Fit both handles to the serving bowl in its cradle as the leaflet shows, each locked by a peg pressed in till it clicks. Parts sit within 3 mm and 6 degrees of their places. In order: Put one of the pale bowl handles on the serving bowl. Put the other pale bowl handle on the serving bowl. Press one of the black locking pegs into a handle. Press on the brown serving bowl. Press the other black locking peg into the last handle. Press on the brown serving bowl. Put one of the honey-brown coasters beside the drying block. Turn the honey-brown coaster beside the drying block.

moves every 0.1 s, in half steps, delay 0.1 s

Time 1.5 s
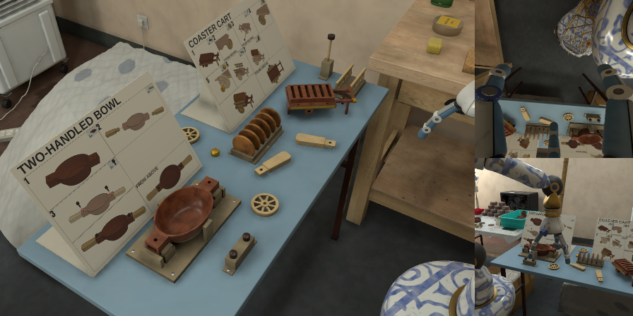C543 R611655425500600501417501445142t500418647i571541647m429541647e614569348

hold
B503501500
B510504500
B520509500
B529513500
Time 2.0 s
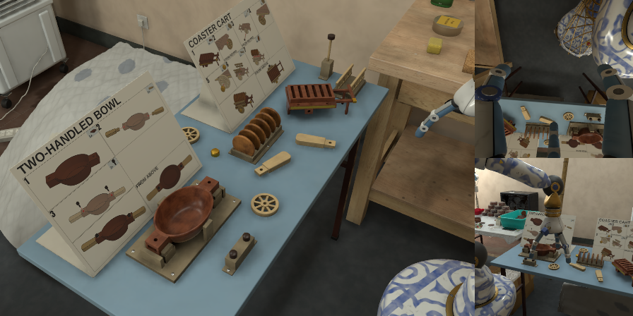C543 R608655428500600501417500445142t500418647i571541647m429541647e610569350

B536515500
B541518499
B543519499
B543519500
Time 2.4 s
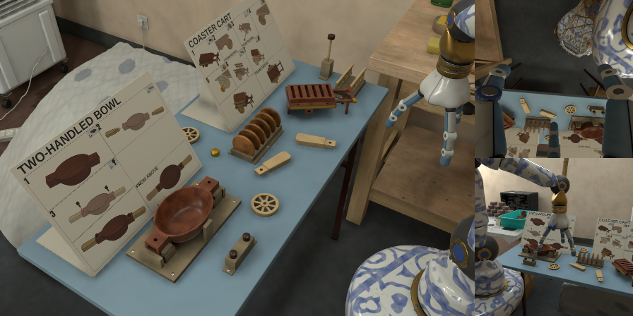C543 R595655436500600500417500445142t500418647i571541647m429541647e599569357

B541518500
B536515500
B529512500
B519508500
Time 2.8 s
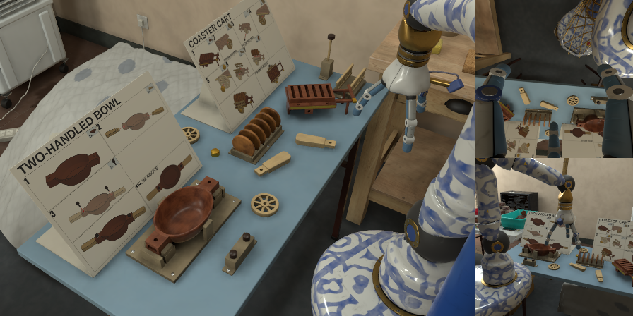C543 R579655447500600500417501445142t500418647i571541647m429541647e581569369

B509504500
hold
hold
hold
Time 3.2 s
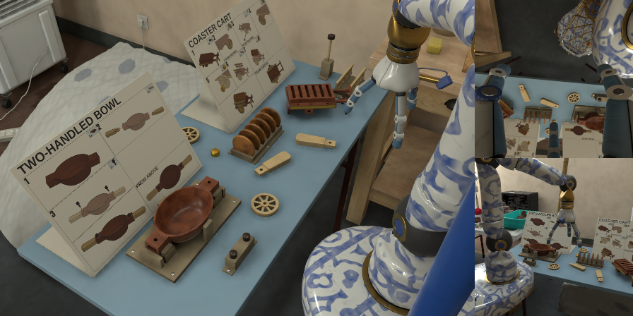C543 R577655448500600501417501445142t500418647i571541647m429541647e579569370

hold
hold
R497506508500510500500t500502500i498499500m502499500
R492512521500522500500t500508500i493496500m507496500
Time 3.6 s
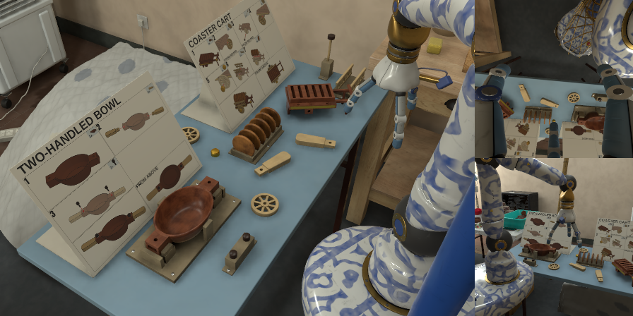C543 R576656448500600501415501447142t500419647i570541647m430541647e579569371

R484518535500538500500t500512500i490494500m510494500
R482524545500550500500t500511500i491495500m509495500
R478530551500558500500t500508500i491495500m509495500
R476532556502562499500t500506500i491495500m509495500
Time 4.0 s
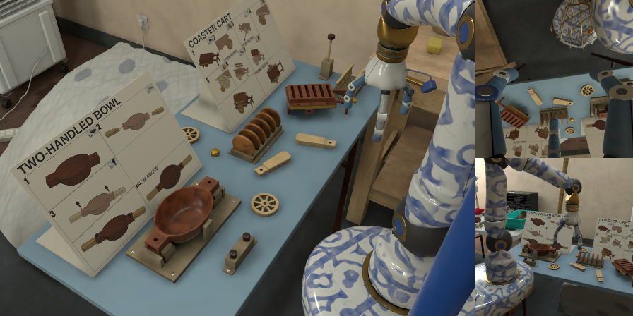C543 R573661457500600500402500479120t500432647i559534647m441534647e577569382

R475534559502564499500t500505500i491495500m509495500
R475534559502566499500t500505500i491495500m509495500
R475534559503566501500t500507500i491495500m509495500
R475534559503566501500t500508500i491494500m509494500
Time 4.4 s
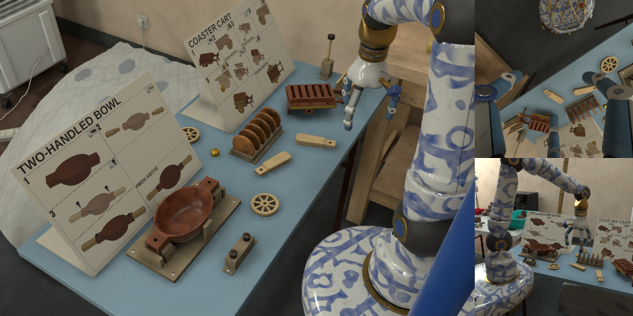C543 R567668470501600500403501526098t500439647i548528647m452528647e573572396

R476534556502564499500t500508500i491495500m509495500
R474534557502564499500t500508500i496498500m504498500
R475532559503564501500t500508500i496498500m504498500
R477532558503566501500t500508500
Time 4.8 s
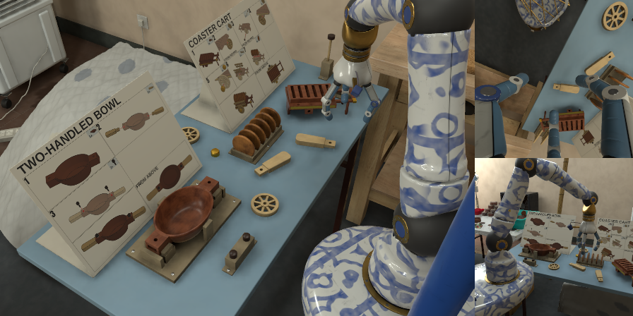C543 R562675482501600500426501568080t500449647i541524647m459524647e568577410

R477534558503566501500t500501500i492495499m508495499
R476534556502564499500t500512498i481489495m519489495
R474532557502564499500t500504499i497498499m503498499
R475532559502564499500t500501500i506504501m494504501
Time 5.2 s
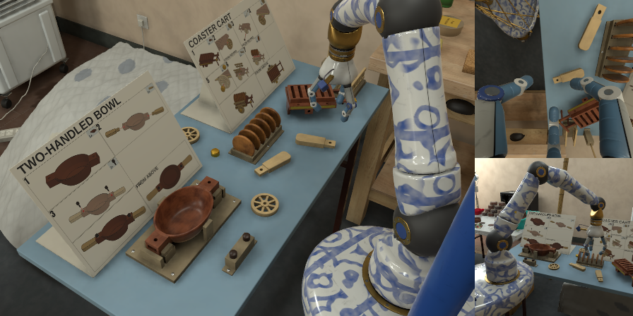C543 R558681493501600499461501592057t500458646i529517645m471517645e564583419

R476538556503562501500
R477544553503560501500i507504501m493504501
R481554547503554501500
R484564539502544499500
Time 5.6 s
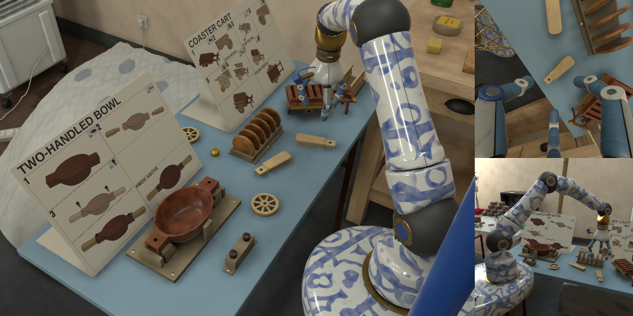C543 R552692505500600499509501600073t500455647i538522647m462523647e556596432

R489570526502530499500
R493570514503518501500
R498558505503508501500
R501540502
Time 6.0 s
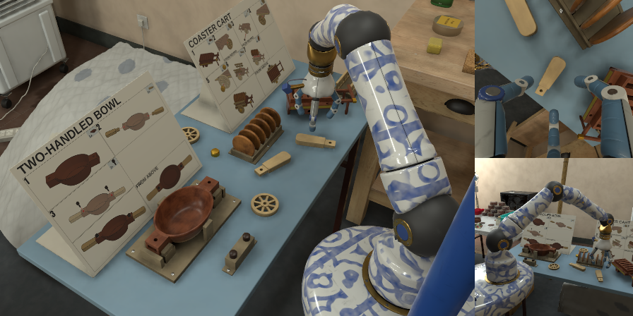C543 R550705509500600499525501597074t500455647i539523647m461523647e553603438

R500520500
hold
hold
hold
hold
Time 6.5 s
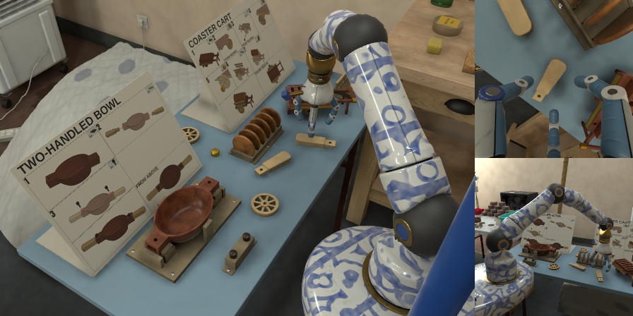C543 R550709509500600500525500597074t500455647i539523647m461523647e553606439

R499514498t500503500i498498500m502498500
R497532499500502500500t500505500i496497500m504497500
R497546499t500505500
R500548500t500505500i495498500m505498500
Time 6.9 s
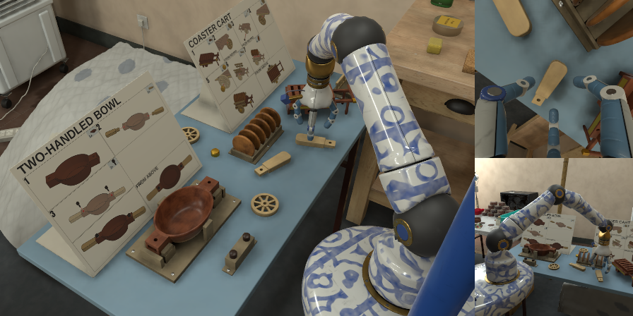C543 R550714509500600500526500597066t500459647i536520647m464520647e552608441

R501542497t500505500i495498500m505498500
R499532498t500505500i495498500m505498500
R500518500t500506500i496497500m504497500
Rt500506500i496497500m504497500
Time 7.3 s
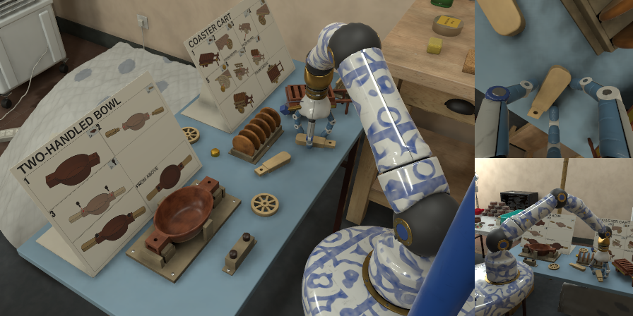C543 R550721509500600500526500597054t500466647i531518647m469518647e552612443

R500500500t500506500i496497500m504497500
Rt500506500i495497500m505497500
Rt500501500i495497500m505497500
Ri495497500m500500499
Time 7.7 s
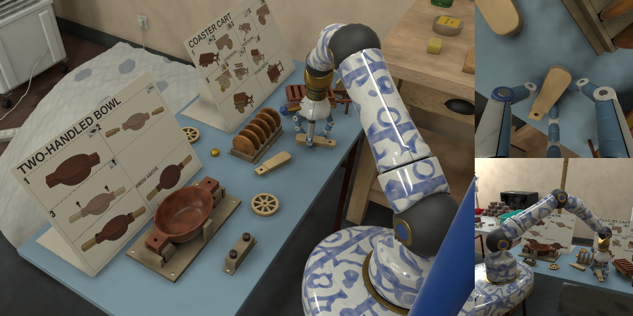C543 R550721509500600500526500597046t500470647i527516647m473516647e552612443

Ri495496499
Ri498498499
Rt500515495i486491493m516490494
Rt500527488i472483483m531482484
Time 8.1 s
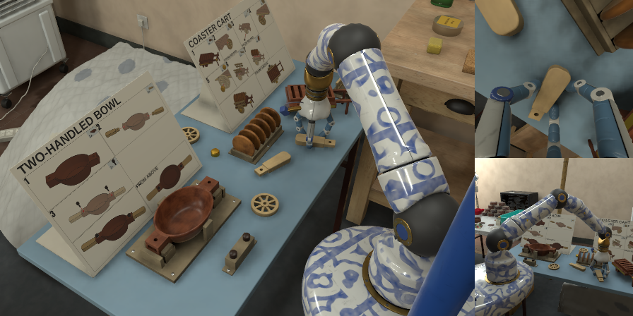C543 R550721509500600500526500597041t500470647i522514646m475515645e552612443

Rt500535481i465478474m538477474
Rt500536480i475478480m525479481
Rt500538478i488477488m511478489
Rt500535481i489476488m510477489
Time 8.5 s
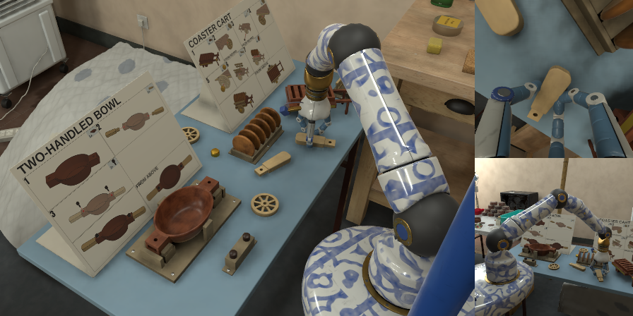C543 R550721509500600500526500597022t500471647i505513639m494513639e552612443

Ri490475488m510476489
hold
R500496500t500536480i492474487m508476488
R500482500m507475489
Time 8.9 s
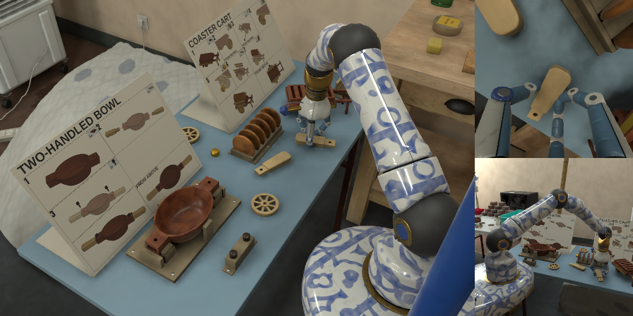C543 R550721509500600500526500597022t500471647i506513641m494513640e552612443

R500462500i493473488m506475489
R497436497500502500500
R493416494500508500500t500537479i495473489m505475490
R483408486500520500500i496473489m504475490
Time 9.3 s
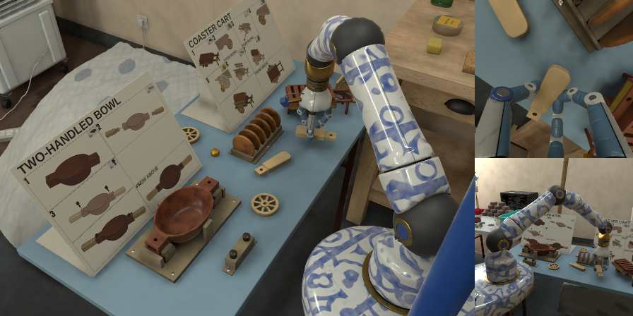C543 R549712509500600500527500596021t500470647i506511641m494511640e552608441

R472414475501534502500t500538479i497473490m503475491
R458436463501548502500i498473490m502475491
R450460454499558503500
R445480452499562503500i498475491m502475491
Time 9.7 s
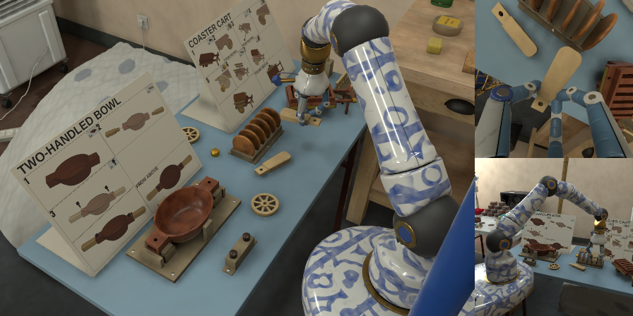C543 R543696503499600501553500585003t500486641i507499639m493499638e550598431

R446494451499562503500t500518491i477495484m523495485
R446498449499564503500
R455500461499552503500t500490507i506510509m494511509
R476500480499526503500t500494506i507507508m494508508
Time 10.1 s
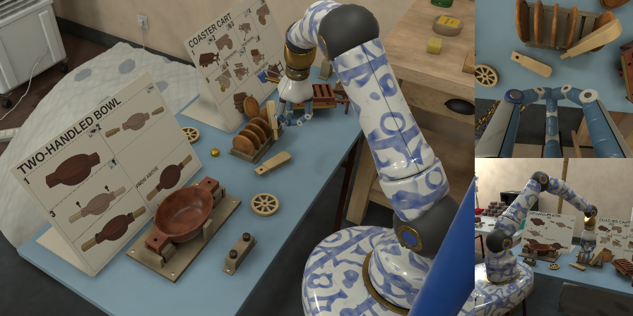C543 R530694491497600501587502550000t500490642i506500640m494500640e541592420

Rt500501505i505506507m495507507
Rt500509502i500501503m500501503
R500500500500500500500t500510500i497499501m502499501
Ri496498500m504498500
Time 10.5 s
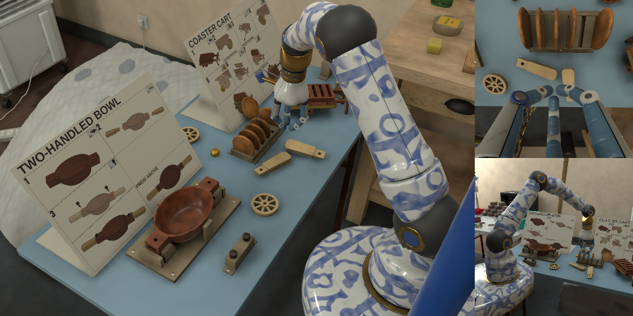C543 R529695491496600501588503547006t500492647i511506647m489506647e541592420

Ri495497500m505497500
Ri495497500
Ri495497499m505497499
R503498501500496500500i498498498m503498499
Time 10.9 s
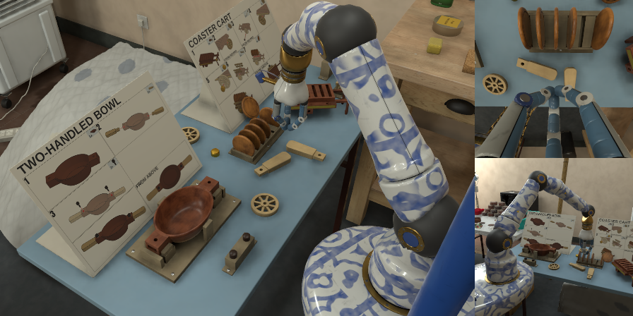C543 R529695491496600501588503547000t500494648i508505648m492505648e541592420

R509500507499488498500t500490500i508504499m493504500
R521500513501476497500t500476500i520512500m480512500
R531502522501462497500t500474499i525515499m475515499
R539506525499452498500t500477499m479512499
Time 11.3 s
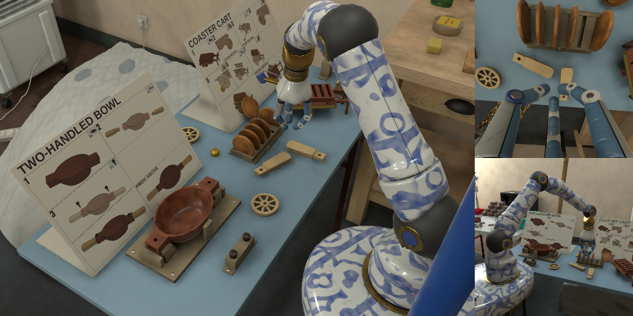C543 R533695494497600501579501561036t500474648i522513648m478513648e543593422

R542518528498448496500
R540530527498450496500
R530544520501462497500i502501500
R521552513501476497500
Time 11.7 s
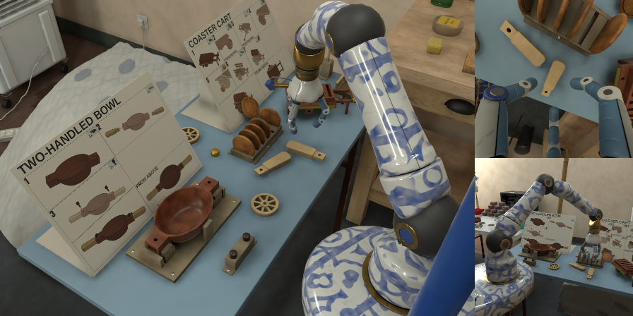C543 R540699498499600500556501583061t500461647i533519646m466520647e547596428

R509546505
R503528501500498500500
R499512498
hold
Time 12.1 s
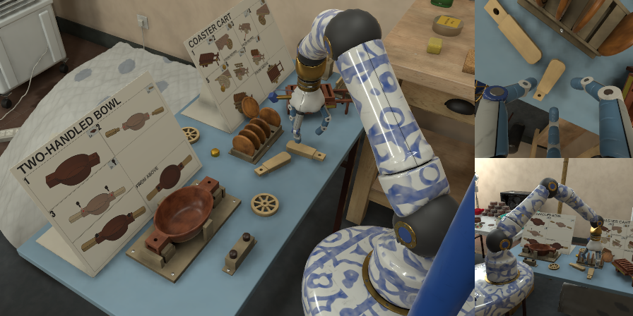C543 R542708499500600500550500587062t500461647i533519646m466520647e547600432

hold
hold
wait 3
R500516500t500505500i496498500m504498500
R500534500m504497500
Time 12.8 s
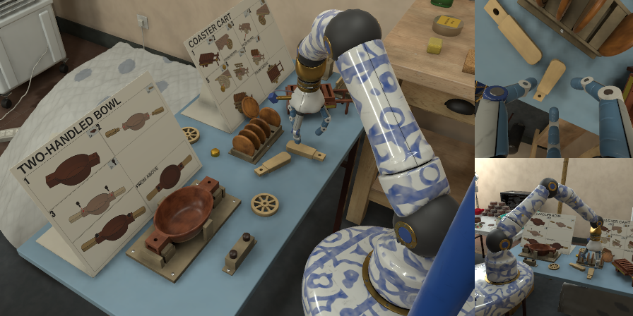C543 R542708499500600500550500587062t500461647i533519646m466520647e547600432

R502550499t500501500i499499500m501499500
R502554499t500508497i490494497m510494497
R503546501t500501500i499499500m502499500
R501534502
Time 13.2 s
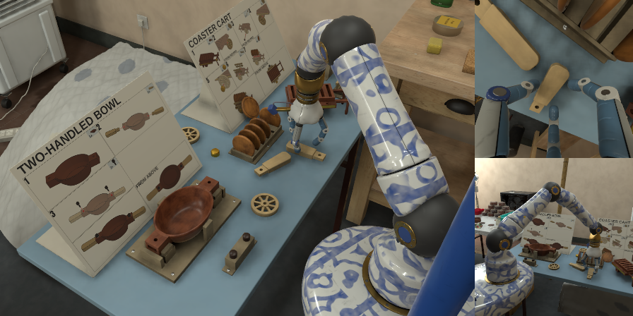C543 R542719499500600500550500587045t500469645i526515645m473515645e546606436

R500518500
hold
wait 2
Rt500506500i496498500m504498500
hold
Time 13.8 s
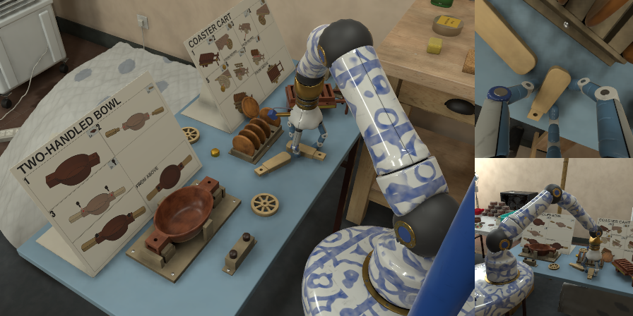C543 R542722500500600500550500587051t500466647i529517646m471516647e546607437

Rt500506500i496498500m504498500
Rt500500499i496497500m500499500
Rt500499499i496497500m499500500
Ri496496500
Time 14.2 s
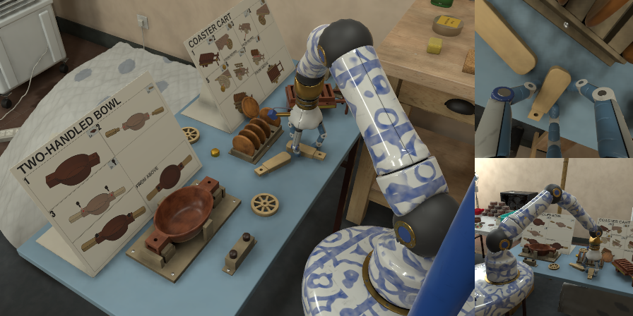C543 R542722500500600500550500587045t500469647i525516647m474516647e546607437

Ri499498500
Rt500514496i486491494m516490494
Rt500526489i473484483m530482483
Rt500534482i465478473m537477473
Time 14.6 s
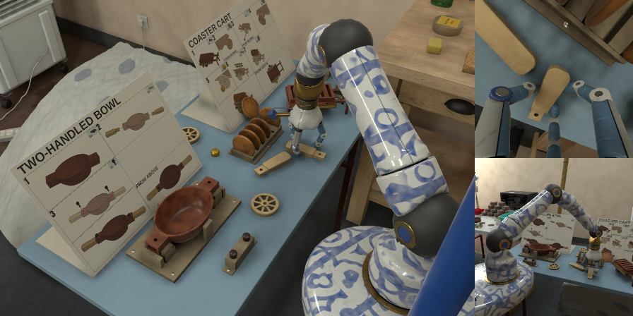C543 R542722500500600500550500587036t500469646i518514645m480514645e546607437

Rt500535481i475478479m524480481
Rt500538479i488477488m512479489
Rt500535482i489477488m511478489
Ri490475488m511477489
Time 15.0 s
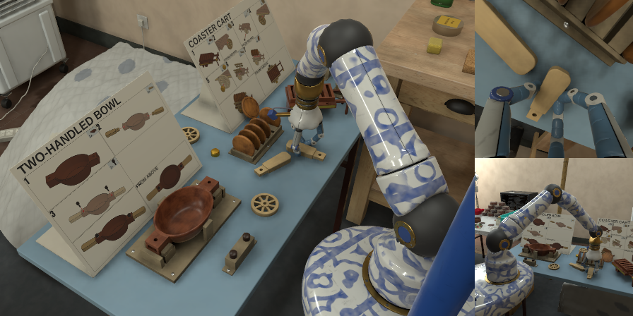C543 R542722500500600500550500587022t500470646i504513640m493513640e546607437

hold
Rt500535481i491474487m510476488
hold
Rt500536481i493474487m508476488
Ri493473488m507476489
Rt500536480i494473488m506475489
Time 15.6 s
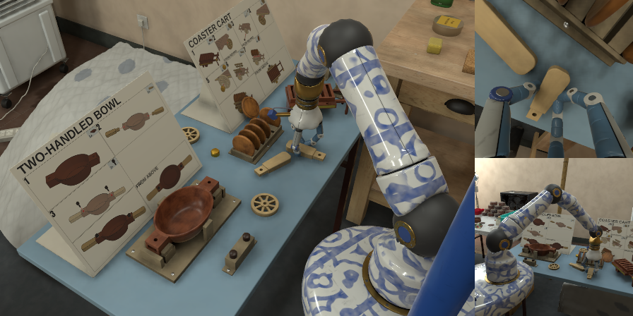C543 R542722500500600500550500587021t500469646i505512641m493511641e546607437

Ri495473488m505475489
Rt500537480i496473489m504475490
Ri497473489m503475490
R500490500t500538479i498472489m502475491
R500470500i499473490
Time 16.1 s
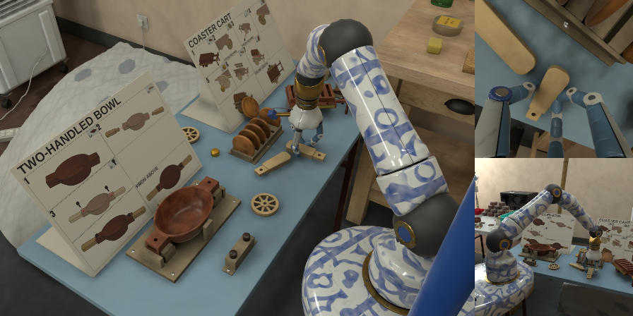C543 R542721500500600500550500587021t500468646i505511641m493510641e546607437

R498444496500502500500
R496418495500506500500m501474491
R485406489500516500500
R471410478501532502500
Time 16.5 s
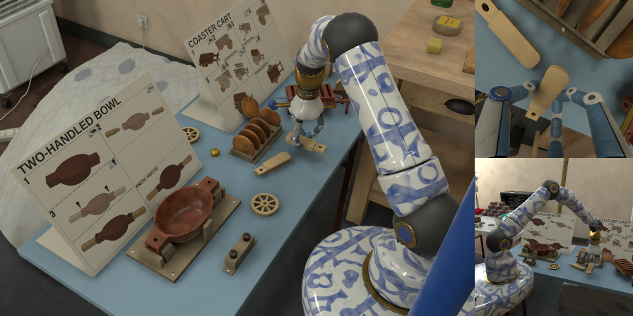C543 R542711499500600500552500586021t500468646i505510641m493510641e547601433

R460426467501548502500
R450452458501560502500
R443476453499566503500
R442492451499568503500
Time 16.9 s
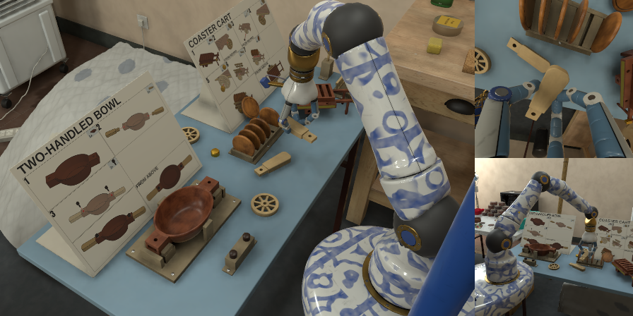C543 R534695493499600502576500565021t500468646i505510641m493510641e544592422

R442498451499570503500
R442500451499570503500
R440500452499568503500t500539478i500473491m500475492
R440500452500568504500
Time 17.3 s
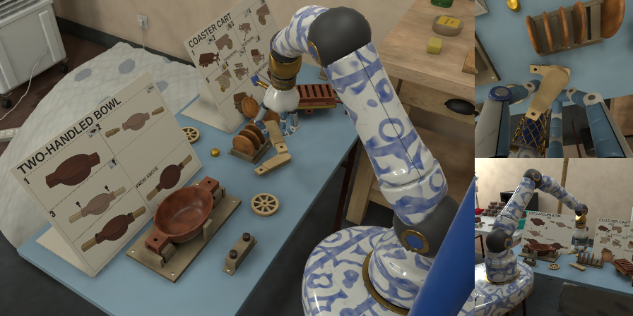C543 R521695482497600502598502520021t500468646i505510641m493510641e537590413

R441500453500570504500
R440498456500568504500
R430502469499562503500
R422510490499548503500
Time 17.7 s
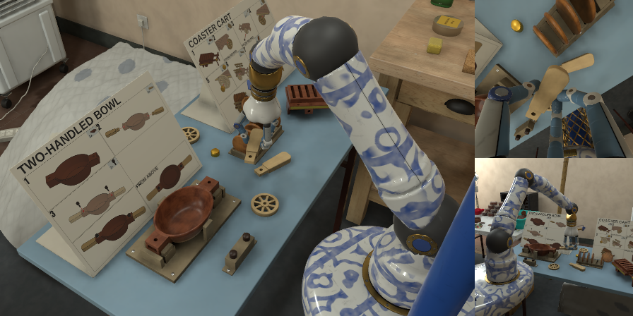C543 R507695471495600503593505465021t500468646i505510641m493510641e528591402

R430532504499530503500
R458562509499514503500
R482570508501504502500
R495558504
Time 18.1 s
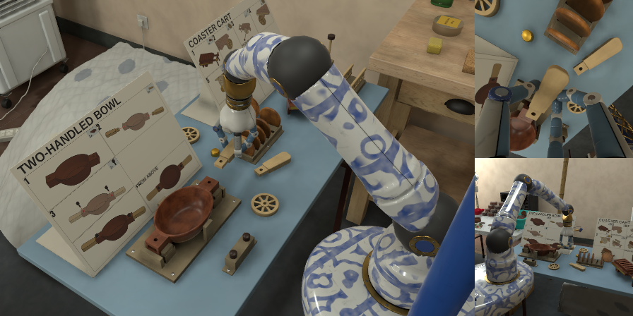C543 R495701471495600503585505447021t500468646i505510641m493510641e521598403

R501534502
hold
hold
hold
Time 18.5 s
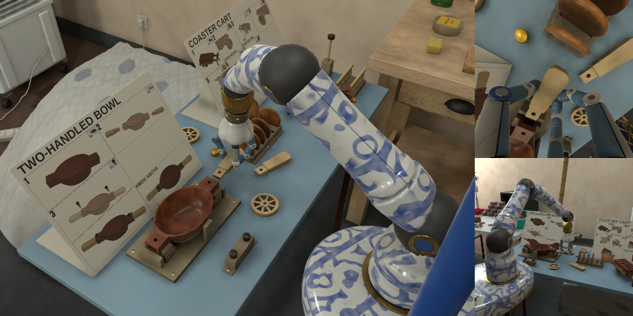C543 R494710472495600503585506447021t500468646i505510641m493510642e519602406

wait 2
R501500497
R499502494
R496502491497502499500
R496502491496502500500
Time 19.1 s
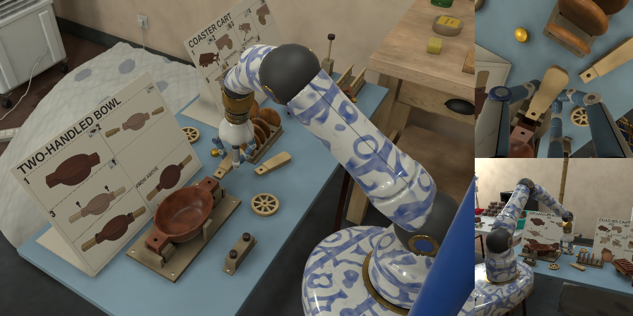C543 R494710471495600503585506447021t500468646i505510641m493510642e518602406

R498502490
R498502490498500501500
R497500488497500499500
R498502490496502500500
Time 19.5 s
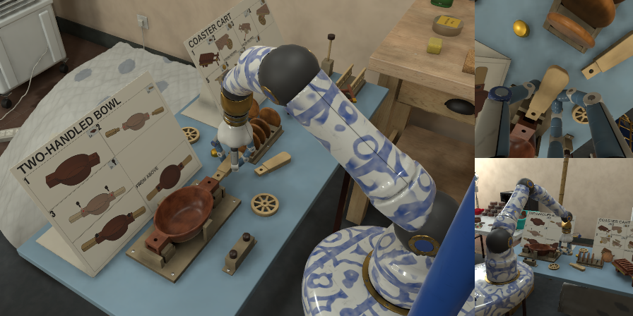C543 R494711469495600501584505446021t500468646i505510641m493510642e518601405

R496502491
R496500491
R495498489
R496500491
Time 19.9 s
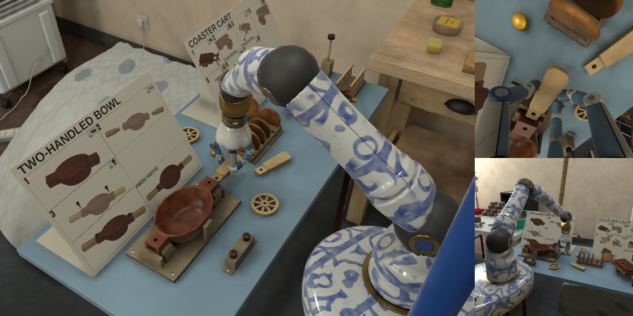C543 R493711467495600500584504445021t500468646i505510641m493510641e518601404

R494500492
R493500490
R493498490
R493498490
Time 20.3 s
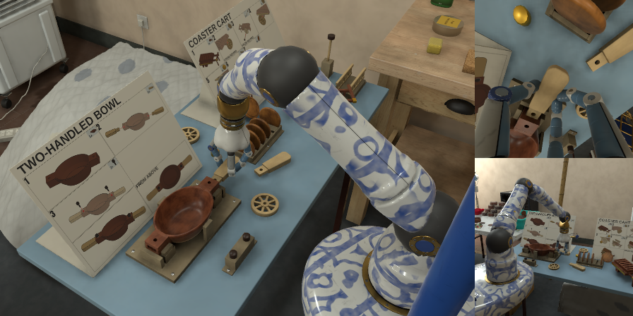C543 R492711465495600499584504445021t500468646i505510641m493510642e518601404

R494500492
R494500492
R494500492
R495500489
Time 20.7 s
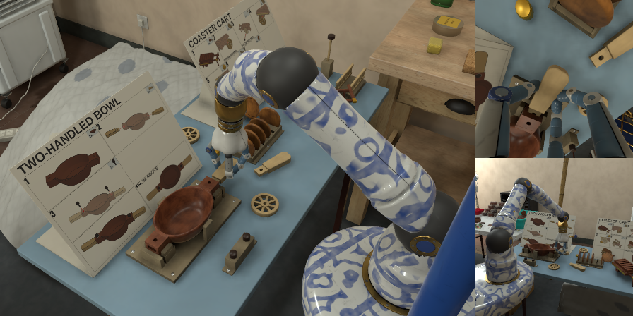C543 R490711463495600499584504445021t500468646i505510641m493510642e517601402

R495500489
R493500490
R494500492
R494500492
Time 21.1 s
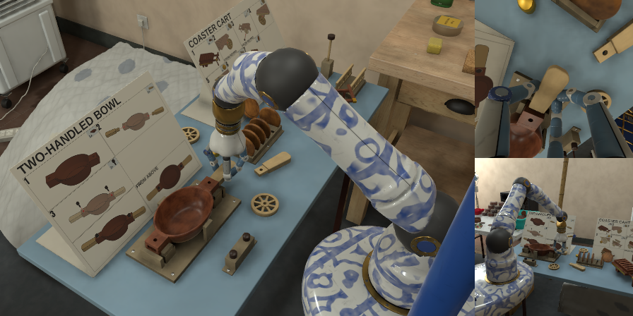C543 R489711461495600499584504446021t500468646i505510641m492510642e517600401

R497500493
hold
R500500500
hold
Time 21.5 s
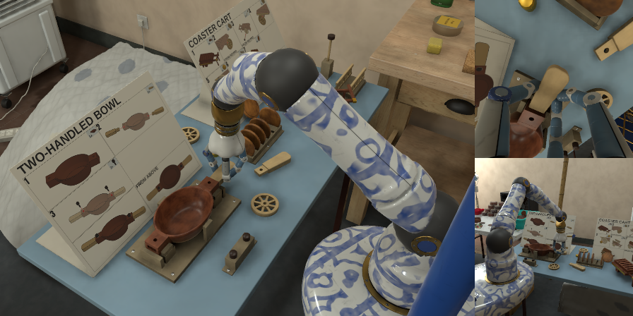C543 R489711461495600500583504445021t500468646i506510641m493510642e517600400

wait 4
Rt500524490i499486495m502487496
R498500496t500502500i500499500m500499500
Rt500499500i501500500m499500500
Rt500499500i501501500m498501500
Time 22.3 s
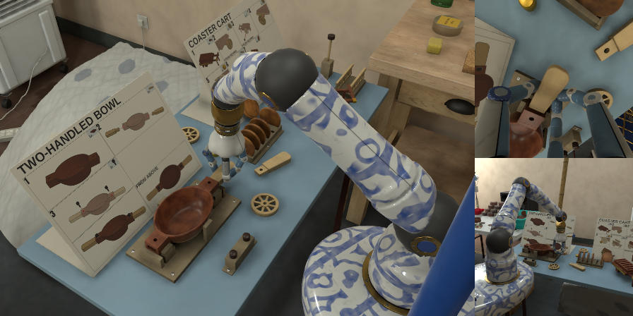C543 R489711461495600499584504445023t500466647i506511642m493511642e517600400

Rt500499499i502501500m498501500
Rt500498500i502501500m497501500
Rt500493500i515505503m485506503
Rt500489500i523508504m479508504
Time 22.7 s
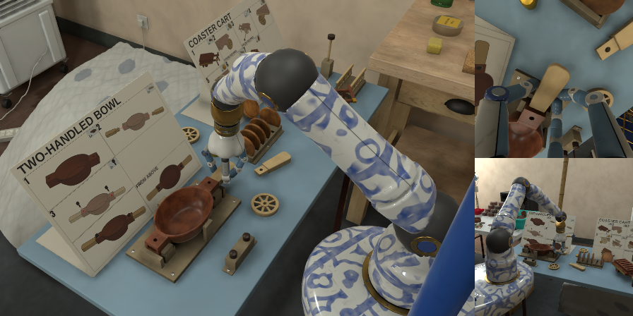C543 R488711460495600499584504446029t500464647i508512642m490512642e517600400

Rt500493500i521507504m481507504
Rt500498500i514504502m487504502
R501494502t500503500
R506480508t500504500i504500500
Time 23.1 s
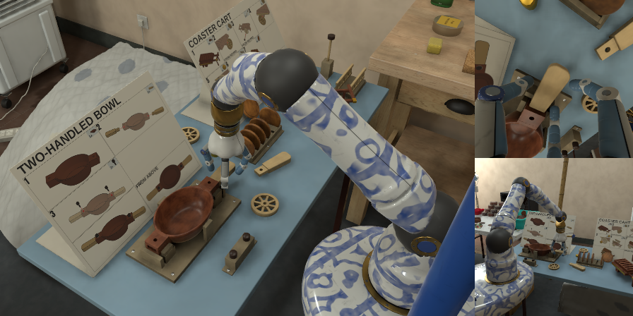C543 R489711460495600499584504446062t500456647i531519646m469519646e517600400

R510462513t500504500m498500500
R517442519500502500500t500503500
R530436524499506498500
R560456533498514496500
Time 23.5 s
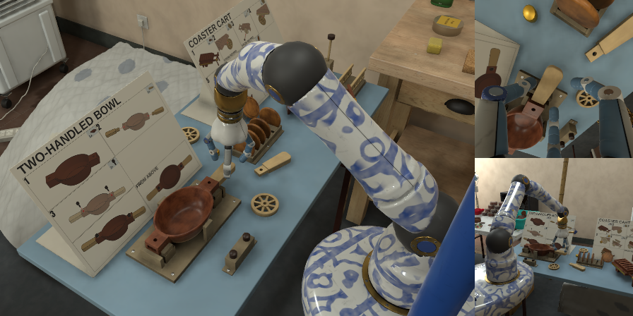C543 R491702464495600500583504445062t500460647i534519646m467519646e520597400

R582478543498522496500
R592492548500524496500
R594498547500524496500
R591506546500524496500
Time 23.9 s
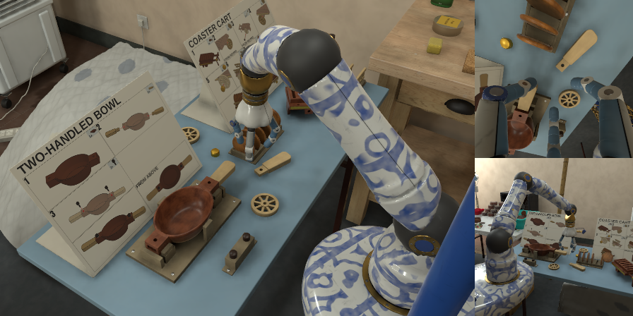C543 R508697472497600500574502433062t500461647i534519646m466519646e525594403

R586516544500522496500
R567532534500516496500
R548542525501512497500
R528542514
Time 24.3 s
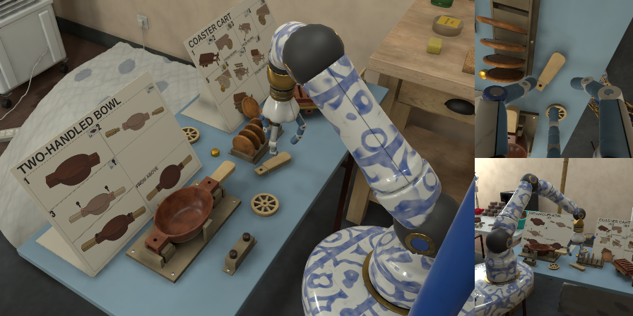C543 R525702481500600500564500423062t500461647i534519646m466519646e527596411

R511532504
R500516500
hold
R500500500500502500500
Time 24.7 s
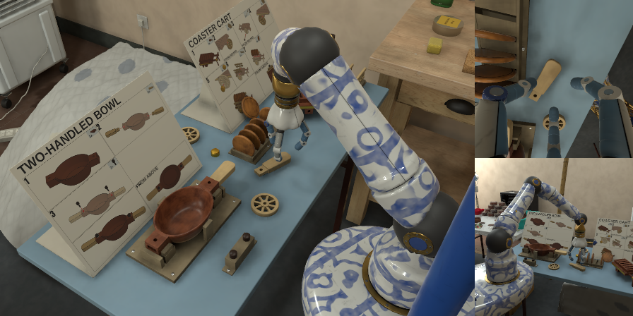C543 R527708482500600500562500422062t500461647i534519646m466519646e527599415

hold
hold
R494514502t500504500i497498500m503498500
R491532504500502500500t500505500i496498500m504498500
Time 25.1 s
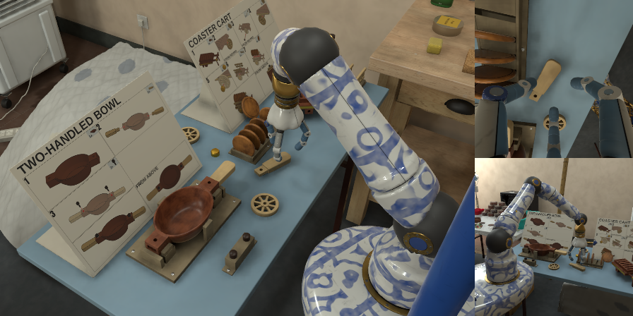C543 R527708482500600500562500421062t500461647i534519646m467519646e527599415

R489548505t500505500m504498500
R491554504500502500500t500505500i496498500m504498500
R496548502t500505500i496498500m504498500
R498536501t500505500i496498500m504498500
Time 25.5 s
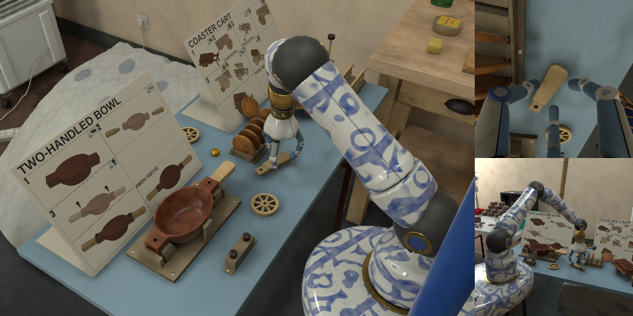C543 R525718483500600499561499420050t500467647i529517646m471517646e524605418

R502518499t500505500i496498500m504498500
Rt500500499i496497500m504498500
R500500500t500499499m499500500
Ri496497500
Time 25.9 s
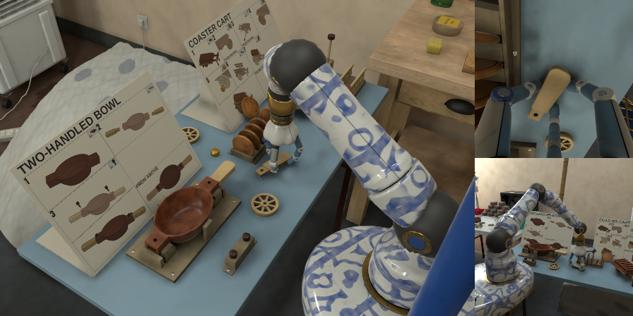C543 R525722483500600500561500420044t500468647i525515647m475516646e523607420

Ri500499500m500499500
Rt500513496i486491494m516490494
Rt500526489i473483483m530482483
Rt500534483i465478473m536478474
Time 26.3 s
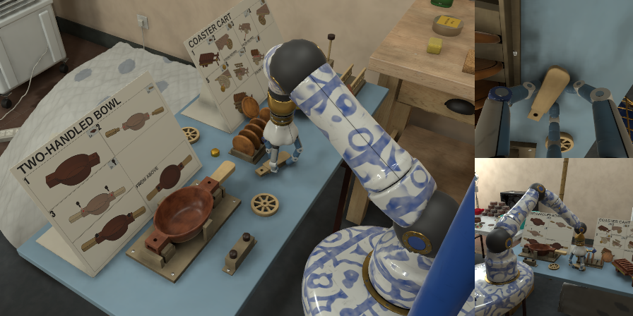C543 R525722483500600500561500420030t500469646i514513643m485513643e523607420

Rt500534482i476479480m524480481
Rt500537480i488479489m511479490
Rt500535482i489478489m510478490
Ri490477488m509477489
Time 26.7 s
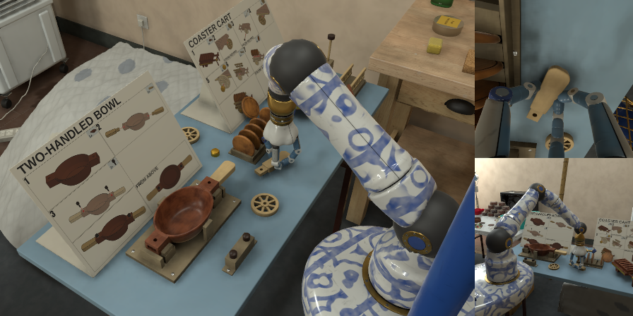C543 R525722483500600500561500420022t500470646i506512640m494512640e523607420

R500496500i490476487
R504482498i491475487m508476488
R505462496
R508436494500502500500t500536481i492475488m507476489
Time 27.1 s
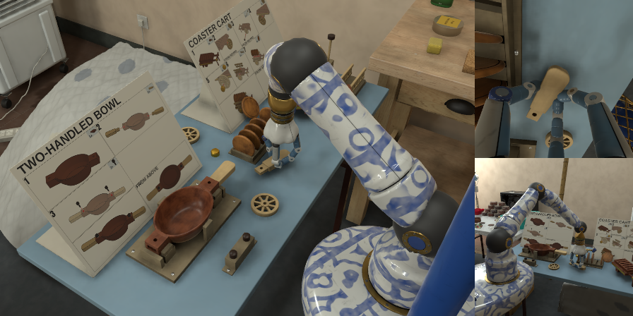C543 R525719483500600500561500420021t500469646i506511640m494511640e524606420

R509416492500500500500i493475488m506476489
R499406487500492500500i494475489m505475490
R487408480499482498500i495474489m504475490
R469436463499464498500t500536480i496474489m503475490
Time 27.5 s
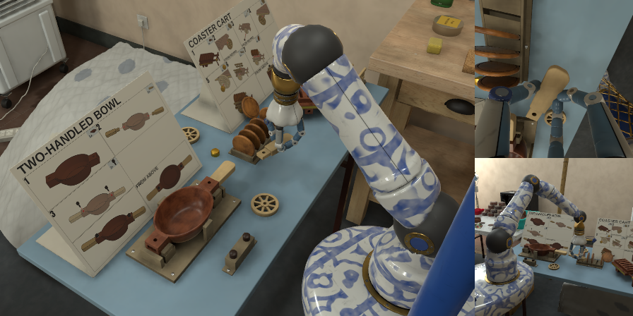C543 R525702481500600501563501423021t500469646i506511641m494511640e527597413

R453466451497448499500i497474490m502475491
R445486443497440497500t500537480i498474490m501475491
R444494441497440497500
R444498441497440499500i499474491m501475492
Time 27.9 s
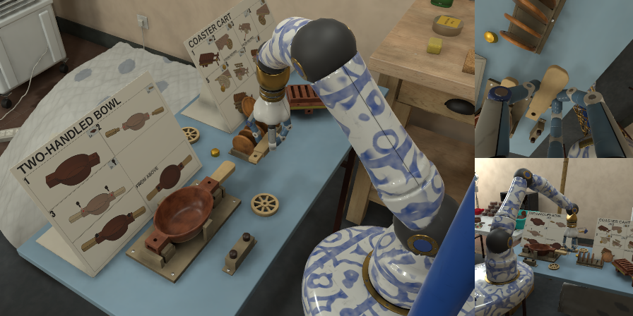C543 R516695470501600500587499451021t500468646i506510641m493510641e530590403

R444500441497440499500
R445502443497440499500
R443500442497438499500
R444500441497438499500
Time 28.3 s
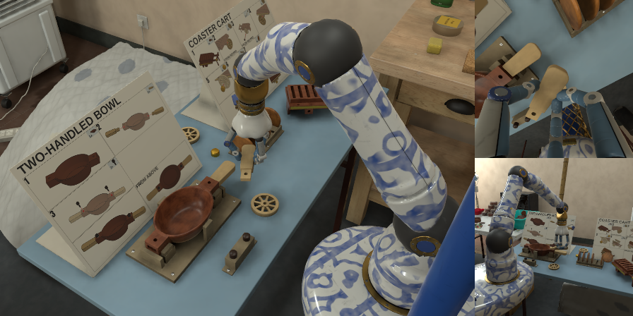C543 R502695456502600500600498500021t500468646i506510641m494510641e530586396

R444500441496440500500
R444500441496440500500
R445500443496440500500t500538479m500475492
R444500441496440500500
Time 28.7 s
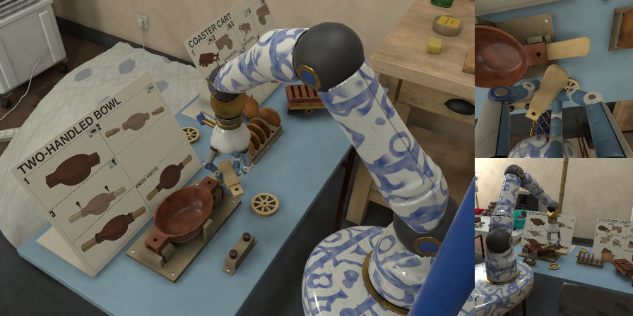C543 R491695444503600499590498543021t500468646i506510641m494510641e530586392

R444500441496440500500
R444500441498440501500
R444500441498438501500
R446500440496438500500
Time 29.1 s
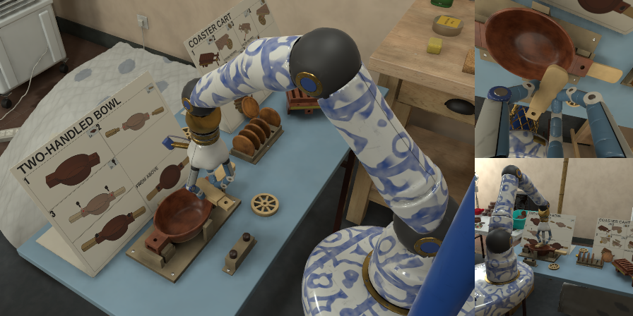C543 R479695431504600499562498578021t500468646i506510641m494510641e528586388

R445500443496440500500
R445500443496440500500t500539478i500475491m499475492
R444502441496440502500
R444502439494440502500
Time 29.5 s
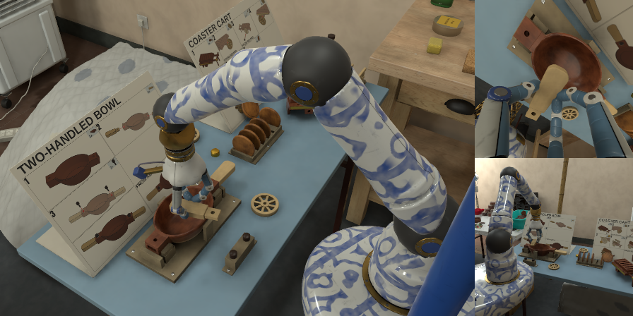C543 R469695420505600499527500596021t500468646i506510641m494510641e525588387

R444500441496440500500
R444500441496438500500
R444500441496438500500
R445500443494440502500
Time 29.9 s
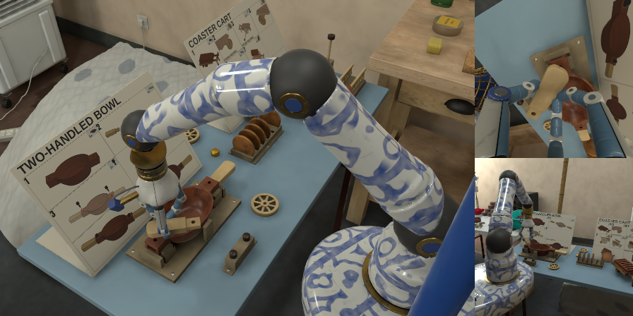C543 R457695408506600498482503598021t500468646i506510641m494510641e520592385

R447500442494442502500
R446502440496440500500
R446508440496440500500
R449518446494444502500
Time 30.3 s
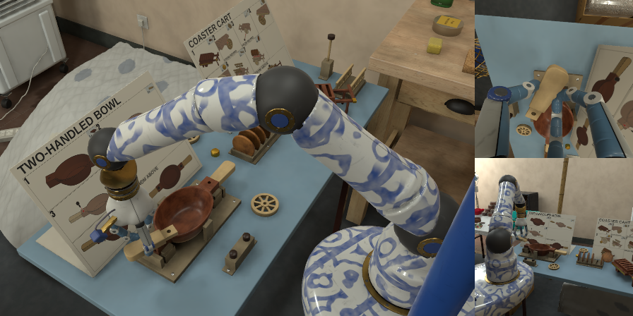C543 R444696394507600498438506578021t500467646i506510641m494510641e512600383

R454532452494450502500
R465550465496462502500
R478562475498474501500
R490556487
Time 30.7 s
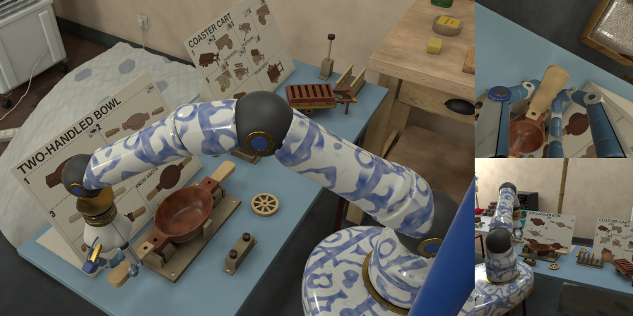C543 R436705386507600497418508557021t500467646i506510641m494510641e505609382

R498540496
R501520502
hold
hold
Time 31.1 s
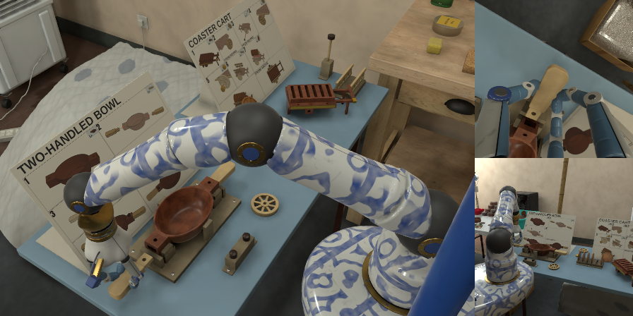C543 R436711386507600497417507556021t500467646i506510641m494510641e504612382

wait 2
R501500502
R502498506501498502500e501496493
R503498507
R501496508501500502500
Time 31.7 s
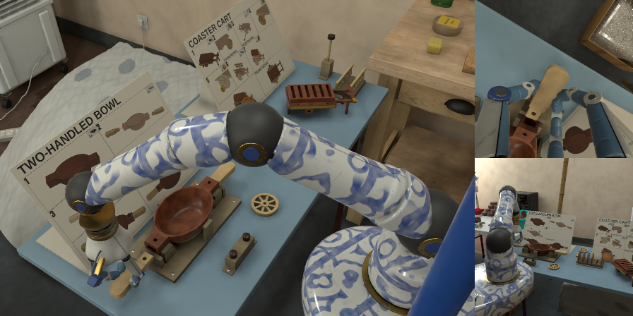C543 R436711386506600497417507555021t500467646i506510641m494510641e504612382

R502498510501502502500
R502498510503500501500
R503498507503500501500
R503496507502500504500
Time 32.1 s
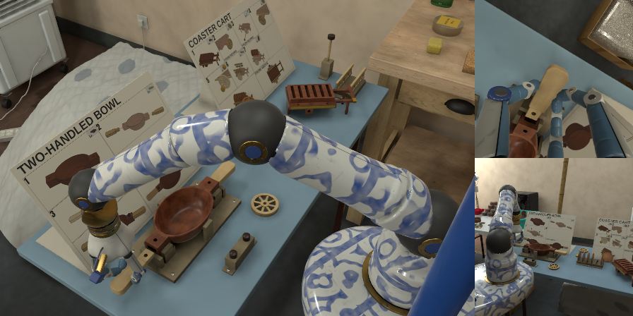C543 R436710388505600499417505555021t500467646i506510641m494510641e505610382

R504498509
R504498509
R504498509
R507498510
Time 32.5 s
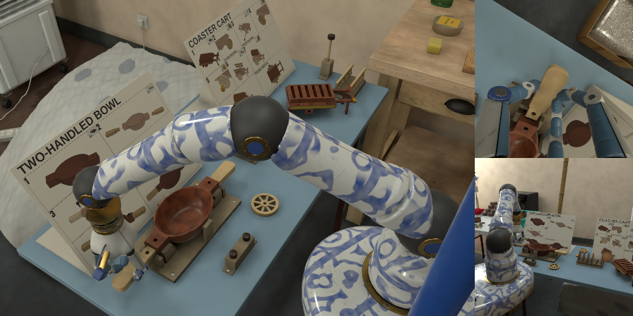C543 R437710390503600499417504556021t500467646i506510641m494510641e506609383

R507500510
R506500508
R506500508
R507500510
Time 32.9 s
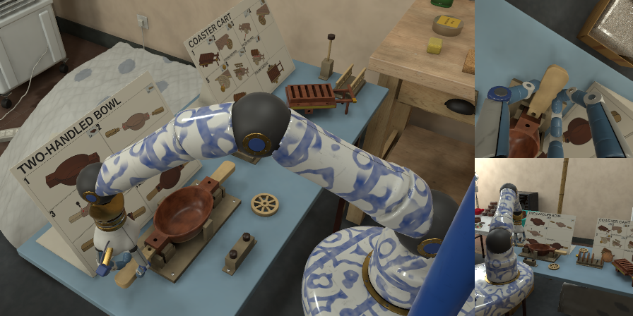C543 R438710392503600499417503556021t500467646i506510641m494510641e506608383

R507500510
R507500510
R507500510
R507500510
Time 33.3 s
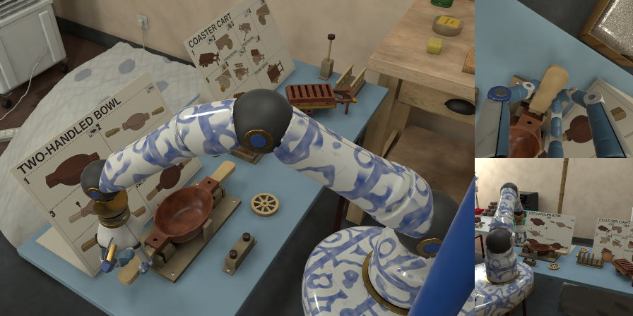C543 R439710394503600499417503556021t500467646i506510641m494510641e507607384

R508500509
R508500508
R506498508
R504500509
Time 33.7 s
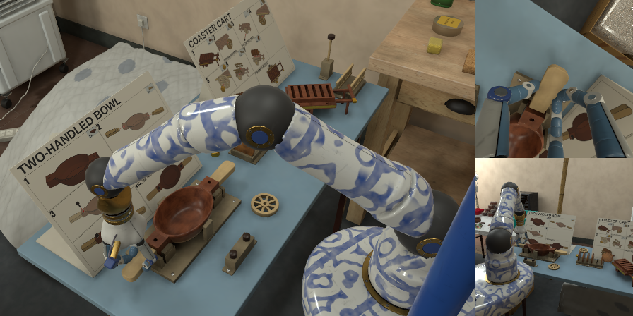C543 R441710396503600499417503555021t500467646i506510641m494510641e508607385

R506500508
hold
R500500500
hold
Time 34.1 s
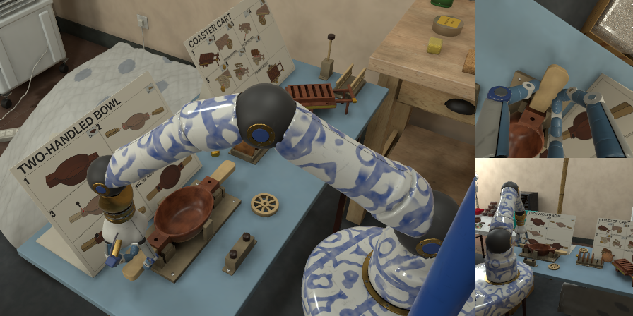C543 R441710396503600499417503556021t500468646i506510641m494510641e508606386

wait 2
R501500502
hold
Rt500533484i499479494m499480495
Rt500513495i498495498m501495498
R502500504t500499500i501500500m499500500
Rt500499500i501500500m499500500
Rt500499500i502500500m498501500
Rt500499500i502501500m498501500
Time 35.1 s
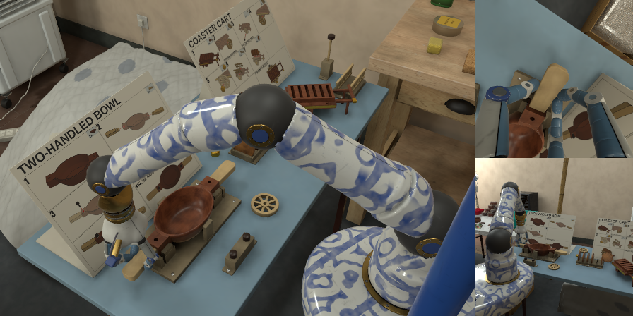C543 R441710397503600499417503556025t500465646i507511642m493511642e508606386

Rt500496500i507503501m493503501
Rt500489500i523509504m479508504
Ri522508504m479507504
Rt500496500i517505503m483506503
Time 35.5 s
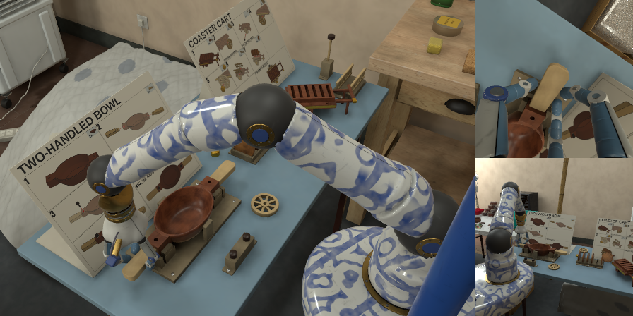C543 R441710397503600499417503556038t500460647i515514643m485514643e508606386

Rt500502500i508502501m491503501
R499494498t500504500i498497501m501497501
R495480493t500508500i497497501m502497501
R494462487t500512500
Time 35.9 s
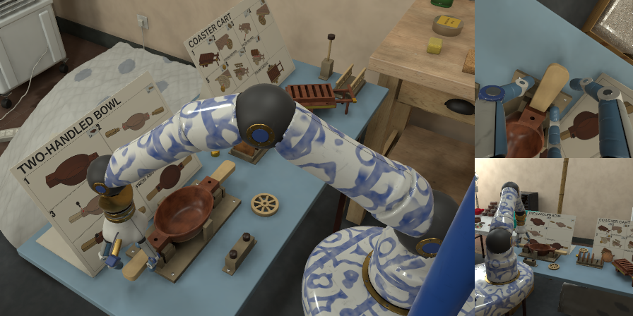C543 R441710397503600499417503556061t500457647i531519646m469519646e508606386

R498438486t500502500i498498500m502499500
R516430491t500510497i485491494m515491495
R555446502t500503500i499499500m502499500
R592470513500500500500t500509498i491495497m509495497
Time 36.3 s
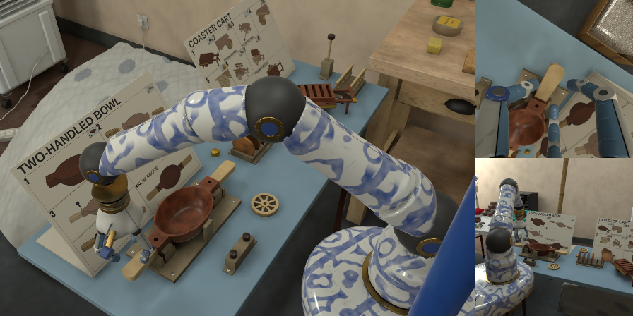C543 R442699394503600499417503555046t500465646i525514646m474515646e512601384

R609486516501498502500t500500501i506504502m494504502
R614494517t500499501
R612498517500498500500
R612500517
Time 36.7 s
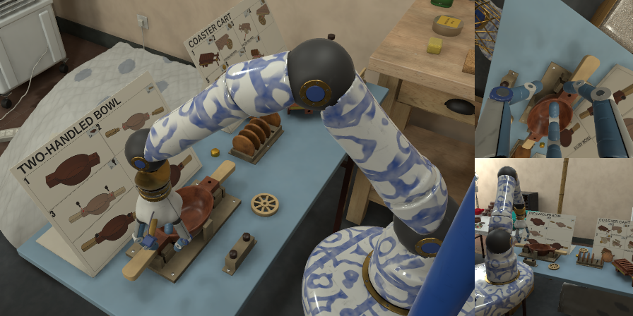C543 R463695397501600500416501554040t500470646i524514646m476514646e527586384

R609506516500498500500
R602514515
R586530513
R565540509
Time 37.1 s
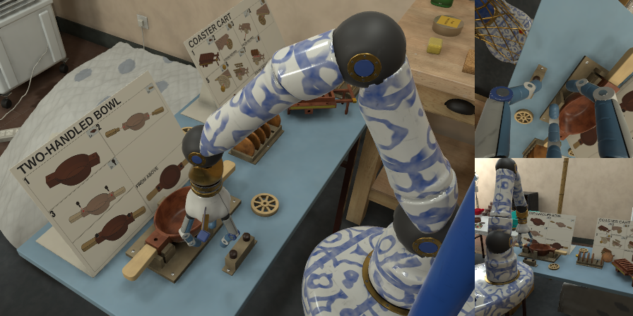C543 R488697401500600500415500553045t500469646i526515646m473516646e543577385

R535540505500500500500
R512530502
R503516501
hold
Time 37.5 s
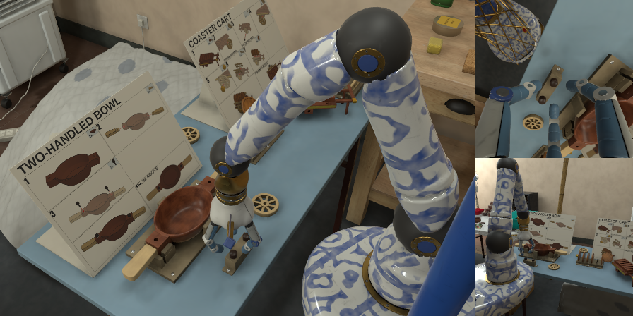C543 R494704402500600500415500553045t500469646i526515646m473516646e541578386

hold
hold
R498518501t500504500i498498500m503498500
R500536500t500505500i497498500m504498500
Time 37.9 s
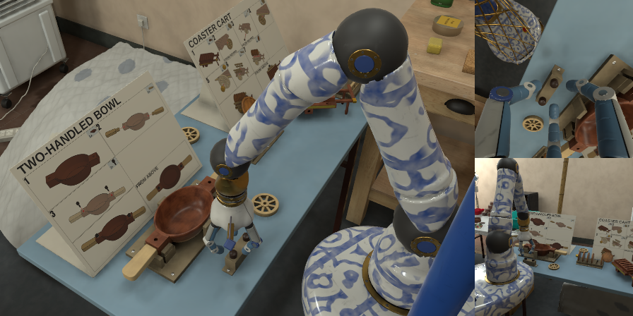C543 R494705402500600500415500553045t500469646i526515646m474516646e541578386

R501540502t500505500m504498500
R501534502t500505500i497498500m504498500
R500520500500500500500t500505500i497498500m504497500
Rt500505500i497498500
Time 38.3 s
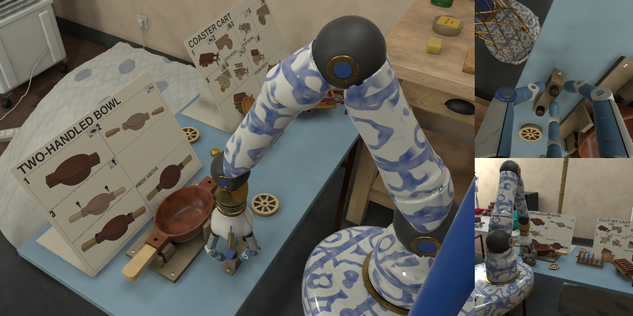C543 R494713402500600500415500553035t500476646i523513646m478513646e535581388

R500500500t500505500i497498500m504497500
Rt500505500i497498500m504498500
Rt500505500i497498500m504498500
Rt500505500i496498500m504498500
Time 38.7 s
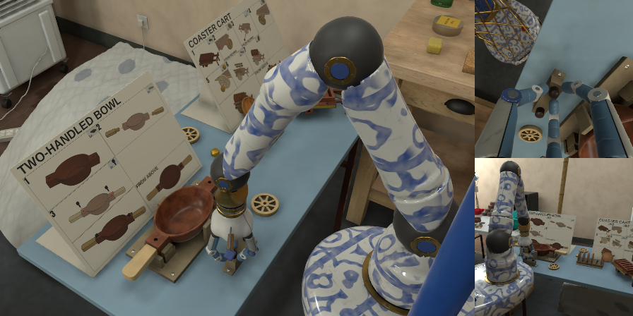C543 R494713402500600500415500553023t500483646i519511646m483510646e535582388

Rt500505500m504498500
Rt500505500i496498500m504498500
Rt500499500i496498500m502499500
Rt500499500m499500500
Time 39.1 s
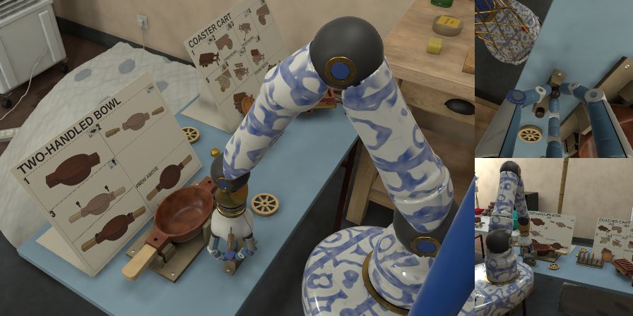C543 R494713402500600500415500553016t500487647i516509646m486509647e535582388

Ri496498500
Rt500508497i493496497m509495496
R500496500t500518490i481489487m522487486
R500482500t500524486i474485480m530483479
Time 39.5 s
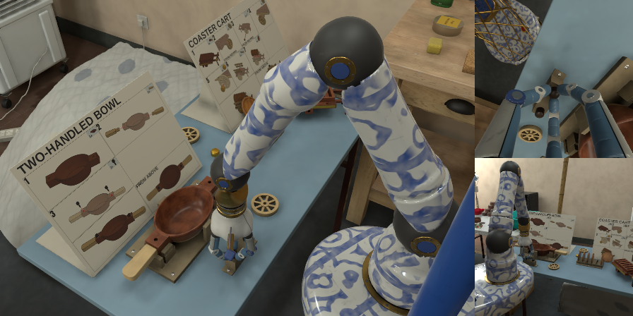C543 R494713402500600500415500553013t500487647i513507646m486508647e535582388

R500462500m528483479
R500438500
R492420501t500523486i474486480m529482477
R467418503t500525483i471484476m533480473
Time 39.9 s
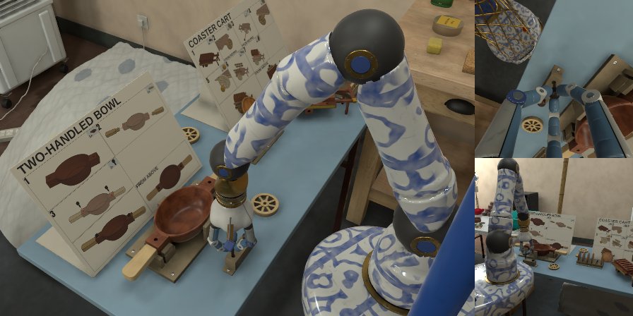C543 R493701402500600500415500553011t500488646i512506645m487508646e544577385

R435430506t500528481i468483473m535479469
R409458511t500529480i467482471m537478467
R394486513
R390500512
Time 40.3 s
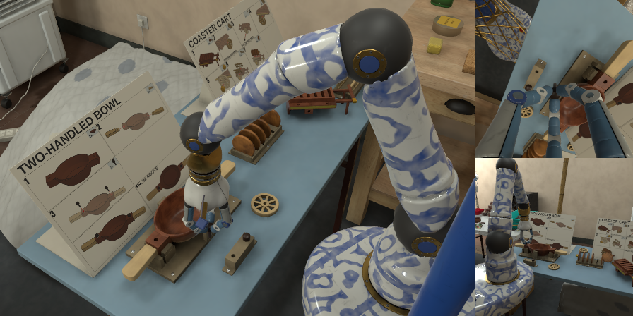C543 R476691404500600500415500553010t500489645i512506645m487509646e538579386

R389502510
R398506511
R414512508
R441518505
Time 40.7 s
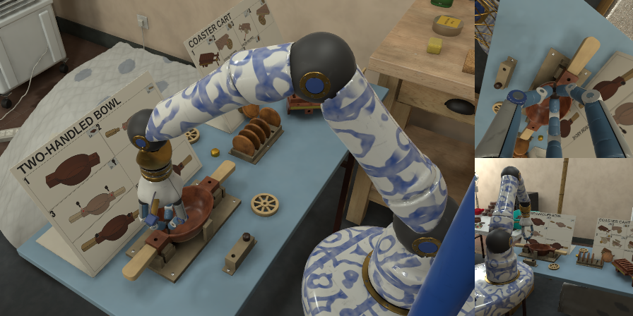C543 R457691406501600500415501553010t500489645i512506645m487509646e526587388

R468520503
R488514503t500526482i469484474m534478469
Rt500521487i474488482m529481477
Rt500520488i475489483m528482478
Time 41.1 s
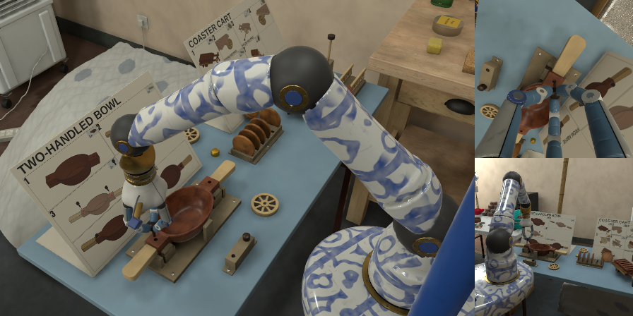C543 R451695407500600500415501553011t500489645i512506645m487508646e520593390

hold
hold
R502504499
R502508499
R502512499
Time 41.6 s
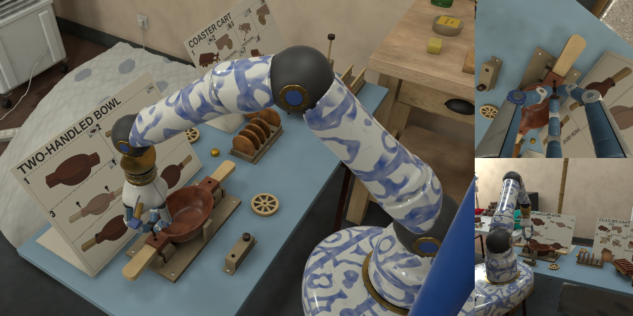C543 R451695407500600500415500553011t500489646i512507645m487508646e520593390

R502512499
R503512501
R501510502
R500512500
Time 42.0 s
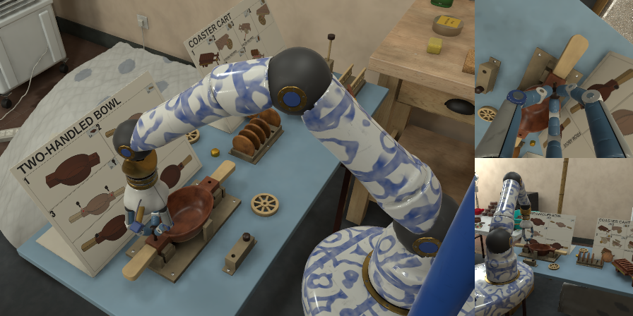C543 R452697407500600500415500553011t500489646i512507645m487508646e519594390

R500512500
R500510500
R500510500
R500512500t500522487i474488482m530481476
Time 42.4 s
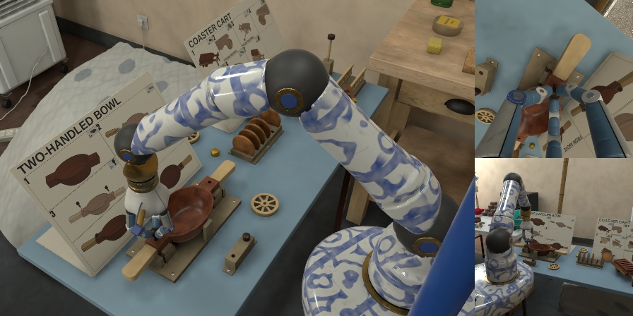C543 R451700407500600500415500553011t500489646i512507645m487508646e518595390

R502514499t500524484i471486478m533480471
R500516500t500527482i468485474m536478467
R500516500t500528480i466484472m537477465
R501516502
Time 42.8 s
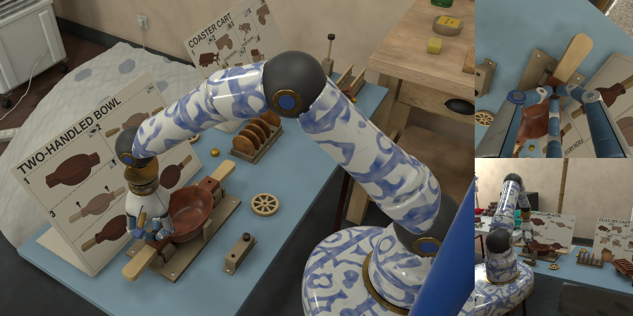C543 R451702407500600500415500553010t500489645i511507645m487508646e517596390

R501520502t500528481
R501522502
R501524502
R501522502
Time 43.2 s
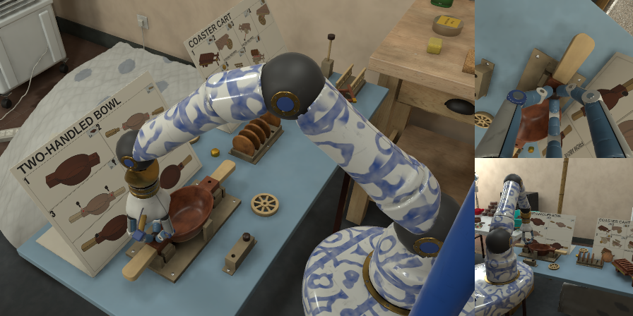C543 R451704407500600500415500553010t500489645i511507645m487508646e517596391

R501520502
R501520502t500528480i468481471m536478468
R498502501500500500500
hold
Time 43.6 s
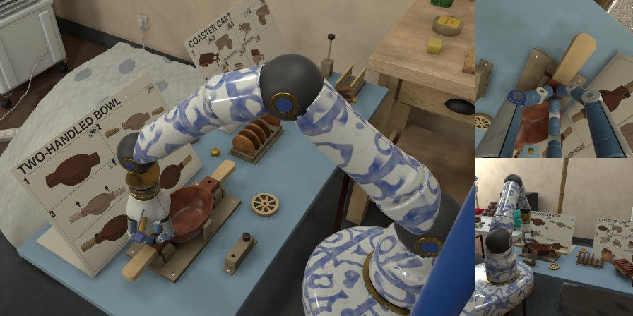C543 R451705406499600500415500553010t500489645i511506644m487508646e517597390

hold
R501502502
hold
hold
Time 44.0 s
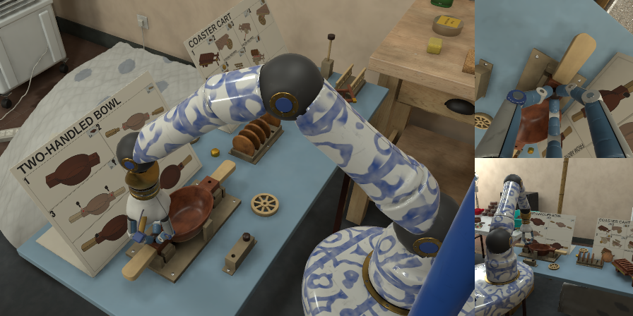C543 R451704407500600500415500553010t500489645i512506644m487508646e517597390

Rt500527481i469482473m535479470
R501502502499500498500t500514492i483491489m519489488
R501500502t500499500i499500500m501500500
Ri501500500m499500500
Rt500499500i501500500m499500500
Rt500499499i501501499m499501499
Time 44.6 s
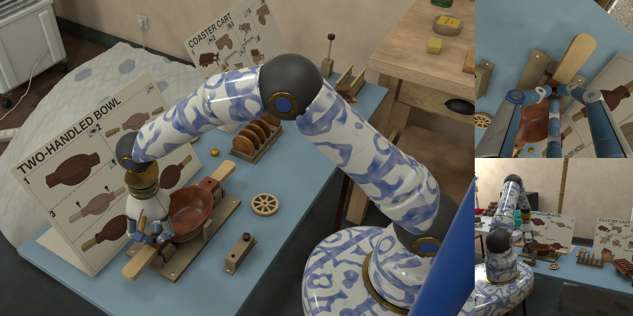C543 R451704407500600500415500553015t500486646i514507645m485509646e517597391

Rt500498500i502501500m498501500
Rt500488500i508506500m492504500
Rt500482500i515510501m487507500
Rt500486500i512508501m486507500
Rt500493500i506504501m487506500
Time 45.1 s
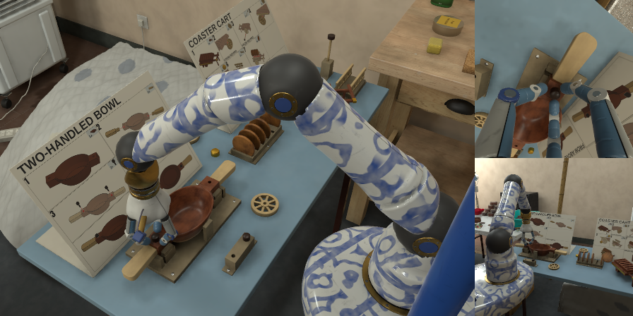C543 R452704407500600500415500553032t500476646i521512645m480512646e517597391

R502496499t500499501m490505501
R504480500t500500501m491504502
R514466503m497501502
R542458506m504498500
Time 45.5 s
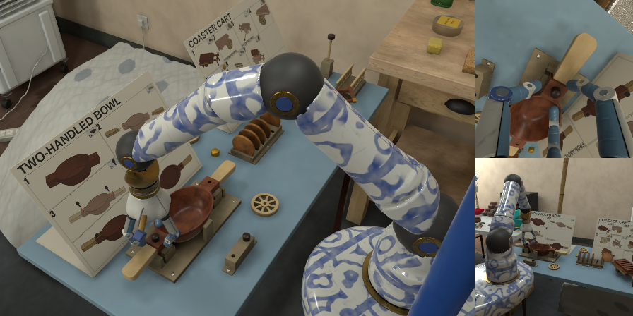C543 R452703407500600500415500553050t500469646i527516646m468519646e517596390

R572462511m507497500
R595472514
R607486515m503498500
R608494515
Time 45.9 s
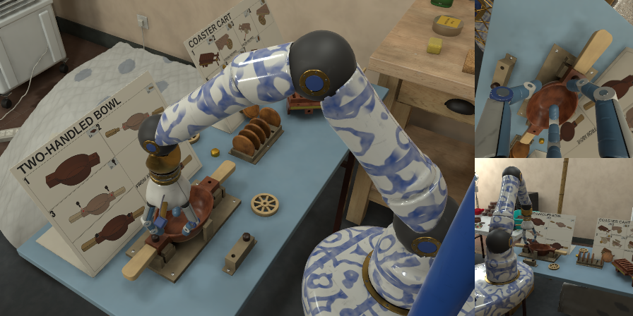C543 R465695409500600500415500553047t500469647i527516646m472517647e529586390

R609500516
R608506515
R600516514
R584530512
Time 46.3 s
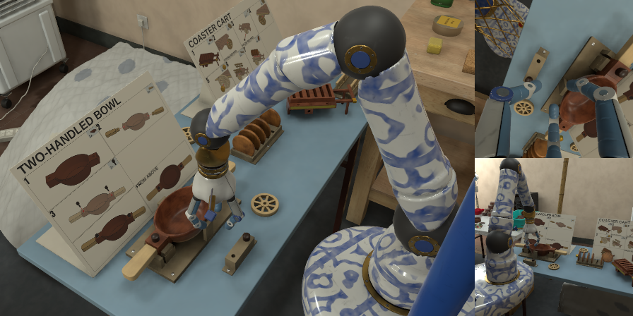C543 R488695412499600500415499553046t500469647i527516646m473515647e543578389

R563540510
R533538506500498500500
R513532501
hold
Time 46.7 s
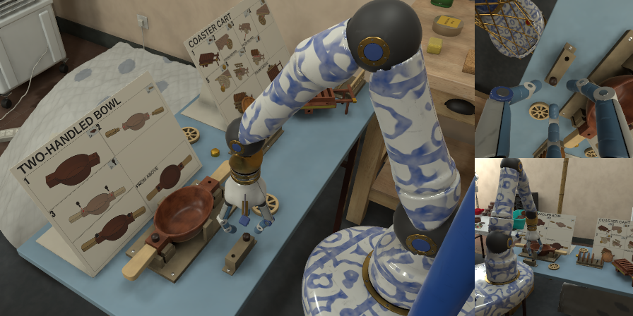C543 R501703414499600500415499553046t500469647i527516646m473515647e546577391

R500504500
hold
R500500500
R500506500t500504500i497498500m504498500
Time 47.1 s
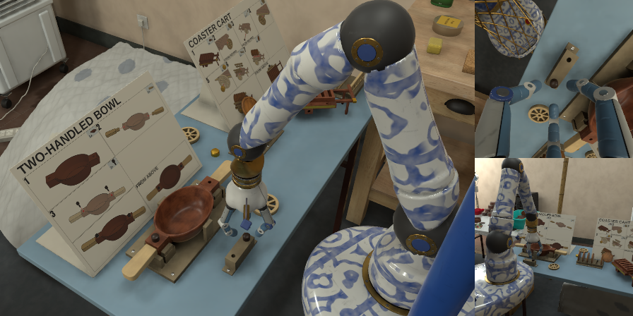C543 R501705414500600500415500552046t500469647i527516646m473515647e545577391

R501522502t500505500m505498500
R501536502499502498500t500505500i497498500m505498500
R501538502t500505500i496498500m505497500
R501530502t500505500m504497500
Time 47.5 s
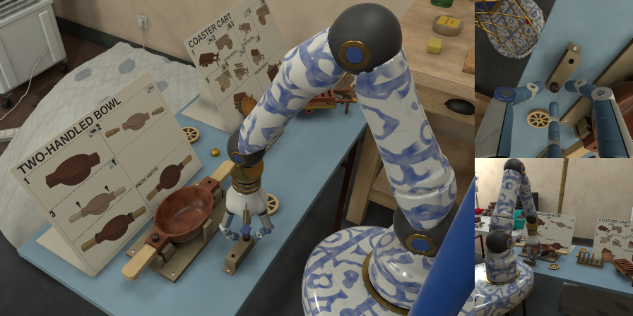C543 R501711414501600500415501553036t500475647i524514646m478513647e540580394

R500516500t500505500i497498500m504497500
R500506500t500505500i497498500m505497500
Rt500505500i497498500m505497500
Rt500505500i497498500m505497500
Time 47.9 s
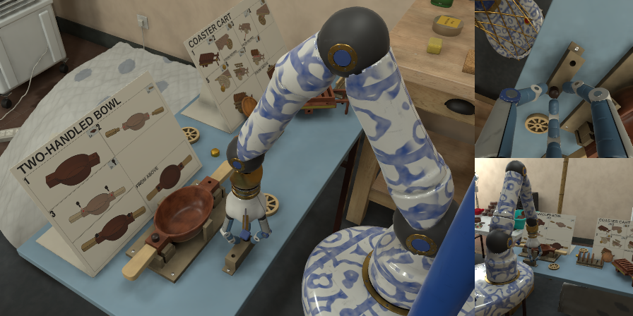C543 R501713414500600500415500553024t500481647i520512646m483509647e538581395

Rt500505500i496498500m505497500
Rt500505500m505497500
Rt500505500i496498501m505497500
Rt500500499i496498500m501500499
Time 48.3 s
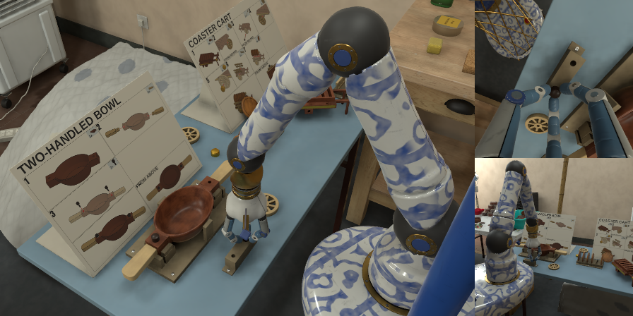C543 R501713414500600500415500553015t500486647i516510647m487507648e538581395

Rt500499499i496497500
Rt500510495i490494494m513492493
Rt500521489i478487485m526485483
Rt500525486i473485480m530483478
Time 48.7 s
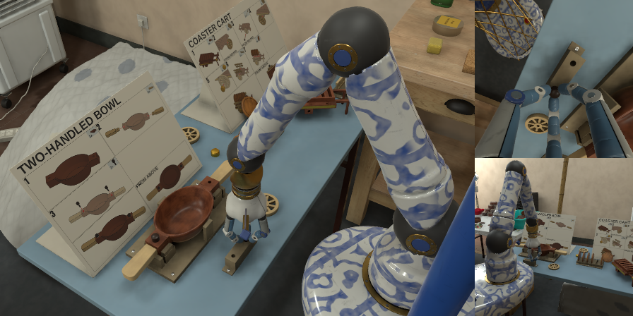C543 R501713414500600500415500553013t500487646i514508646m488507647e538581395

R500494500
R500478500
R500458500t500522487i474484480
R498432501
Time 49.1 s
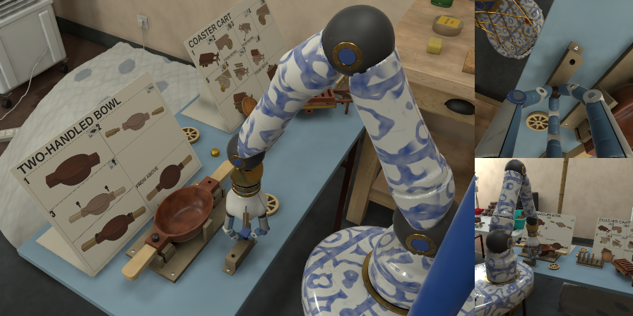C543 R502709414500600500415500553011t500489646i514509646m489506646e542579393

R491418510t500523486i473483479m529483477
R477422534500500500500t500526483i469482475m532481473
R462436558t500529481i466480471m535479469
R449464578t500530479i465479468m536479466
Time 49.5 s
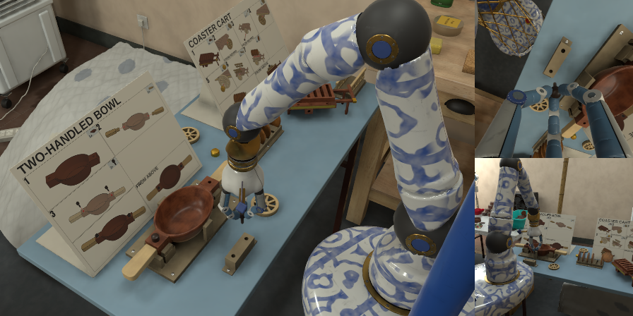C543 R499695419500600500415500553010t500489646i514508646m489506646e549575390

R442488592
R440502598
R442504592
R448506581
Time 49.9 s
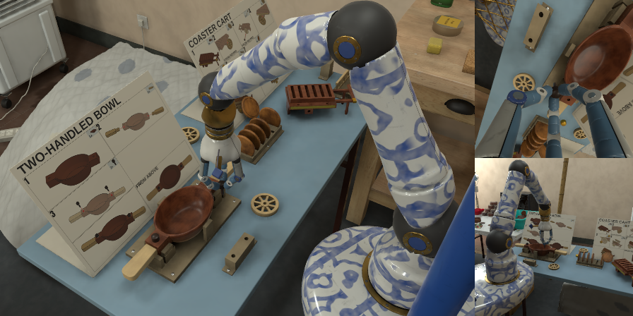C543 R487692437501600499415501553010t500489646i514508646m490506646e541581398

R456510569
R471518545
R486520523
Rt500529480i465479469m536479467
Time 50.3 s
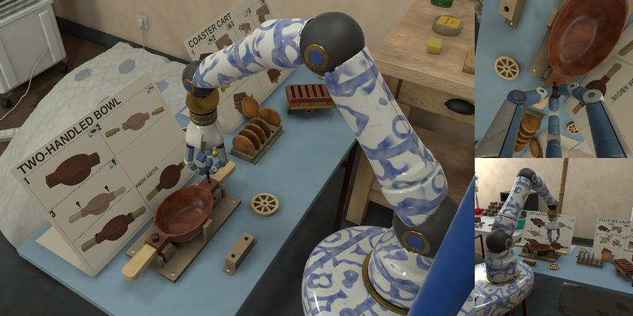C543 R479695450501600499415501553010t500489646i514508646m490506646e533590408

Rt500524486i470482477m530482476
Rt500521487i473484480m527484479
R500500500
Rt500522487
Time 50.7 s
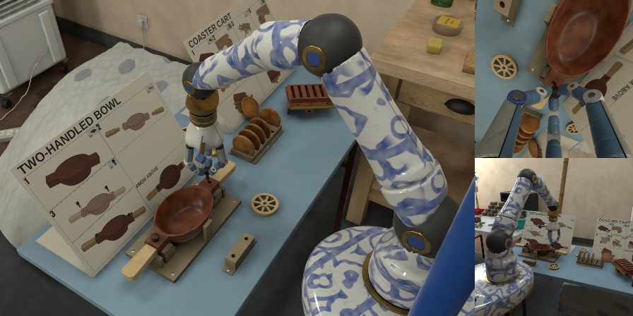C543 R478695450500600500415500553011t500488646i514508646m489506646e533590408

R503504501
R503506503
R504508505
R502508506
R503508503
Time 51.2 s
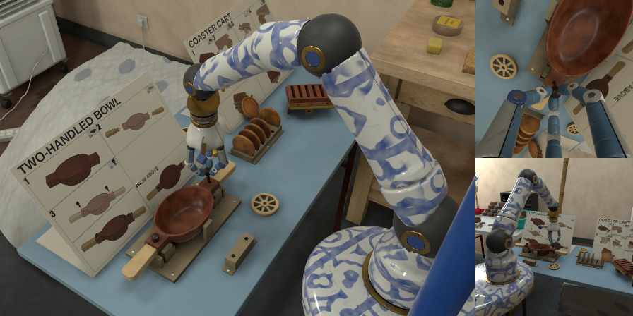C543 R479697451500600500415500553011t500488646i514508646m489506646e533591409

R503508503
R501508502
R500510500
R500512500
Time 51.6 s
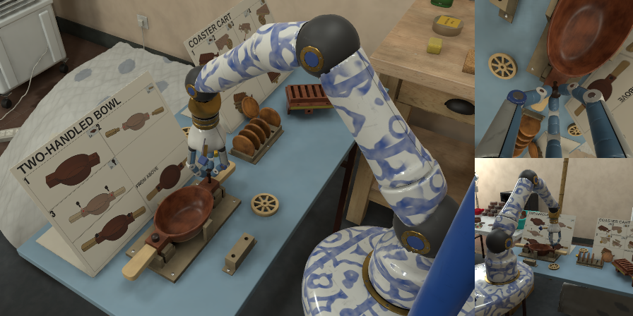C543 R479698452500600500415500553011t500488646i514508646m489506646e532591409

R500512500
R500512500
R500512500t500523486i472483478m528484478
R500514500t500526484i469481474m532482474
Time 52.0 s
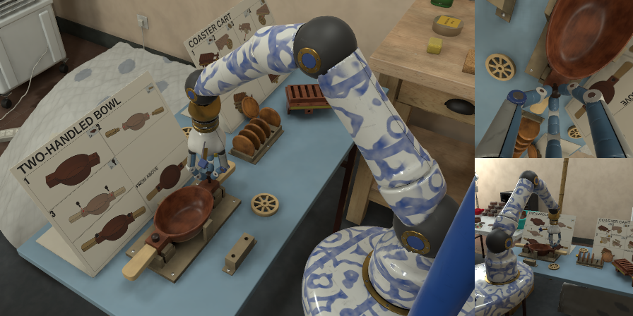C543 R479701451500600500415500553011t500488646i514508646m489506646e531592410

R500514500t500528481i466479470m535480470
R502514499t500530479i464479467m536479467
R502514499
R500518500
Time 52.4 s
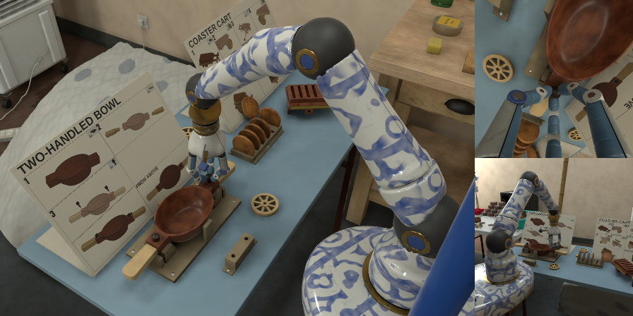C543 R479702451500600500415500553010t500489646i514508646m490506646e531593410

R500520500
R500522500
R500520500
R500520500
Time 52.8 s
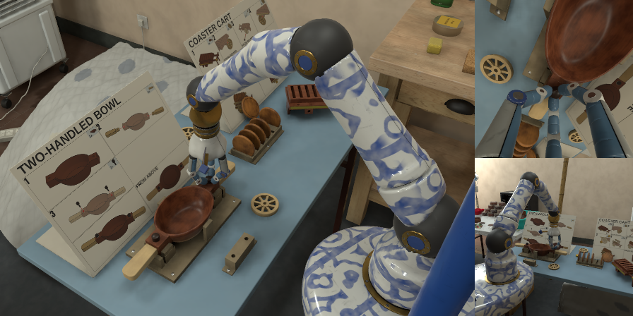C543 R479705451500600500415500553010t500489646i514508645m490505646e530594411

R500522500
R498502501500500500500t500530479i465479470m536479466
hold
hold
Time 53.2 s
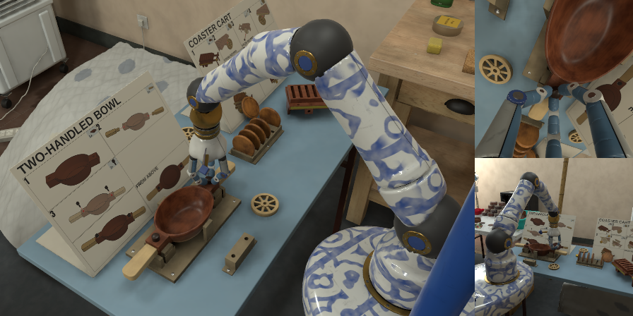C543 R479704452499600500415499553010t500489646i514508646m490505646e530594411

hold
R500502500
hold
Rt500526483i469482475m532482472
Rt500512494i485491492m515491491
R502500499t500499500i500500501m500500501
Rt500499500i501500500m499500500
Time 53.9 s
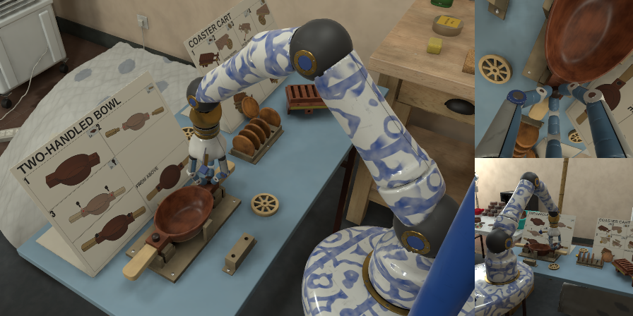C543 R479704452499600500415499553011t500488646i515509646m489506646e530594411

R500500500499500498500t500499499i501500499m499500499
Rt500499499i501501499m499501499
Rt500496500i503502500m496502500
Rt500488500i509505500m489507500
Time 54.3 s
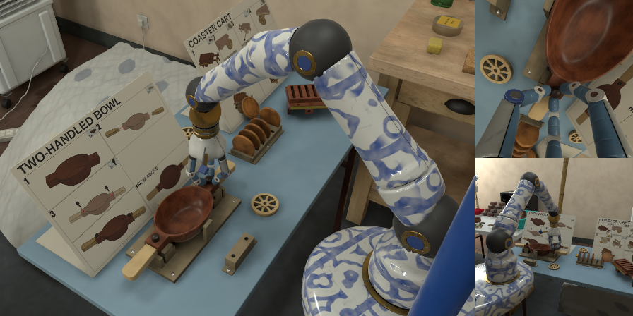C543 R479704451500600500415500553016t500486646i517510646m487507646e530594411

Rt500484500i514508500m482510499
Rt500488500i513507500m483510499
Ri511506500m493504500
R500496500t500496501i511506501m498501501
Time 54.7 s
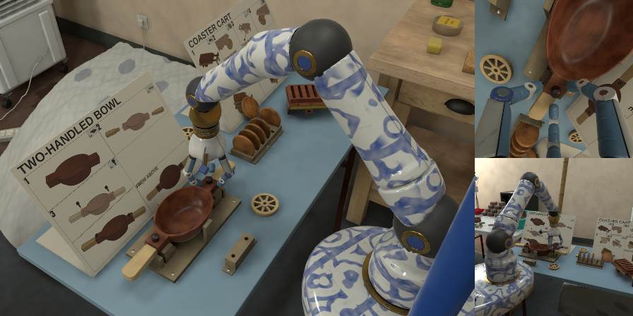C543 R479704452500600500415500553047t500470646i527516645m471516645e530594411

R500482500t500492501i515508501m496502501
R507464506t500487501i516509500m491505501
R522448521500498500500t500483500i512507500m487508500
R535446537t500485500m487508500
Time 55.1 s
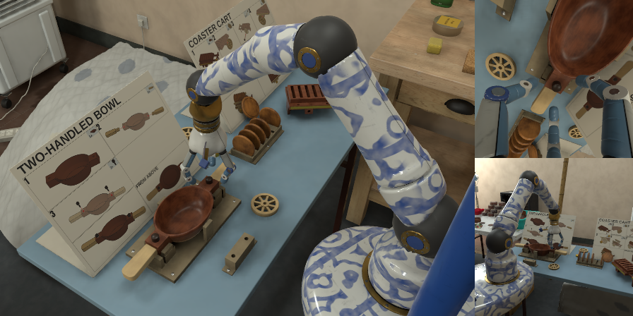C543 R481698453500600500415500553075t500457647i545526646m463521647e533591410

R547462549500498500500i502501501
R551482552i499499501
R540494542i498499500
R525498528
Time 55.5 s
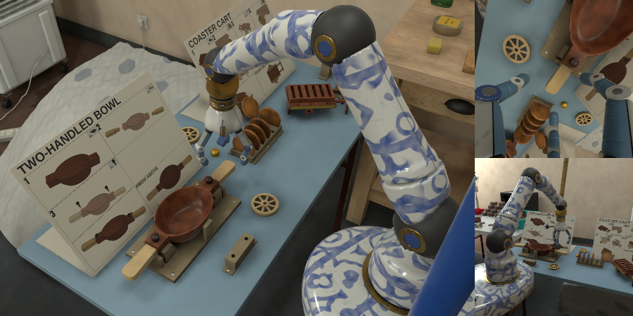C543 R491692463500600500415500552089t500448647i546527647m455526647e539589413

R512500512
hold
R500500500500498500500
hold
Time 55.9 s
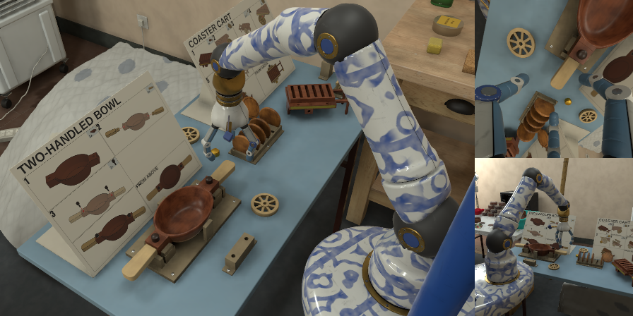C543 R492692465500600500415500552088t500448647i545526647m455526647e540589413

R500500500500500500500
B501499500
B504493500
B510483500
B516473500
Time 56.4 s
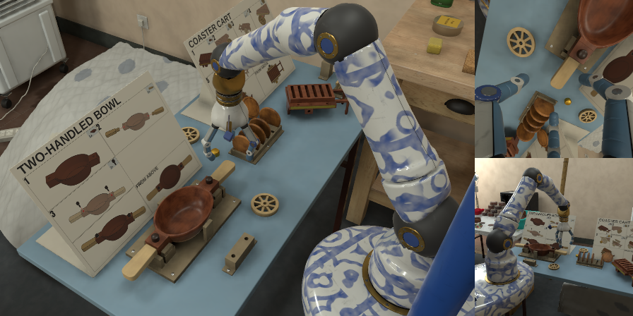C543 R493692465500600500414500552088t500448647i545526646m455526647e540589415

B521464500
B526455500
B530449500
B533445500
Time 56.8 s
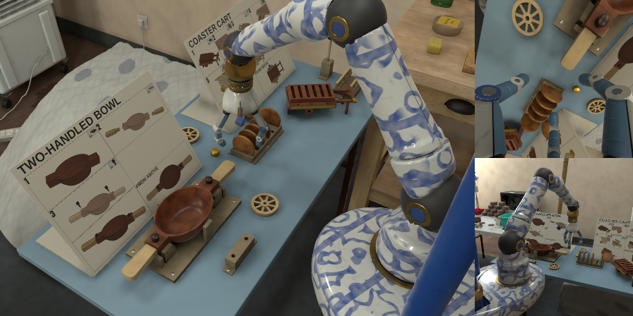C543 R500692481500600500414500552088t500448647i545526646m455526647e548589430

B533443500
B533443500
B532445499
B530449499
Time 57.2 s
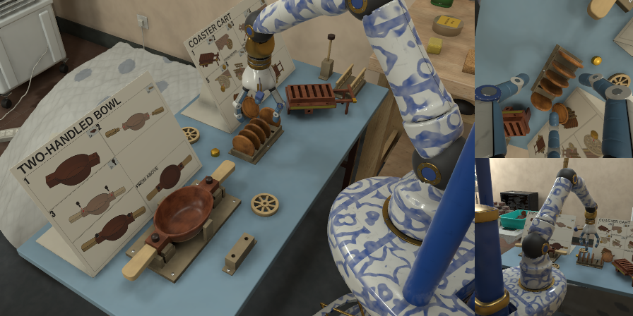C543 R514692509500600500414500552088t500448647i545526646m455526647e562589460

B527455500
B521463500
B515473500
B510484500
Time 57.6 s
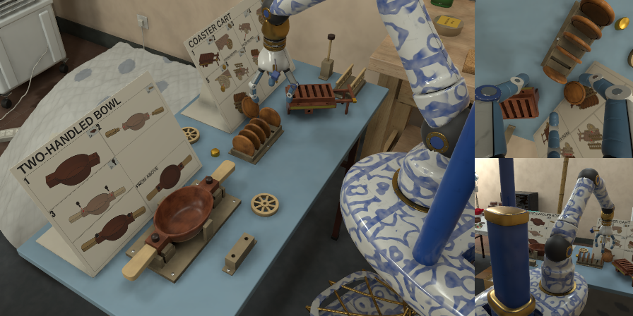C543 R522693526500600500414500552088t500448647i545526646m455526647e569589474

hold
hold
hold
hold
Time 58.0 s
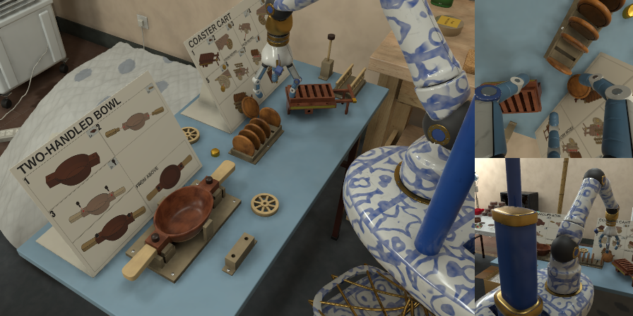C543 R524692530500600500414500552088t500448647i545526646m455526647e571589479

hold
hold
hold
hold
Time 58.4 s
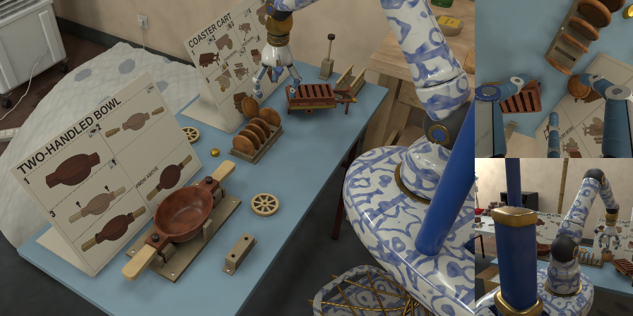C543 R524692530500600500414500552088t500448647i545526646m455526647e571589479

R490508507498500494500t500496500i503502500m496502500
R478518514493500490500t500495500i504503500m495503500
R464532522490500482500i504502500m496502500
R455540526490500481500
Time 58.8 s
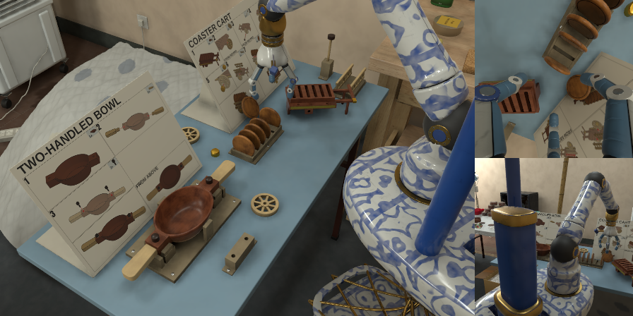C543 R521695532505600497415506552096t500444647i548528647m451528647e568592481

R453546527490500481500
R458548524490500482500
R472544516
R483536507498498496500
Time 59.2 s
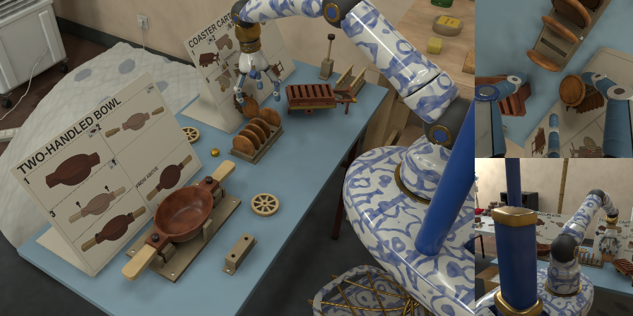C543 R512704537519598489417522551098t500443647i549528647m450528647e555612490

R494520502
hold
hold
hold
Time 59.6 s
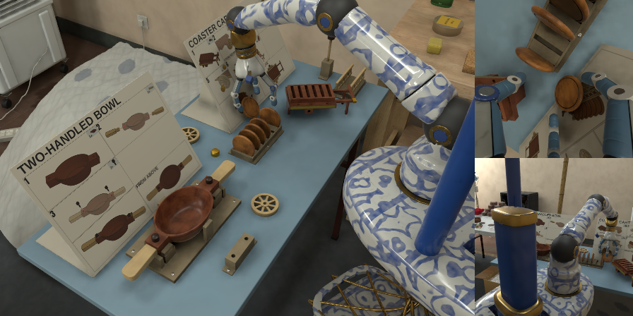C543 R511708538519597489416523550098t500443647i549528647m450528647e553618491

hold
R501514502
R501528502
R501534502501500502500
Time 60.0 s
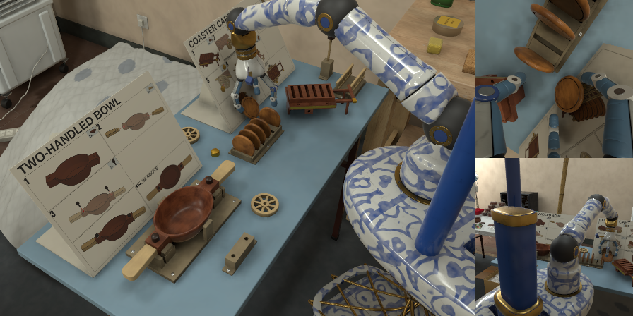C543 R511710538519597489416523550098t500443647i549528647m450528647e553619492

R502528499
R502514499
hold
R500500500
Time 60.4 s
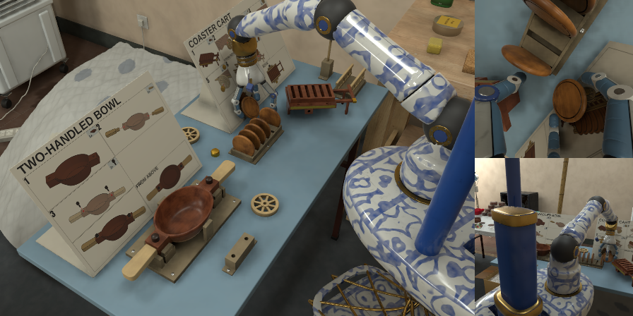C543 R511715538519598489416522550098t500443647i549528647m450528647e552621492

hold
Rt500512500i491495500m509495500
Rt500516500i490495500m510495500
Ri491495500m510495500
Ri493496500m509495500
Ri491496500m510495499
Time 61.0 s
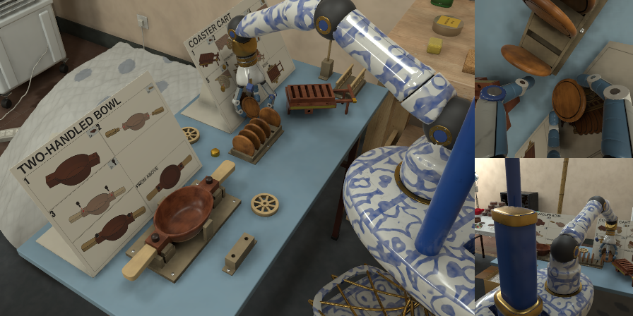C543 R511715538519598489416522550077t500458647i543524647m457524647e552621492

Ri490496499m511496499
Ri488498499m512498499
Ri487500499m513500499
Ri487501499m513501499
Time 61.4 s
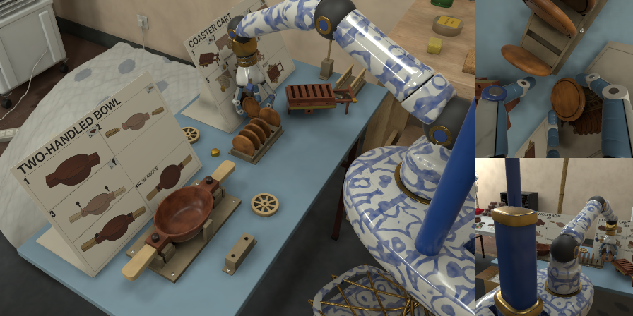C543 R511715538519598489416522550075t500459647i543523647m458522647e552621492

hold
hold
R502480499
R504460498
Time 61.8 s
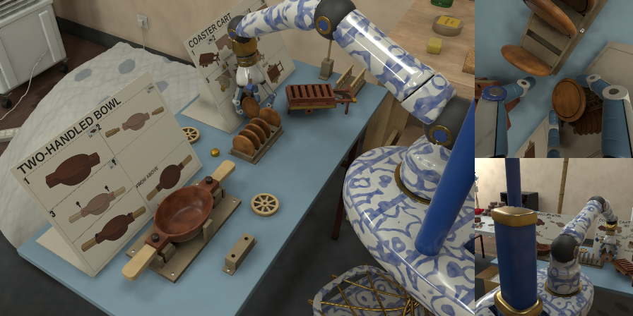C543 R511713538519598489416522550076t500459647i542524647m458523647e552620492

R504440498
R503430497498498501500
R504426494494492502500
R507430491491484504500
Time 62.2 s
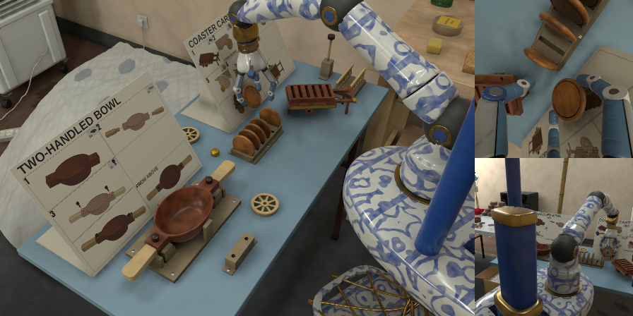C543 R512699537518598488415521548076t500459647i542524647m458523647e555612490

R510450487484468509500
R511470485478454514500
R512488482474448520500
R511498480473446523500
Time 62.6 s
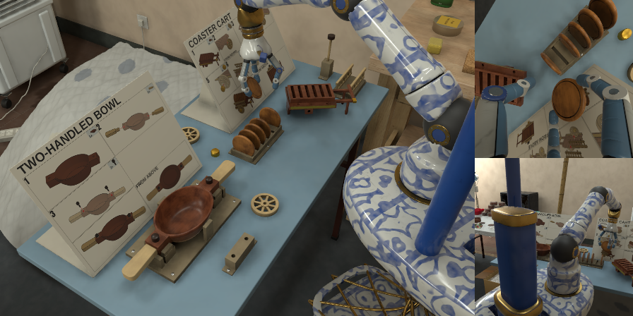C543 R514692533513597479403516517076t500459647i542524647m458523647e561608492

R511502480475446524500
R511504480476444525500
R511504480478444529500
R511504480478446529500
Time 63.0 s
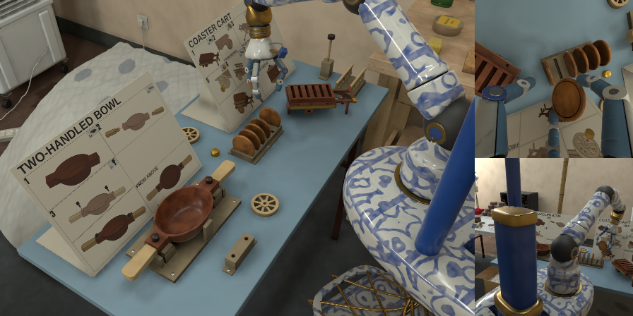C543 R516692529507595469402500480076t500459647i542524647m458523647e566607495

R511502480479446533500
R511504480480448535500
R511504480480450535500
R509510481482452534500
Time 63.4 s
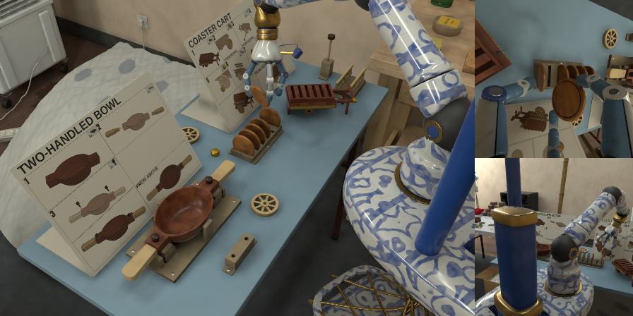C543 R518693525499590457420473446076t500459647i542524647m458523647e573607500

R507528486488462527500
R507548491493476518500
R502558495496488511500
R502558499
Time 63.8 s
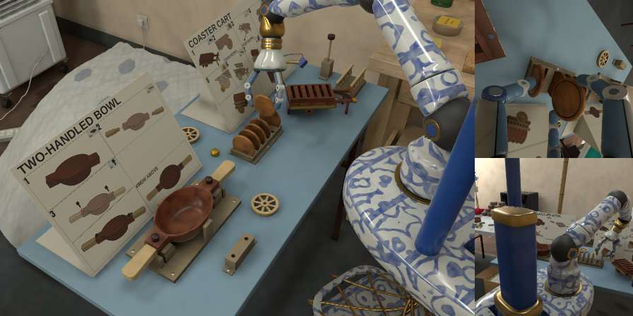C543 R519702522495586449442456432076t500459647i542524647m458523647e577613506

R503548501
R502538499
R500520500
R500506500
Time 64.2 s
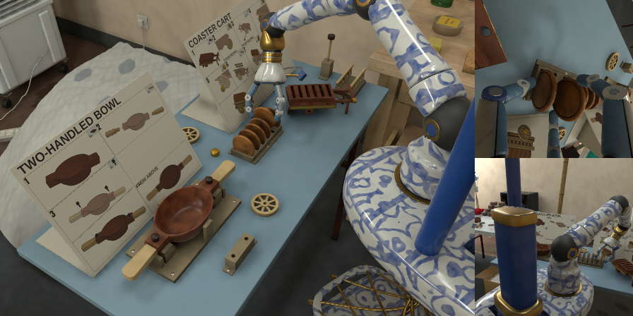C543 R519710522495586448442455432076t500459647i542524647m458523647e576618508

hold
hold
hold
R503500503
R504502505
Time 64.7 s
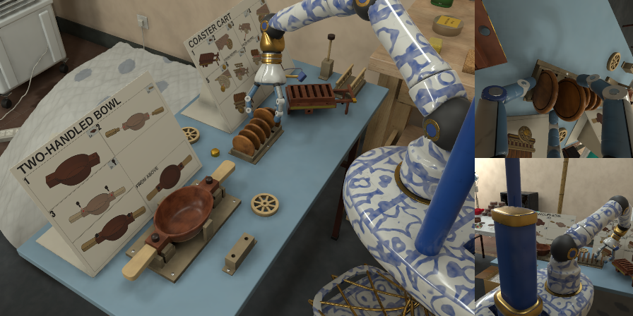C543 R519710522495586449442456432076t500459647i542524647m458523647e576618508

R504504505
R502506504
R501508502
R500508500
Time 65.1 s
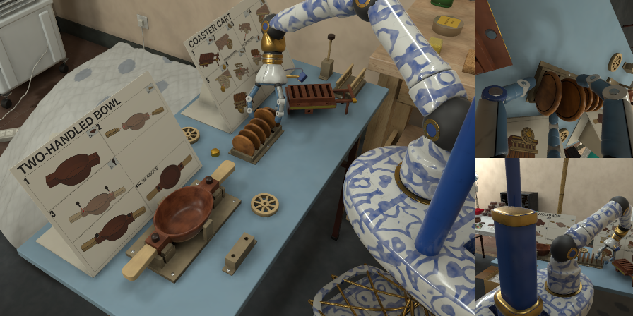C543 R520711523495586449442456432076t500459647i542524647m458523647e576618509

R500510500
R500510500
R500510500
R500508500
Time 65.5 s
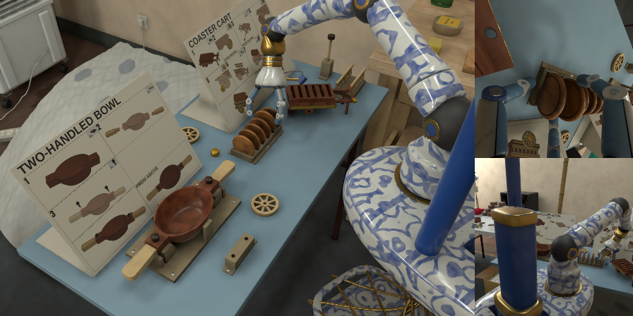C543 R520714523495586449442456432076t500459647i542524647m458523647e576620509

R500508500
R500508500
R500506500
R500504500
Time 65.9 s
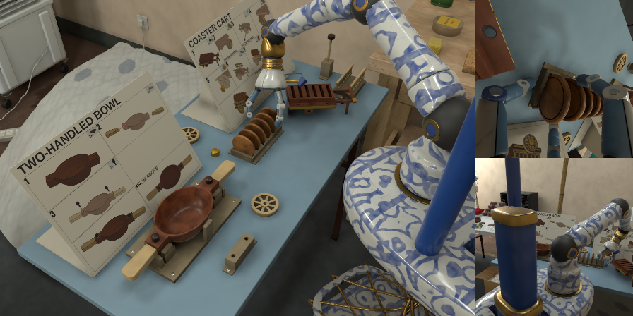C543 R520715523495586449442456432076t500459647i542524647m458523647e576621509

hold
hold
Ri508504500m491505500
Ri510506500m490506500
Ri510505500
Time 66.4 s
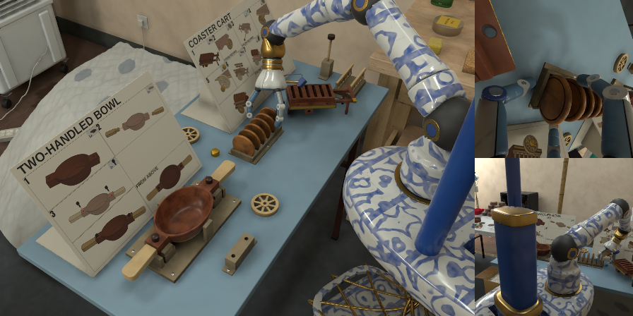C543 R520716523495586449442456432077t500459647i543525647m458524647e576621510

Ri506503499m493504499
Ri501500499m498501499
Ri498499500m500500499
Ri498499500m502499500
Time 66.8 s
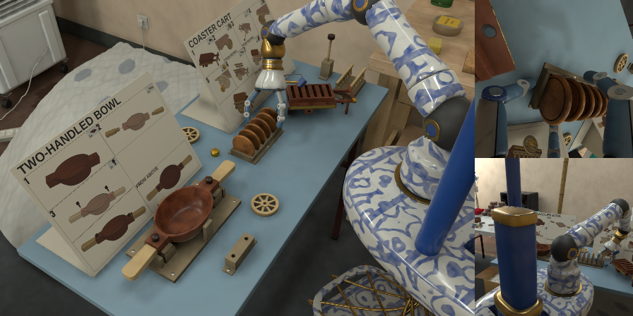C543 R520716523495586449442456432090t500459647i551529647m449529646e576621510

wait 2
R500498500508498503500
R500494500516498506500
R502490499521496508500
R502490499526496511500
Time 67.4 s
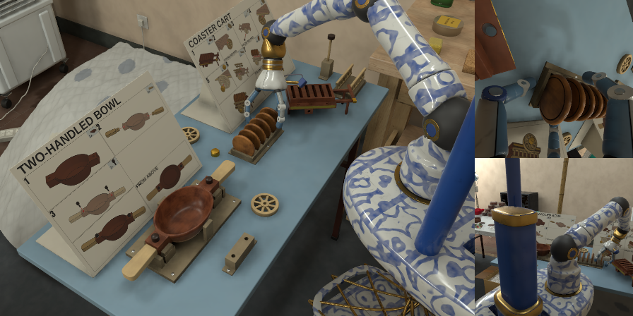C543 R520715523493588453444458429089t500459647i551529647m450529647e577618508

R502490499529498512500
R501488497532498513500
R503488497532500513500
R503488497532500514500
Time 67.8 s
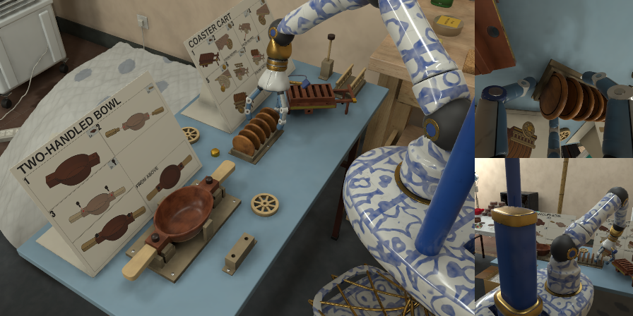C543 R520714523487595472448469420089t500459647i551529647m450529647e580606503

R505490496532502514500
R507490495533502516500
R507492495531502517500
R507492495531504517500
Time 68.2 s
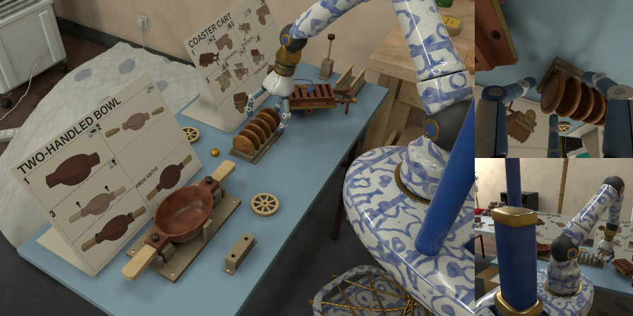C543 R520712523476597495450483415089t500459647i551529647m450529647e584595494

R506494493529504516500
R506494493524504516500
R507496495522504517500
R507498495520504516500
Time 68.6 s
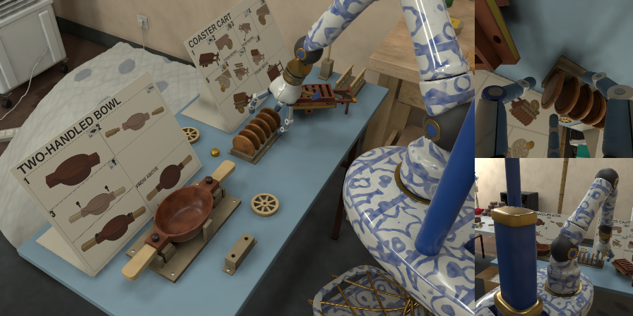C543 R521711522465592515449495414089t500459647i551529647m450529647e584588487

R505500496517504514500
R506500498512502512500
hold
R502500499503500501500
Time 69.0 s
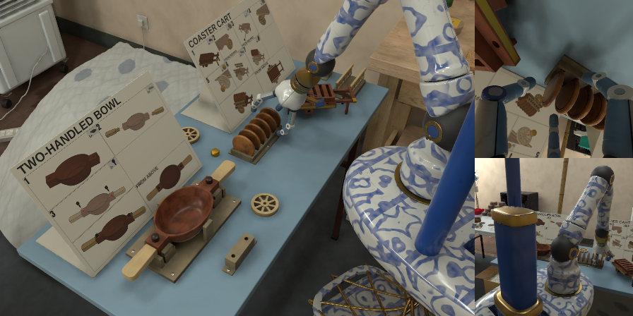C543 R522710522455585527447500415089t500459647i551529647m450529647e583586483

hold
hold
R499500498
R500502496
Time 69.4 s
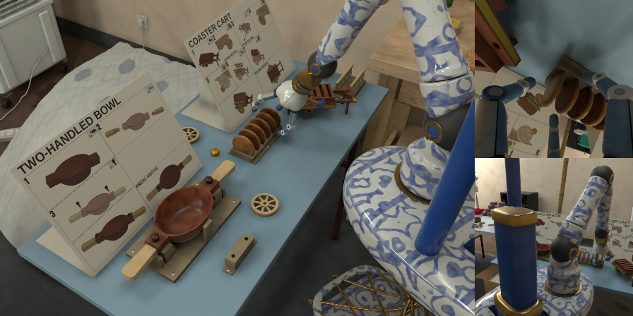C543 R522710522455585528447500415089t500459647i551529647m450529647e582586483

R500502496
R499500498
hold
hold
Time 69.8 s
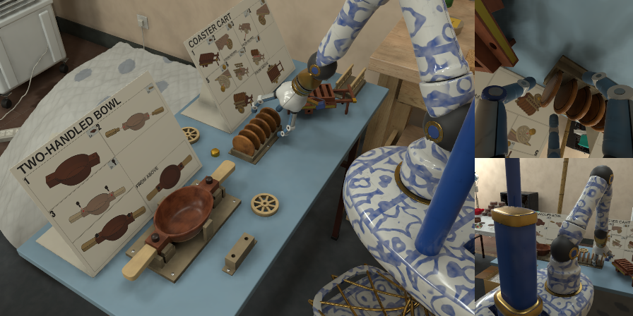C543 R522711521455585528447500415089t500459647i551529647m450529647e582586482

Ri492495500m509495500
Ri490495500m510494500
Ri490495500m510494500
Ri491495500m509495500
Ri492495500m508495500
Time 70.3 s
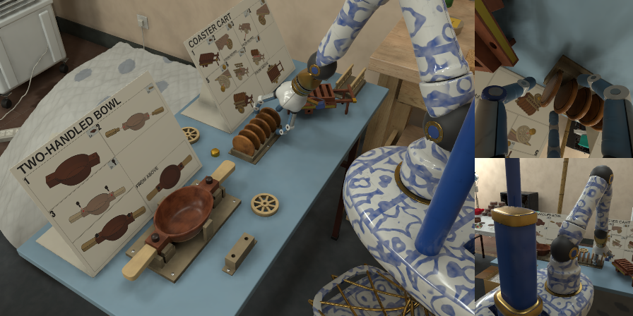C543 R522711521455585528447500415076t500459647i542524647m458524647e582586482

Ri492495500m509496499
Ri491495499
hold
Ri491497499
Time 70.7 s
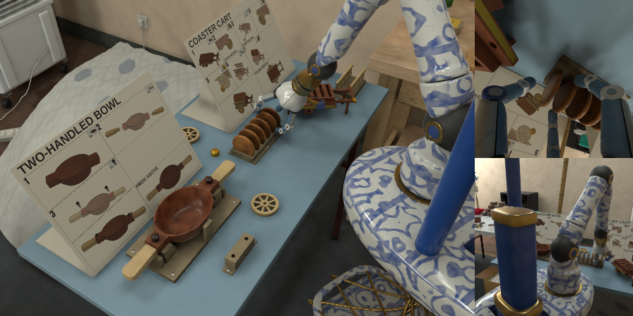C543 R522710521455585528447500415071t500459647i539521647m460520647e582586482

hold
hold
R499498503496500495500
R497496503493500488500
R495494504490500482500
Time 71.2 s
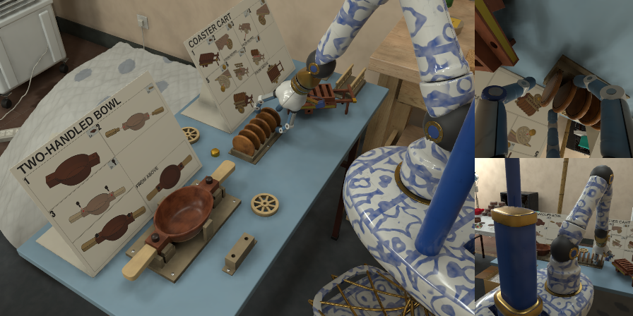C543 R522710521458587526447500415070t500459647i539521647m460520647e582586482

R494494502487500480500
R493496505485500476500
R493498505485500474500
R492498506484500472500e464516498
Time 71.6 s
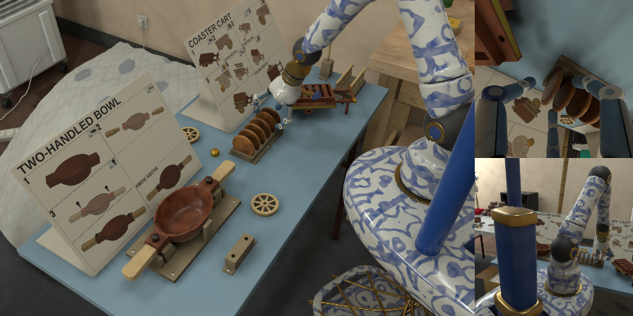C543 R521709522473595516447500415068t500459647i536520647m461520647e578587481

R492500506483500470500
R492502506482500468500
R492502506482500468500
R492504506482500468500
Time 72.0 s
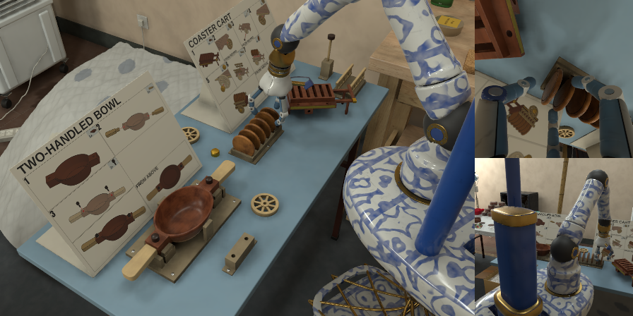C543 R520708523494600504447500415068t500459647i536519647m462520646e571592483

R492506506482500468500
R493506505482500468500
R493506505482500468500
R493506505483500470500
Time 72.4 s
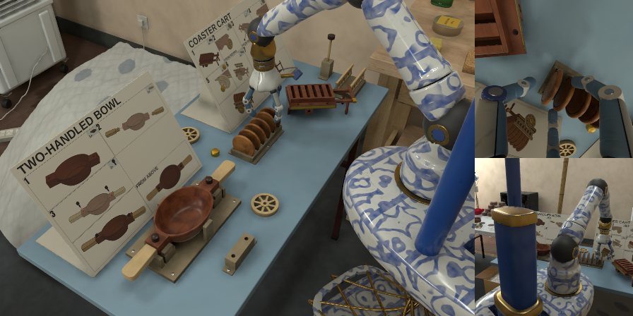C543 R519708523513599492447500415067t500459647i536519647m461520646e564599486

R493508503484500472500
R494508502485500474500
R496510502486498478500
R496510502490498481500
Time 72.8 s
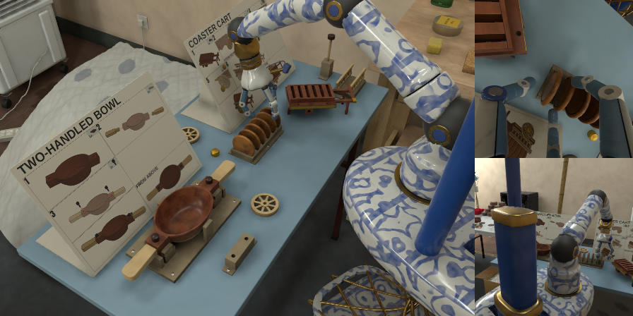C543 R518709524531593480447500415067t500459647i536519647m462520646e556613491

R498510501490500482500
R500510500
hold
hold
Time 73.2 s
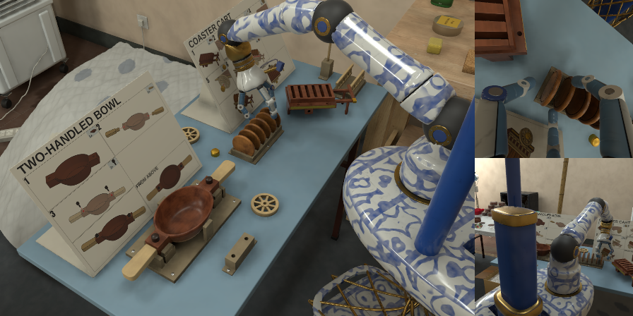C543 R517709524539589475447499415067t500459647i537519647m462520646e551623493

hold
R503506501i508505500m491505500
Ri510506501
Ri510506500m490505500
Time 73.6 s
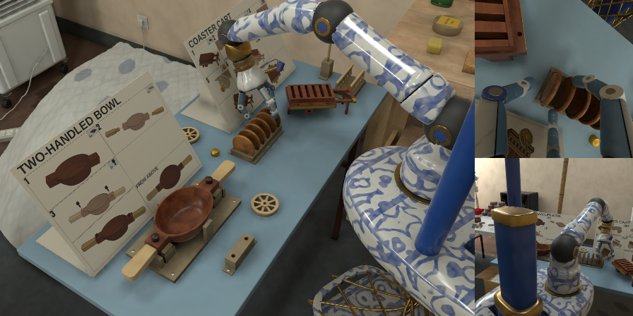C543 R518710524539588475447499415076t500459647i542522647m457523646e551623493

Ri510506500m491506500
Ri505504499m496504500
Ri502503500m499503500
Rm502501500
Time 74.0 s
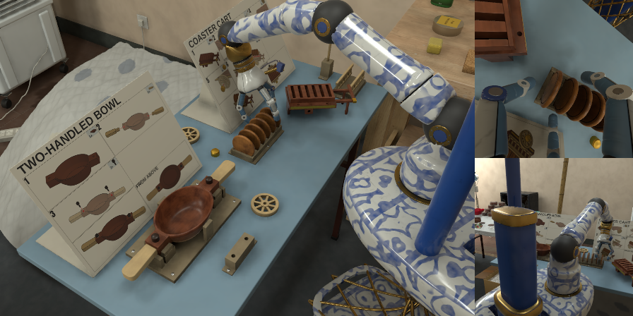C543 R518710524539589475447500415087t500459647i550527647m450528647e551623493

Ri499500500
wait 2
R502500499504500505500
R506500498508500514500
R507498497513500520500
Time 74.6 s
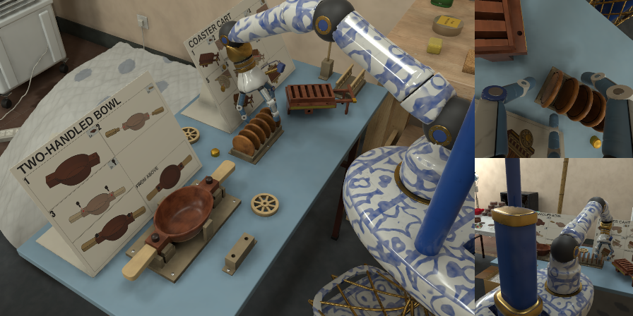C543 R518710524537590477447500415086t500459647i549528647m451528647e552622493

R507498497514500522500
R509500496515500526500
R508500494516500528500
R508498494518500532500
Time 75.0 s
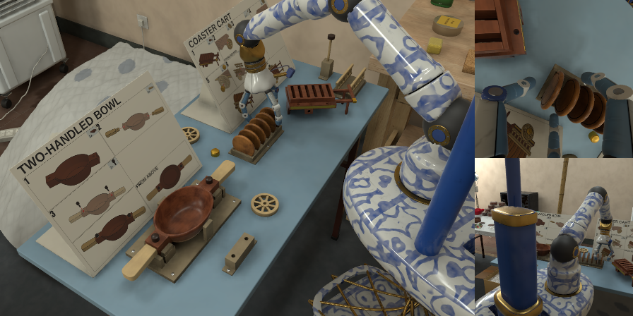C543 R519711524521597487447500415086t500459647i549528647m451528647e558609490

R508500494520500531500
R509502496520500531500
R507502497518500532500
R507502497518500532500
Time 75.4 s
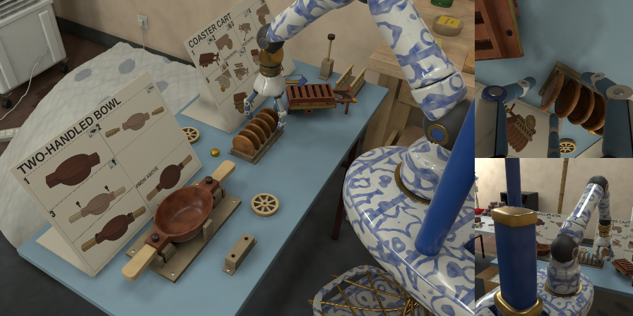C543 R520711523499600501447500415086t500459647i549528647m451528647e567596485

R507502497517500530500
R505502496516500528500
R505502496515500524500
R506502498513500520500
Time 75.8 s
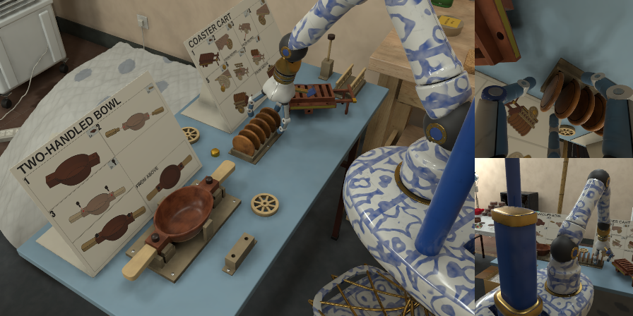C543 R520712522478597513447500415086t500459647i549528647m451528647e574590483

R504500498512500517500
R502500499507500510500
hold
hold
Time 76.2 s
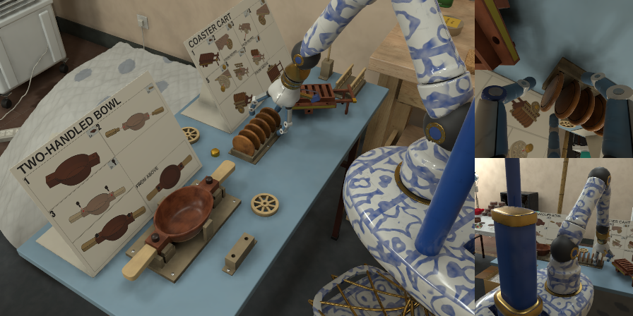C543 R521712522469593520447500415086t500459647i549528647m451528647e578588482

Ri492495500m508495500
Ri490495500m510494500
Ri490495500
Ri492496500m508495500
Ri490495499m510496499
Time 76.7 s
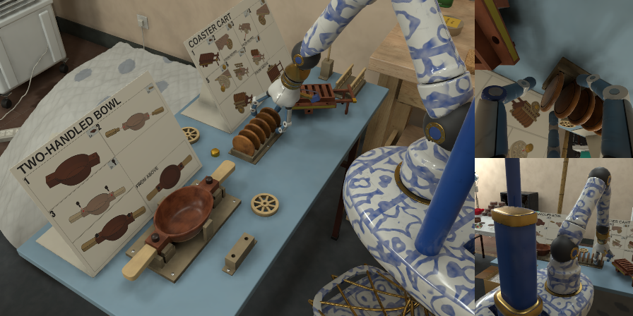C543 R521712522469593520447500415076t500459647i542524647m457524647e578588482

Ri490496499
R500500500i489497499
Ri488498499
Ri488499498
Ri487500498
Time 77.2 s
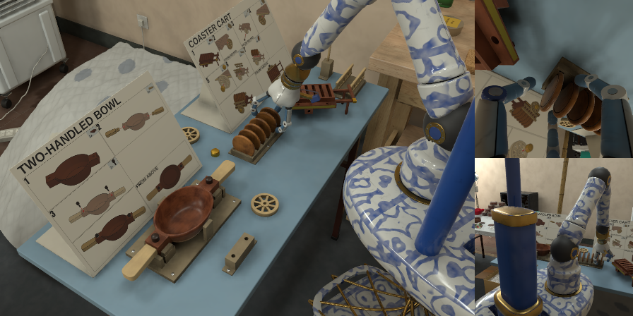C543 R521712522469593519447500415074t500459647i541522647m457522647e578588482

hold
hold
R498496496499500498500
R496492495498500494500
R495488498493500490500
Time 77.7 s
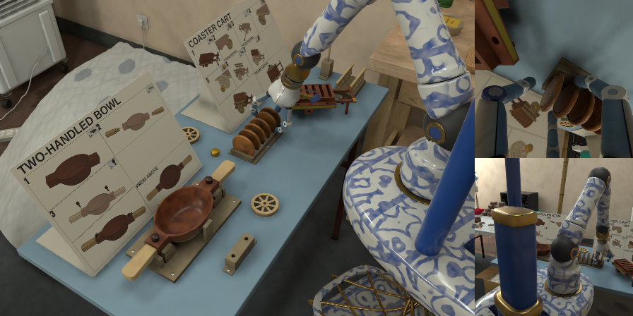C543 R521712522469593519448500415074t500459647i540523647m457522647e577588482

R496488502489500485500
R496492502488500481500
R494496502486500478500
R494498502485500474500
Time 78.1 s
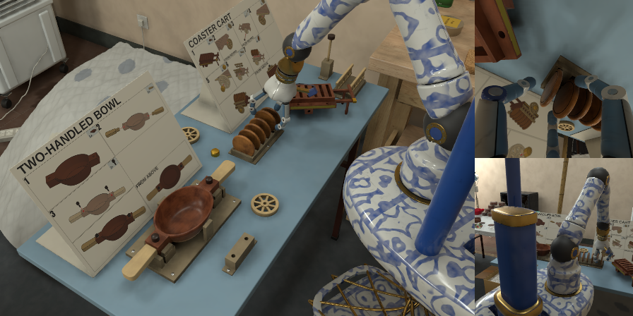C543 R520710522479597513448500415074t500459647i540523647m457522647e575588481

R495498504484500472500
R495500504483500470500
R493500505483500470500
R493500505481500471500
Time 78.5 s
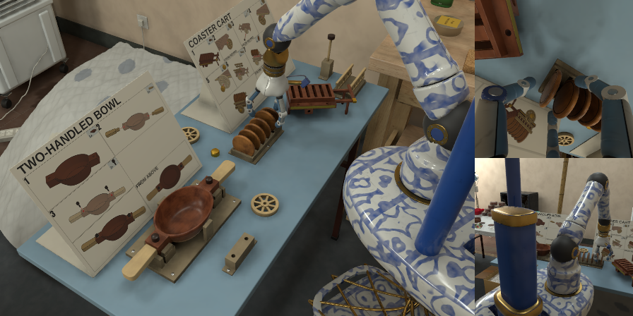C543 R520710522501600500448500415074t500459647i539523647m456522647e567596485

R494500502481500471500
R494500502484500472500
R494502502486500473500
R497504503485500476500
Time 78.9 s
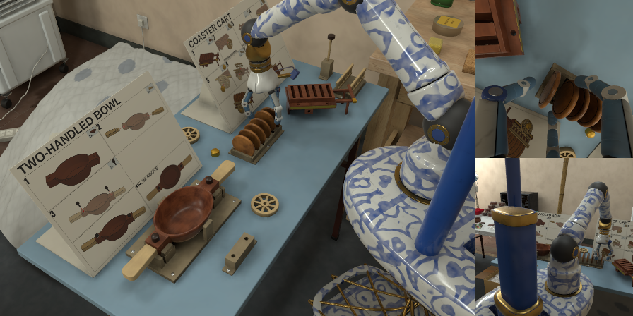C543 R519709523519597488448500415074t500459647i539523647m456521647e561605489

R497508503488500481500
R496510502492500486500
R498512501495500489500
R500508500
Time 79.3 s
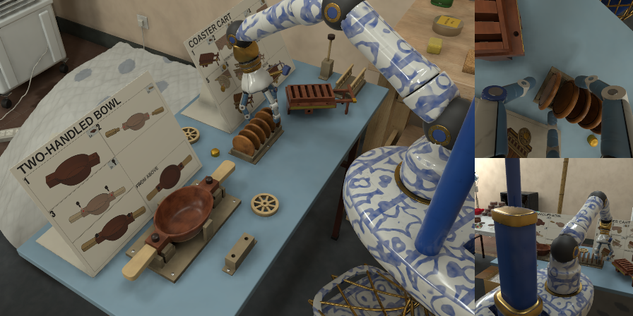C543 R519711523533592480448500415074t500459647i539523647m456521647e555615492

hold
hold
hold
Ri510506500m492504500
Rm490506500
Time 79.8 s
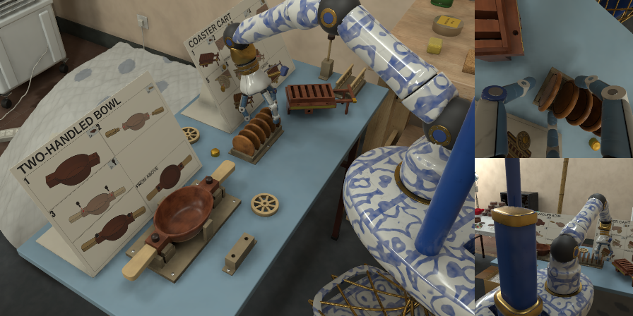C543 R519712523535591479448500415074t500459647i539523647m456522647e554618492

Ri510505500m490506500
Ri507503500m496503500
Ri502500500m502501500
Ri499499500m504500500
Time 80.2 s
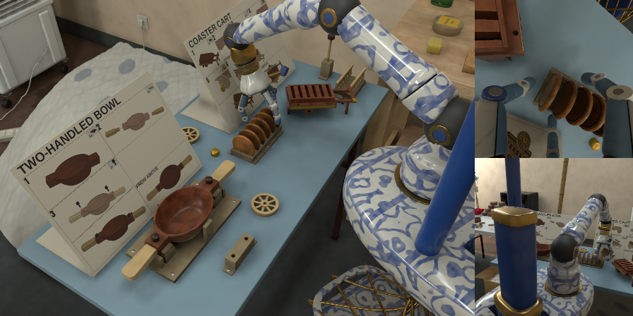C543 R519712523535591479448500415089t500459647i549529647m447527647e554618492

Rm504500500
hold
hold
R502500499502500506500
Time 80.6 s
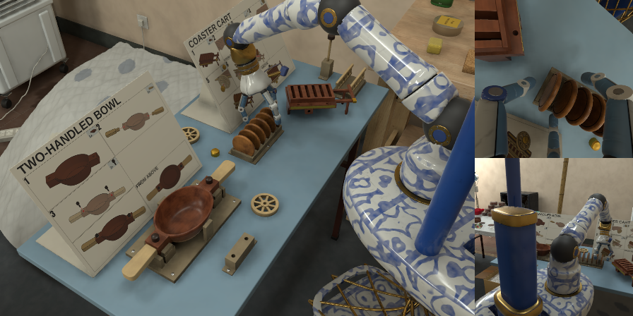C543 R519712523535591479448500415086t500459647i549528647m451528647e554618492

R502500499507500512500
R506498498510500518500
R506496498511500521500
R506496498515502524500e530442478
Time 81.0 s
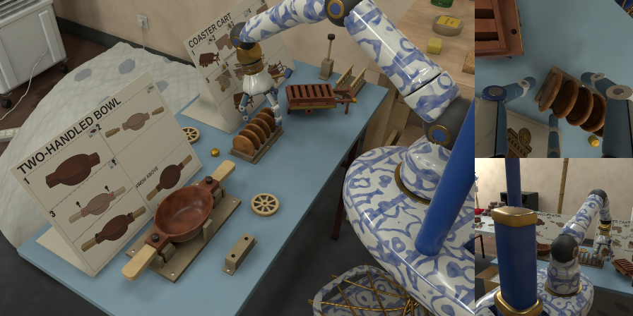C543 R519712523526595484448500415086t500459647i549528647m451528647e557612491

R506498498515502526500
R506498498516500528500
R506498499516500528500
R506500498516500528500
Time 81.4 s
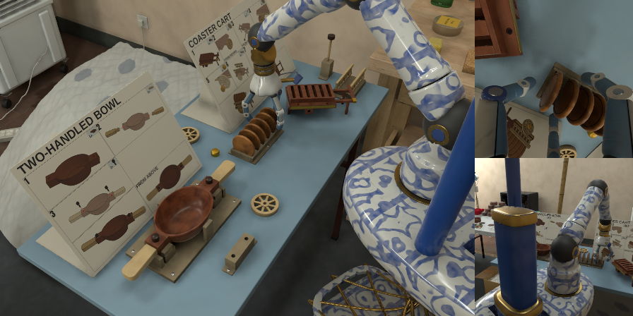C543 R519712523505600497447500415086t500459647i549528647m451528647e566598486

R505500496516500528500
R506500498518500527500
R507500497518500527500
R506500498515500526500
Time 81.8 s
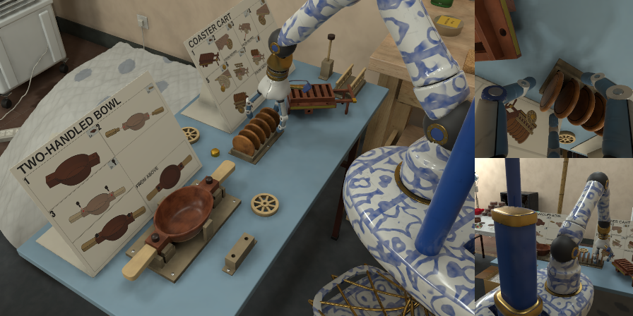C543 R520712523488599508447500415086t500459647i548528647m451528647e571592483

R506500498512500523500
R504500498510500519500
R504502498509500516500
R502500499506500508500
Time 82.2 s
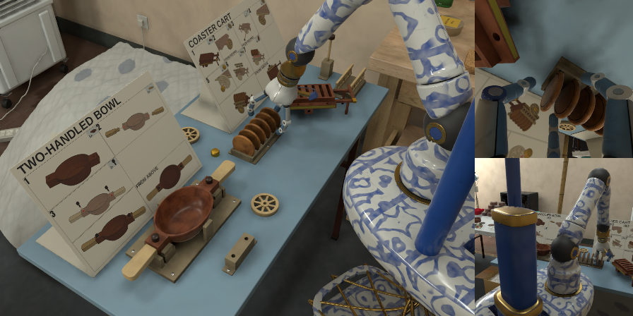C543 R520712522472595517447500415086t500459647i548528647m451528647e576589482

hold
R500500500
hold
Ri491495500m508496500
Ri490494500m510495500
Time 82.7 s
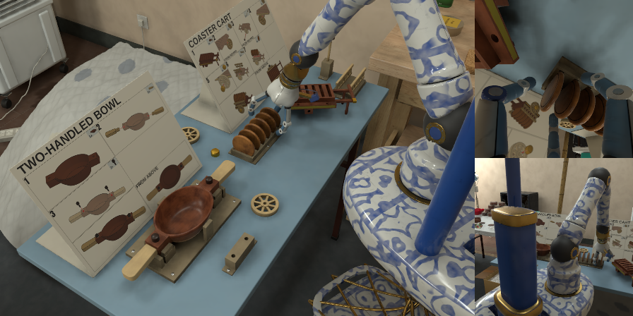C543 R520712522470594518447500415084t500459647i547527647m452527647e577588482

Ri490494500m510495500
Ri492495500m509495500
Ri490495499m510496499
Ri490496499
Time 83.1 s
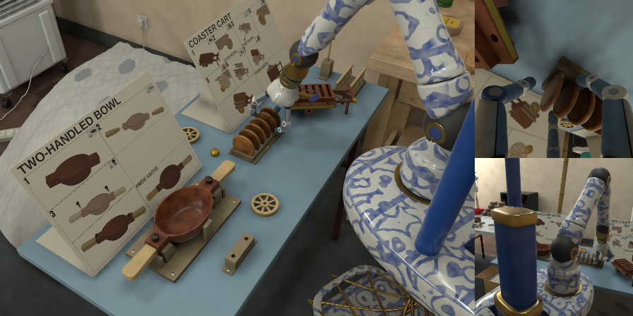C543 R520712522470594518447500415075t500459647i542523647m458522647e577588482

Ri489497499
Ri488498499
Ri488499499
Ri487499499
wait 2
R499496498
R498492496497500497500
R497490497493500490500
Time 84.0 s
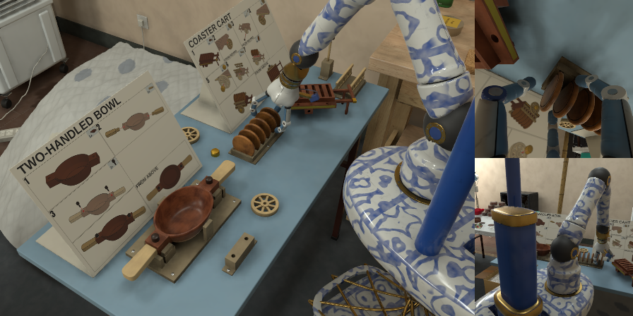C543 R520712522470594518447500415074t500459647i540523647m457522647e577588482

R496490500491500484500
R496494502488500481500
R496496502487500480500
R495498504485500476500
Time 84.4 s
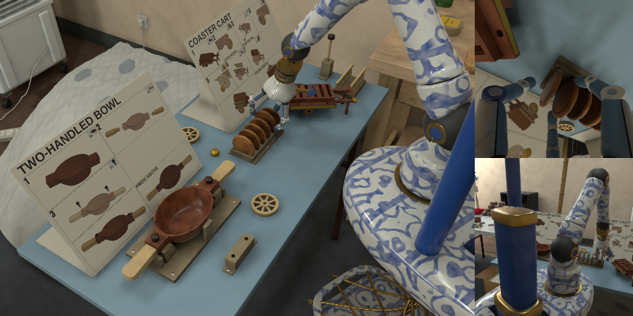C543 R520710522480597512447500415074t500459647i540523647m457521647e575589482

R494498502485500474500
R493500505484500472500
R493500505484500472500
R493500503484500472500
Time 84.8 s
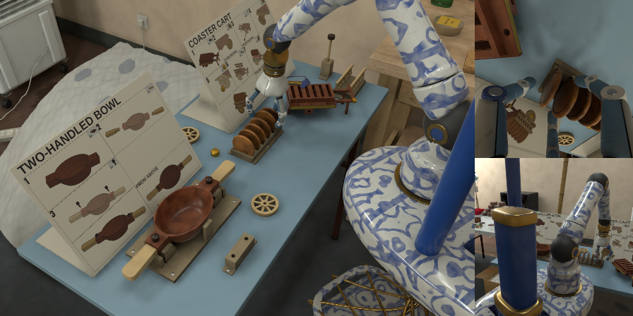C543 R519710522500600500447500415074t500459647i540523647m457521647e567596485

R494498502484500472500
R496500502485500474500
R496502502485500476500
R496504502487500480500
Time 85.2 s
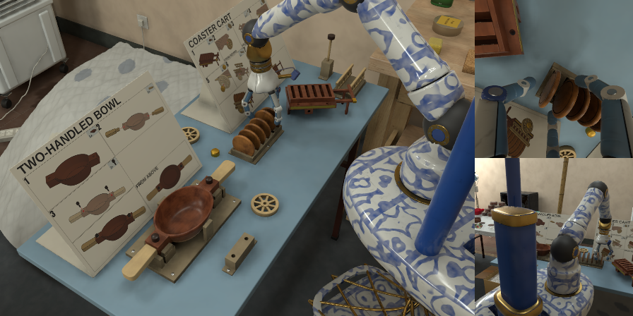C543 R519710522520597488447500415074t500459647i540523647m457521647e560606489

R496508502488500483500
R497510503492500486500
R498510501495500489500
R500506500
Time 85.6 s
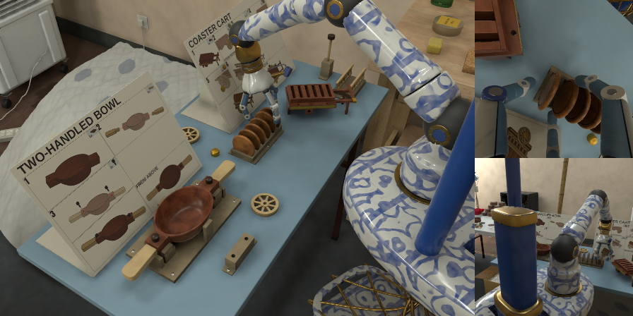C543 R518711523531593480447500415074t500459647i540523647m457522647e555615491

hold
hold
R500500500
Rt500489500i510506500m491505500
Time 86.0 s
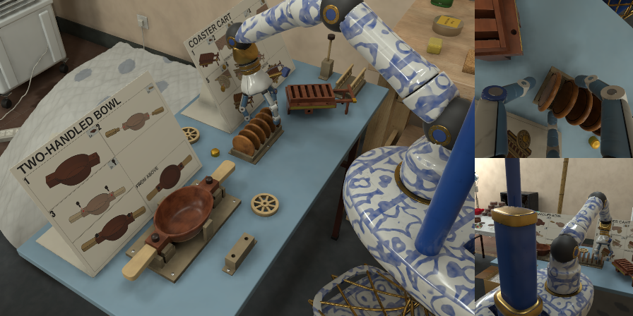C543 R518712523532593480447500415074t500459647i540523647m457522647e555615492

Rt500485500m490506500
Rt500485500i510505500m490506500
Rt500490499i510505499m492505499
Ri505502499m498503499
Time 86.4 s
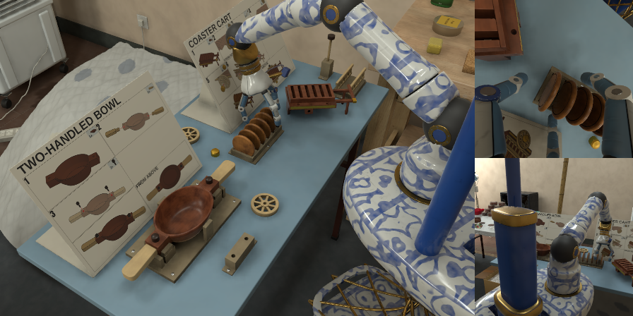C543 R519712523532593480447500415099t500444647i549529648m447527647e555615492

Ri502501499m501502500
Rm503501500
Ri499500500
Ri499500500
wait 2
R498484501502500506500
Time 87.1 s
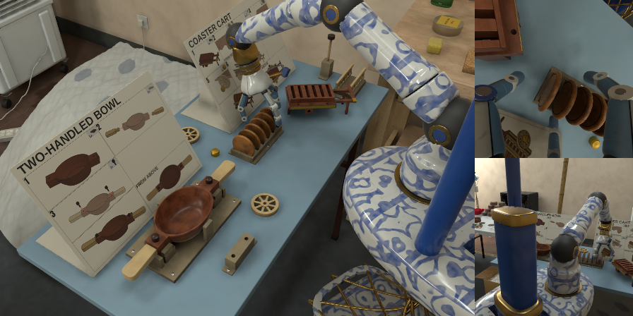C543 R518712523532593480447500415104t500440646i552530647m448530647e555615492

R498466501505500511500
R499452503508500514500
R500446504509500516500
R506440508510500519500
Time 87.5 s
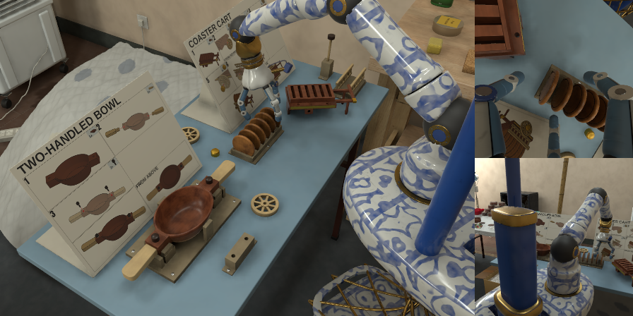C543 R518705523525596484447500415104t500440646i552530647m448530647e560606489

R518436512512500519500
R540440518510500518500
R561444526509502516500e561438474
R577450532507502512500
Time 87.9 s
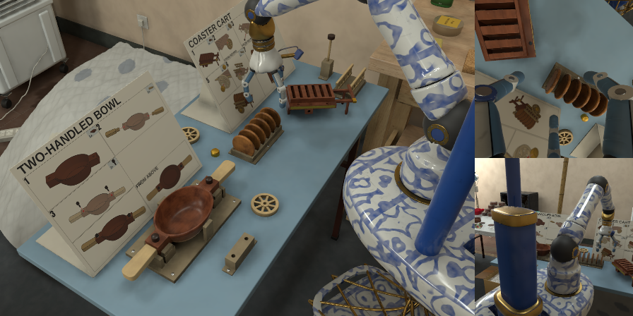C543 R522693526513599492447500415104t500440646i552530647m448530647e569595485

R582452534507500510500
R581456533505500511500
R576462531507500510500
R558470523505500507500
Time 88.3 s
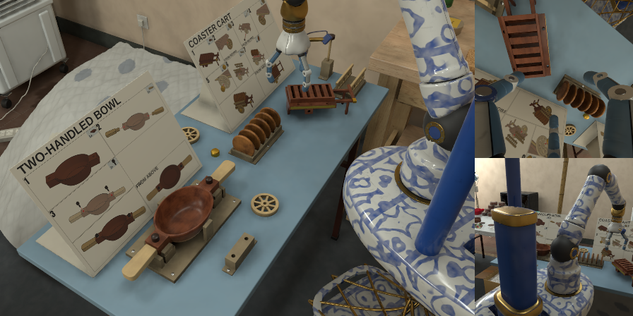C543 R538683533504600497447499415104t500440646i552530647m448530647e582584480

R539480514502500504500
R518490507501500502500
R506496504
hold
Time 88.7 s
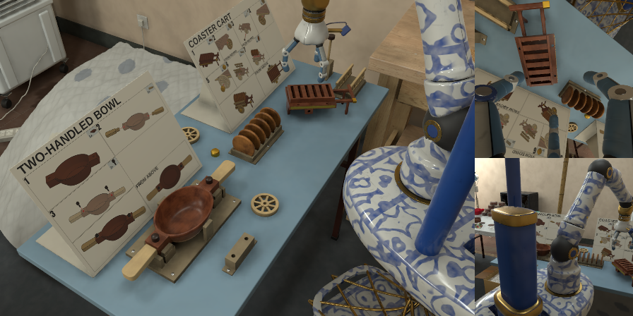C543 R547679536500600500447499415104t500440646i552530647m448530647e589581477

hold
hold
hold
hold
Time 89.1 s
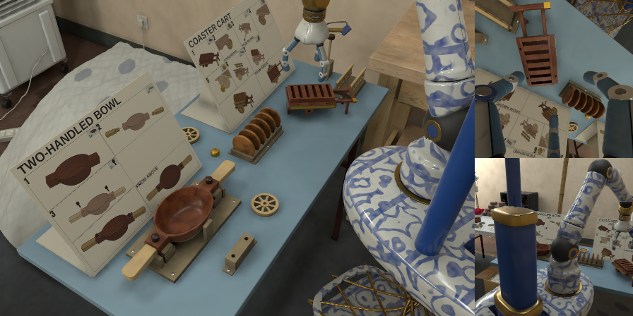C543 R547679536500600500447500415104t500440646i552530647m448530647e589581477

hold
hold
hold
hold
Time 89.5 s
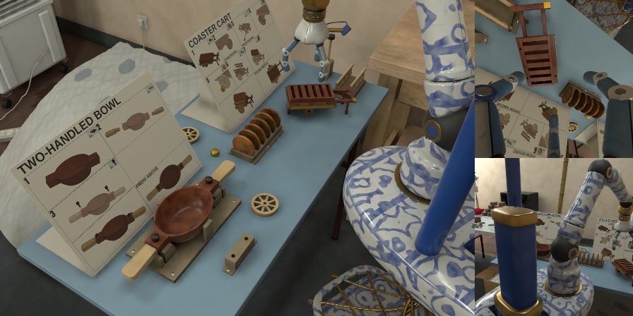C543 R547679536500600500447500415104t500440646i552530647m448530647e589581477

done
